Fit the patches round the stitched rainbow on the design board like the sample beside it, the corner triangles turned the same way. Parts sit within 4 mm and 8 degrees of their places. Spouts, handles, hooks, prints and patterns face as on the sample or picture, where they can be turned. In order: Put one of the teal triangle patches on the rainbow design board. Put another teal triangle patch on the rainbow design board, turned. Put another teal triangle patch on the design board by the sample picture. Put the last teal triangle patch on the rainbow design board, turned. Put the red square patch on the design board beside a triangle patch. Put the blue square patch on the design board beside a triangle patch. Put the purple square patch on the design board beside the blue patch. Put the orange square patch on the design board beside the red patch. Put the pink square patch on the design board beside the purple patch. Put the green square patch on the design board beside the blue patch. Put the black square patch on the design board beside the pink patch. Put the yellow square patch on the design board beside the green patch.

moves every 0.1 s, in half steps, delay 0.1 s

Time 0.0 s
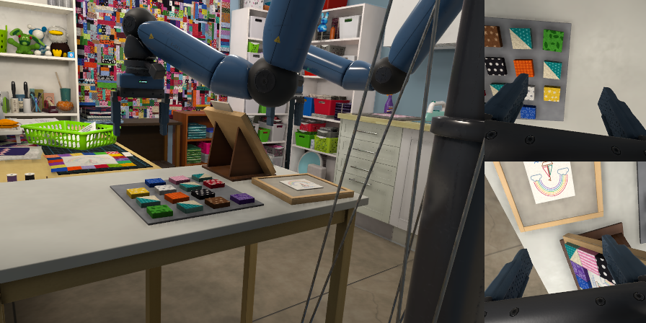C512 R539532549500600500411500455094e599490499 L447532459500600500411500455094e518498431

hold
R500506500 L500504500
R500520500e500518500 L500518500e500518500
R500534500e500536500 L500536500e500536500
R500544500e501544498 L500546500e500544500
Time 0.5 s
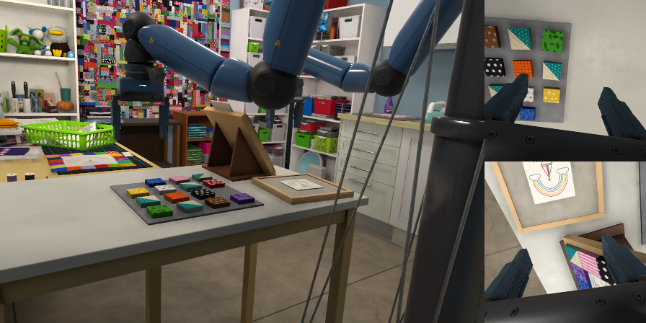C512 R539536548500600500411500455094e599493499 L447536459500600500411500455094e518502431

R500546500e501542498 L500546500e503542499
R500542500e501540498 L500540500e500540500
R500528500e499538502 L500528500e497538501
R501512498e499524502 L500512500e497524501
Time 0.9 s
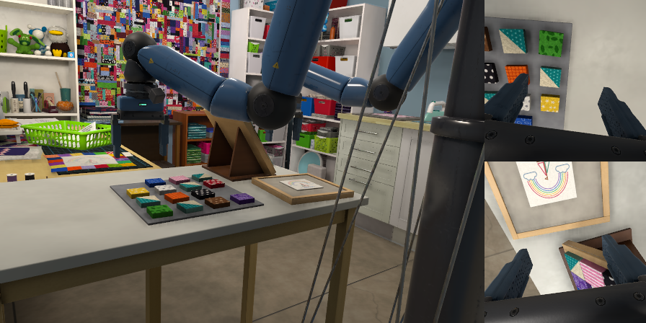C512 R539545549500600500411500455094e599503499 L447545460500600500411500455094e518511431

hold
hold
R502500501
hold
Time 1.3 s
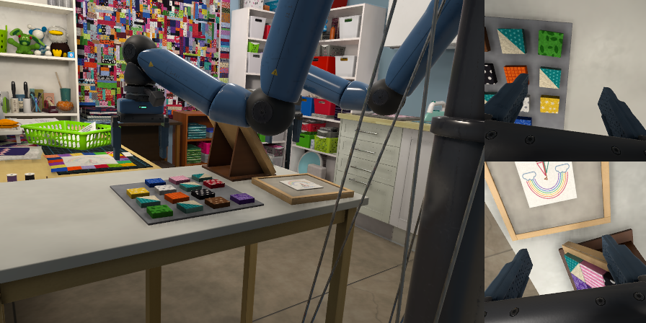C512 R539545548500600500411500455094e599503499 L447545460500600500411500455094e518512431

R500500500 L502502501500500500466
L501506503
L501514507
L501526516500498500500
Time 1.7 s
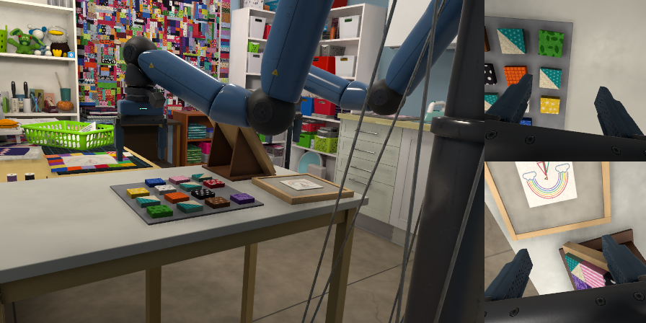C512 R539545548500600500411500455094e599503499 L447548461500600500411500455062e518512431

L503540526500496500500
L503556535500494500500
L503566539500494500500
L502566537500494500500
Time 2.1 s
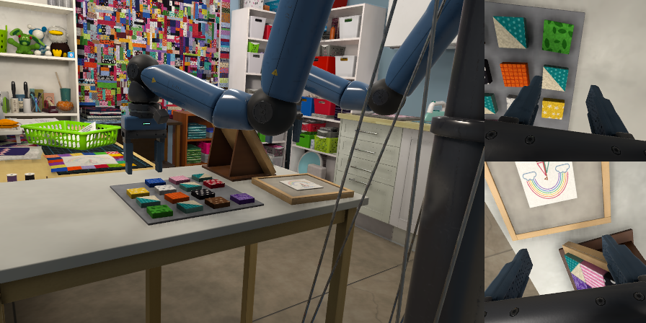C512 R539545548500600500411500455094e599503499 L448559468500600500413500451060e519512432

L501558529
L501546521502498501500
L500534513502498501500
L501524507
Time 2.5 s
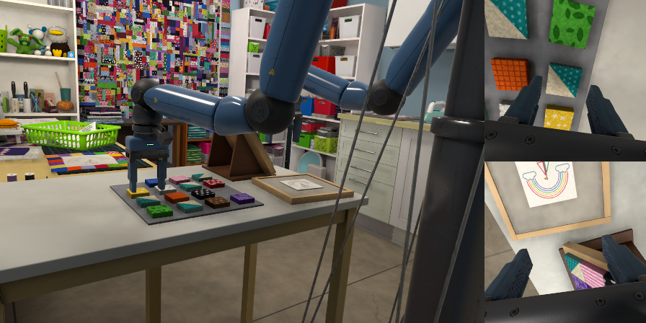C512 R539545549500600500411500455094e599503499 L448570473500600500414500449060e518511434

L501514503
L502506501
hold
hold
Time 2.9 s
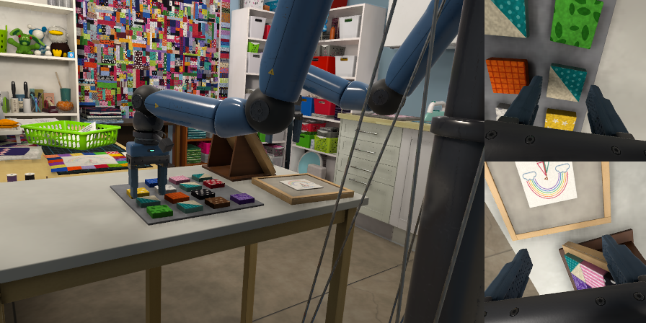C512 R539545549500600500411500455094e599503499 L448572473500600500414500449060e518511434

hold
L498508499
L498518499500498500500
L500520500
L500516500
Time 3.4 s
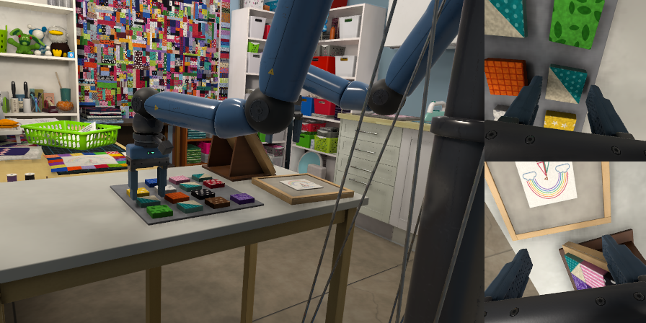C512 R539545548500600500411500455094e599503499 L448574473500600500414500448060e518511434

L500512500
L500508500
hold
hold
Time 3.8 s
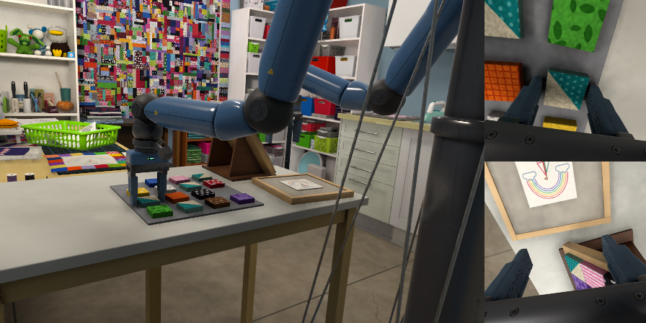C512 R539545549500600500411500455094e599503499 L448577473500600500414500448060e517511434

L501500498500500500487
hold
hold
L500500500
hold
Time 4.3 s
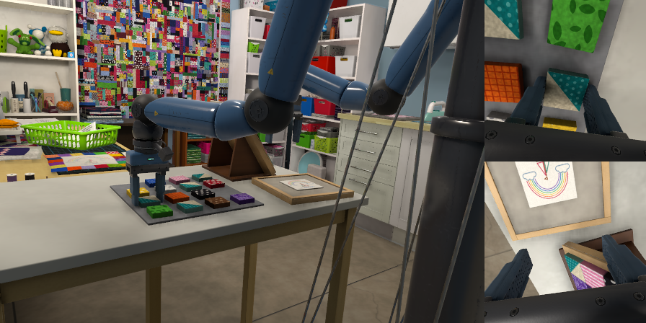C512 R539545548500600500411500455094e599503499 L448577473500600500414500448049e517511434

hold
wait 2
R509500500 L500492500
R520500501 L502482501
R535500501 L510474502500500500497
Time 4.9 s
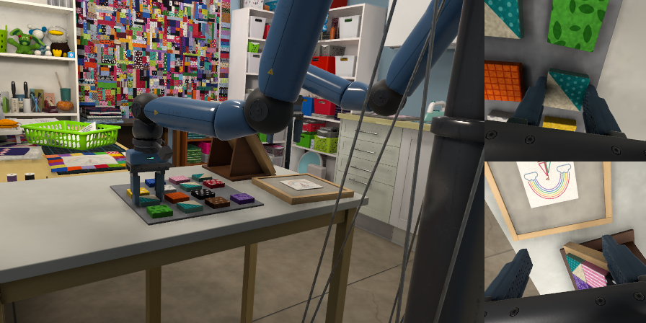C512 R541545549500600500411500455094e601504498 L448575473500600500414500448049e518511434

R553500501 L520468505
R572502501 L535466510
R587502504 L554466517500502500500
R597504502 L576472523
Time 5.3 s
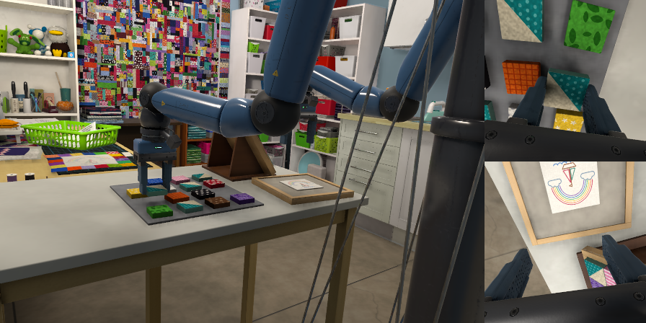C512 R556546549500600500411500455094e610508494 L456568475500600500414500449049e523512432

R598504503 L589482527500502500500
R600506503 L598492531
R600506503 L602498533500502500500
R600508503 L604500532
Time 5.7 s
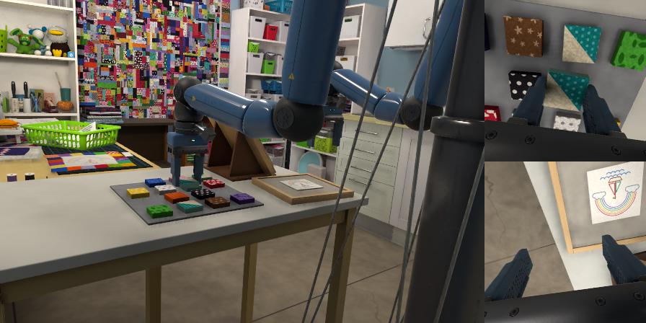C512 R578547550500600500411500455094e622512487 L477565482499600500413499450049e534514426

R598508503 L604500532501502498500
R598506503 L606500533
R600504503 L606502533501502498500
R600502503 L606502533
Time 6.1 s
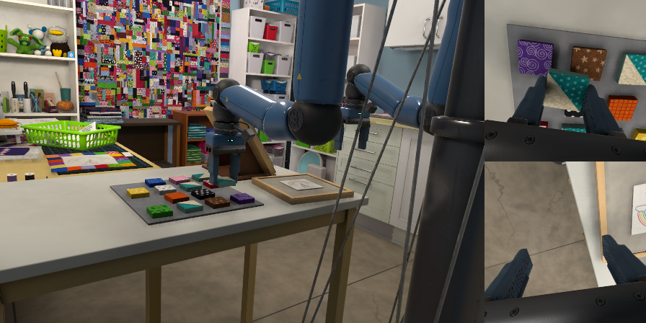C512 R604548550499600500411499455094e629513479 L503566490499600500413499451049e538513419

R600502503 L605500535501502498500
R600502503 L605502535
R599500505 L604504534501502498500
R598500504 L597506533
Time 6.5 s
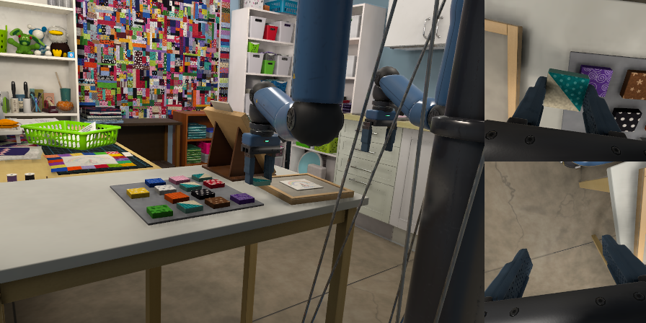C512 R623549551499600500411499455094e632514475 L524566497499600500412499452049e537513418

R591500504 L592508530501502498500
R576500503 L578510526
R560500504 L561512520
R540500504 L543512516
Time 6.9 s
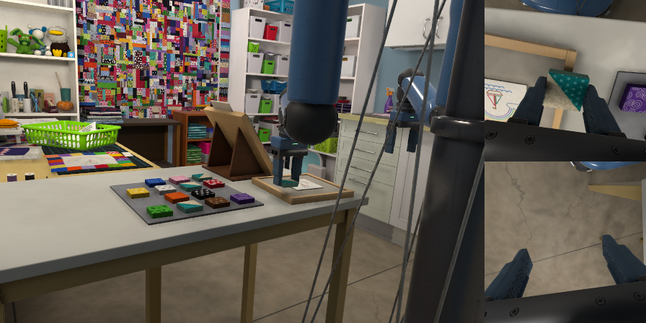C512 R640549551499600500411499455094e632514476 L541568502499600500412500453049e535514422

R523500502 L530510512
R511500501 L517508506
L507506503500502500500
hold
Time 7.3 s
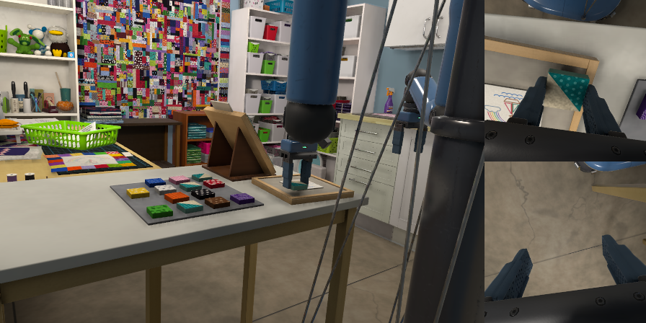C512 R643549552500600500411500455094e632514476 L546570504500600500411500454049e536514424

L502500501
hold
hold
L499504497
L497508496500498500500
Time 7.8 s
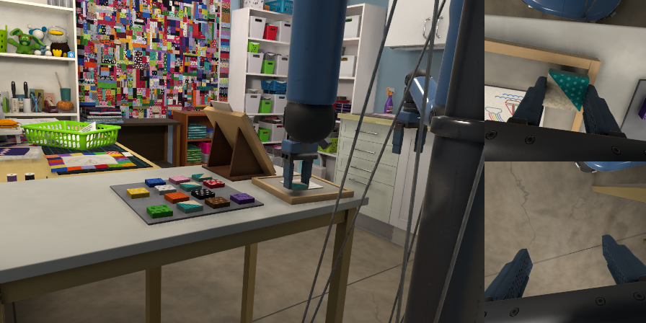C512 R643549552500600500411500455094e632514476 L546570504500600500411500454049e536514424

L497512496
L498512499
L500512500
L500510500
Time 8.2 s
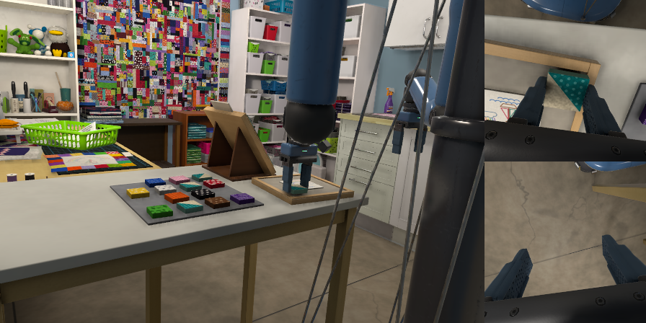C512 R643549552500600500411500455094e632514476 L545573503500600500412500453049e536514424

L500506500
L500502500
hold
hold
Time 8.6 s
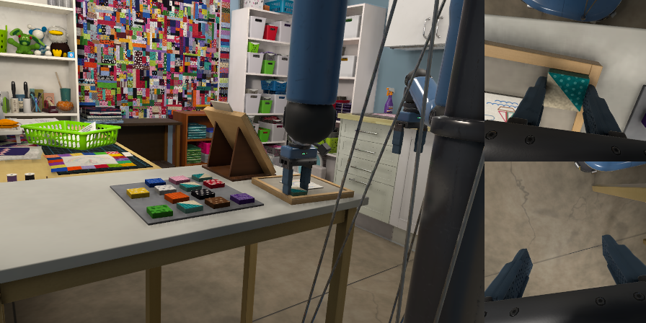C512 R643549552500600500411500455094e632514476 L545574503500600500412500453049e536514424

L501500498500500500511
hold
L500500500
hold
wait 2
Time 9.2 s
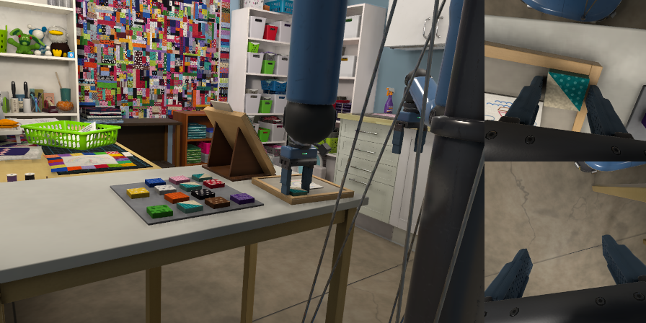C512 R643549552500600500411500455094e632514476 L545574503499600500412500453060e536514424

L500496500
L500488500
L496482498
L490480493
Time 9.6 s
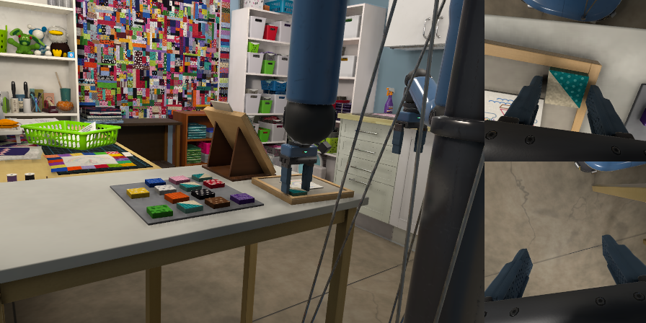C512 R643549552500600500411500455094e632514476 L545572503500600500412500453060e536514424

L479478488500498500500
L465474481
L448476473500496500500
L432484466500496500500
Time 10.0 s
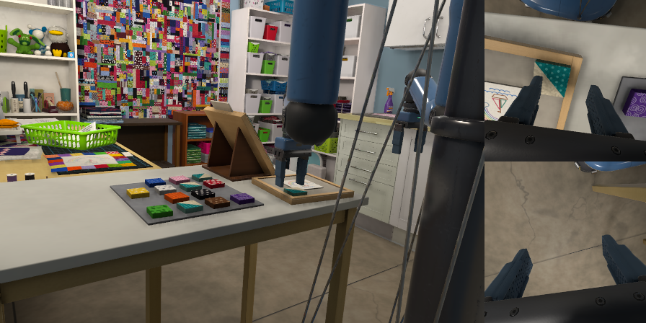C512 R643549552500600500411500455094e632514476 L537567499500600500413500452060e535514419

L421490460500496500500
L418496459500494500500
L414500457500494500500
L414500457499494502500
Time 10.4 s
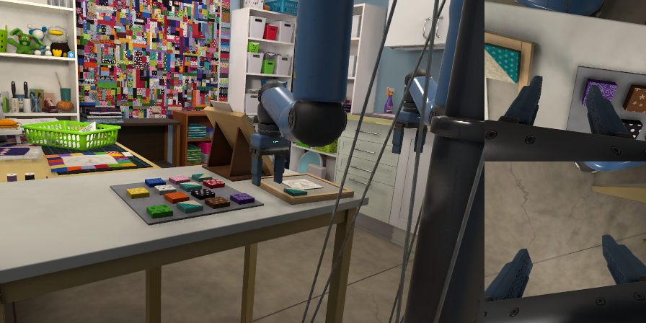C512 R643549552500600500411500455094e632514476 L519565490501600500414501448060e539513412

L414500457499494502500
L414500457499496502500
L412502456499496502500
L412504456499494502500
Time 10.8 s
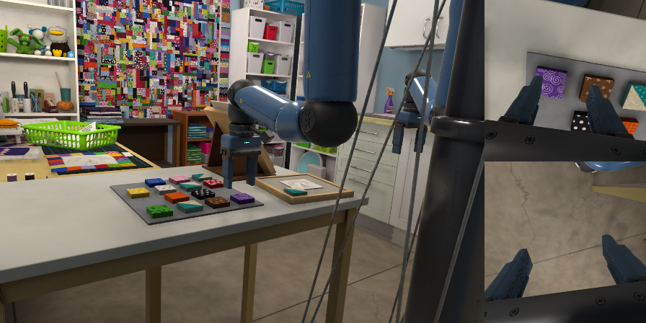C512 R643549552500600500411500455094e632514476 L500565480501600500416501445060e543513413

L415506460499494502500
L421508462499494502500
L430512466
L443516471499498502500
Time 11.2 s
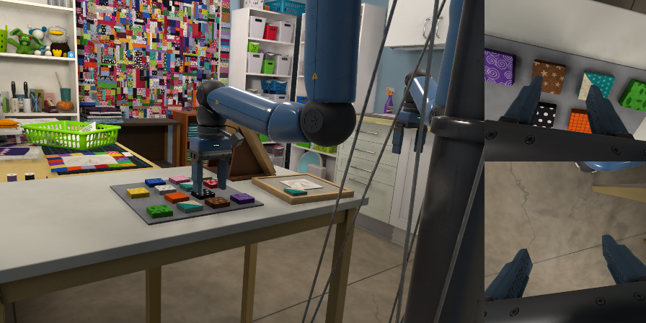C512 R643549552500600500411500455094e632514476 L483567471501600500419501442060e542513418

L455516478499498502500
L469518485499498502500
L480516491
L489510495500498500500
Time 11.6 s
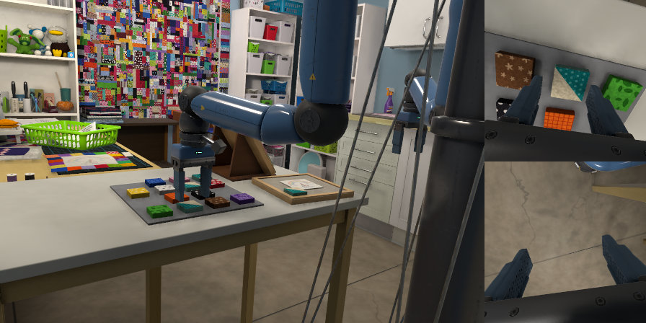C512 R643549552500600500411500455094e632514476 L476571468500600500420500441060e540513421

L496506498
hold
L500500500
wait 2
L499508502
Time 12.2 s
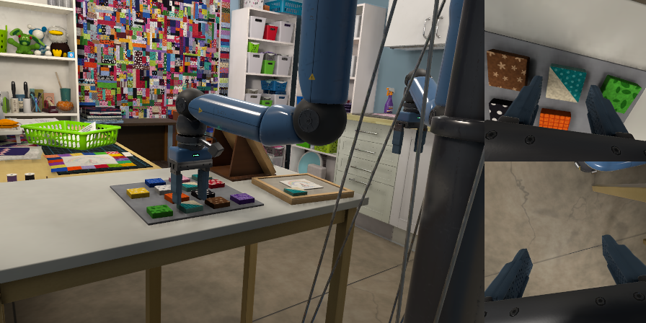C512 R643549552500600500411500455094e632514476 L475572467500600500420500440060e540513421

L499516502
L500518500
L500516500
L500512500
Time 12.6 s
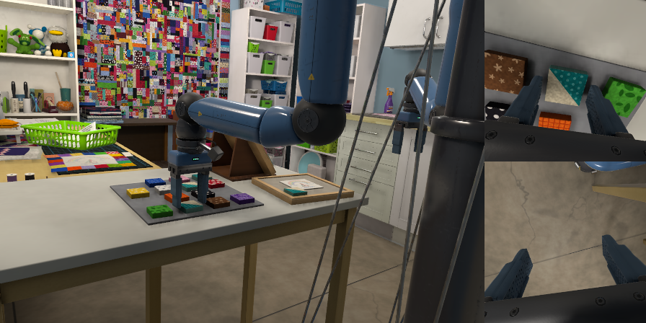C512 R643549552500600500411500455094e632514476 L475575468500600500420500440060e540513421

L500508500
hold
hold
L500500500500500500487
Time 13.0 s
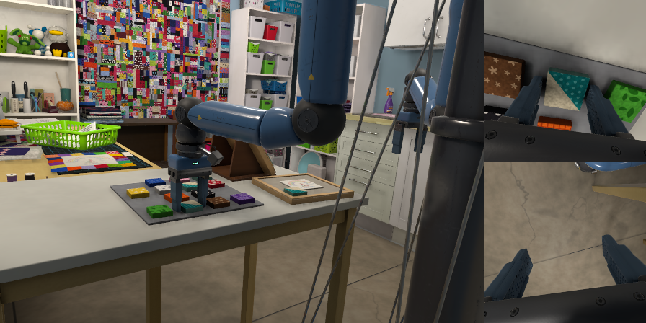C512 R643549552500600500411500455094e632514476 L475577468500600500420500440060e540513421

hold
hold
hold
hold
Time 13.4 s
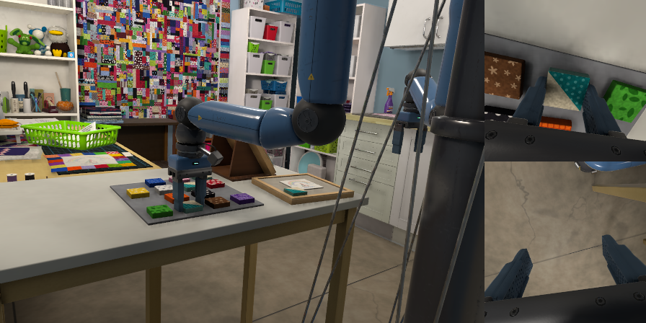C512 R643549552500600500411500455094e632514476 L475577468500600500420500440049e540514421

hold
L500490500
L502482501
L509474504500498500500
L520470509500492500500
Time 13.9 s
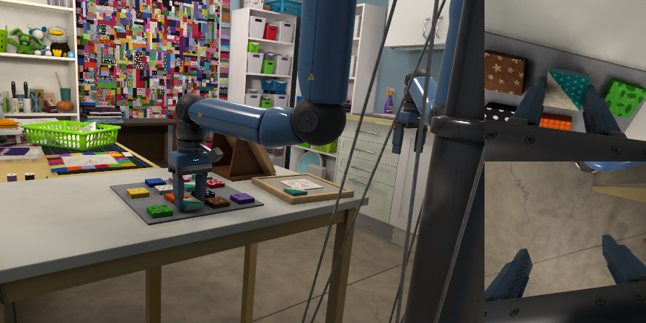C512 R643549552500600500411500455094e632514476 L476572469500600500421500439049e540513421

L538466518500484500500
L557464529500478500500
L579472540500470500500
L595482547500464500500
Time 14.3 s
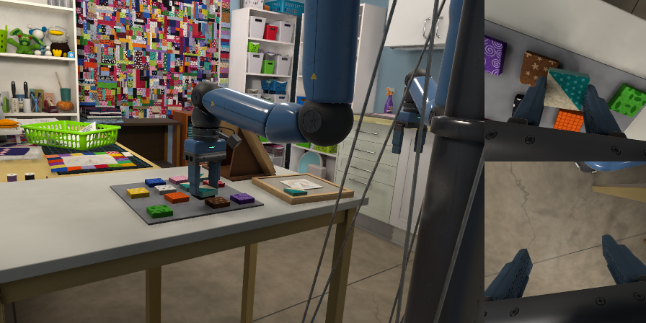C512 R643549552500600500411500455094e632514476 L488566475500600500432500427049e543513416

L606492553500460500500
L610498557501456498500
L610500557501456498500
L612502558503456499500
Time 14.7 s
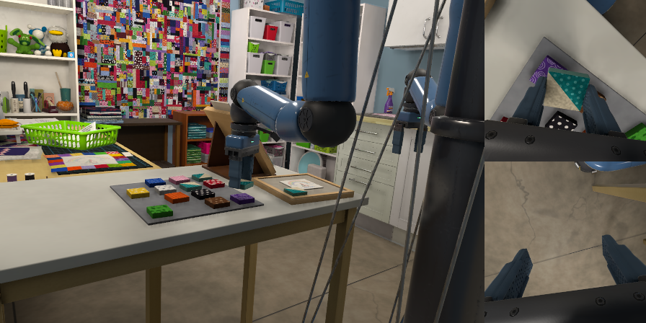C512 R643549552500600500411500455094e632514476 L512565487499600500458499409049e540513412

L614502559503456499500
L613500560501456498500
L611500560501456498500
L614500559501454498500
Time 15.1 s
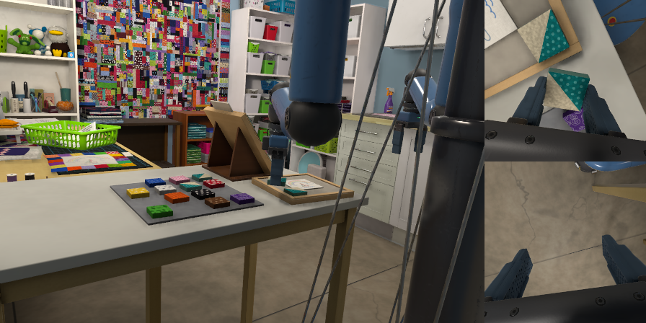C512 R643549552500600500411500455094e632514476 L537565499499600500491500400049e535514420

L614502559502454496500
L612502558502456496500
L607504555501458498500
L597506553501462498500
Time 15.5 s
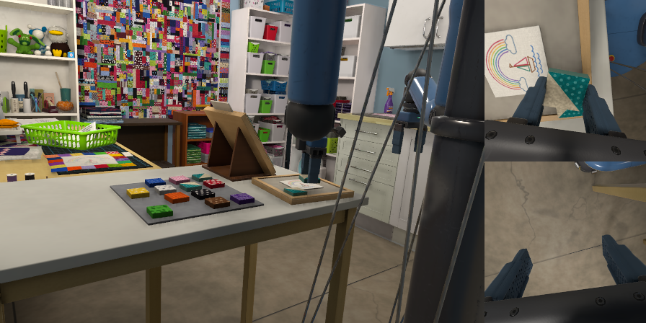C512 R643549552500600500411500455094e632514476 L561566512499600500524500403049e539513435

L582508546501468498500
L567510536501474498500
L548512525501482498500
L530512516501488498500
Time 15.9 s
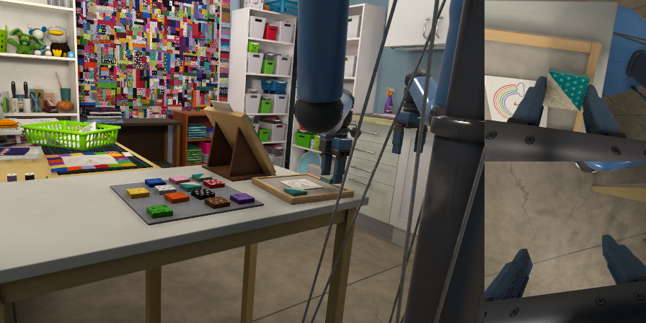C512 R643549552500600500411500455094e632514476 L576568520499600500543500410049e545510446

L518508509501492498500
L509504504
hold
L500500500500500500500
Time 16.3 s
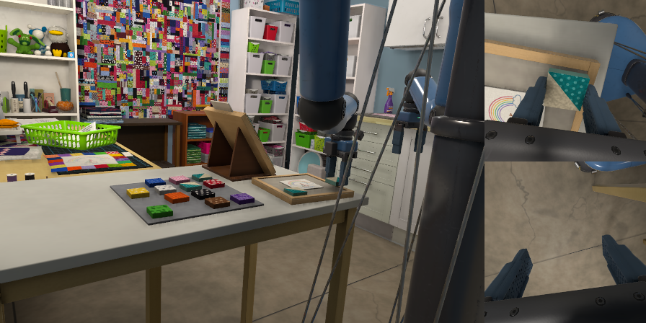C512 R643549552500600500411500455094e632514476 L579570521500600500546500411049e546510448

L500500500
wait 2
L498500499
L497502496
L498506495
L499508497
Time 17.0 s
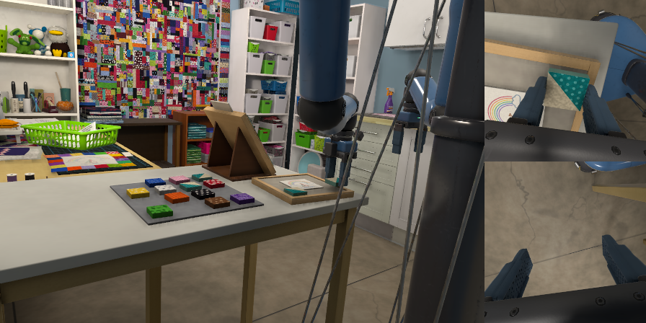C512 R643549552500600500411500455094e632514476 L578571520500600500546500411049e546510447

L498510499
L500512500
L501512498
L500510500
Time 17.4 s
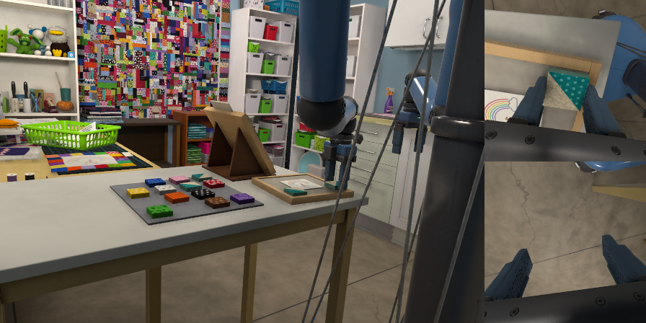C512 R643549552500600500411500455094e632514476 L578573520500600500546500411049e546510447

L500508500
hold
hold
L501502498500500500511
hold
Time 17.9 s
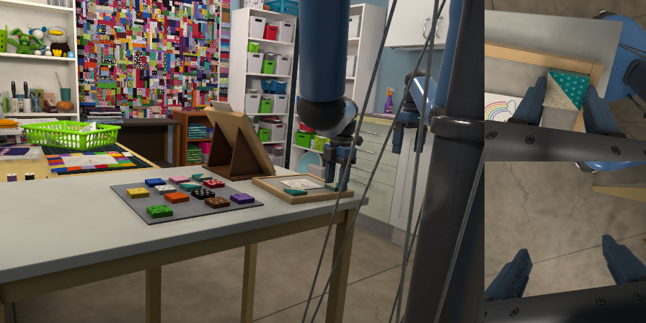C512 R643549552500600500411500455094e632514476 L578574520500600500546500411049e546510447

hold
L501502498
L501496498
L501488498
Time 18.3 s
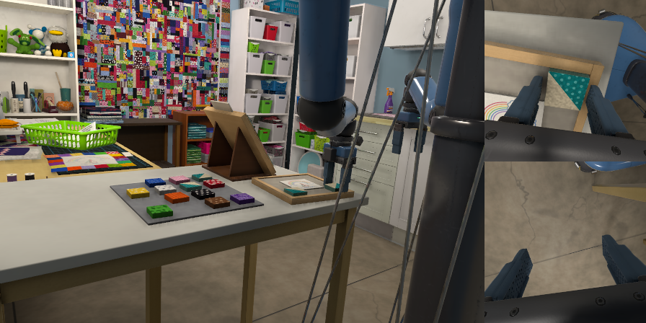C512 R643549552500600500411500455094e632514476 L579573520500600500546500411060e546510447

L496482498
L487480498
L470478497
L452474493
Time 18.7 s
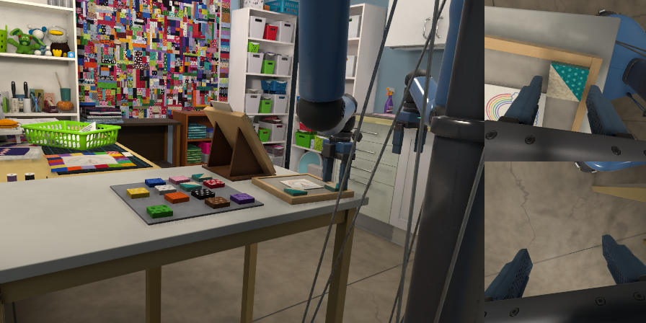C512 R643549552500600500411500455094e632514476 L575569520500600500546500411060e545511446

L430476489
L409482487500498500500
L395490483
L387496482
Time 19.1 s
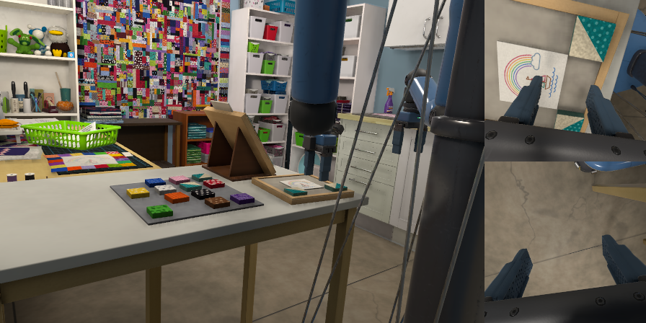C512 R643549552500600500411500455094e632514476 L553565516501600500547500412060e539512439

L384500483
L384500483
L384500483
L382500482
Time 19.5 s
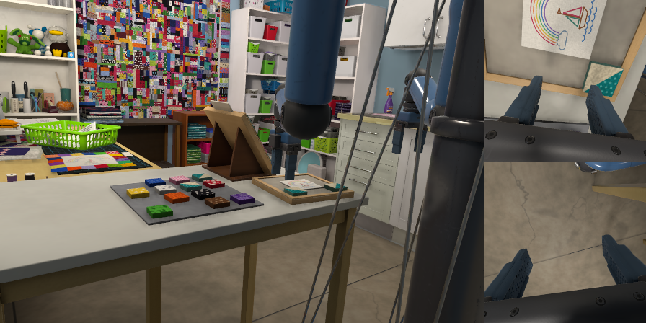C512 R643549552500600500411500455094e632514476 L530565513501600500547500412060e535513433

L382500483
L383500484499498502500
L382500488499496502500
L380502492501494503500
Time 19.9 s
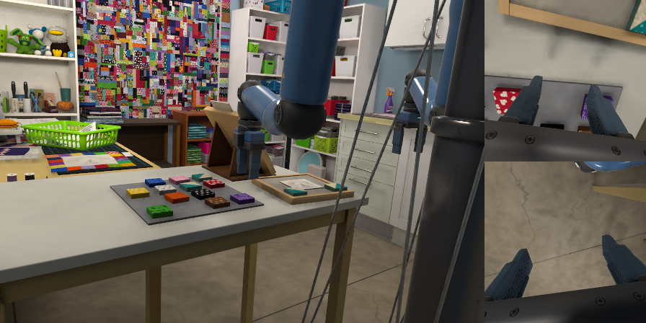C512 R643549552500600500411500455094e632514476 L505565509501600500548500413060e532513434

L385506496501492503500
L392508499499490502500
L403510503499488502500
L421514507499488502500
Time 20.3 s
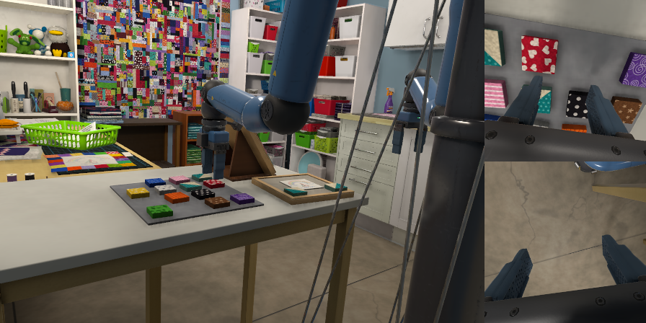C512 R643549552500600500411500455094e632514476 L481567509501600500555500416060e524511441

L440516509499492502500
L459516507501494503500
L476514504501494503500
L488510503
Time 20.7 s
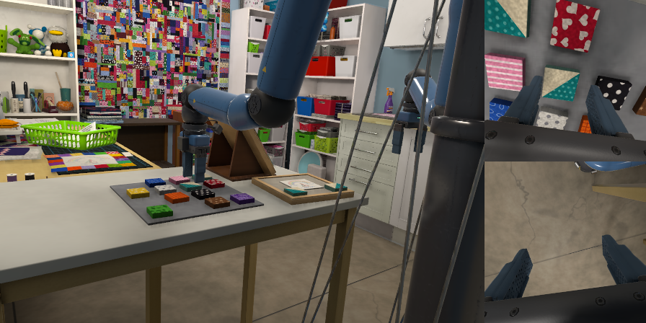C512 R643549552500600500411500455094e632514476 L471571510500600500560500420060e519509446

L495506502
hold
hold
hold
L497508501
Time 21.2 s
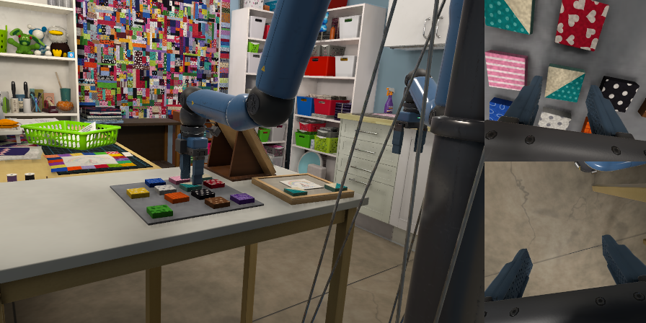C512 R643549552500600500411500455094e632514476 L470572510499600500560500420060e519509446

L497516501
L499518502
L499518502
L500514500
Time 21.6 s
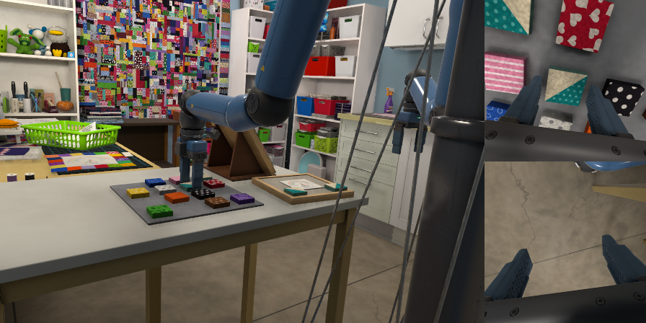C512 R643549552500600500411500455094e632514476 L470575511499600500560501420060e518509447

L501508498
hold
L500500500
L500500500500500500487
hold
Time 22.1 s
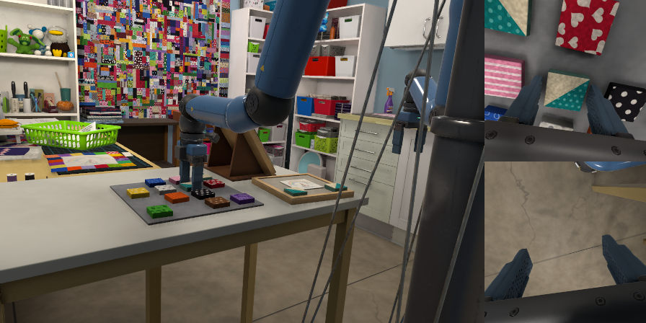C512 R643549552500600500411500455094e632514476 L470577511499600500560501420060e518509447

hold
hold
hold
hold
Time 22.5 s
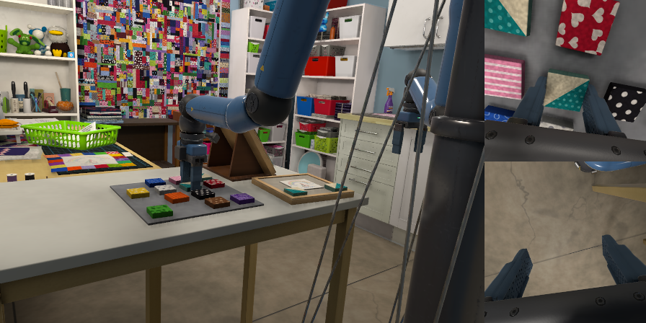C512 R643549552500600500411500455094e632514476 L470577511499600500560501420049e518509447

hold
hold
L500492500
L502482501
L508474502500506500500
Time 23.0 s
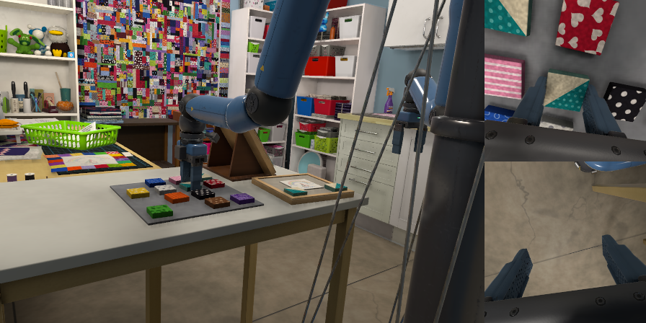C512 R643549552500600500411500455094e632514476 L470575511499600500560501420049e518509447

L519470502500514500500
L534466507500528500500
L552466512500544500500
L573474515498560499500
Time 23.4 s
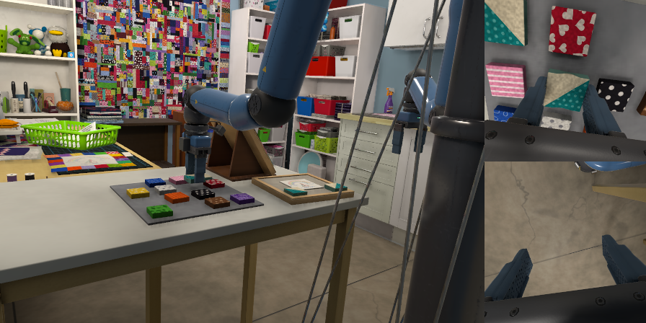C512 R643549552500600500411500455094e632514476 L476569512499600500546501411049e522510445

L589482518498574499500
L598490522501582498500
L603498525501584498500
L602500533500584500500
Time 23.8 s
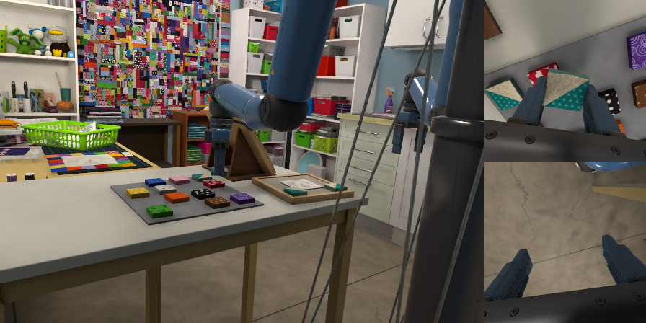C512 R643549552500600500411500455094e632514476 L496565516500600500490500401049e528511443

L597502542498584499500
L589504551498578499500
L580508556501570498500
L565510553501558498500
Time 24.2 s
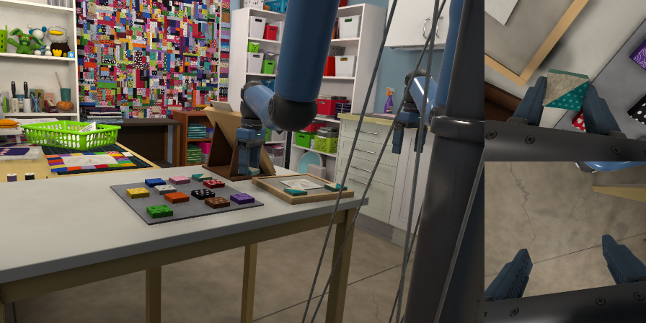C512 R643549552500600500411500455094e632514476 L517566526499600500434499425049e532510449

L552510545501544498500
L536510532501532498500
L523510522500522500500
L514508513500512500500
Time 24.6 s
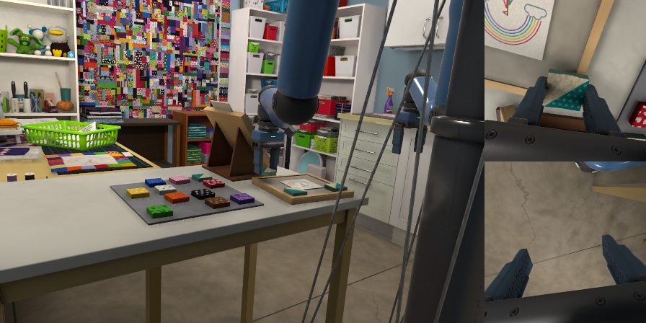C512 R643549552500600500411500455094e632514476 L527569536500600500413500451049e533508456

L506506505501506498500
hold
hold
L501504498
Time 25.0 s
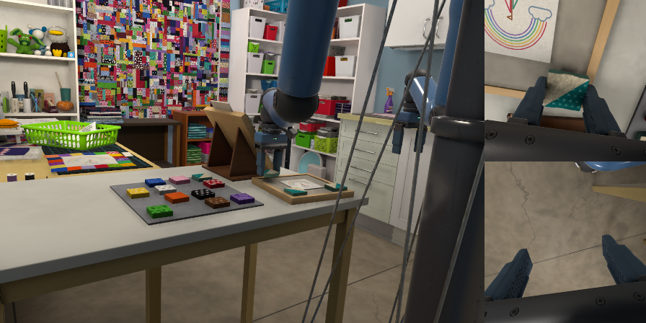C512 R643549552500600500411500455094e632514476 L528570536500600500411500454049e533508457

L501508498
L501512498
L500512500
L500512500
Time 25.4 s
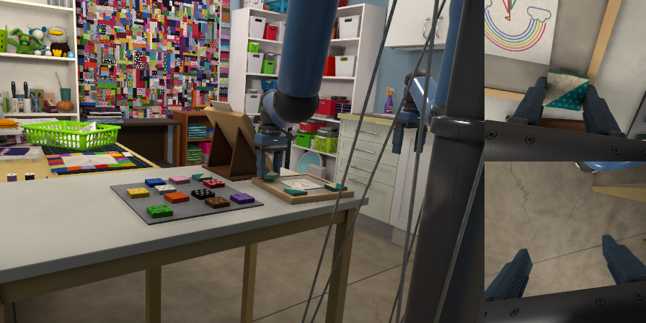C512 R643549552500600500411500455094e632514476 L528572536500600500411500454049e533508456

L500510500
L500508500
hold
hold
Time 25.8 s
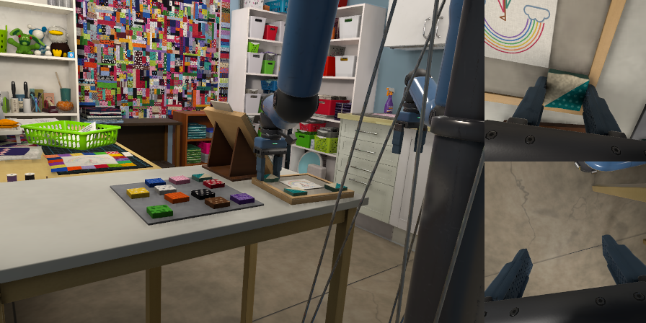C512 R643549552500600500411500455094e632514476 L528574536500600500411500453049e533507457

L500500500500500500511
hold
hold
hold
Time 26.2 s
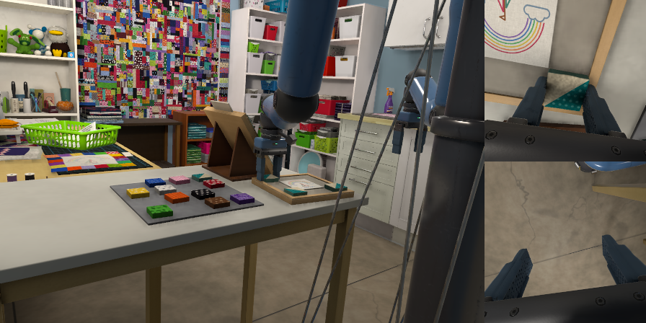C512 R643549552500600500411500455094e632514476 L528574536500600500411500453060e533507457

hold
L500492500
L498482499
L494480495
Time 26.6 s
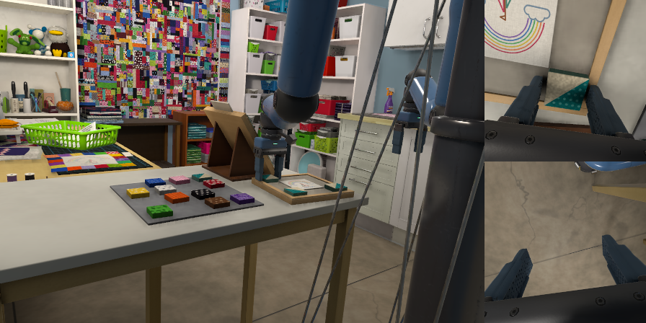C512 R643549552500600500411500455094e632514476 L528572536500600500411500453060e533508457

L485480489
L473478478
L456476466
L439480456
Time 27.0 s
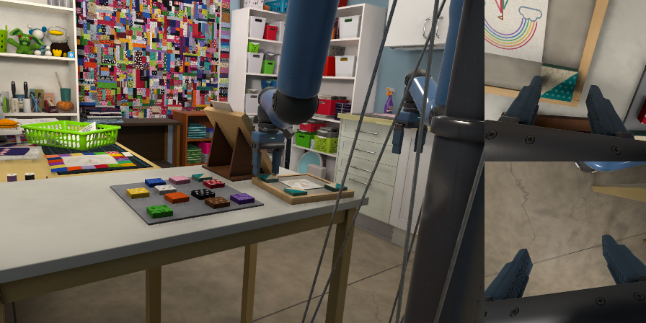C512 R643549552500600500411500455094e632514476 L524568533500600500411501454060e532509452

L426486451499498502500
L412492458
L404498470500496500500
L400502492500492500500
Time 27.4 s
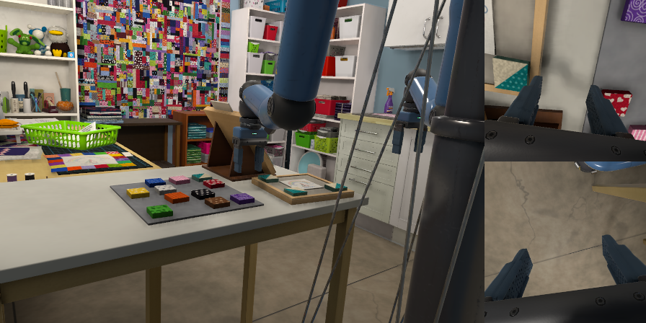C512 R643549552500600500411500455094e632514476 L503565522500600500412501452060e528510446

L399504516499492502500
L411506537499490502500
L426510549499490502500
L443512550499490502500
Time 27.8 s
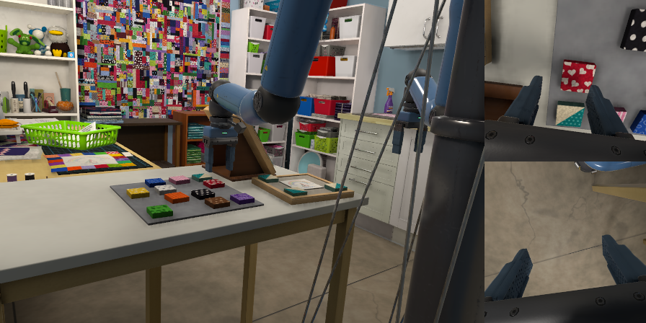C512 R643549552500600500411500455094e632514476 L485567528500600500416500446060e519506458

L457514544502492501500
L469514532502494501500
L481514522
L490512513
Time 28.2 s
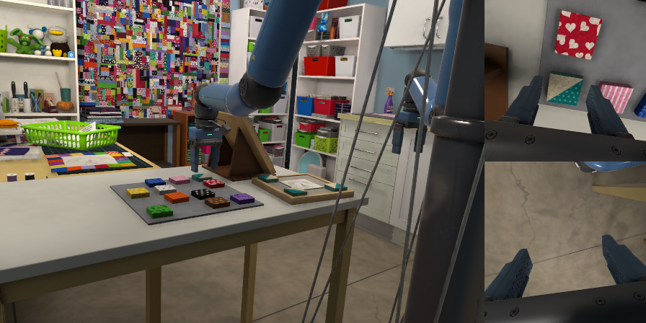C512 R643549552500600500411500455094e632514476 L476571537500600500419500442060e513500467

L495508506
L496504503500498500500
hold
hold
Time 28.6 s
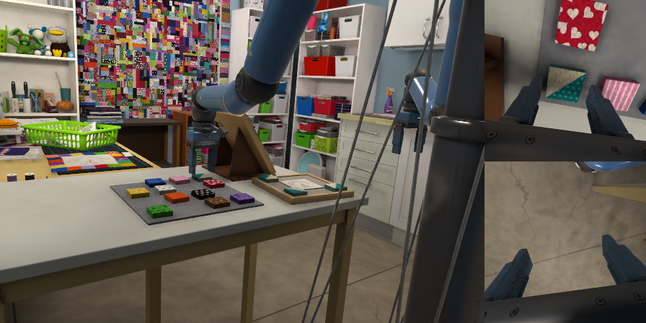C512 R643549552500600500411500455094e632514476 L475572538500600500419500441060e512499468

L503508499
L503516499500502500500
L503518499
L502516501
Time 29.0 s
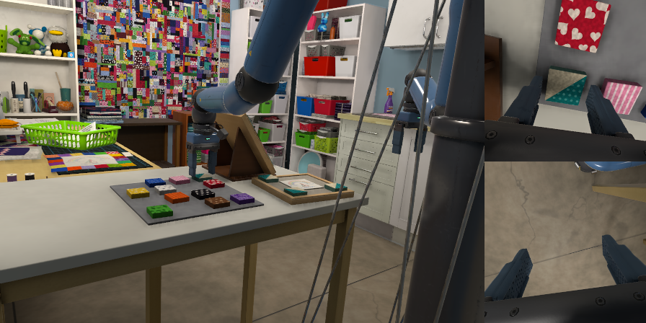C512 R643549552500600500411500455094e632514476 L475574537500600500419500442060e512498469

L500512500
L500508500
hold
hold
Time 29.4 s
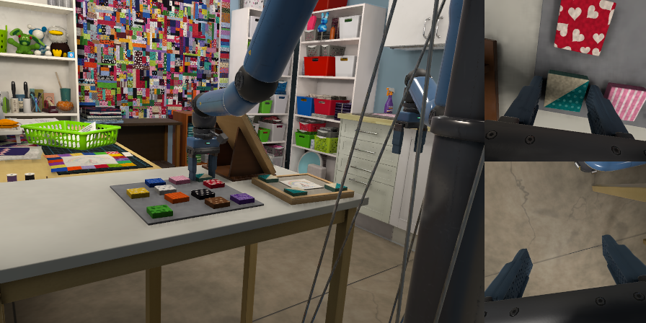C512 R643549552500600500411500455094e632514476 L476577538500600500419500442060e512498469

L500498500500500500487
hold
L500500500
hold
hold
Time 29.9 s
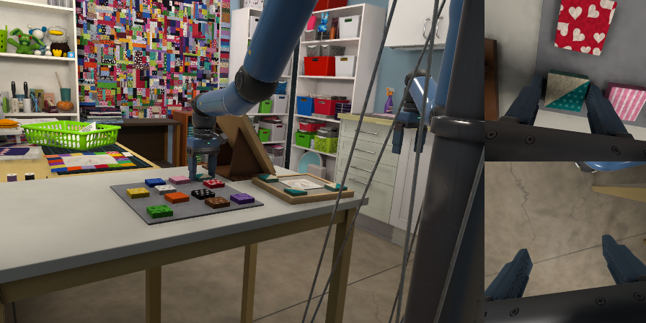C512 R643549552500600500411500455094e632514476 L476577538500600500419500442048e512498469

hold
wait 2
L501492498
L501482498
L505474494500504500500
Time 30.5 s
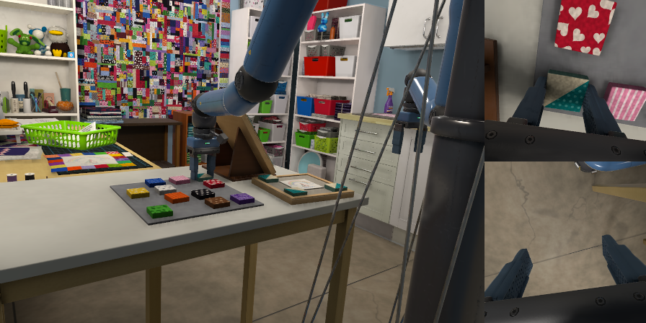C512 R643549552500600500411500455094e632514476 L476576537500600500419500442049e512498468

L515470483500512500500
L529466467500522500500
L544466454500532500500
L565474442500544500500
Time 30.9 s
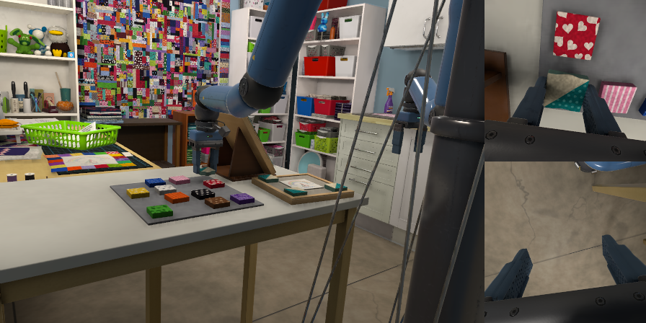C512 R643549552500600500411500455094e632514476 L482568531500600500410500456049e518505459

L585482438500554500500
L604492450500560500500
L617498467498564499500
L622502494498562499500
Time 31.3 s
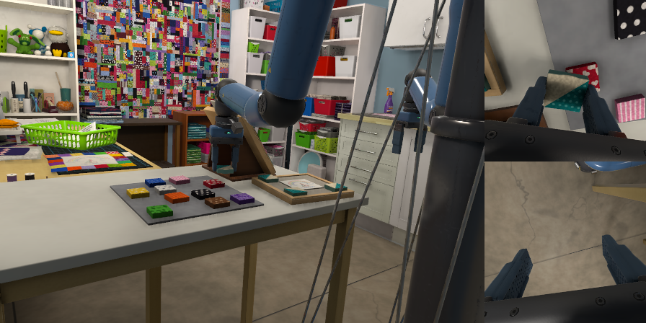C512 R643549552500600500411500455094e632514476 L504565520500600500400500499049e529511444

L621502520500560500500
L621502540500558500500
L616502555498556499500
L610502568498556499500
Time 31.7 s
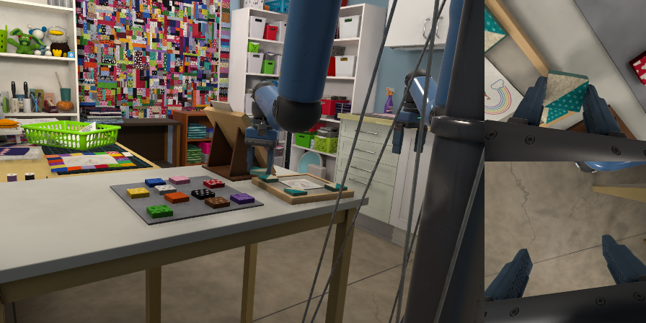C512 R643549552500600500411500455094e632514476 L527565526499600500407499537049e534510448

L603502576501558498500
L594504576501556498500
L585506572501552498500
L573508561501544498500
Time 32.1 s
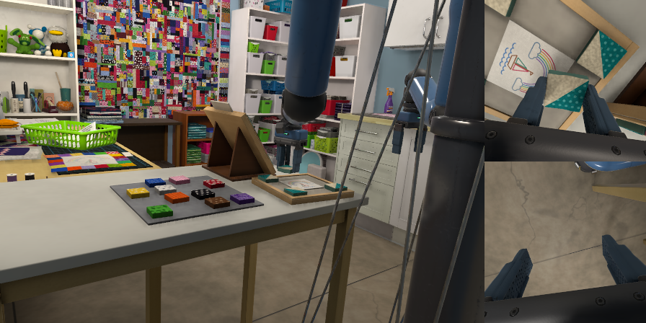C512 R643549552500600500411500455094e632514476 L551567544500600500434500576049e541504465

L558508550500536500500
L540510537500526500500
L526510524503516499500
L515508514503510499500
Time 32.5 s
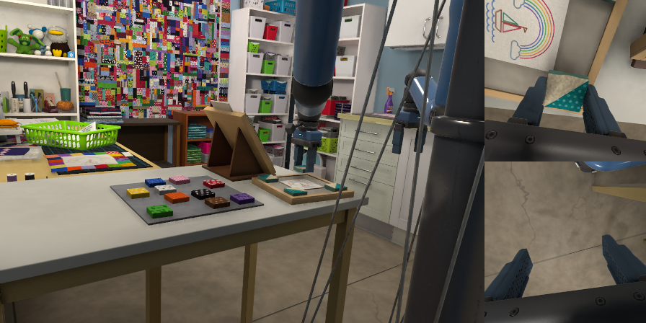C512 R643549552500600500411500455094e632514476 L560569552499600500451500587049e546497475

L506504505
L501502503
L500502500500500500500
hold
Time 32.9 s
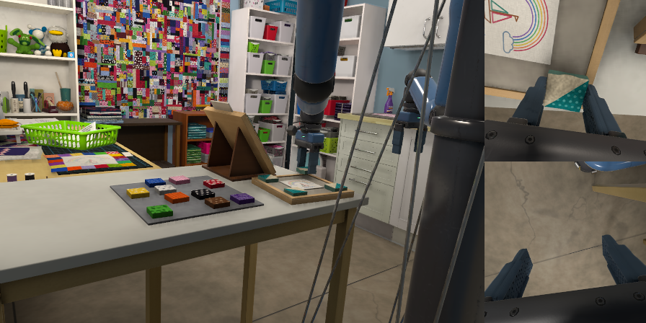C512 R643549552500600500411500455094e632514476 L561570553500600500454499589049e546497476

L500498500
hold
hold
L500504500
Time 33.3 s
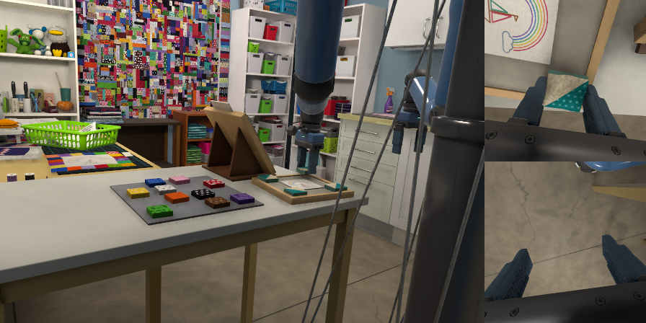C512 R643549552500600500411500455094e632514476 L561570553500600500454499589049e546497476

L500508500
L500510500
L500512500
L500512500
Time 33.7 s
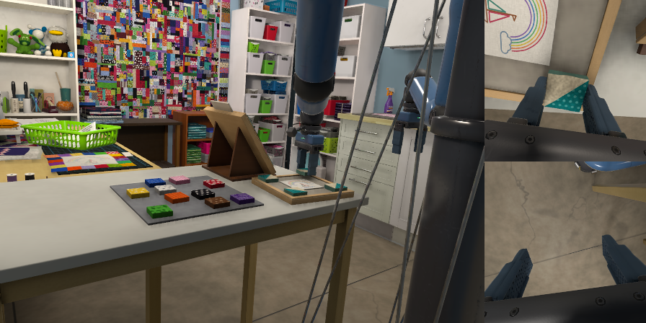C512 R643549552500600500411500455094e632514476 L561572553500600500454499589049e546496477

L500510500
L500506500
L502504501
hold
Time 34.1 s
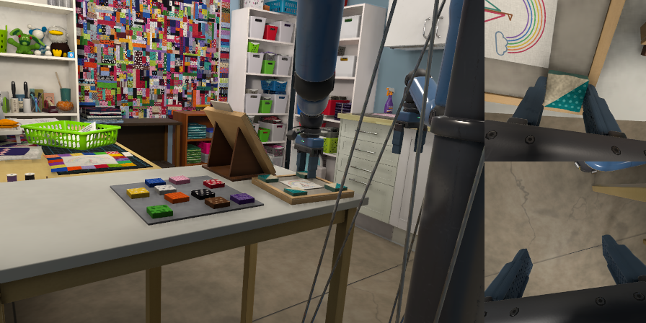C512 R643549552500600500411500455094e632514476 L561574554500600501454499589049e546496477

hold
hold
L500500500500500500511
hold
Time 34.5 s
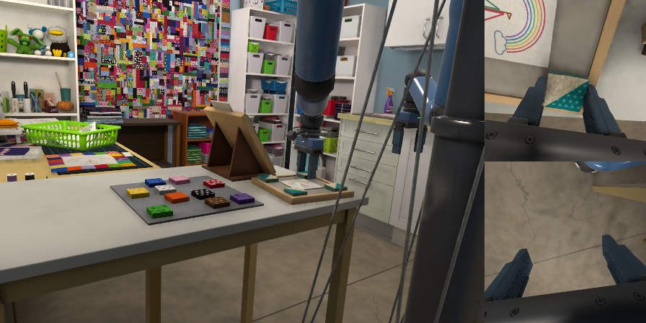C512 R643549552500600500411500455094e632514476 L562574554500600501454499589049e546496477

hold
hold
hold
hold
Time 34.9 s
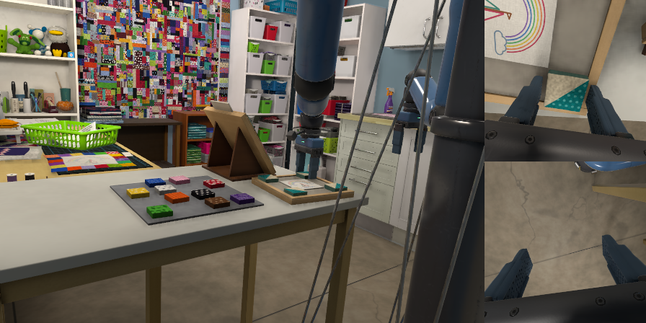C512 R643549552500600500411500455094e632514476 L562574554500600500454499589060e546496477

L500494500
L498486499
L495482496
L491480491
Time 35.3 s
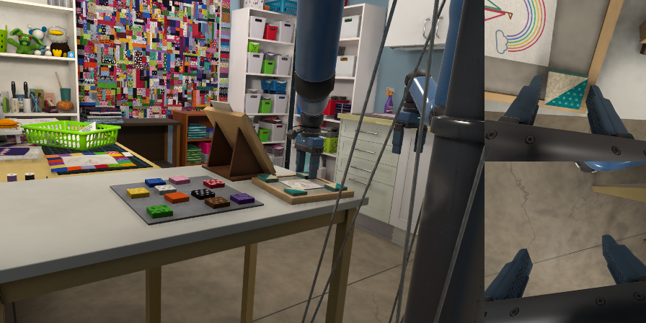C512 R643549552500600500411500455094e632514476 L561572554500600501454499589060e546496476

L479478483
L465476472
L450478461498498499500
L433482450498496499500
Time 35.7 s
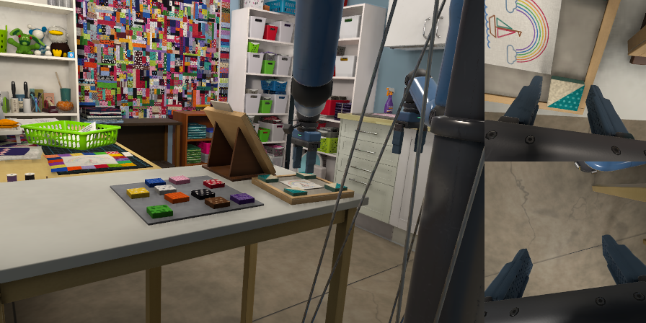C512 R643549552500600500411500455094e632514476 L555567549500600501453499588060e542502468

L424490442500496500500
L420498435
L418500434500498500500
L417500432500496500500
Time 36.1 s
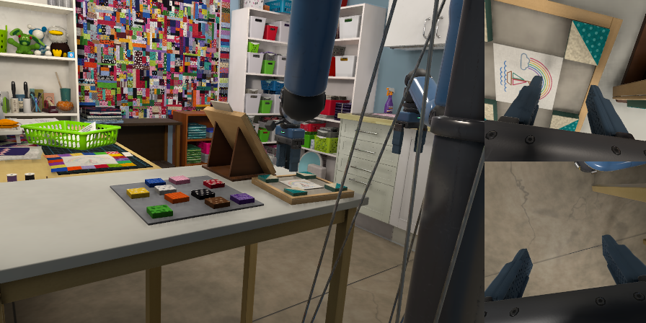C512 R643549552500600500411500455094e632514476 L538565535500600501451500587060e536509453

L414500435499496502500
L411502440499496502500
L409502450497496501500
L403502462497496501500
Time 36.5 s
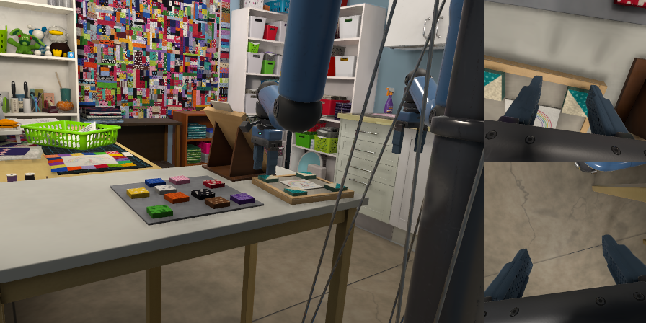C512 R643549552500600500411500455094e632514476 L519565521500600501448500586060e532512442

L401506480500494500500
L404510496500494500500
L415512511499496502500
L431514516499496502500
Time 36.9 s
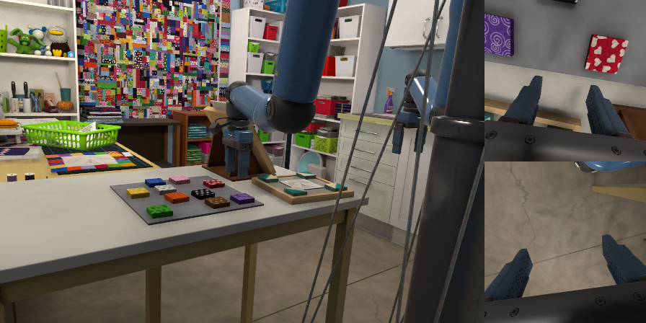C512 R643549552500600500411500455094e632514476 L498567518501600500445500584060e527511445

L448516515499496502500
L465516512
L479514508502498501500
L487510505
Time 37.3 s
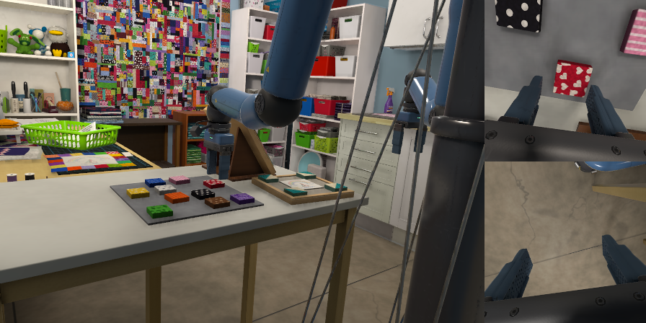C512 R643549552500600500411500455094e632514476 L487571521500600500443500582060e523509450

L496506500
hold
hold
hold
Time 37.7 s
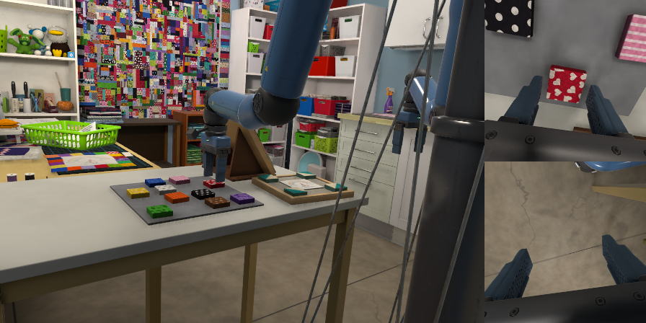C512 R643549552500600500411500455094e632514476 L486572521500600500443500582060e522509450

L501508503
L501518503
L500520500
L500516500
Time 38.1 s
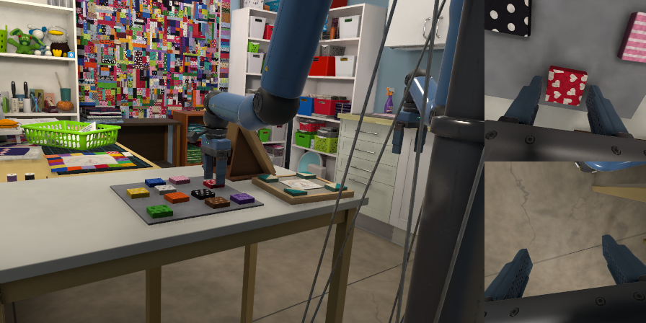C512 R643549552500600500411500455094e632514476 L486575521500600500443500582060e522509450

L500512500
L500506500
L500502500
hold
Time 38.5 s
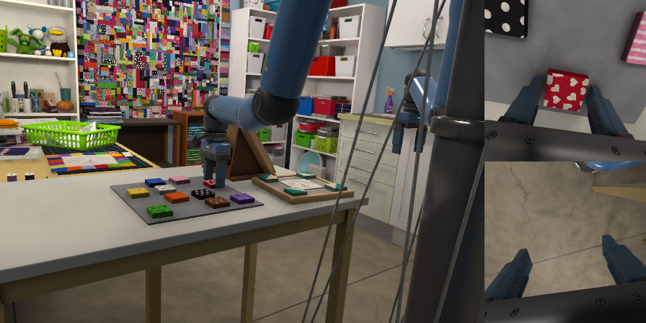C512 R643549552500600500411500455094e632514476 L486577522500600500443500582060e522509450

L500500500500500500487
hold
L500500500
hold
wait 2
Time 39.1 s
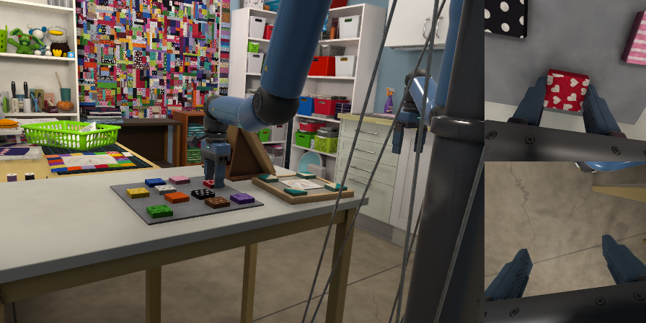C512 R643549552500600500411500455094e632514476 L486577522500600500443500582049e522509450

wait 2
L500492500
L503482499
L508474497
L516468494500502500500
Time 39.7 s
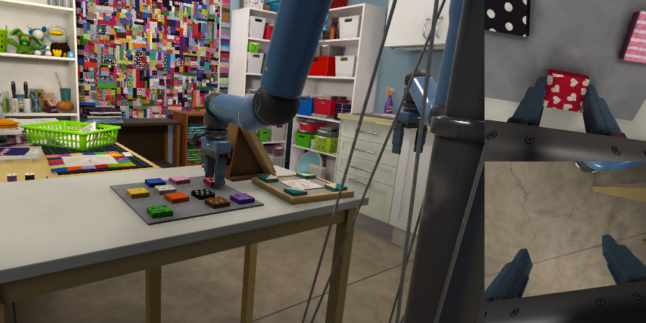C512 R643549552500600500411500455094e632514476 L487573521500600501443500582049e523509450

L534466490500504500500
L552466485500506500500
L572472483500508500500
L588482487498508499500
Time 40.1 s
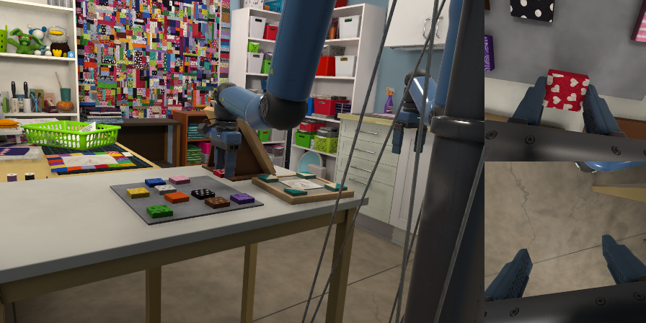C512 R643549552500600500411500455094e632514476 L498566519500600501447499585049e528511444

L596492504498508499500
L596498526500508500500
L593500547500506500500
L586502561
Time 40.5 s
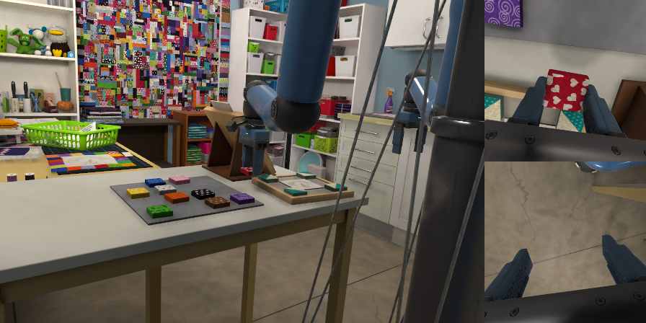C512 R643549552500600500411500455094e632514476 L519565523499600500452499588049e532511444

L575506567501502498500
L567508565501502498500
L556508553
L544510543500502500500
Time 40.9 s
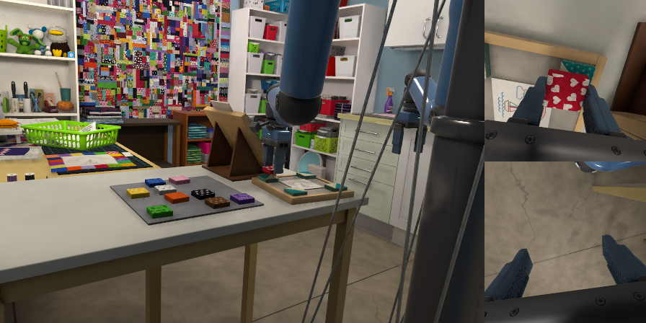C512 R643549552500600500411500455094e632514476 L534567537500600500453500588049e535507457

L530512530
L521510521
L512508512
L506506505
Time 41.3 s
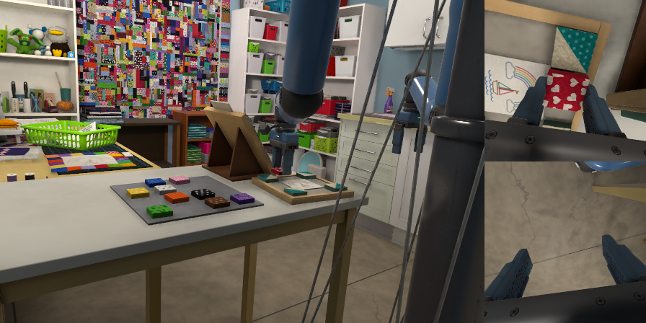C512 R643549552500600500411500455094e632514476 L540570542499600500453500588049e537505462

hold
hold
hold
L498504499500502500500
L497508501
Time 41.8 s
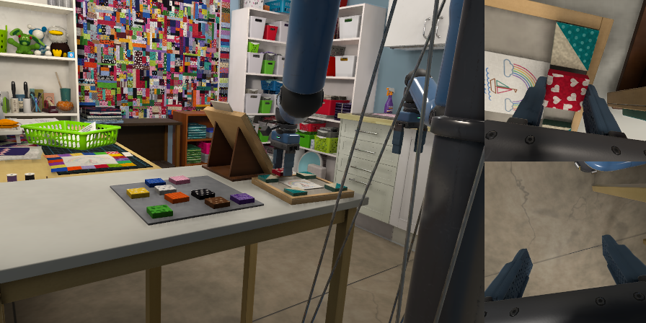C512 R643549552500600500411500455094e632514476 L540570542500600500454500589049e537505463

L497510501
L498512499
L499512497
L499508497
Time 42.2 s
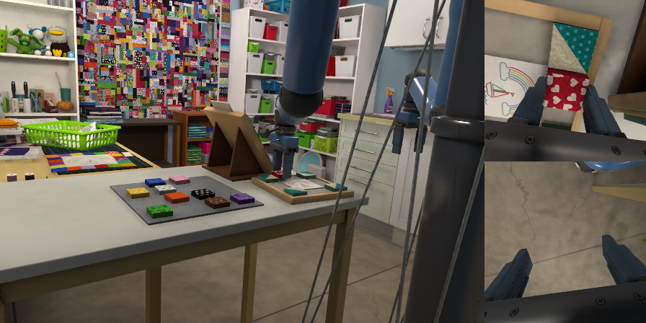C512 R643549552500600500411500455094e632514476 L539573542500600500454500589049e537505463

L498506499
hold
L500502500
hold
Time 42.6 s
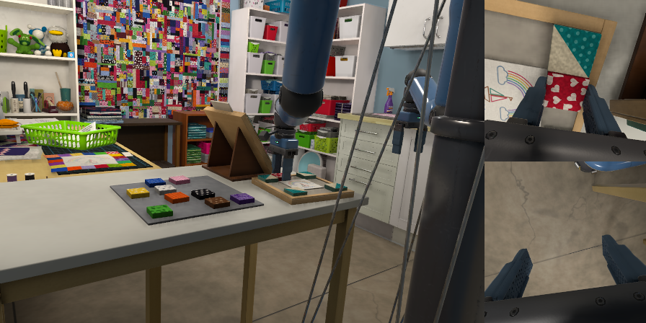C512 R643549552500600500411500455094e632514476 L539574542500600500454500589049e537505463

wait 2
L500498500500500500511
hold
L500500500
hold
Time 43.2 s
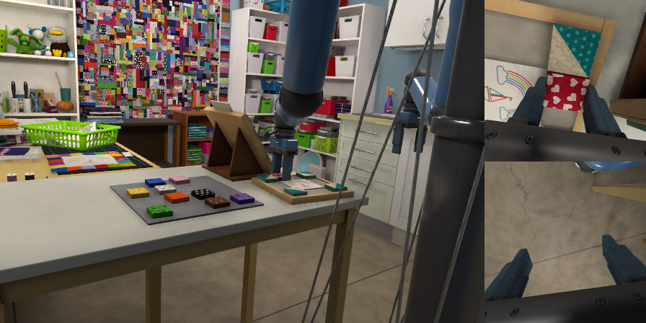C512 R643549552500600500411500455094e632514476 L539574542500600500454500589060e537505463

L500494500
L500486500
L495482496
L490480489
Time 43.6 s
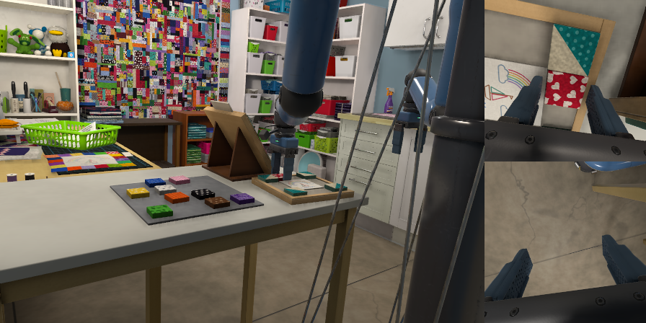C512 R643549552500600500411500455094e632514476 L539572542500600500454500589060e537505462

L478478476500502500500
L463476462500504500500
L444478445500504500500
L427482430500506500500
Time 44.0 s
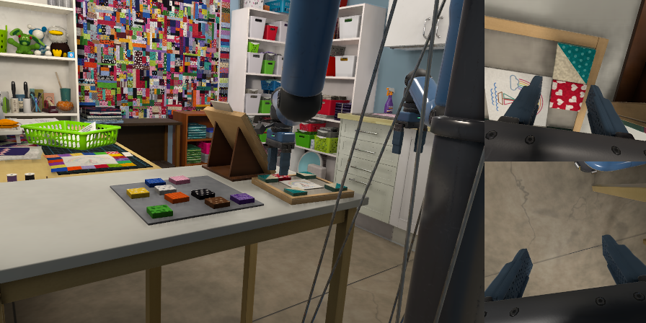C512 R643549552500600500411500455094e632514476 L531566534500600500456500590060e534509454

L411490427500506500500
L398496431498504499500
L388500442
L380502458500500500500
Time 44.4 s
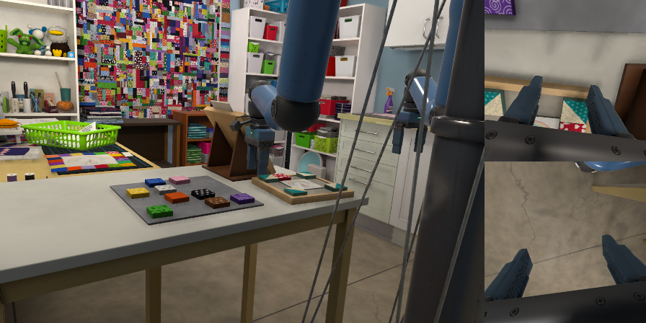C512 R643549552500600500411500455094e632514476 L512565520501600500459500591060e530512442

L374502476500496500500
L371500487499494502500
L368500497499494502500
L368504503499492502500
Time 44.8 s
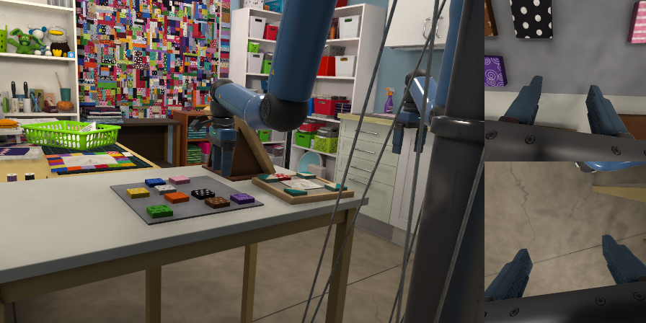C512 R643549552500600500411500455094e632514476 L484565515501600500456500590060e522510447

L371506505499492502500
L380508505499492502500
L394510503501494503500
L412514503501494503500
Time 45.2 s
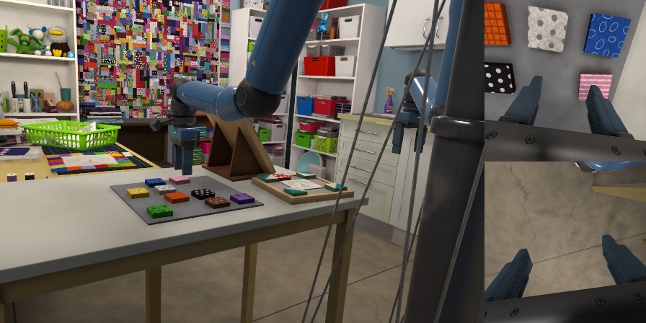C512 R643549552500600500411500455094e632514476 L455567515501600500451500587060e508503456

L434516504
L454514503
L472512502500498500500
L486510502
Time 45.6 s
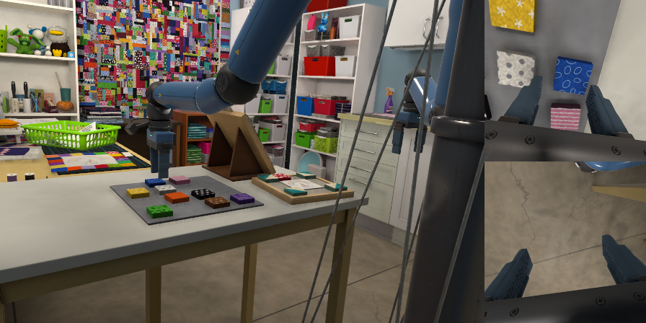C512 R643549552500600500411500455094e632514476 L444571516500600500449500586060e499498460

L493506501
hold
hold
hold
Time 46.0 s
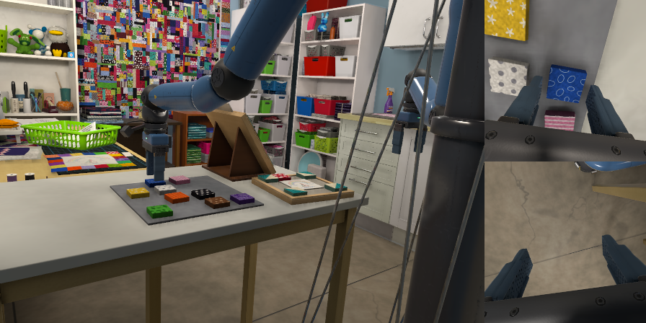C512 R643549552500600500411500455094e632514476 L443572516501600500449500586060e498497461

L502508501
L502518501
L500520500
L500516500
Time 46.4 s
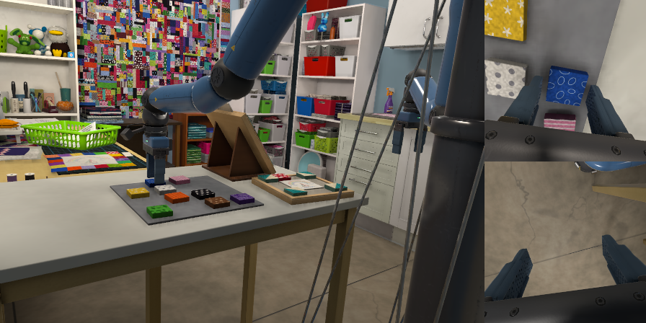C512 R643549552500600500411500455094e632514476 L443575516501600500449500586060e498497461

L499512502
L500508500
hold
hold
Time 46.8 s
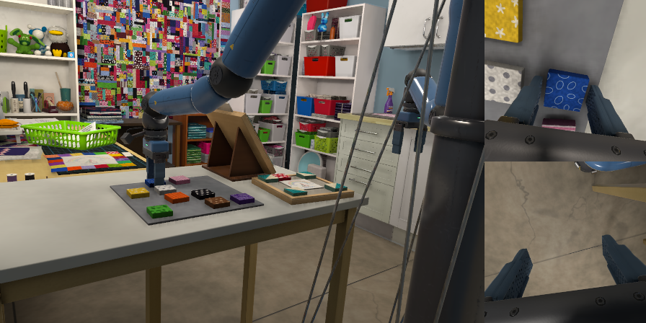C512 R643549552500600500411500455094e632514476 L443577516500600500449500586060e497496462

L500500500500500500487
hold
hold
hold
hold
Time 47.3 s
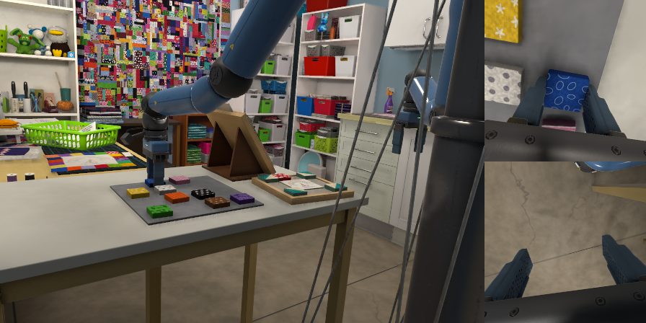C512 R643549552500600500411500455094e632514476 L443577516500600500449500586049e497496462

hold
L500492500
L503482499
L510472498
L521468499
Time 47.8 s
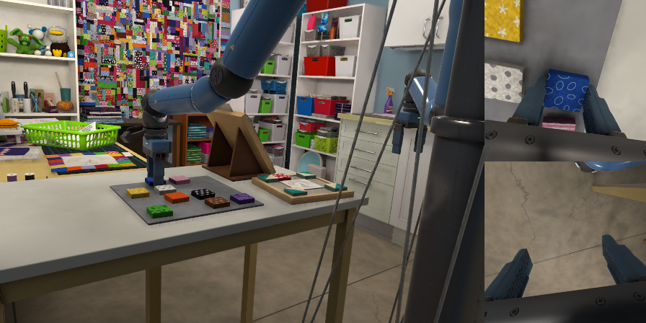C512 R643549552500600500411500455094e632514476 L444574516501600500449500586049e499497461

L540466499
L560466500
L585472498500502500500
L603480498
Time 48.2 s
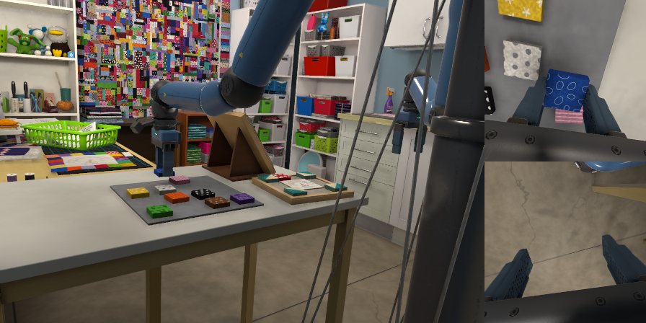C512 R643549552500600500411500455094e632514476 L457566516500600500449500586049e509504455

L612492498
L618498499500502500500
L621500498
L621502498
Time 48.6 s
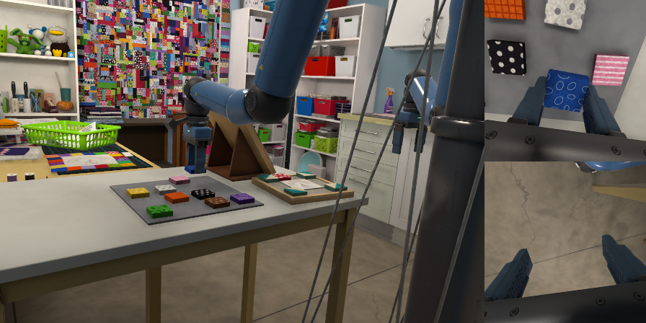C512 R643549552500600500411500455094e632514476 L479565516499600500450499587049e523510446

L620502499
L620502499501502498500
L621502498
L621500498
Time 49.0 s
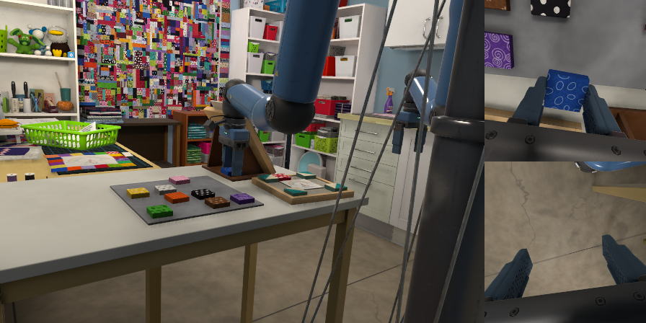C512 R643549552500600500411500455094e632514476 L506565515499600501451499587049e532512438

L621500498498502499500
L622502500
L622502500501502498500
L620504499
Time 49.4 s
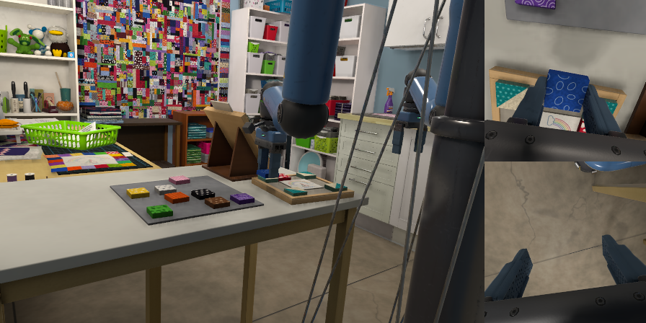C512 R643549552500600500411500455094e632514476 L533565515499600500452500588049e536513435

L614506499
L605508499501502498500
L589510500
L572512501
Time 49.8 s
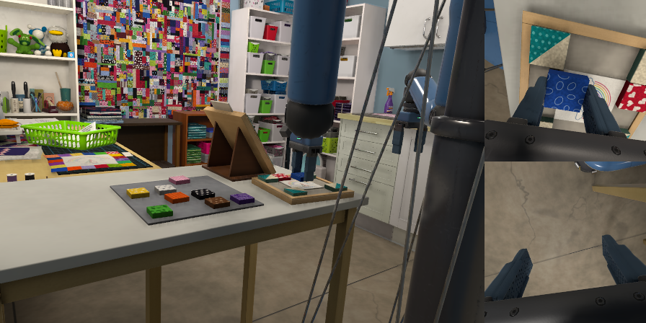C512 R643549552500600500411500455094e632514476 L557567514499600501453499588049e539513437

L553512501
L535512501
L520510501
L509506500
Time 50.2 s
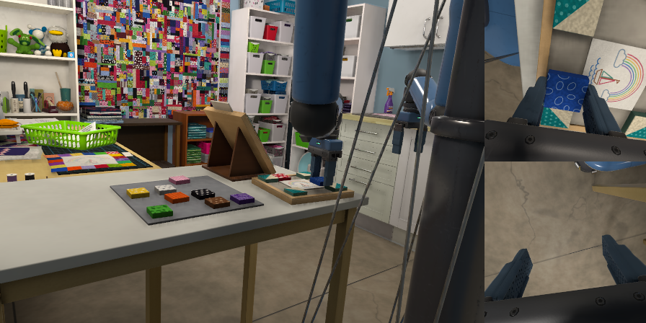C512 R643549552500600500411500455094e632514476 L567569515500600501453499588049e541512439

hold
hold
L500504500500502500500
L500510500
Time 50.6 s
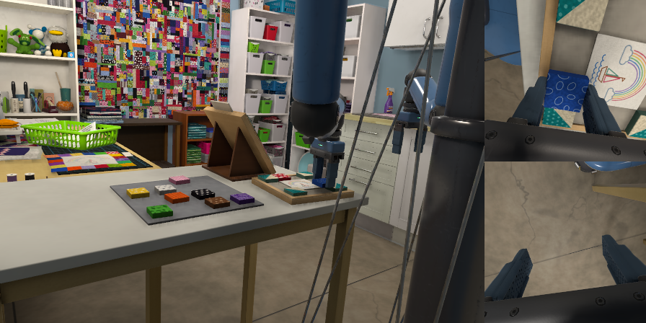C512 R643549552500600500411500455094e632514476 L568570515500600501454499589049e541512439

L498514499
L498514499
L502512501
L504508502
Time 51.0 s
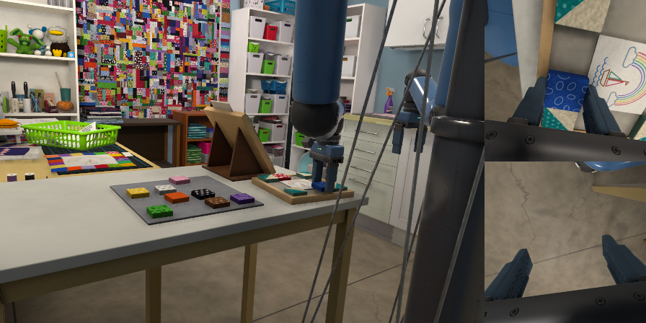C512 R643549552500600500411500455094e632514476 L568573515500600501454499589049e541512439

L502506501
L500504500
hold
hold
L500502500500500500511
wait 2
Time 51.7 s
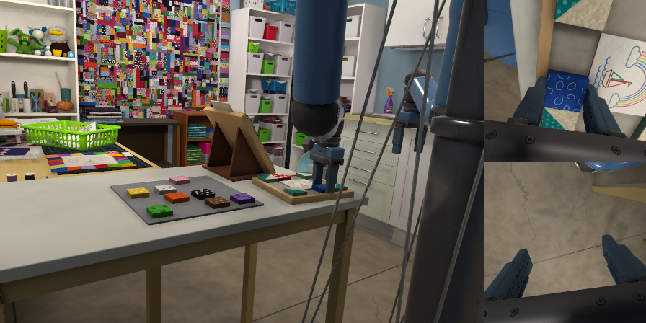C512 R643549552500600500411500455094e632514476 L568574515500600500454500589049e541512439

hold
hold
hold
L501496498
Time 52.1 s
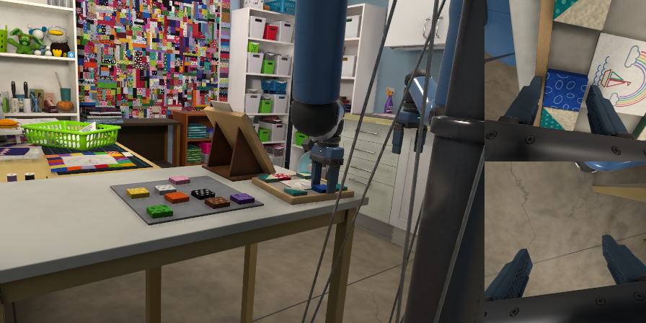C512 R643549552500600500411500455094e632514476 L568574515500600500454500589060e541512439

L501488498
L497482496
L489480495
L474478490
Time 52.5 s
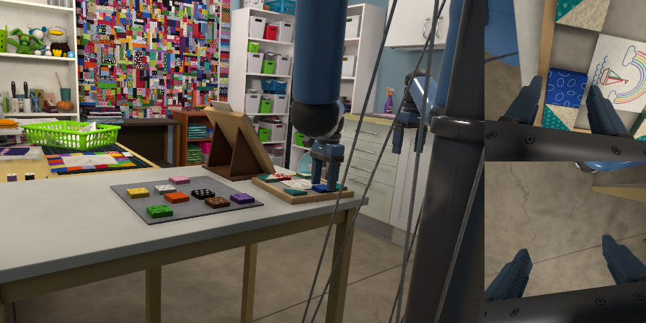C512 R643549552500600500411500455094e632514476 L567571514500600501454499589060e541512438

L456476481498498499500
L438478473
L421484465500496500500
L410490461
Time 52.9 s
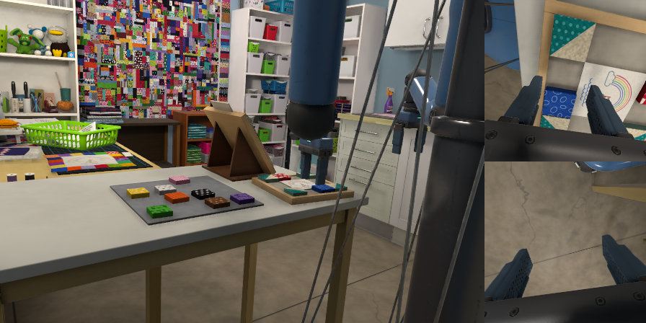C512 R643549552500600500411500455094e632514476 L554566508501600500452500588060e537513430

L403496458499496502500
L401500457499494502500
L398502458
L402506460500496500500
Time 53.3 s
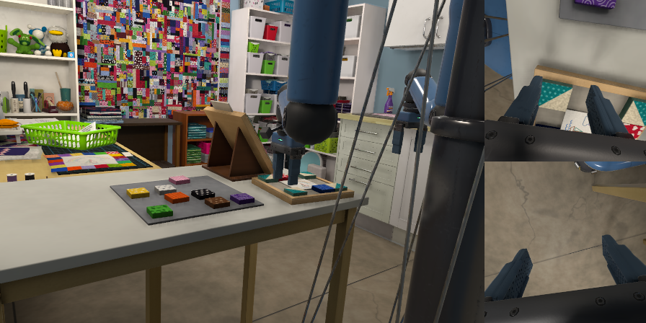C512 R643549552500600500411500455094e632514476 L532566499501600500450500586060e536514420

L408510461499496502500
L419512466501496503500
L433516473501496503500
L449518478499498502500
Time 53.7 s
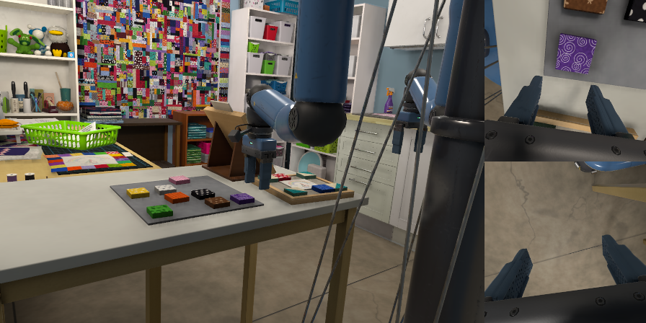C512 R643549552500600500411500455094e632514476 L512569491501600500447500585060e539513415

L463518485
L477514491
L488512497
hold
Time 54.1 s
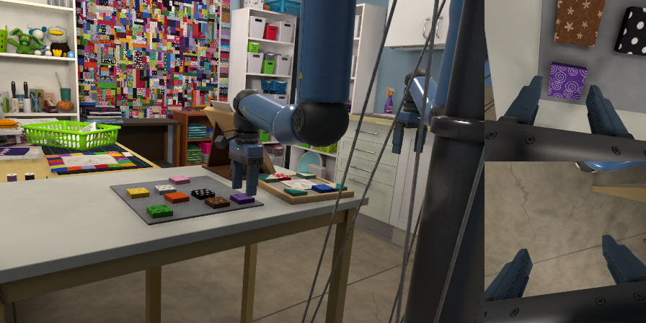C512 R643549552500600500411500455094e632514476 L508572489500600500447500585060e539513415

L498502499500498500500
hold
hold
hold
L502508501
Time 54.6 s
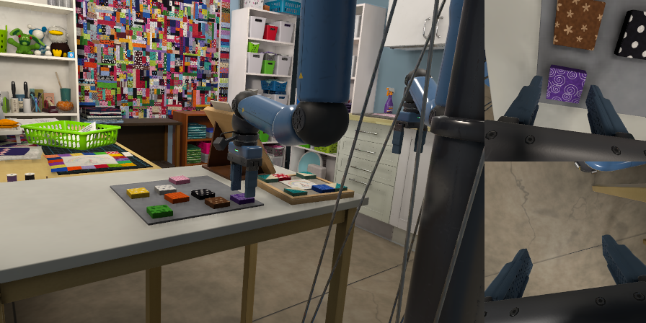C512 R643549552500600500411500455094e632514476 L508572489500600500446500584060e539513415

L502516501
L500516500
L499514502
L499512502
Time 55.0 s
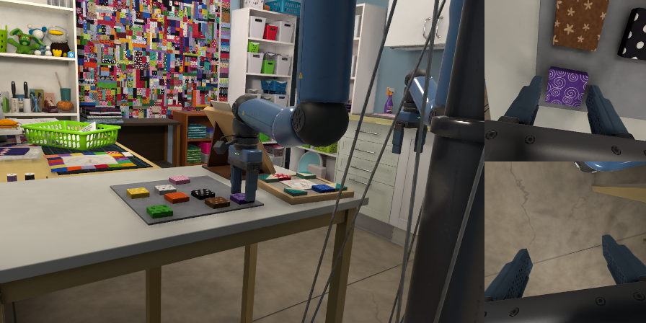C512 R643549552500600500411500455094e632514476 L508576489500600500446500584060e539513416

L500508500
hold
hold
L500500500500500500487
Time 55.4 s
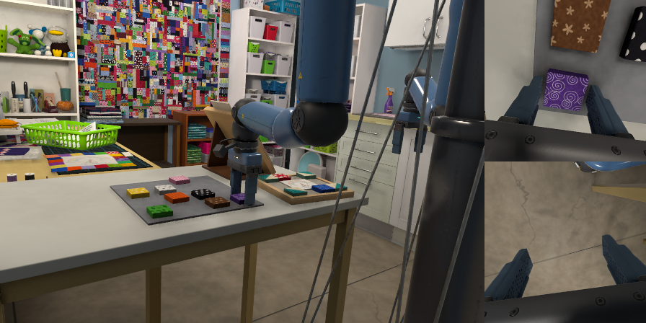C512 R643549552500600500411500455094e632514476 L508577489500600500446500584060e539513416

hold
hold
hold
hold
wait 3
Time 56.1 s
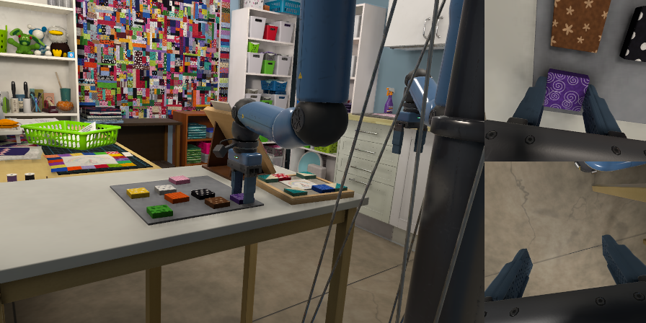C512 R643549552500600500411500455094e632514476 L508577489500600500446500584049e539513416

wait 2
L500492500
L501482498
L508474502
L517470506
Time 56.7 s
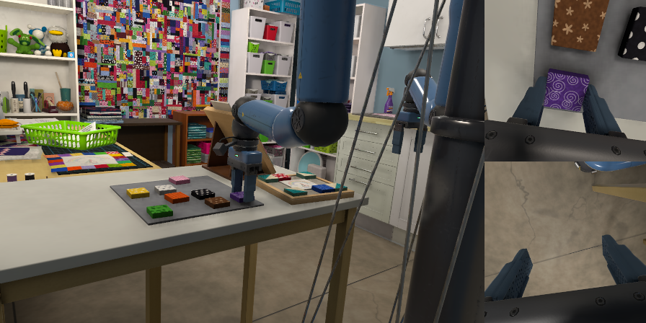C512 R643549552500600500411500455094e632514476 L508574489500600500446500584049e539513415

L533466514500502500500
L552466520500504500500
L570474529500504500500
L585482536500504500500
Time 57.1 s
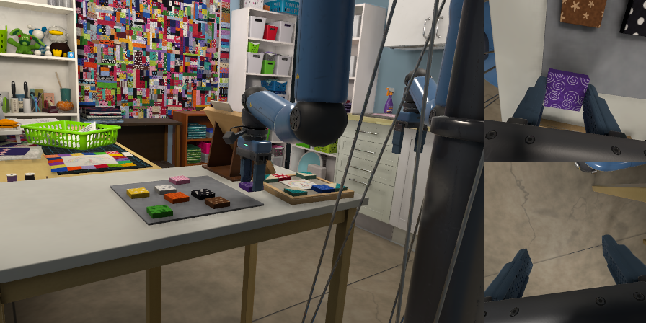C512 R643549552500600500411500455094e632514476 L517567493500600500448500585049e537513416

L595492538500504500500
L599502538500506500500
L597506538501506498500
L589506536501504498500
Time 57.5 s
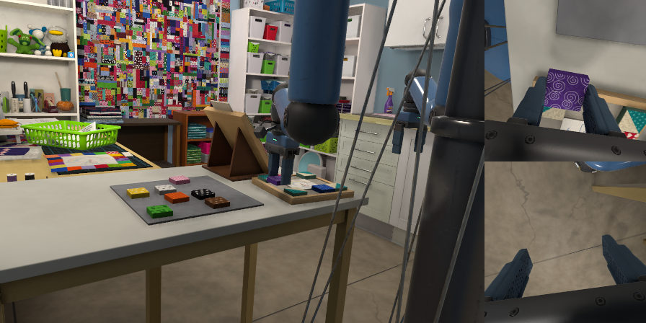C512 R643549552500600500411500455094e632514476 L541566502499600500451499587049e536514423

L575510529499504497500
L560512524
L542512518501502498500
L528510511
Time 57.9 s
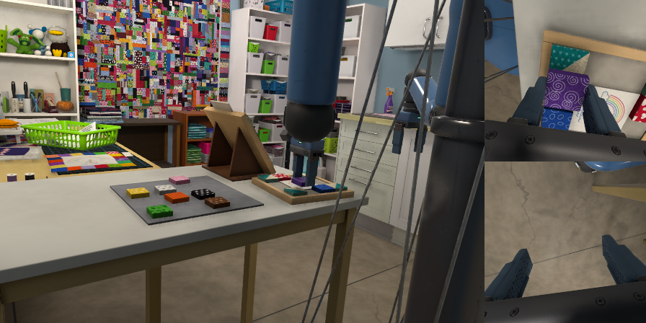C512 R643549552500600500411500455094e632514476 L555568508500600500453500588049e537513430

L515508505
L507506503
hold
hold
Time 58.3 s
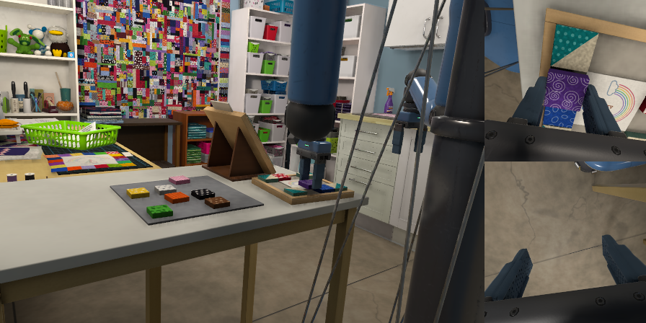C512 R643549552500600500411500455094e632514476 L557570509500600500453500589049e537513431

L500500500
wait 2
L500504500
L500508500
L500512500
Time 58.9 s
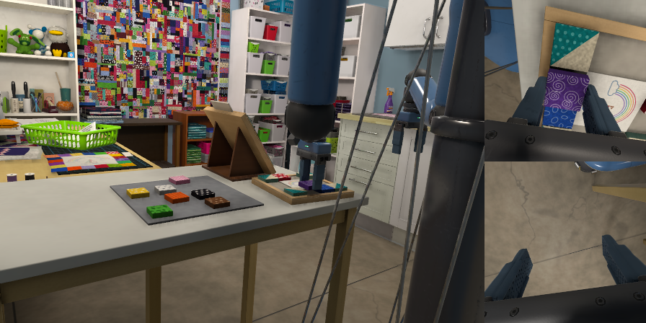C512 R643549552500600500411500455094e632514476 L557571509500600500454500589049e537513431

L500514500
L500512500
L500510500
L500508500
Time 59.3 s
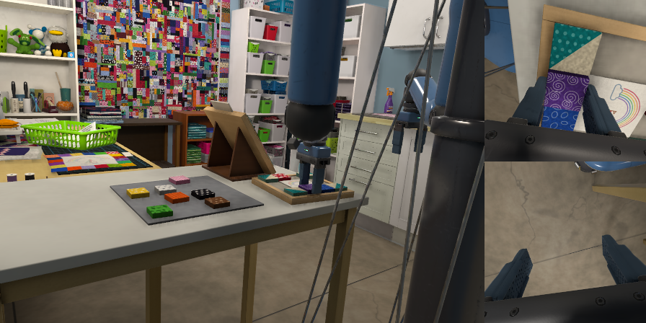C512 R643549552500600500411500455094e632514476 L557574509500600500454500589049e537513431

L500504500
hold
hold
L500502500500500500511
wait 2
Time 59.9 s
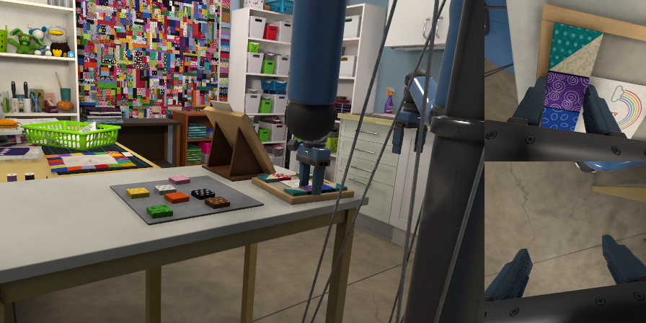C512 R643549552500600500411500455094e632514476 L557574509500600500454500589052e537513431

hold
hold
hold
L501496498
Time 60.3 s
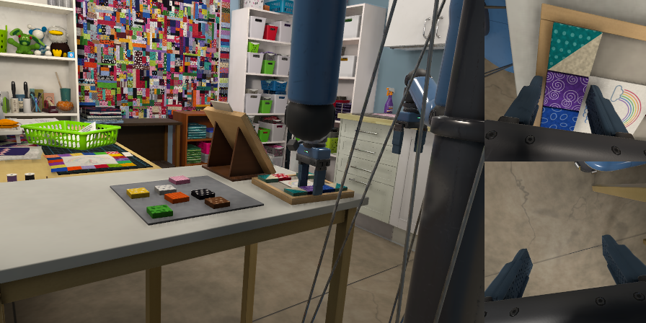C512 R643549552500600500411500455094e632514476 L557574509500600500454500589060e537513431

L501488498
L496482498
L488480497
L474478494
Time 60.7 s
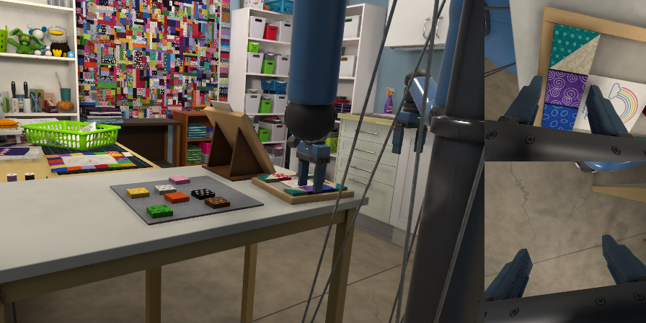C512 R643549552500600500411500455094e632514476 L556571509500600500454500589060e537513431

L459476489500498500500
L440478482500496500500
L424482479500494500500
L410490475499494502500
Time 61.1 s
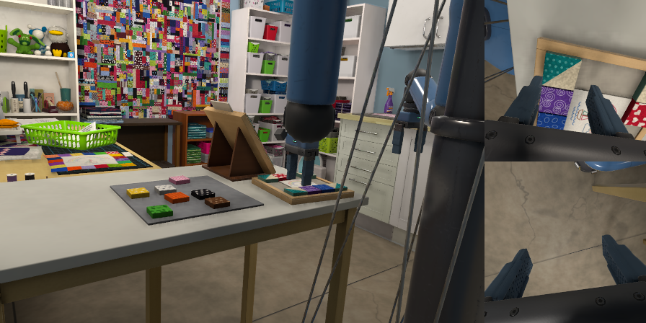C512 R643549552500600500411500455094e632514476 L543566505501600500451500587060e536514425

L404496474499496502500
L402500473499496502500
L402500473499494502500
L400500472499494502500
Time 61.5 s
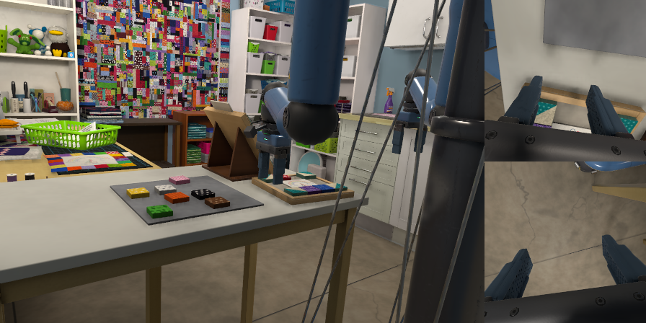C512 R643549552500600500411500455094e632514476 L519565498500600500447500585060e536514421

L400500472501494503500
L400500472501494503500
L399500474500494500500
L399500474500494500500
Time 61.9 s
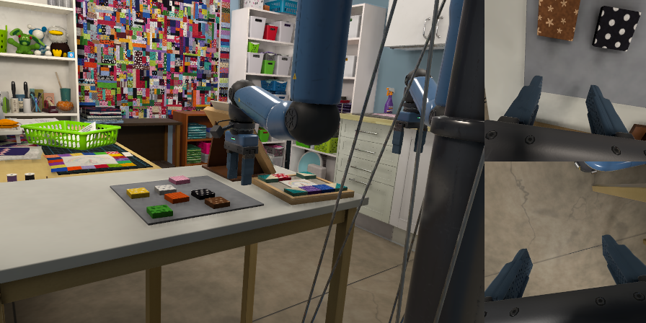C512 R643549552500600500411500455094e632514476 L499565493501600501444500583060e536514422

L399502474499496502500
L401506475499496502500
L407508476499494502500
L419510479
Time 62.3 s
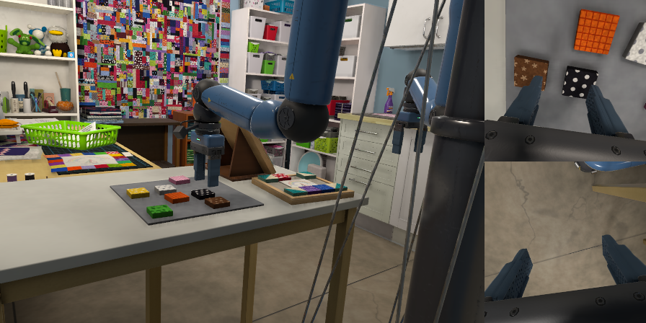C512 R643549552500600500411500455094e632514476 L476567487501600500440500580060e532513428

L433514483499496502500
L449516487
L465516490499498502500
L478514494
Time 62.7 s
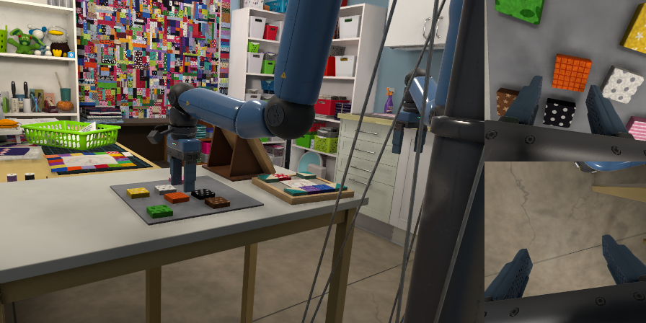C512 R643549552500600500411500455094e632514476 L466570484500600500439500579060e527513432

L488510497
L494506499
hold
hold
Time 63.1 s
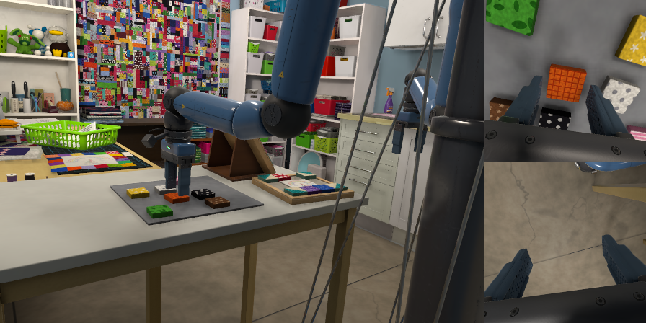C512 R643549552500600500411500455094e632514476 L465572484500600500439500579060e526513432

hold
L500508500
L501518498
L501520498
L500518500
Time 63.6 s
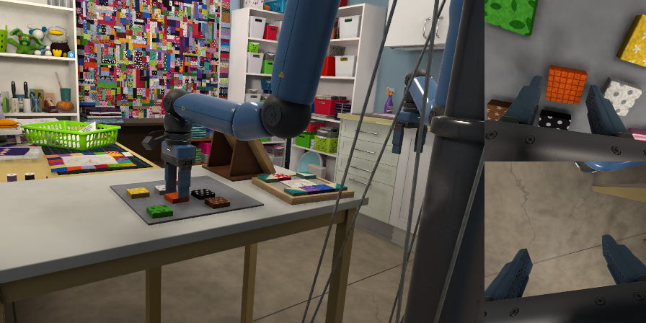C512 R643549552500600500411500455094e632514476 L465575483500600500439500579060e526513432

L500512500
L500506500
L500502500
hold
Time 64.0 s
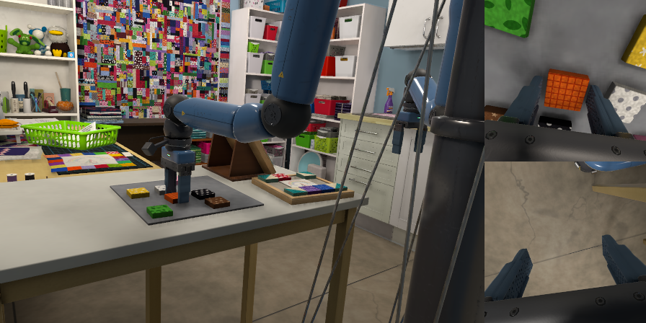C512 R643549552500600500411500455094e632514476 L465577484500600500439500579060e526513432

L500500500500500500487
hold
hold
L500500500
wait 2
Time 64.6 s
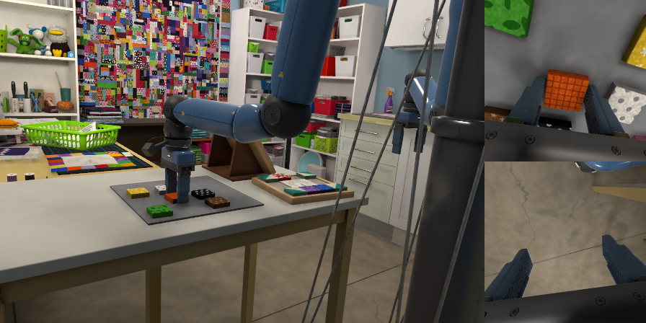C512 R643549552500600500411500455094e632514476 L465577484500600500439500579048e526513432

hold
hold
L500490500
L502482501
L509476504
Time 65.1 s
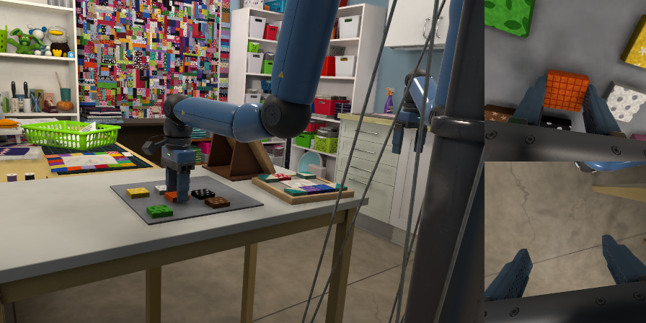C512 R643549552500600500411500455094e632514476 L465575484500600500439500579049e526513432

L519470511
L535466523500502500500
L555466537
L574472553500504500500
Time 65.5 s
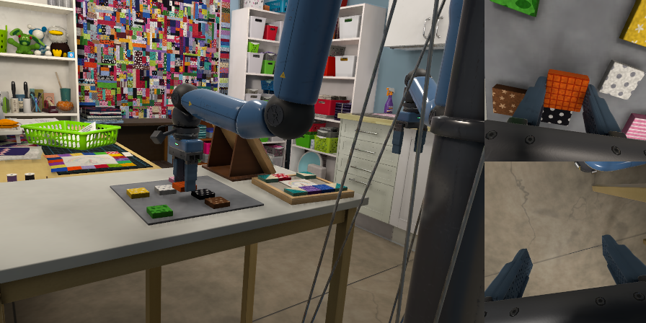C512 R643549552500600500411500455094e632514476 L473568489500600500440500580049e528513431

L592482564500506500500
L602492569501506498500
L607498573501506498500
L608500576
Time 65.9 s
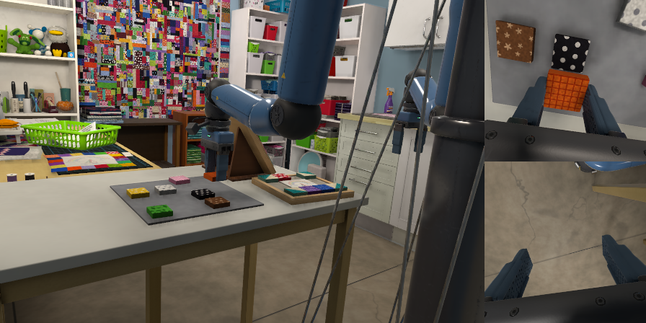C512 R643549552500600500411500455094e632514476 L494565504499600500443500582049e531513433

L610500577501504498500
L610500577501506498500
L608500576501506498500
L607500578501506498500
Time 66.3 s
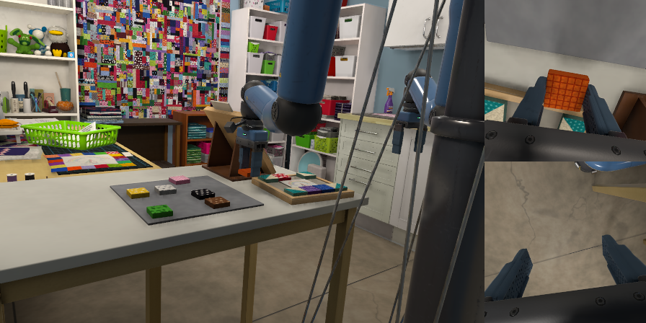C512 R643549552500600500411500455094e632514476 L519565521500600500447500585049e532512442

L606502579501506498500
L598506578501506498500
L588508575503506499500
L573508566502506501500
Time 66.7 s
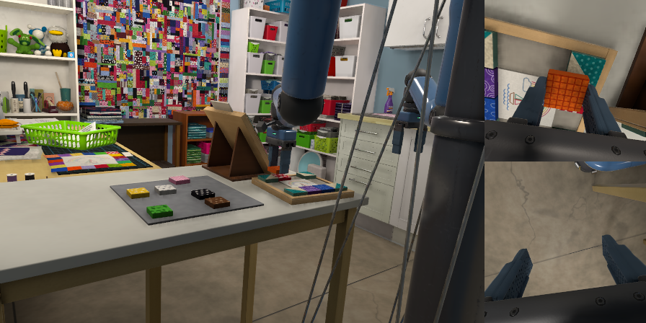C512 R643549552500600500411500455094e632514476 L540567537500600500451500587049e537507457

L556510555500506500500
L538510540
L525510527
L512508517
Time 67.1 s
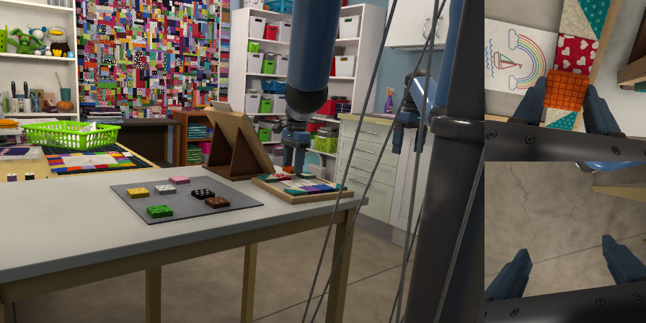C512 R643549552500600500411500455094e632514476 L550569547499600500453500588049e541502468

L505506509501502498500
hold
hold
hold
L503502499
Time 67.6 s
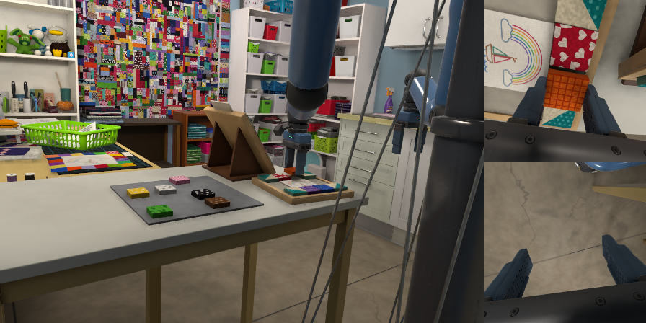C512 R643549552500600500411500455094e632514476 L550570548500600500454500589049e541501469

L503508499
L501512498
L500512500
L500510500
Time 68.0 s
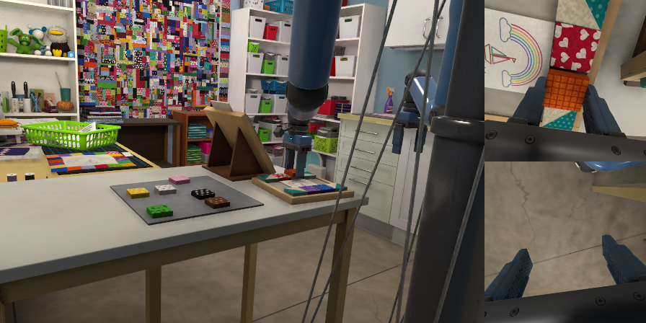C512 R643549552500600500411500455094e632514476 L551572548500600500454500589049e541501469

L500508500
L500506500
L500504500
L500502500
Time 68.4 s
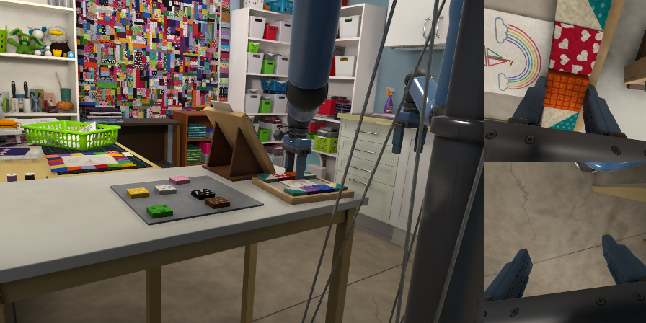C512 R643549552500600500411500455094e632514476 L551574548500600500454500589049e541501470

hold
hold
L500500500500500500511
hold
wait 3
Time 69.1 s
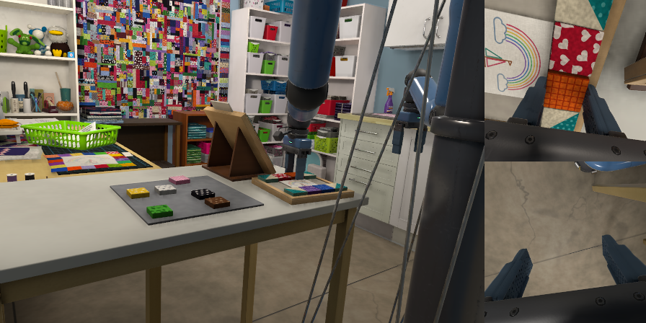C512 R643549552500600500411500455094e632514476 L551574548500600500454500589060e541501470

hold
L500494500
L500486500
L497480496500498500500
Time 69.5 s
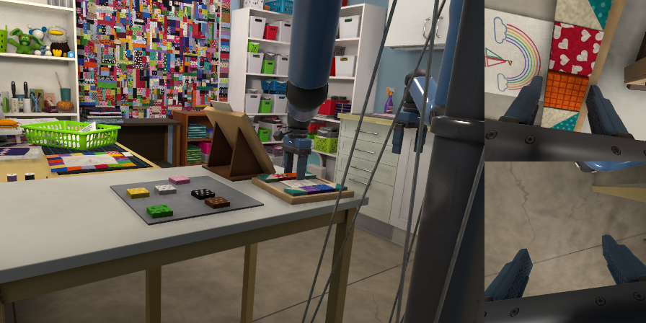C512 R643549552500600500411500455094e632514476 L551573548500600500454500589060e541501470

L492480489500494500500
L480478477500484500500
L464476459500472500500
L449478445500460500500
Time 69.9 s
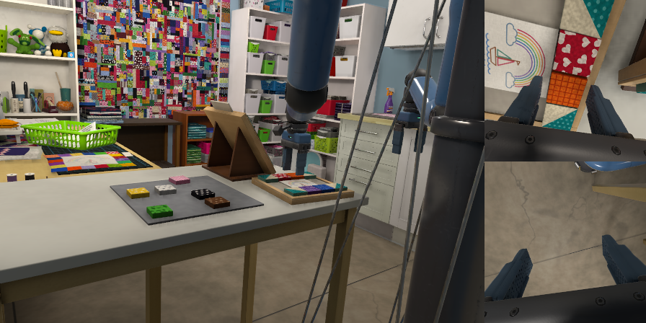C512 R643549552500600500411500455094e632514476 L547568544500600500446500584060e539505463

L433484431500448500500
L418490426500440500500
L405496426500434500500
L394500439500432500500
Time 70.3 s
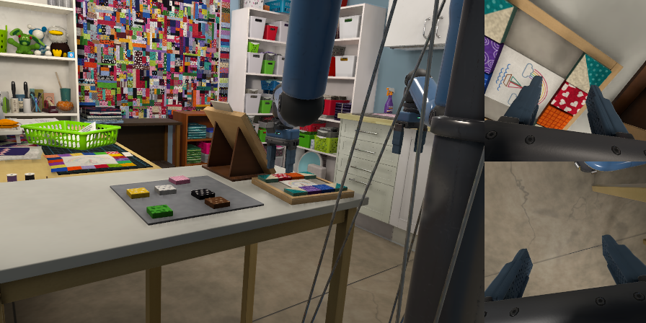C512 R643549552500600500411500455094e632514476 L532565529500600501417500555060e534511447

L386502455497434501500
L381502470497436501500
L377500488500438500500
L373500502500440500500
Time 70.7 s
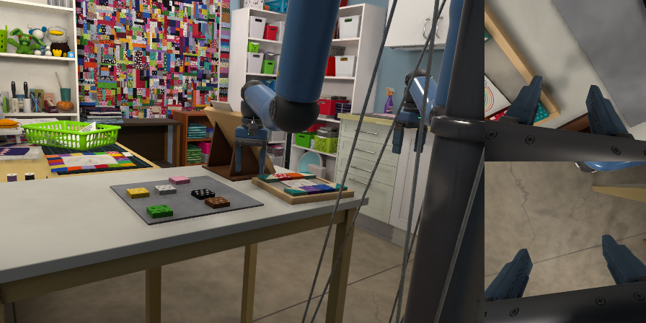C512 R643549552500600500411500455094e632514476 L506565520500600500400500508060e529511444

L372504512499442502500
L376506518499446502500
L383508522499450502500
L398510523499456502500
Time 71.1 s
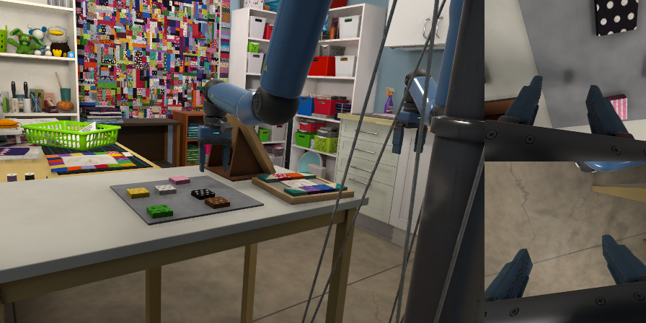C512 R643549552500600500411500455094e632514476 L479566523501600500406501465060e517506455

L416512518502464501500
L436514514502472501500
L455516510499480502500
L473514505499488502500
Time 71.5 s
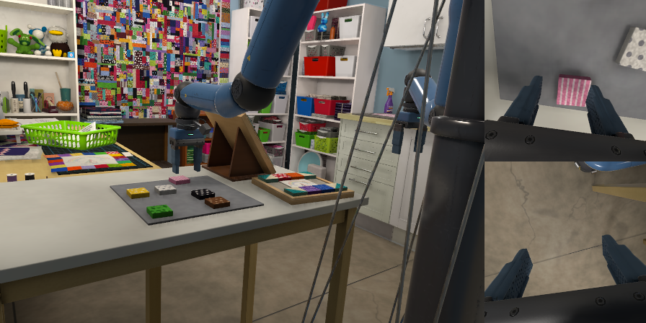C512 R643549552500600500411500455094e632514476 L462569526501600500418501443060e508500462

L488510503502494501500
L495506502
L497502501
hold
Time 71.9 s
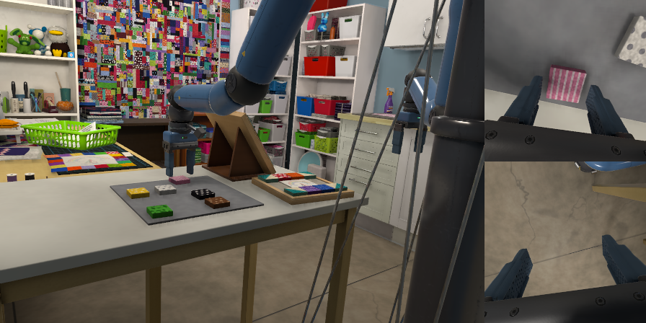C512 R643549552500600500411500455094e632514476 L459572527500600501421501439060e506499463

hold
hold
L500508500500498500500
L502516501
L502518501
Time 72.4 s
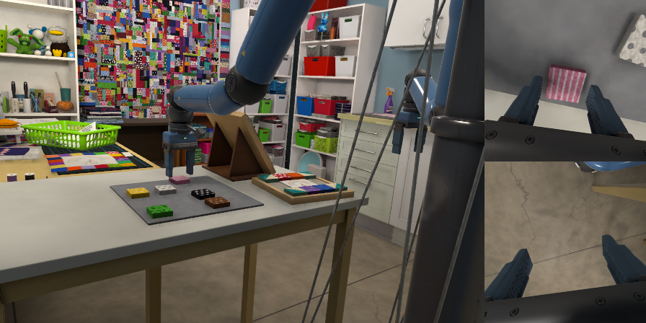C512 R643549552500600500411500455094e632514476 L459573527500600501421500439060e506499463

L500518500
L500514500
L500508500
hold
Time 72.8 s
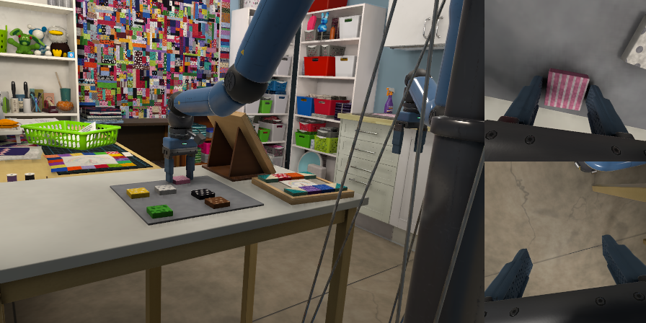C512 R643549552500600500411500455094e632514476 L459577527500600501421500439060e506499464

hold
L501500498500500500487
hold
L500500500
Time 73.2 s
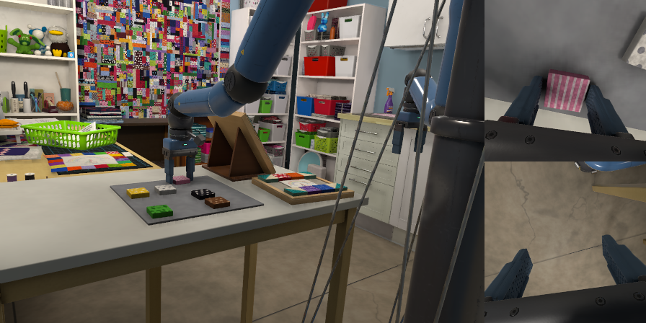C512 R643549552500600500411500455094e632514476 L459577527500600501421500439054e506499464

hold
hold
hold
hold
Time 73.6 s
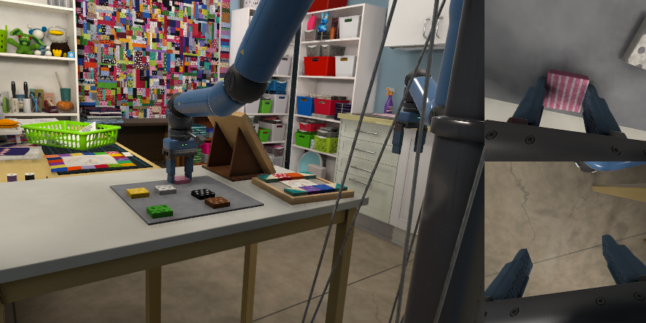C512 R643549552500600500411500455094e632514476 L459577527500600501421500439049e506499464

hold
L500490500
L501482498
L508474497
L518470495
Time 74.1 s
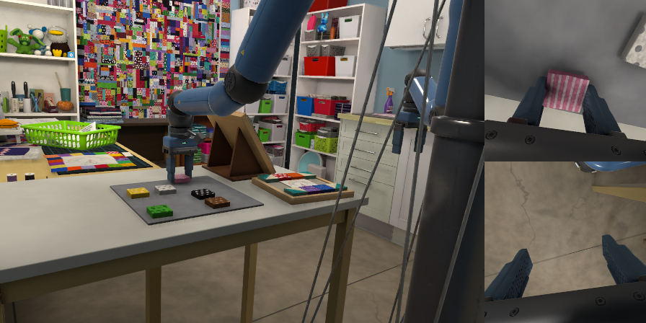C512 R643549552500600500411500455094e632514476 L460574527500600501421500439049e507500463

L532466493500502500500
L549466490498504499500
L569472486498506499500
L584482482500508500500
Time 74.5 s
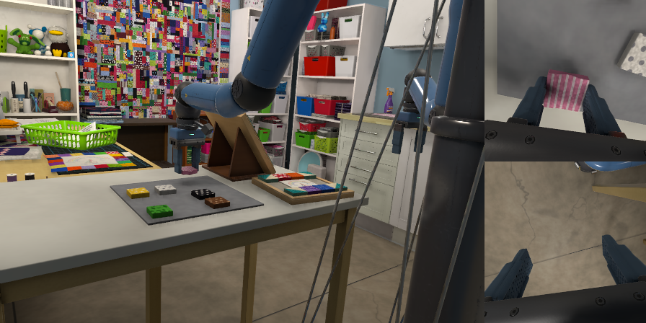C512 R643549552500600500411500455094e632514476 L471566525500600500419500441049e514504457

L592492479500506500500
L596498479500506500500
L599500483500508500500
L599500483498506499500
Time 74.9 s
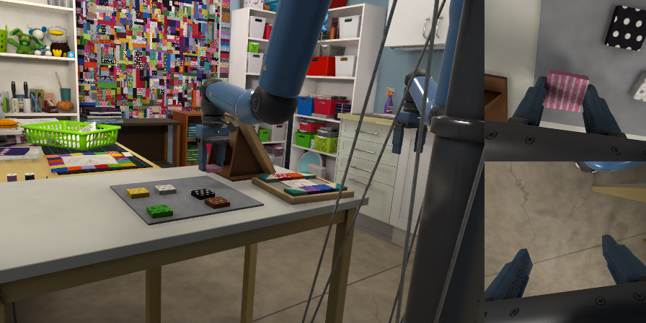C512 R643549552500600500411500455094e632514476 L492565520499600501416500445049e525510447

L598502485498506499500
L597502487501506498500
L597502487501506498500
L597502487498506499500
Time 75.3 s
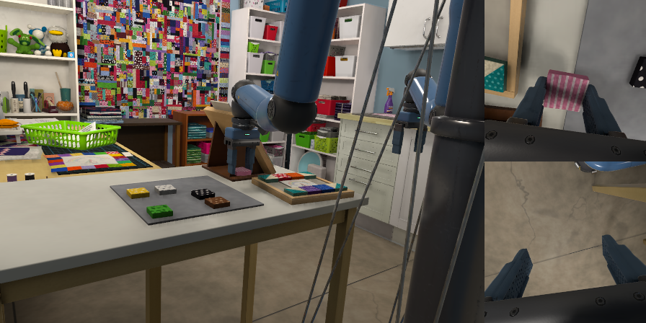C512 R643549552500600500411500455094e632514476 L514565517499600500414500449049e532512439

L594504489498506499500
L587508490501504498500
L572510492501504498500
L556512494
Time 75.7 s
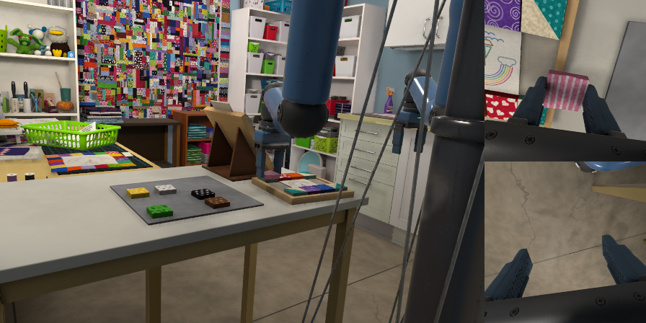C512 R643549552500600500411500455094e632514476 L533567515499600500412499452049e535513435

L541512497501502498500
L528512498
L516508499500502500500
L507506499
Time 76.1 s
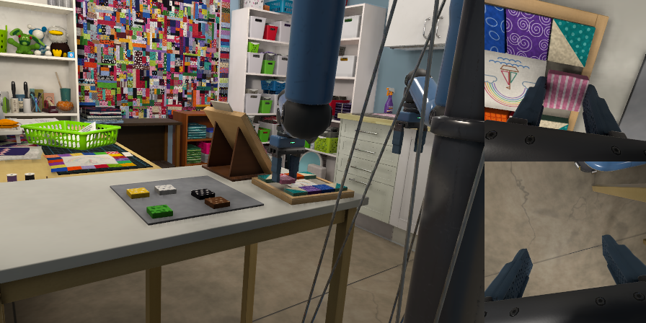C512 R643549552500600500411500455094e632514476 L539569514500600500412500453049e536513434

hold
hold
hold
L500504500
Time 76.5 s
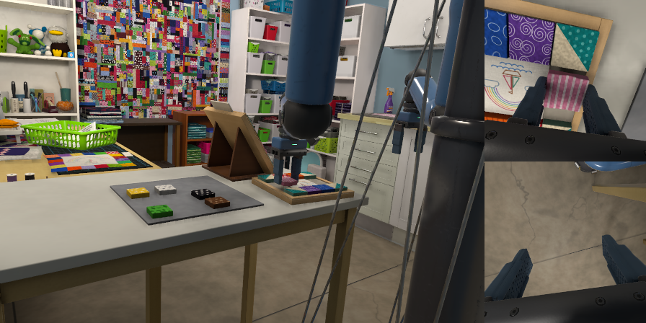C512 R643549552500600500411500455094e632514476 L540570514500600500411500454049e536513434

L500508500
L500512500
L500512500
L501510498
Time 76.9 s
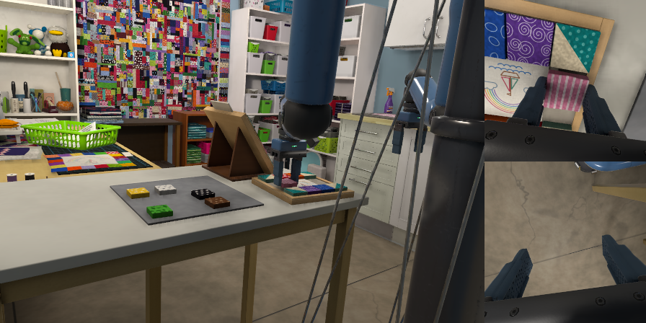C512 R643549552500600500411500455094e632514476 L540572514500600500411500454049e536513434

L501510498
L501508498
L501504498
hold
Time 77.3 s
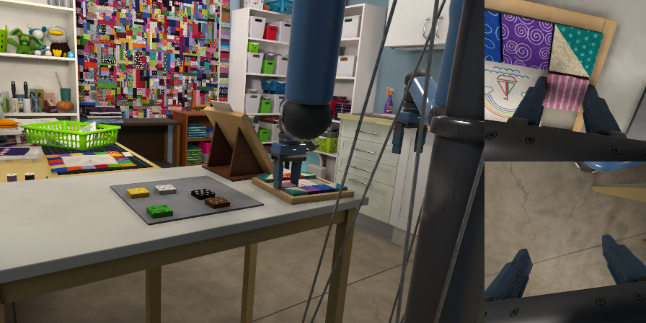C512 R643549552500600500411500455094e632514476 L540574514500600500411500454049e536513434

hold
L500500500500498500511
hold
hold
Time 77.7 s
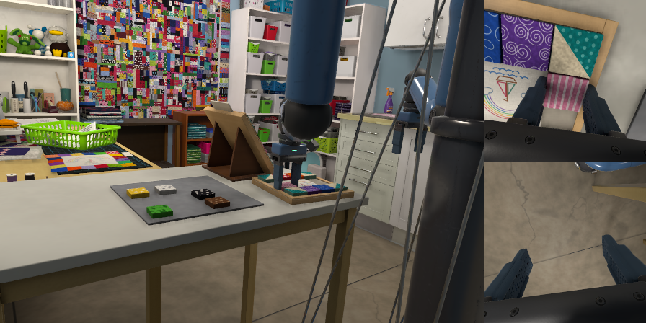C512 R643549552500600500411500455094e632514476 L540574514500600500412500453049e536513434

hold
hold
hold
hold
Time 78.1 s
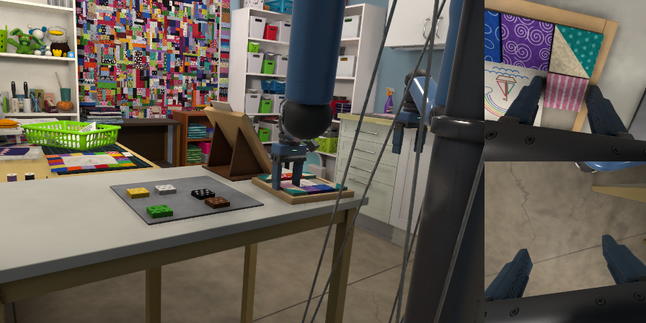C512 R643549552500600500411500455094e632514476 L540574514500600500412500453060e536513434

L500492500
L498482499
L494480495
L485480489
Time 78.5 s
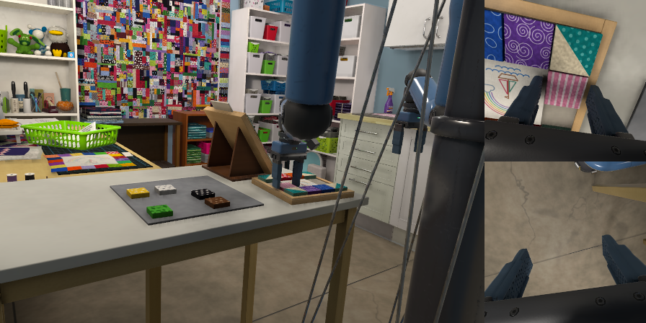C512 R643549552500600500411500455094e632514476 L540572514500600500412500453060e536513433

L470478479
L456476468
L441480456
L427486448
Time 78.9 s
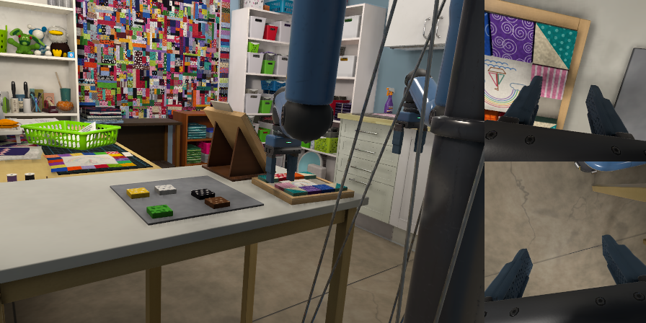C512 R643549552500600500411500455094e632514476 L532567508500600500412500453060e535514427

L417492441500498500500
L414498439
L414500439
L414500439
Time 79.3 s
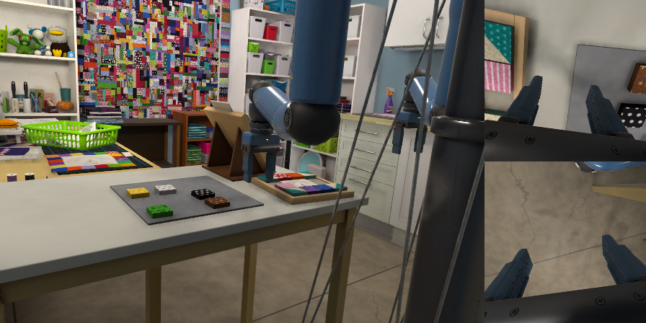C512 R643549552500600500411500455094e632514476 L514565495500600501412501452060e538513418

L412502438499498502500
L412502438
L412500438
L412500438
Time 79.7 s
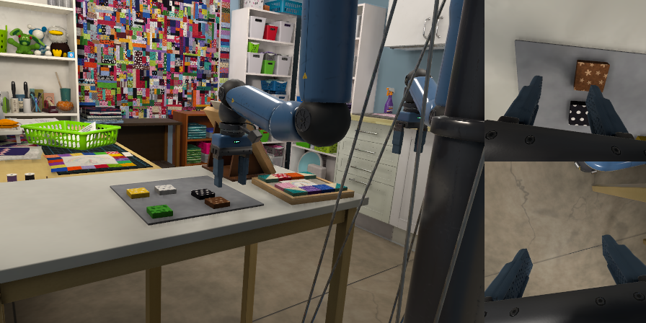C512 R643549552500600500411500455094e632514476 L494565481501600501413501452060e541513417

L412502438499498502500
L411504440
L415506442
L421510447
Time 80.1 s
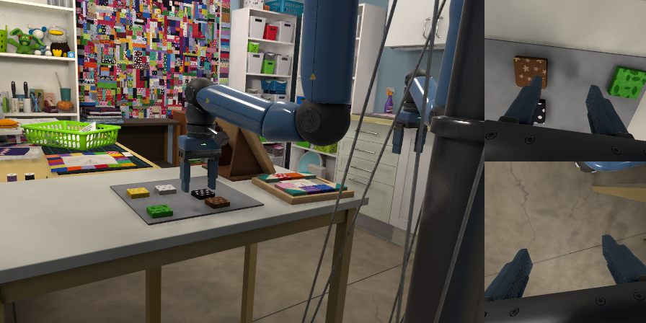C512 R643549552500600500411500455094e632514476 L475566468500600501413501451060e539514421

L435514456497498501500
L447516463
L461518475
L475516483
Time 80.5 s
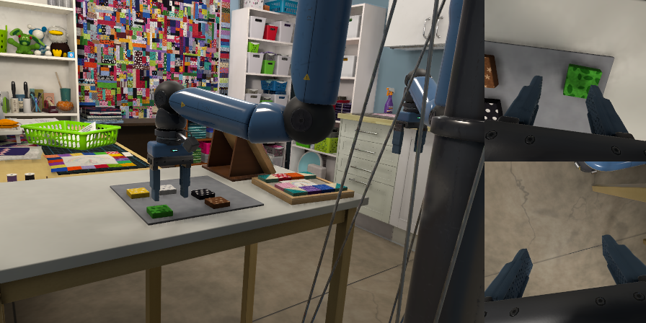C512 R643549552500600500411500455094e632514476 L462569458501600500413501450060e534514425

L486512491
L494508495
L496504498
hold
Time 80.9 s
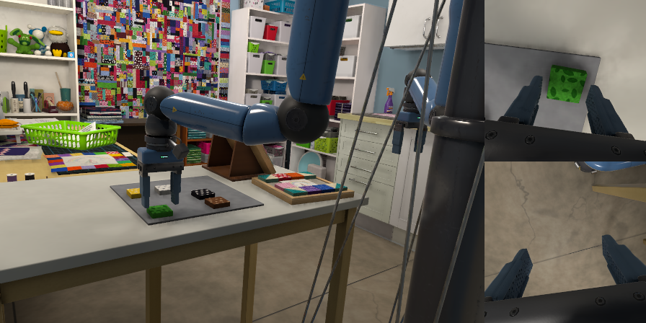C512 R643549552500600500411500455094e632514476 L459572456500600500413500450060e533514425

hold
hold
L502508501
L502516501
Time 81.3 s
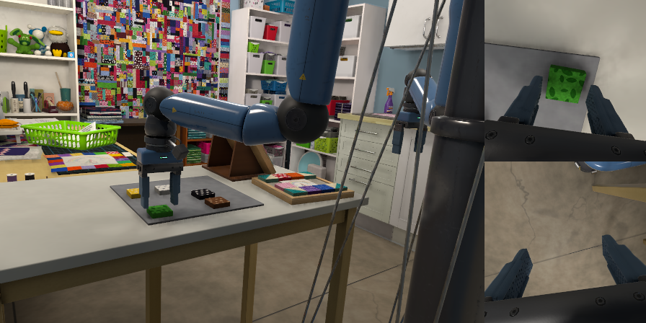C512 R643549552500600500411500455094e632514476 L459573456500600500413500450060e533514425

L500518500
L500516500
L500512500
L500508500
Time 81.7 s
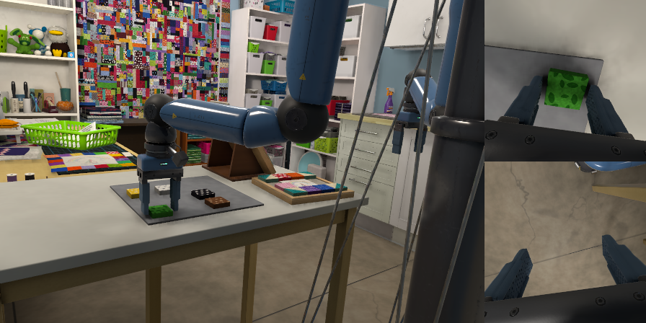C512 R643549552500600500411500455094e632514476 L459576456500600500413500450060e533514425

hold
L500500500
L500500500500502500487
hold
hold
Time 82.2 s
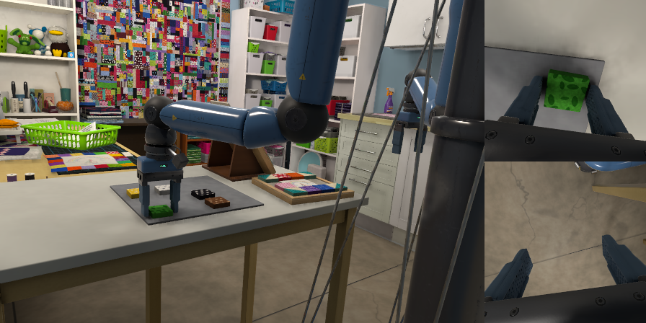C512 R643549552500600500411500455094e632514476 L459577457500600500413500451060e533514425

hold
hold
hold
L500492500
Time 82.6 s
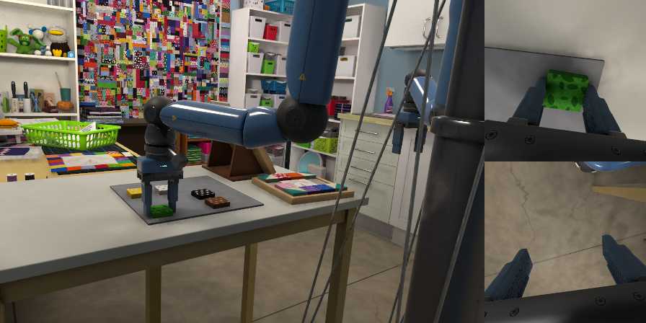C512 R643549552500600500411500455094e632514476 L459577457500600500413500451049e533514425

L502482501
L509474504
L519470511
L535466523
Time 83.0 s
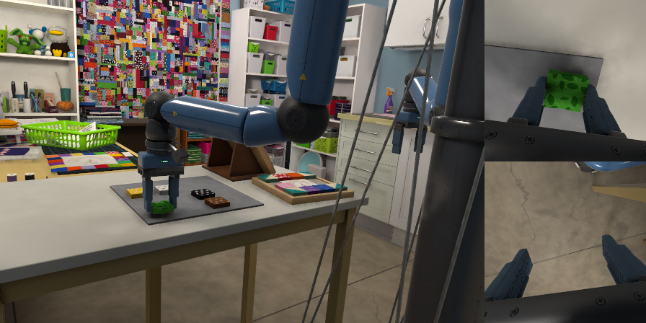C512 R643549552500600500411500455094e632514476 L461573457500600500413500451049e534514425

L556466536
L578474550
L592482562
L602490569
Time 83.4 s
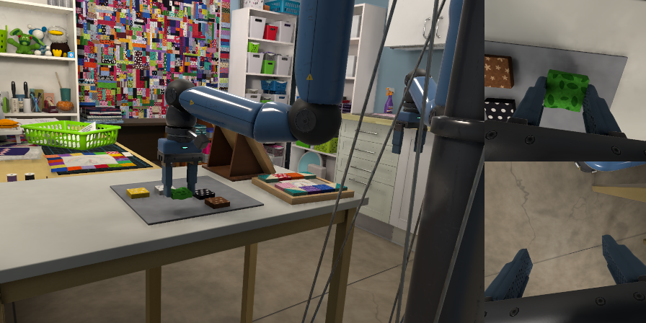C512 R643549552500600500411500455094e632514476 L475566467500600499413499451049e541513420

L608498571
L610500572503502499500
L610500572
L610500572
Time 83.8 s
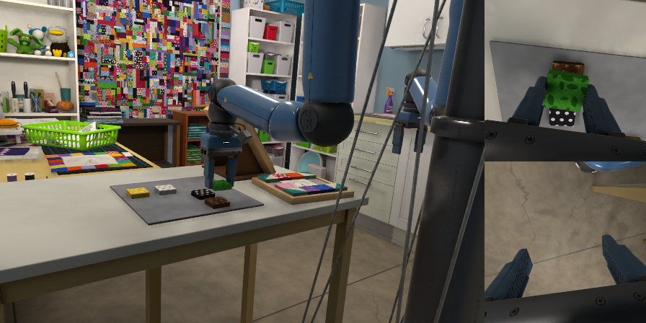C512 R643549552500600500411500455094e632514476 L498565482499600500413499452049e541513415

L609502574
L611502575
L611500575501502498500
L611500575
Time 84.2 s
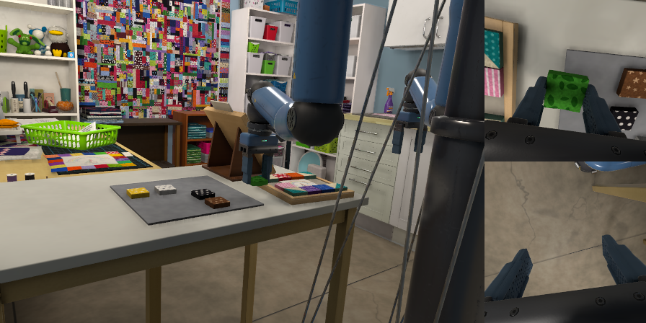C512 R643549552500600500411500455094e632514476 L523565498499600500412499452049e536514421

L611500575
L611500575
L609502574
L604504570501502498500
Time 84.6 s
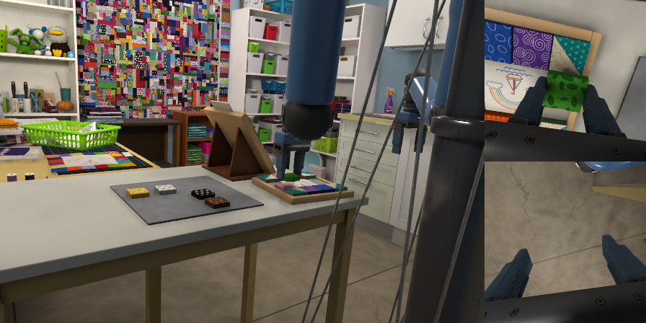C512 R643549552500600500411500455094e632514476 L547566515499600500412499452049e538513438

L595506565
L580508556
L565510544
L547510531
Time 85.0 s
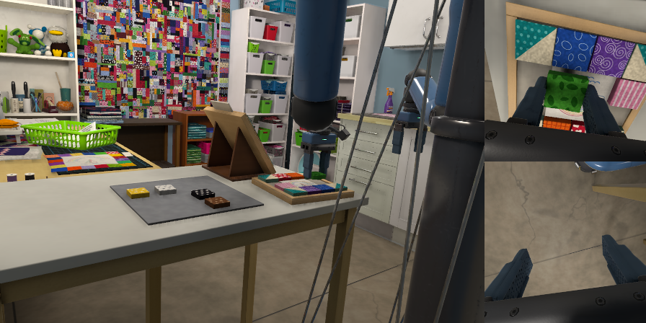C512 R643549552500600500411500455094e632514476 L567567527499600500412499453049e545509452

L530510521
L516508512
L507504508
L503502504
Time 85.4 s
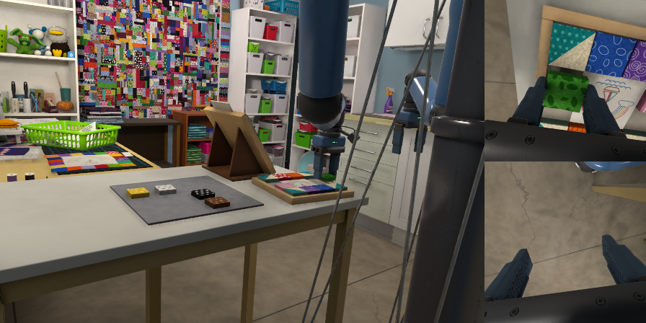C512 R643549552500600500411500455094e632514476 L573569532499600500412500453049e547507456

hold
hold
L501504498500502500500
L502508496
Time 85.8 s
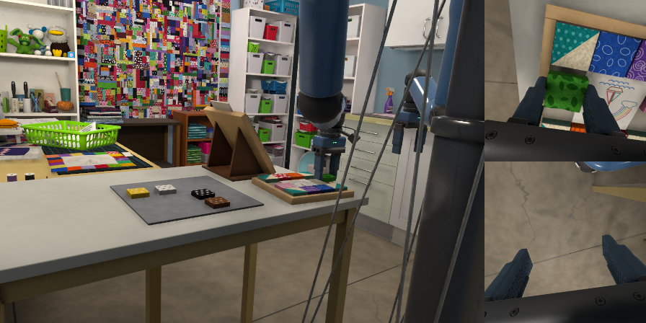C512 R643549552500600500411500455094e632514476 L573570532500600500412500453049e547507456

L502512496
L501514498
L501512498
L502510496
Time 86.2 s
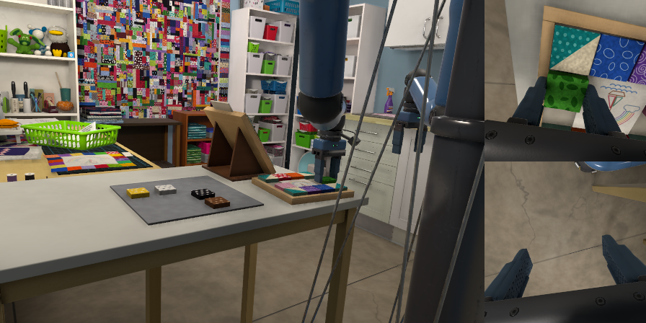C512 R643549552500600500411500455094e632514476 L573573531500600500411500454049e547507456

L502508496
L501504498
L500502500
hold
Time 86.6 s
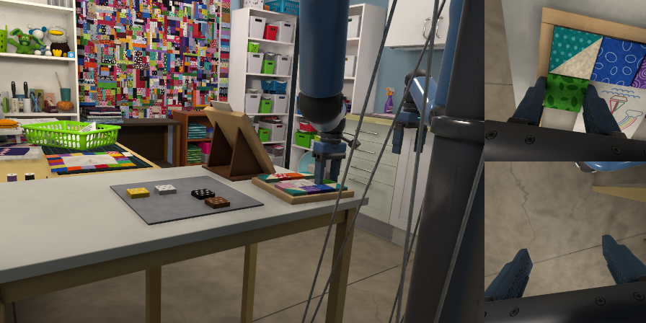C512 R643549552500600500411500455094e632514476 L573574531500600500411500454049e547507456

hold
L500500500500500500511
hold
hold
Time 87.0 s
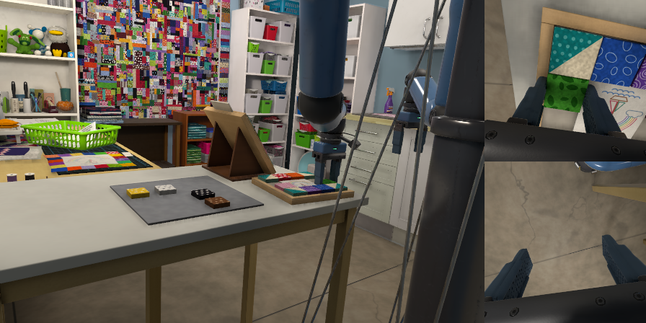C512 R643549552500600500411500455094e632514476 L573574531500600500411500454049e547507456

hold
hold
hold
L500496500
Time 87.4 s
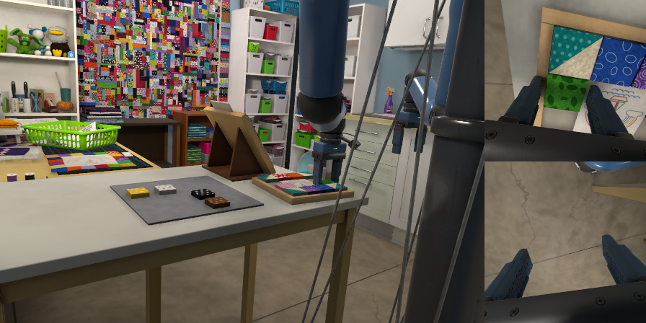C512 R643549552500600500411500455094e632514476 L573574531500600500411500454060e547507456

L500488500
L495482497
L489480495
L476478491
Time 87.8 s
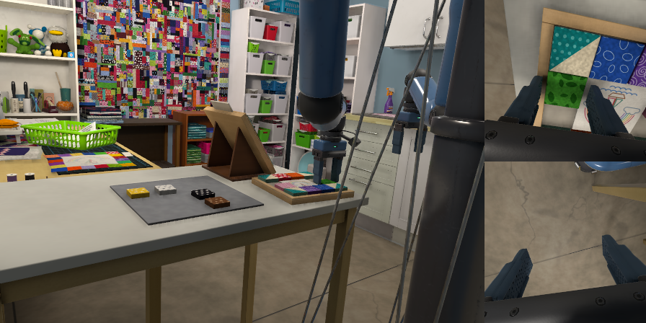C512 R643549552500600500411500455094e632514476 L573571531500600500411500454060e546508455

L459474485500498500500
L439476475
L422482469500496500500
L411490464500496500500
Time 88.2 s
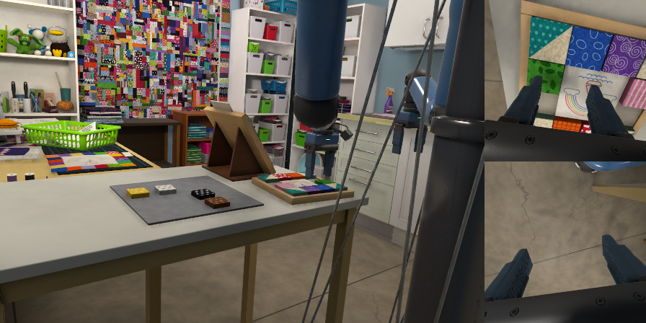C512 R643549552500600500411500455094e632514476 L562566526500600501412500453060e541510447

L404496461500496500500
L401500462500496500500
L401502462499494502500
L402502460
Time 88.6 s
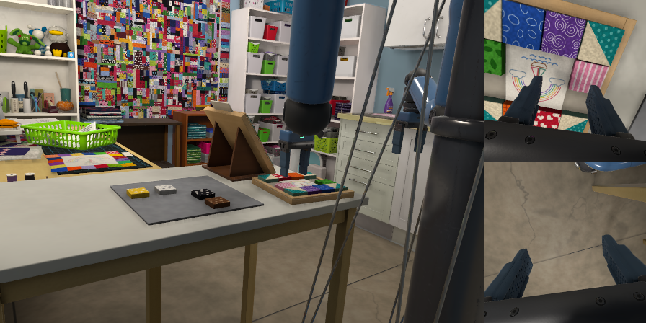C512 R643549552500600500411500455094e632514476 L540565518501600501414501450060e536513437

L399500461499496502500
L399500461500494500500
L399500461
L401502462499496502500
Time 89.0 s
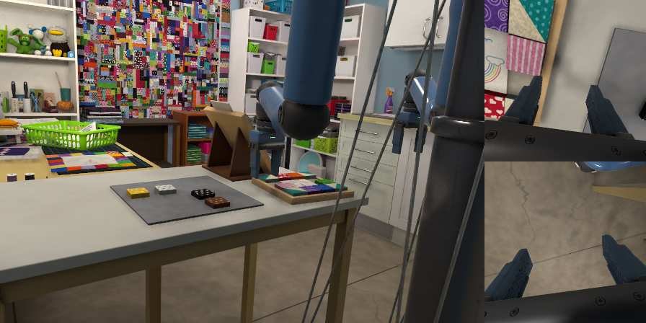C512 R643549552500600500411500455094e632514476 L515565508501600501416501446060e534513430

L399504461499494502500
L403506462
L408508465499496502500
L419512470
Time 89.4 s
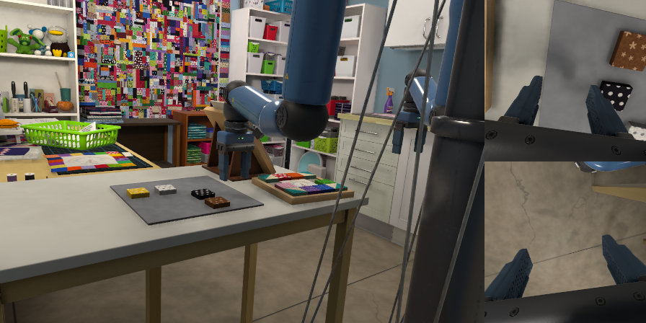C512 R643549552500600500411500455094e632514476 L497566500501600501417501444060e533513429

L432516474499498502500
L449518482499498502500
L466516488499498502500
L477514491
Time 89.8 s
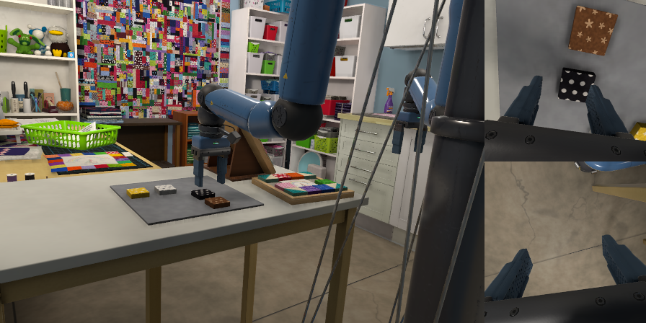C512 R643549552500600500411500455094e632514476 L483570495501600500418501442060e530513431

L488510497
L496506500
hold
hold
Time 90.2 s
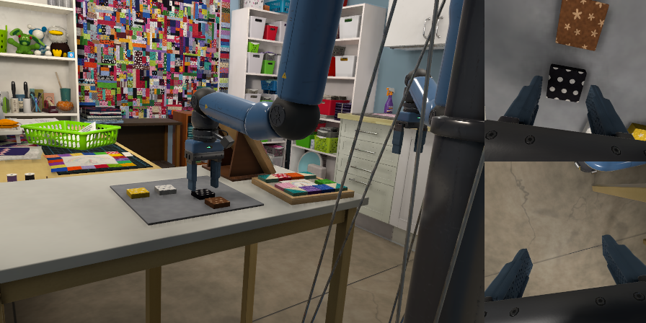C512 R643549552500600500411500455094e632514476 L481572494500600500418500442060e530513431

hold
L501508498500498500500
L501516498
L500518500
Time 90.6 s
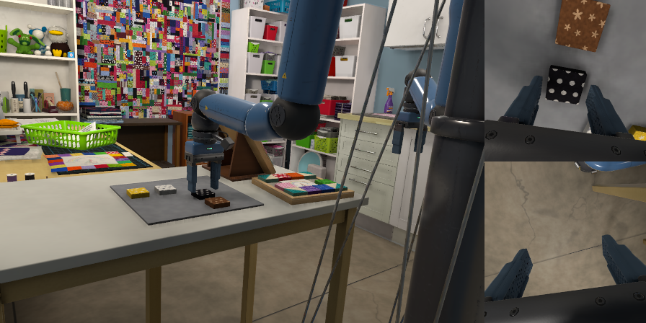C512 R643549552500600500411500455094e632514476 L481574494500600500419500441060e530513431

L500516500
L500512500
L500508500
hold
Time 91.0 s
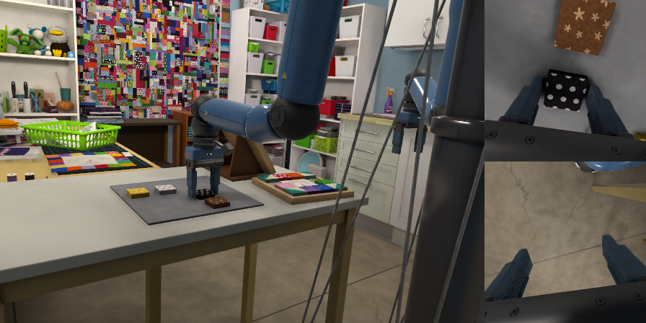C512 R643549552500600500411500455094e632514476 L481577494500600500419500441060e530513431

hold
L500500500500500500487
hold
hold
hold
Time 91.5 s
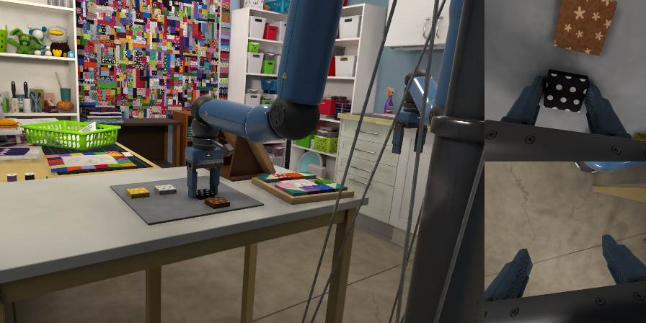C512 R643549552500600500411500455094e632514476 L481577494500600500419500441048e530513431

hold
hold
L500490500
L502482501
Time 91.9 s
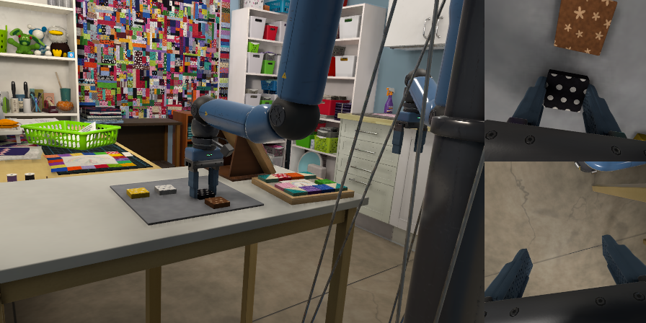C512 R643549552500600500411500455094e632514476 L481576494500600500419500441049e530513431

L507474503
L516468508
L530466516500502500500
L545466526500504500500
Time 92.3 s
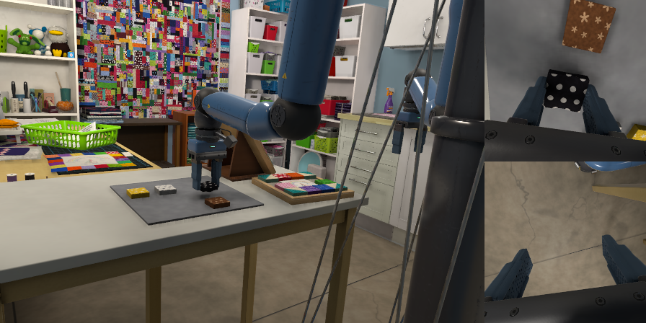C512 R643549552500600500411500455094e632514476 L485570496500600500419500442049e531513431

L563472535500506500500
L577482543500506500500
L585490549500506500500
L588496553501506498500
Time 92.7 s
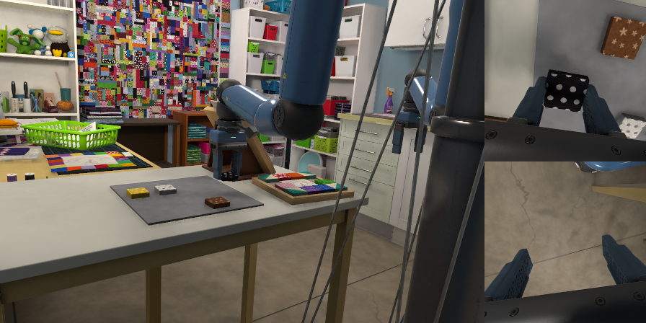C512 R643549552500600500411500455094e632514476 L501565506499600500416499446049e532513432

L589502551501508498500
L589504551501508498500
L585504549501506498500
L578506546500506500500
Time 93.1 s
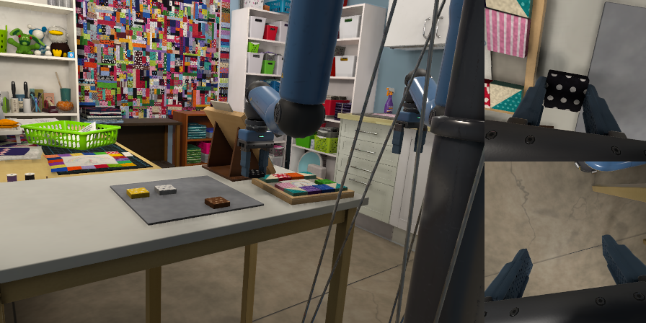C512 R643549552500600500411500455094e632514476 L520566517500600500413500450049e533513438

L566510538500506500500
L554512530501504498500
L538512523
L524510514501502498500
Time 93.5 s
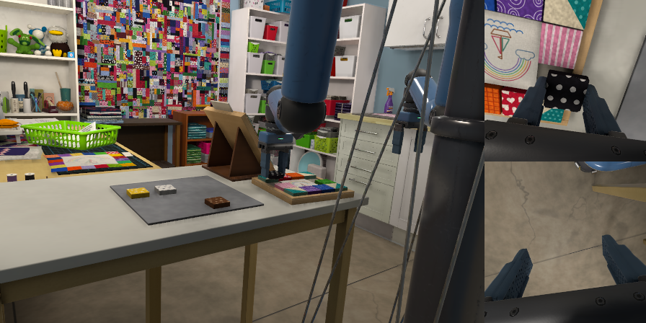C512 R643549552500600500411500455094e632514476 L532568524500600500412500453049e535511444

L514508509
L505506504
L502504501
hold
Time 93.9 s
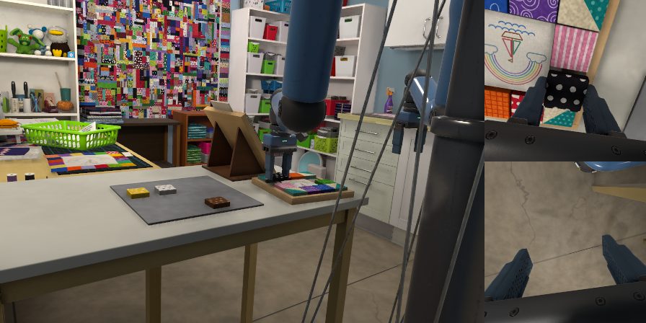C512 R643549552500600500411500455094e632514476 L534570525500600500412500453049e535511445

hold
L499504497
L499508497
L500512500
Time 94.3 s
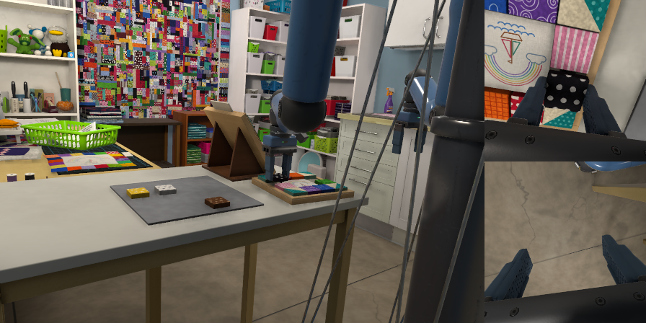C512 R643549552500600500411500455094e632514476 L534571525500600500412500453049e535511445

L500512500
L500510500
L500510500
L500508500
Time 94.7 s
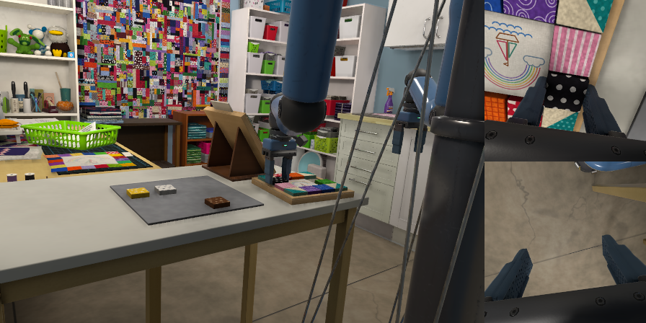C512 R643549552500600500411500455094e632514476 L534573525500600500412500453049e535511445

L500504500
hold
hold
L500500500500500500511
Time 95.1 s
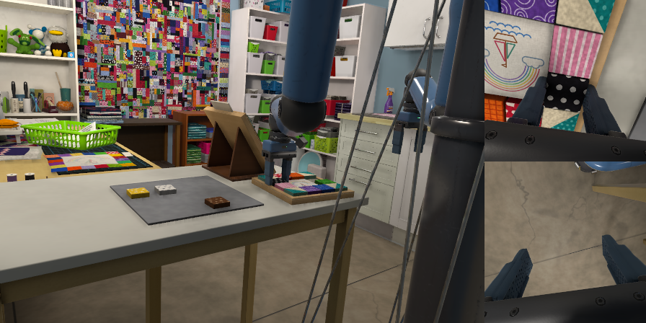C512 R643549552500600500411500455094e632514476 L534574525500600500412500453049e535511445

hold
hold
hold
hold
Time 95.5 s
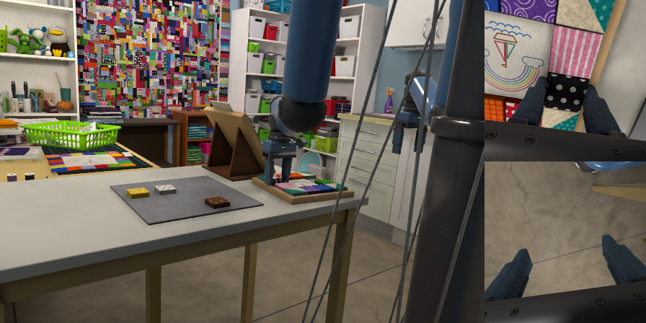C512 R643549552500600500411500455094e632514476 L534574525500600500412500453060e535511445

hold
L500498500
L500490500
L498482499
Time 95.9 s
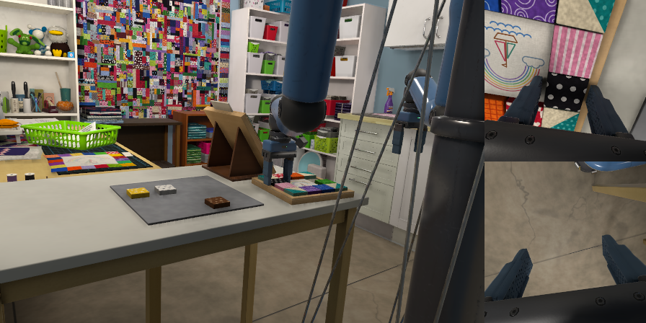C512 R643549552500600500411500455094e632514476 L534573525500600500412500453060e535511445

L491480496
L480480491
L460478486
L440476478
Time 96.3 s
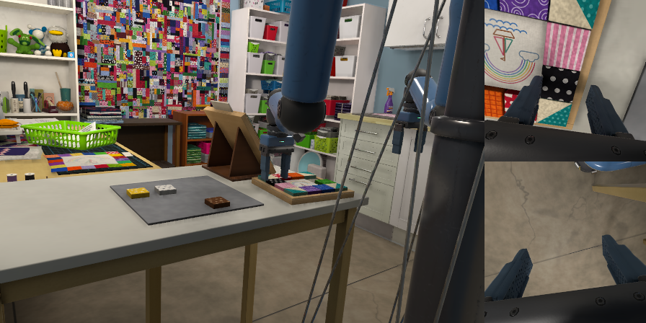C512 R643549552500600500411500455094e632514476 L529569523500600500412500453060e534512443

L417478469500498500500
L401486462
L389494458499498502500
L383498458499496502500
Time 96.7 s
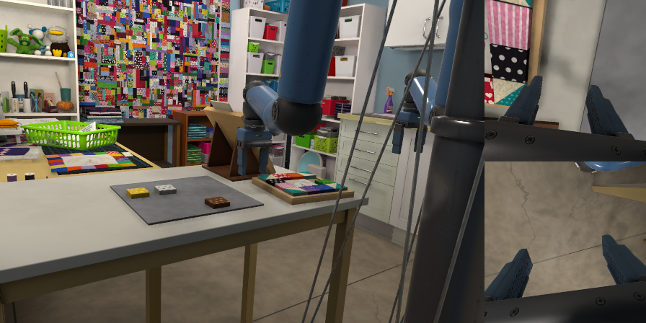C512 R643549552500600500411500455094e632514476 L508565515501600500412501452060e531512439

L381500457
L381500457499498502500
L381500457
L379500456501498503500
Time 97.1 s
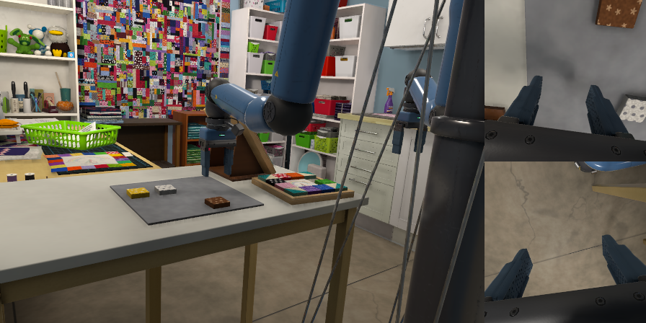C512 R643549552500600500411500455094e632514476 L482565505501600500413501451060e526512439

L379502456501496503500
L381504457
L387506459499498502500
L396508464
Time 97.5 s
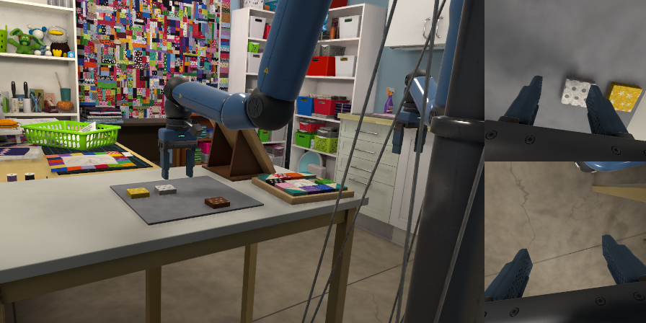C512 R643549552500600500411500455094e632514476 L453566495500600501414501449060e516510442

L413512469499498502500
L430516475
L450516483
L466514488
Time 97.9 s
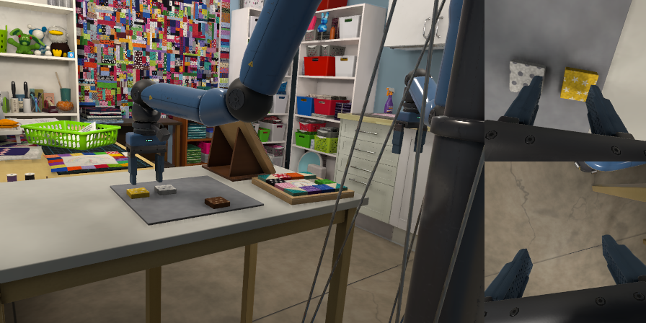C512 R643549552500600500411500455094e632514476 L440570490500600501415500448060e506506444

L481512493500498500500
L491508496
L496504498
hold
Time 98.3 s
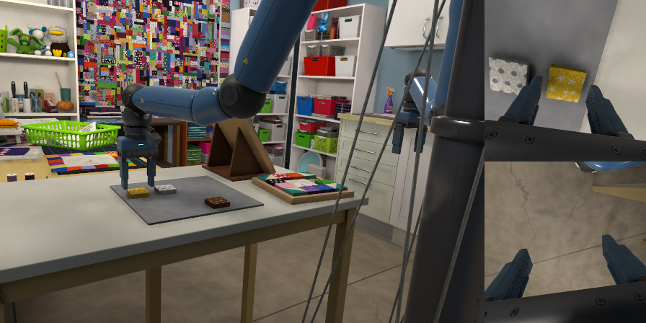C512 R643549552500600500411500455094e632514476 L437572489500600501415500447060e504505445

hold
L502508501
L502518501
L502520501
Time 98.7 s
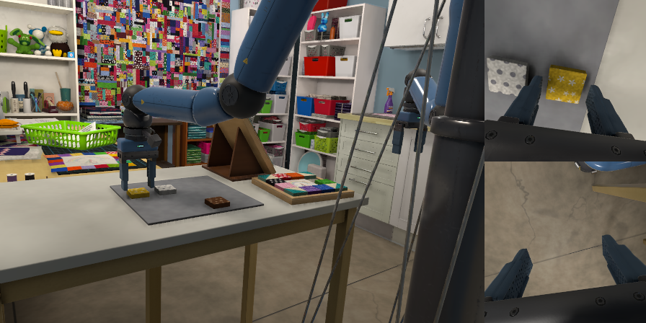C512 R643549552500600500411500455094e632514476 L438574489500600501415500447060e504505445

L500518500
L500512500
L500508500
hold
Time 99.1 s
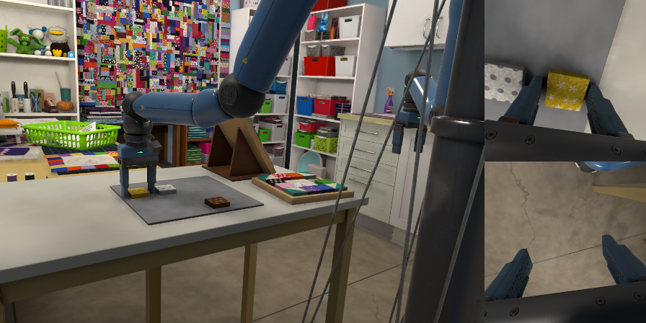C512 R643549552500600500411500455094e632514476 L438577489500600501415500447060e504505445

L500500500
L500498500500500500487
L500500500
hold
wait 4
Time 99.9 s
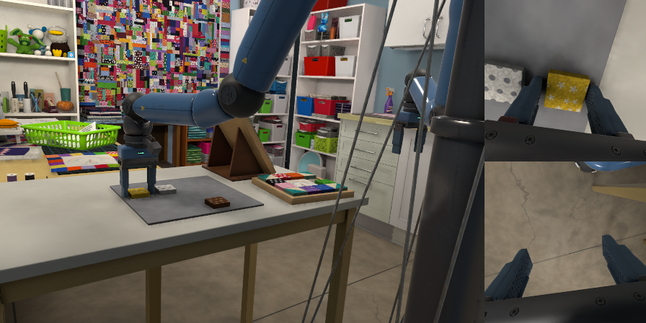C512 R643549552500600500411500455094e632514476 L438577489500600501415500447059e503505445

hold
hold
hold
L500492500
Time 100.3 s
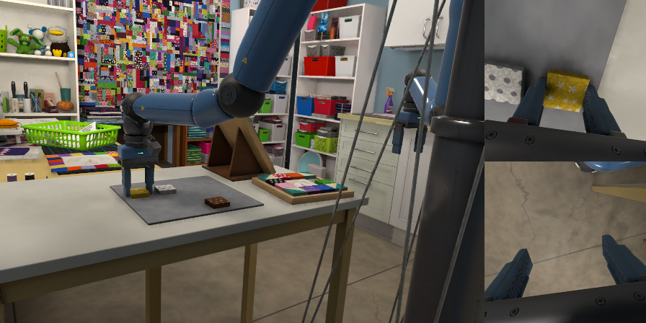C512 R643549552500600500411500455094e632514476 L438577489500600501415500447049e503505445

L502482501
L508474502
L519468507
L539466516500502500500
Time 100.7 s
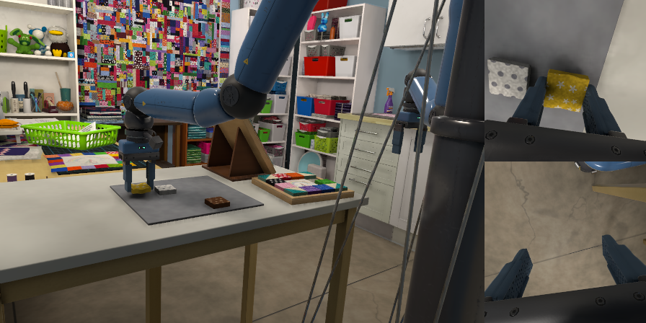C512 R643549552500600500411500455094e632514476 L440572490500600501415500447049e506506444

L558466523
L578472531
L596482539500502500500
L606492544
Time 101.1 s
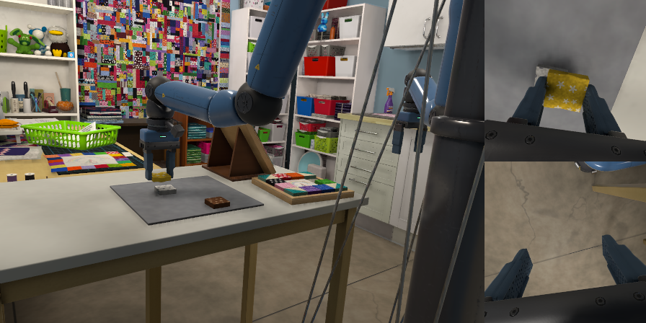C512 R643549552500600500411500455094e632514476 L456566497499600501414500449049e516509442

L610498544
L614502545500502500500
L613502547
L613500547499502497500
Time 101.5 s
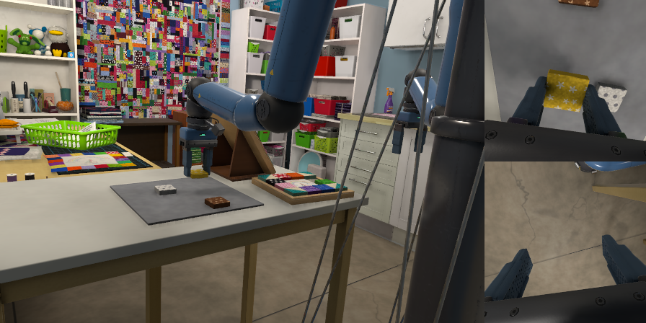C512 R643549552500600500411500455094e632514476 L481565507499600500414499450049e525512440

L613500547
L614502545501502498500
L614502545
L613500547
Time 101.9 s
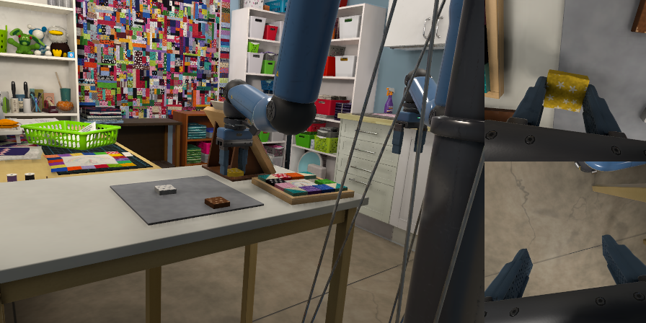C512 R643549552500600500411500455094e632514476 L510565518499600500413499451049e530512441

L613500547501502498500
L615502548
L614500550500502500500
L613502547
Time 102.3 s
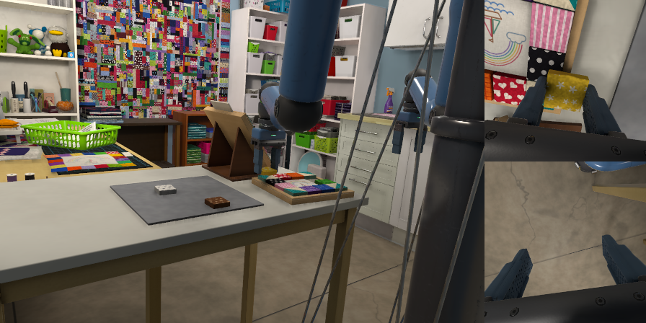C512 R643549552500600500411500455094e632514476 L532565527499600500412499452049e535511448

L613504547501502498500
L606504546
L597506542501502498500
L583508535
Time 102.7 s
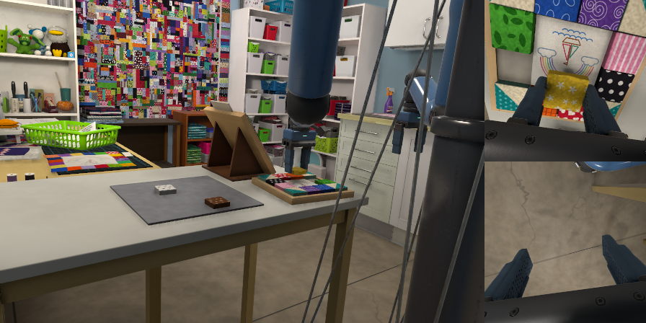C512 R643549552500600500411500455094e632514476 L557567538499600500412499453049e542507458

L566510529
L548512521
L532512513
L516508508
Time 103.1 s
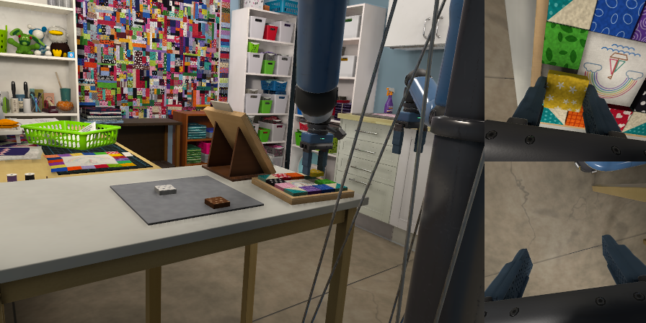C512 R643549552500600500411500455094e632514476 L566569542499600500412499453049e546503465

L507504503
L504502502
hold
L500500500
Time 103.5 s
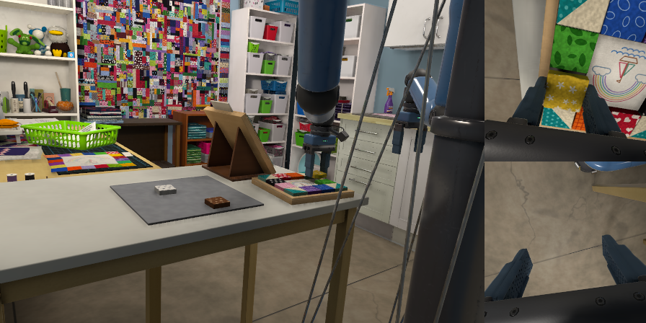C512 R643549552500600500411500455094e632514476 L568570542500600500412500453049e547503465

hold
hold
L498504499500502500500
L498508499
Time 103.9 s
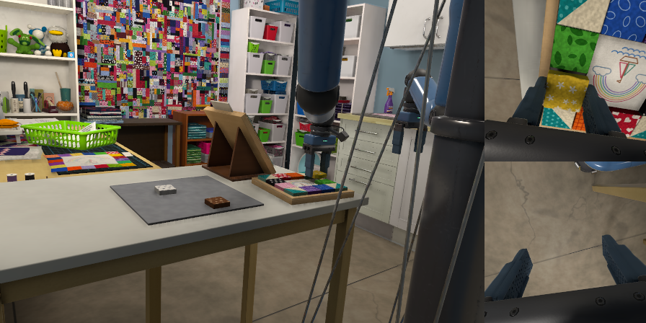C512 R643549552500600500411500455094e632514476 L568571542500600500411500454049e547503465

L498510499
L500510500
L500510500
L500508500
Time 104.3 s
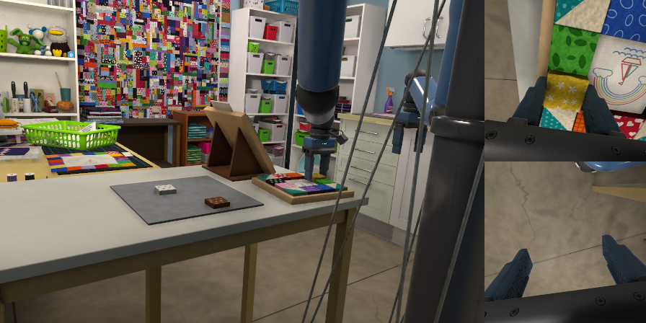C512 R643549552500600500411500455094e632514476 L567573542500600500411500454049e547503466

L500506500
L500504500
L500502500
hold
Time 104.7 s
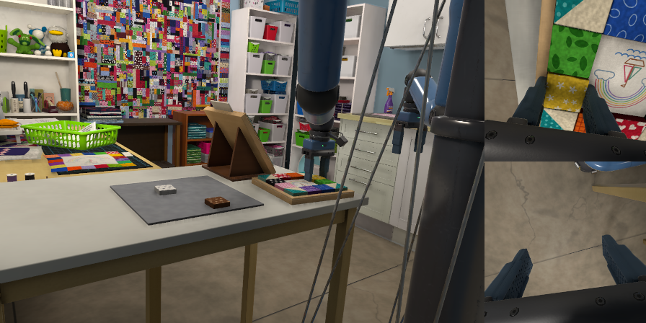C512 R643549552500600500411500455094e632514476 L567574542500600500411500454049e547503466

hold
L500500500500500500511
hold
hold
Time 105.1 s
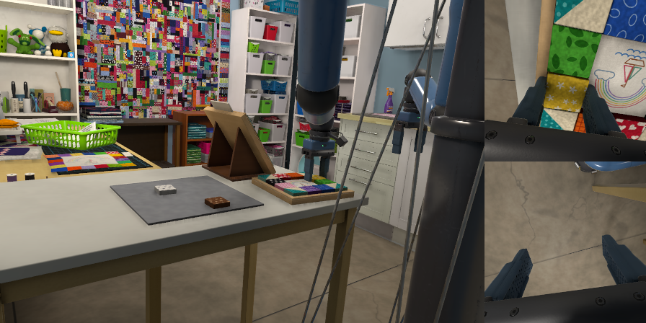C512 R643549552500600500411500455094e632514476 L567574542500600500411500454049e547503466

hold
hold
hold
L500496500
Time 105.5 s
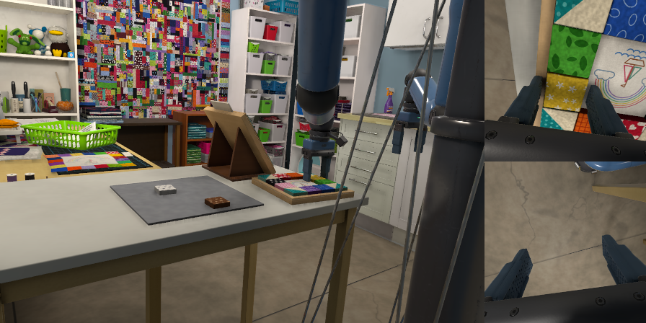C512 R643549552500600500411500455094e632514476 L567574542500600500411500454060e547503466

L500488500
L500476496
L496466489
L491460478500500500534
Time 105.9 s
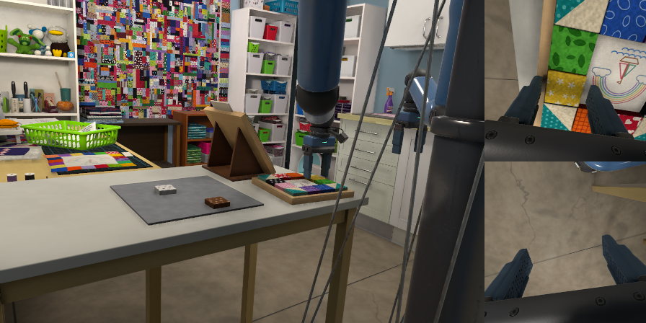C512 R643549552500600500411500455094e632514476 L567569541500600500411500454060e546504464

L487460463
L482464445
L475474431
L470486419
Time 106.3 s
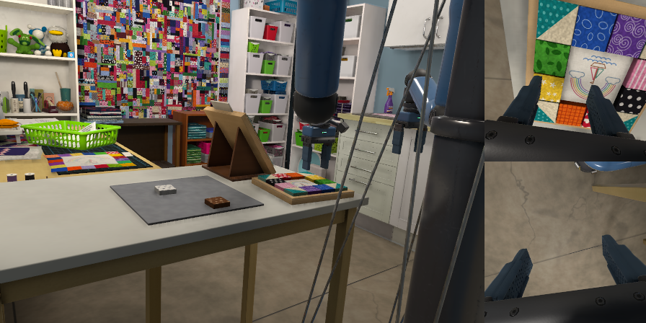C512 R643549552500600500411500455094e632514476 L563561530500600501411500454076e543509452

L469494412
L468500409
L468502409
L470502410
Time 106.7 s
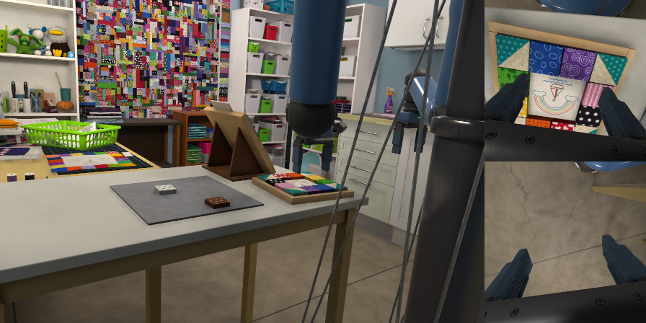C512 R643549552500600500411500455094e632514476 L556561510500600501411500454094e538513433

L469500412
L470500415
L472500418
L474500428
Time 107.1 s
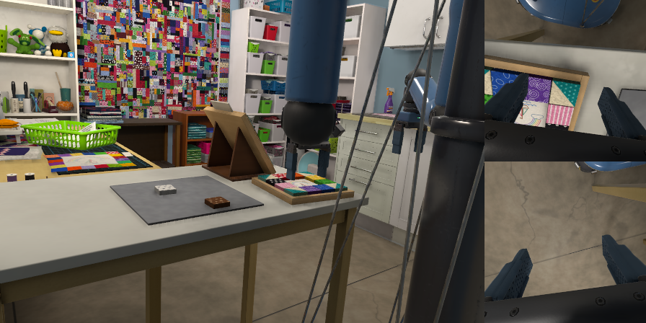C512 R643549552500600500411500455094e632514476 L549561491500600501411500454094e533513413

L478502443
L485502457
L490500469
L493500481
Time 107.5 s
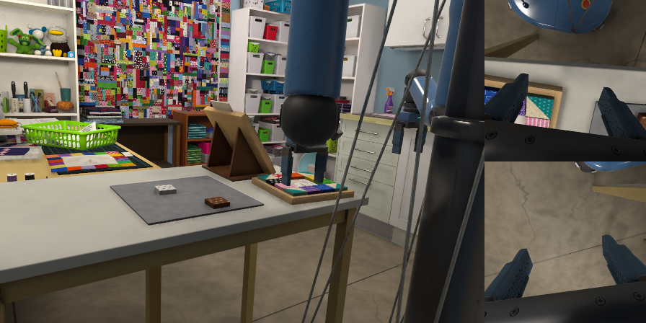C512 R643549552500600500411500455094e632514476 L546561481500600500411500454094e532511402

L495500491
hold
hold
L500500500
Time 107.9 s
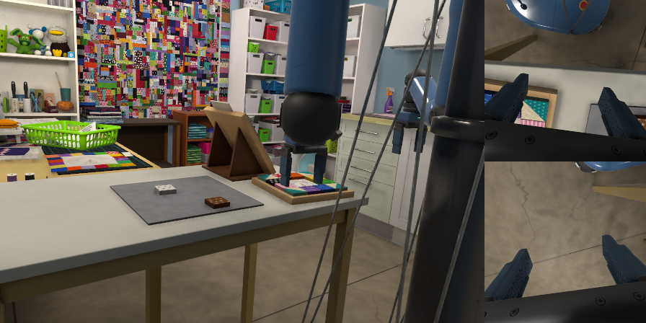C512 R643549552500600500411500455094e632514476 L545561479500600500411500454094e532511401

hold
hold
hold
hold
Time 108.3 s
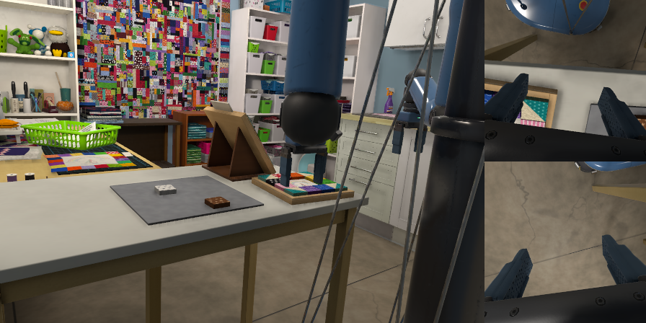C512 R643549552500600500411500455094e632514476 L545561479500600500411500454094e532511401

hold
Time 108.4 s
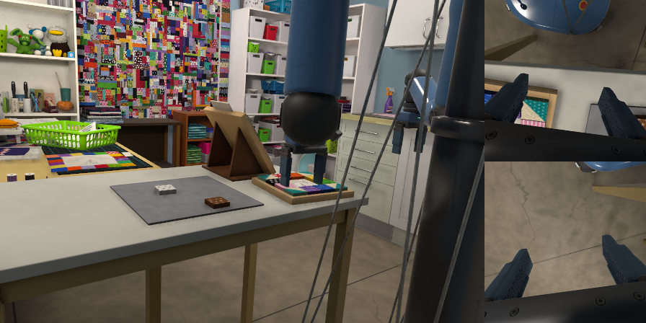C512 R643549552500600500411500455094e632514476 L545561479500600500411500454094e532511401

hold
hold
hold
hold
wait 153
done
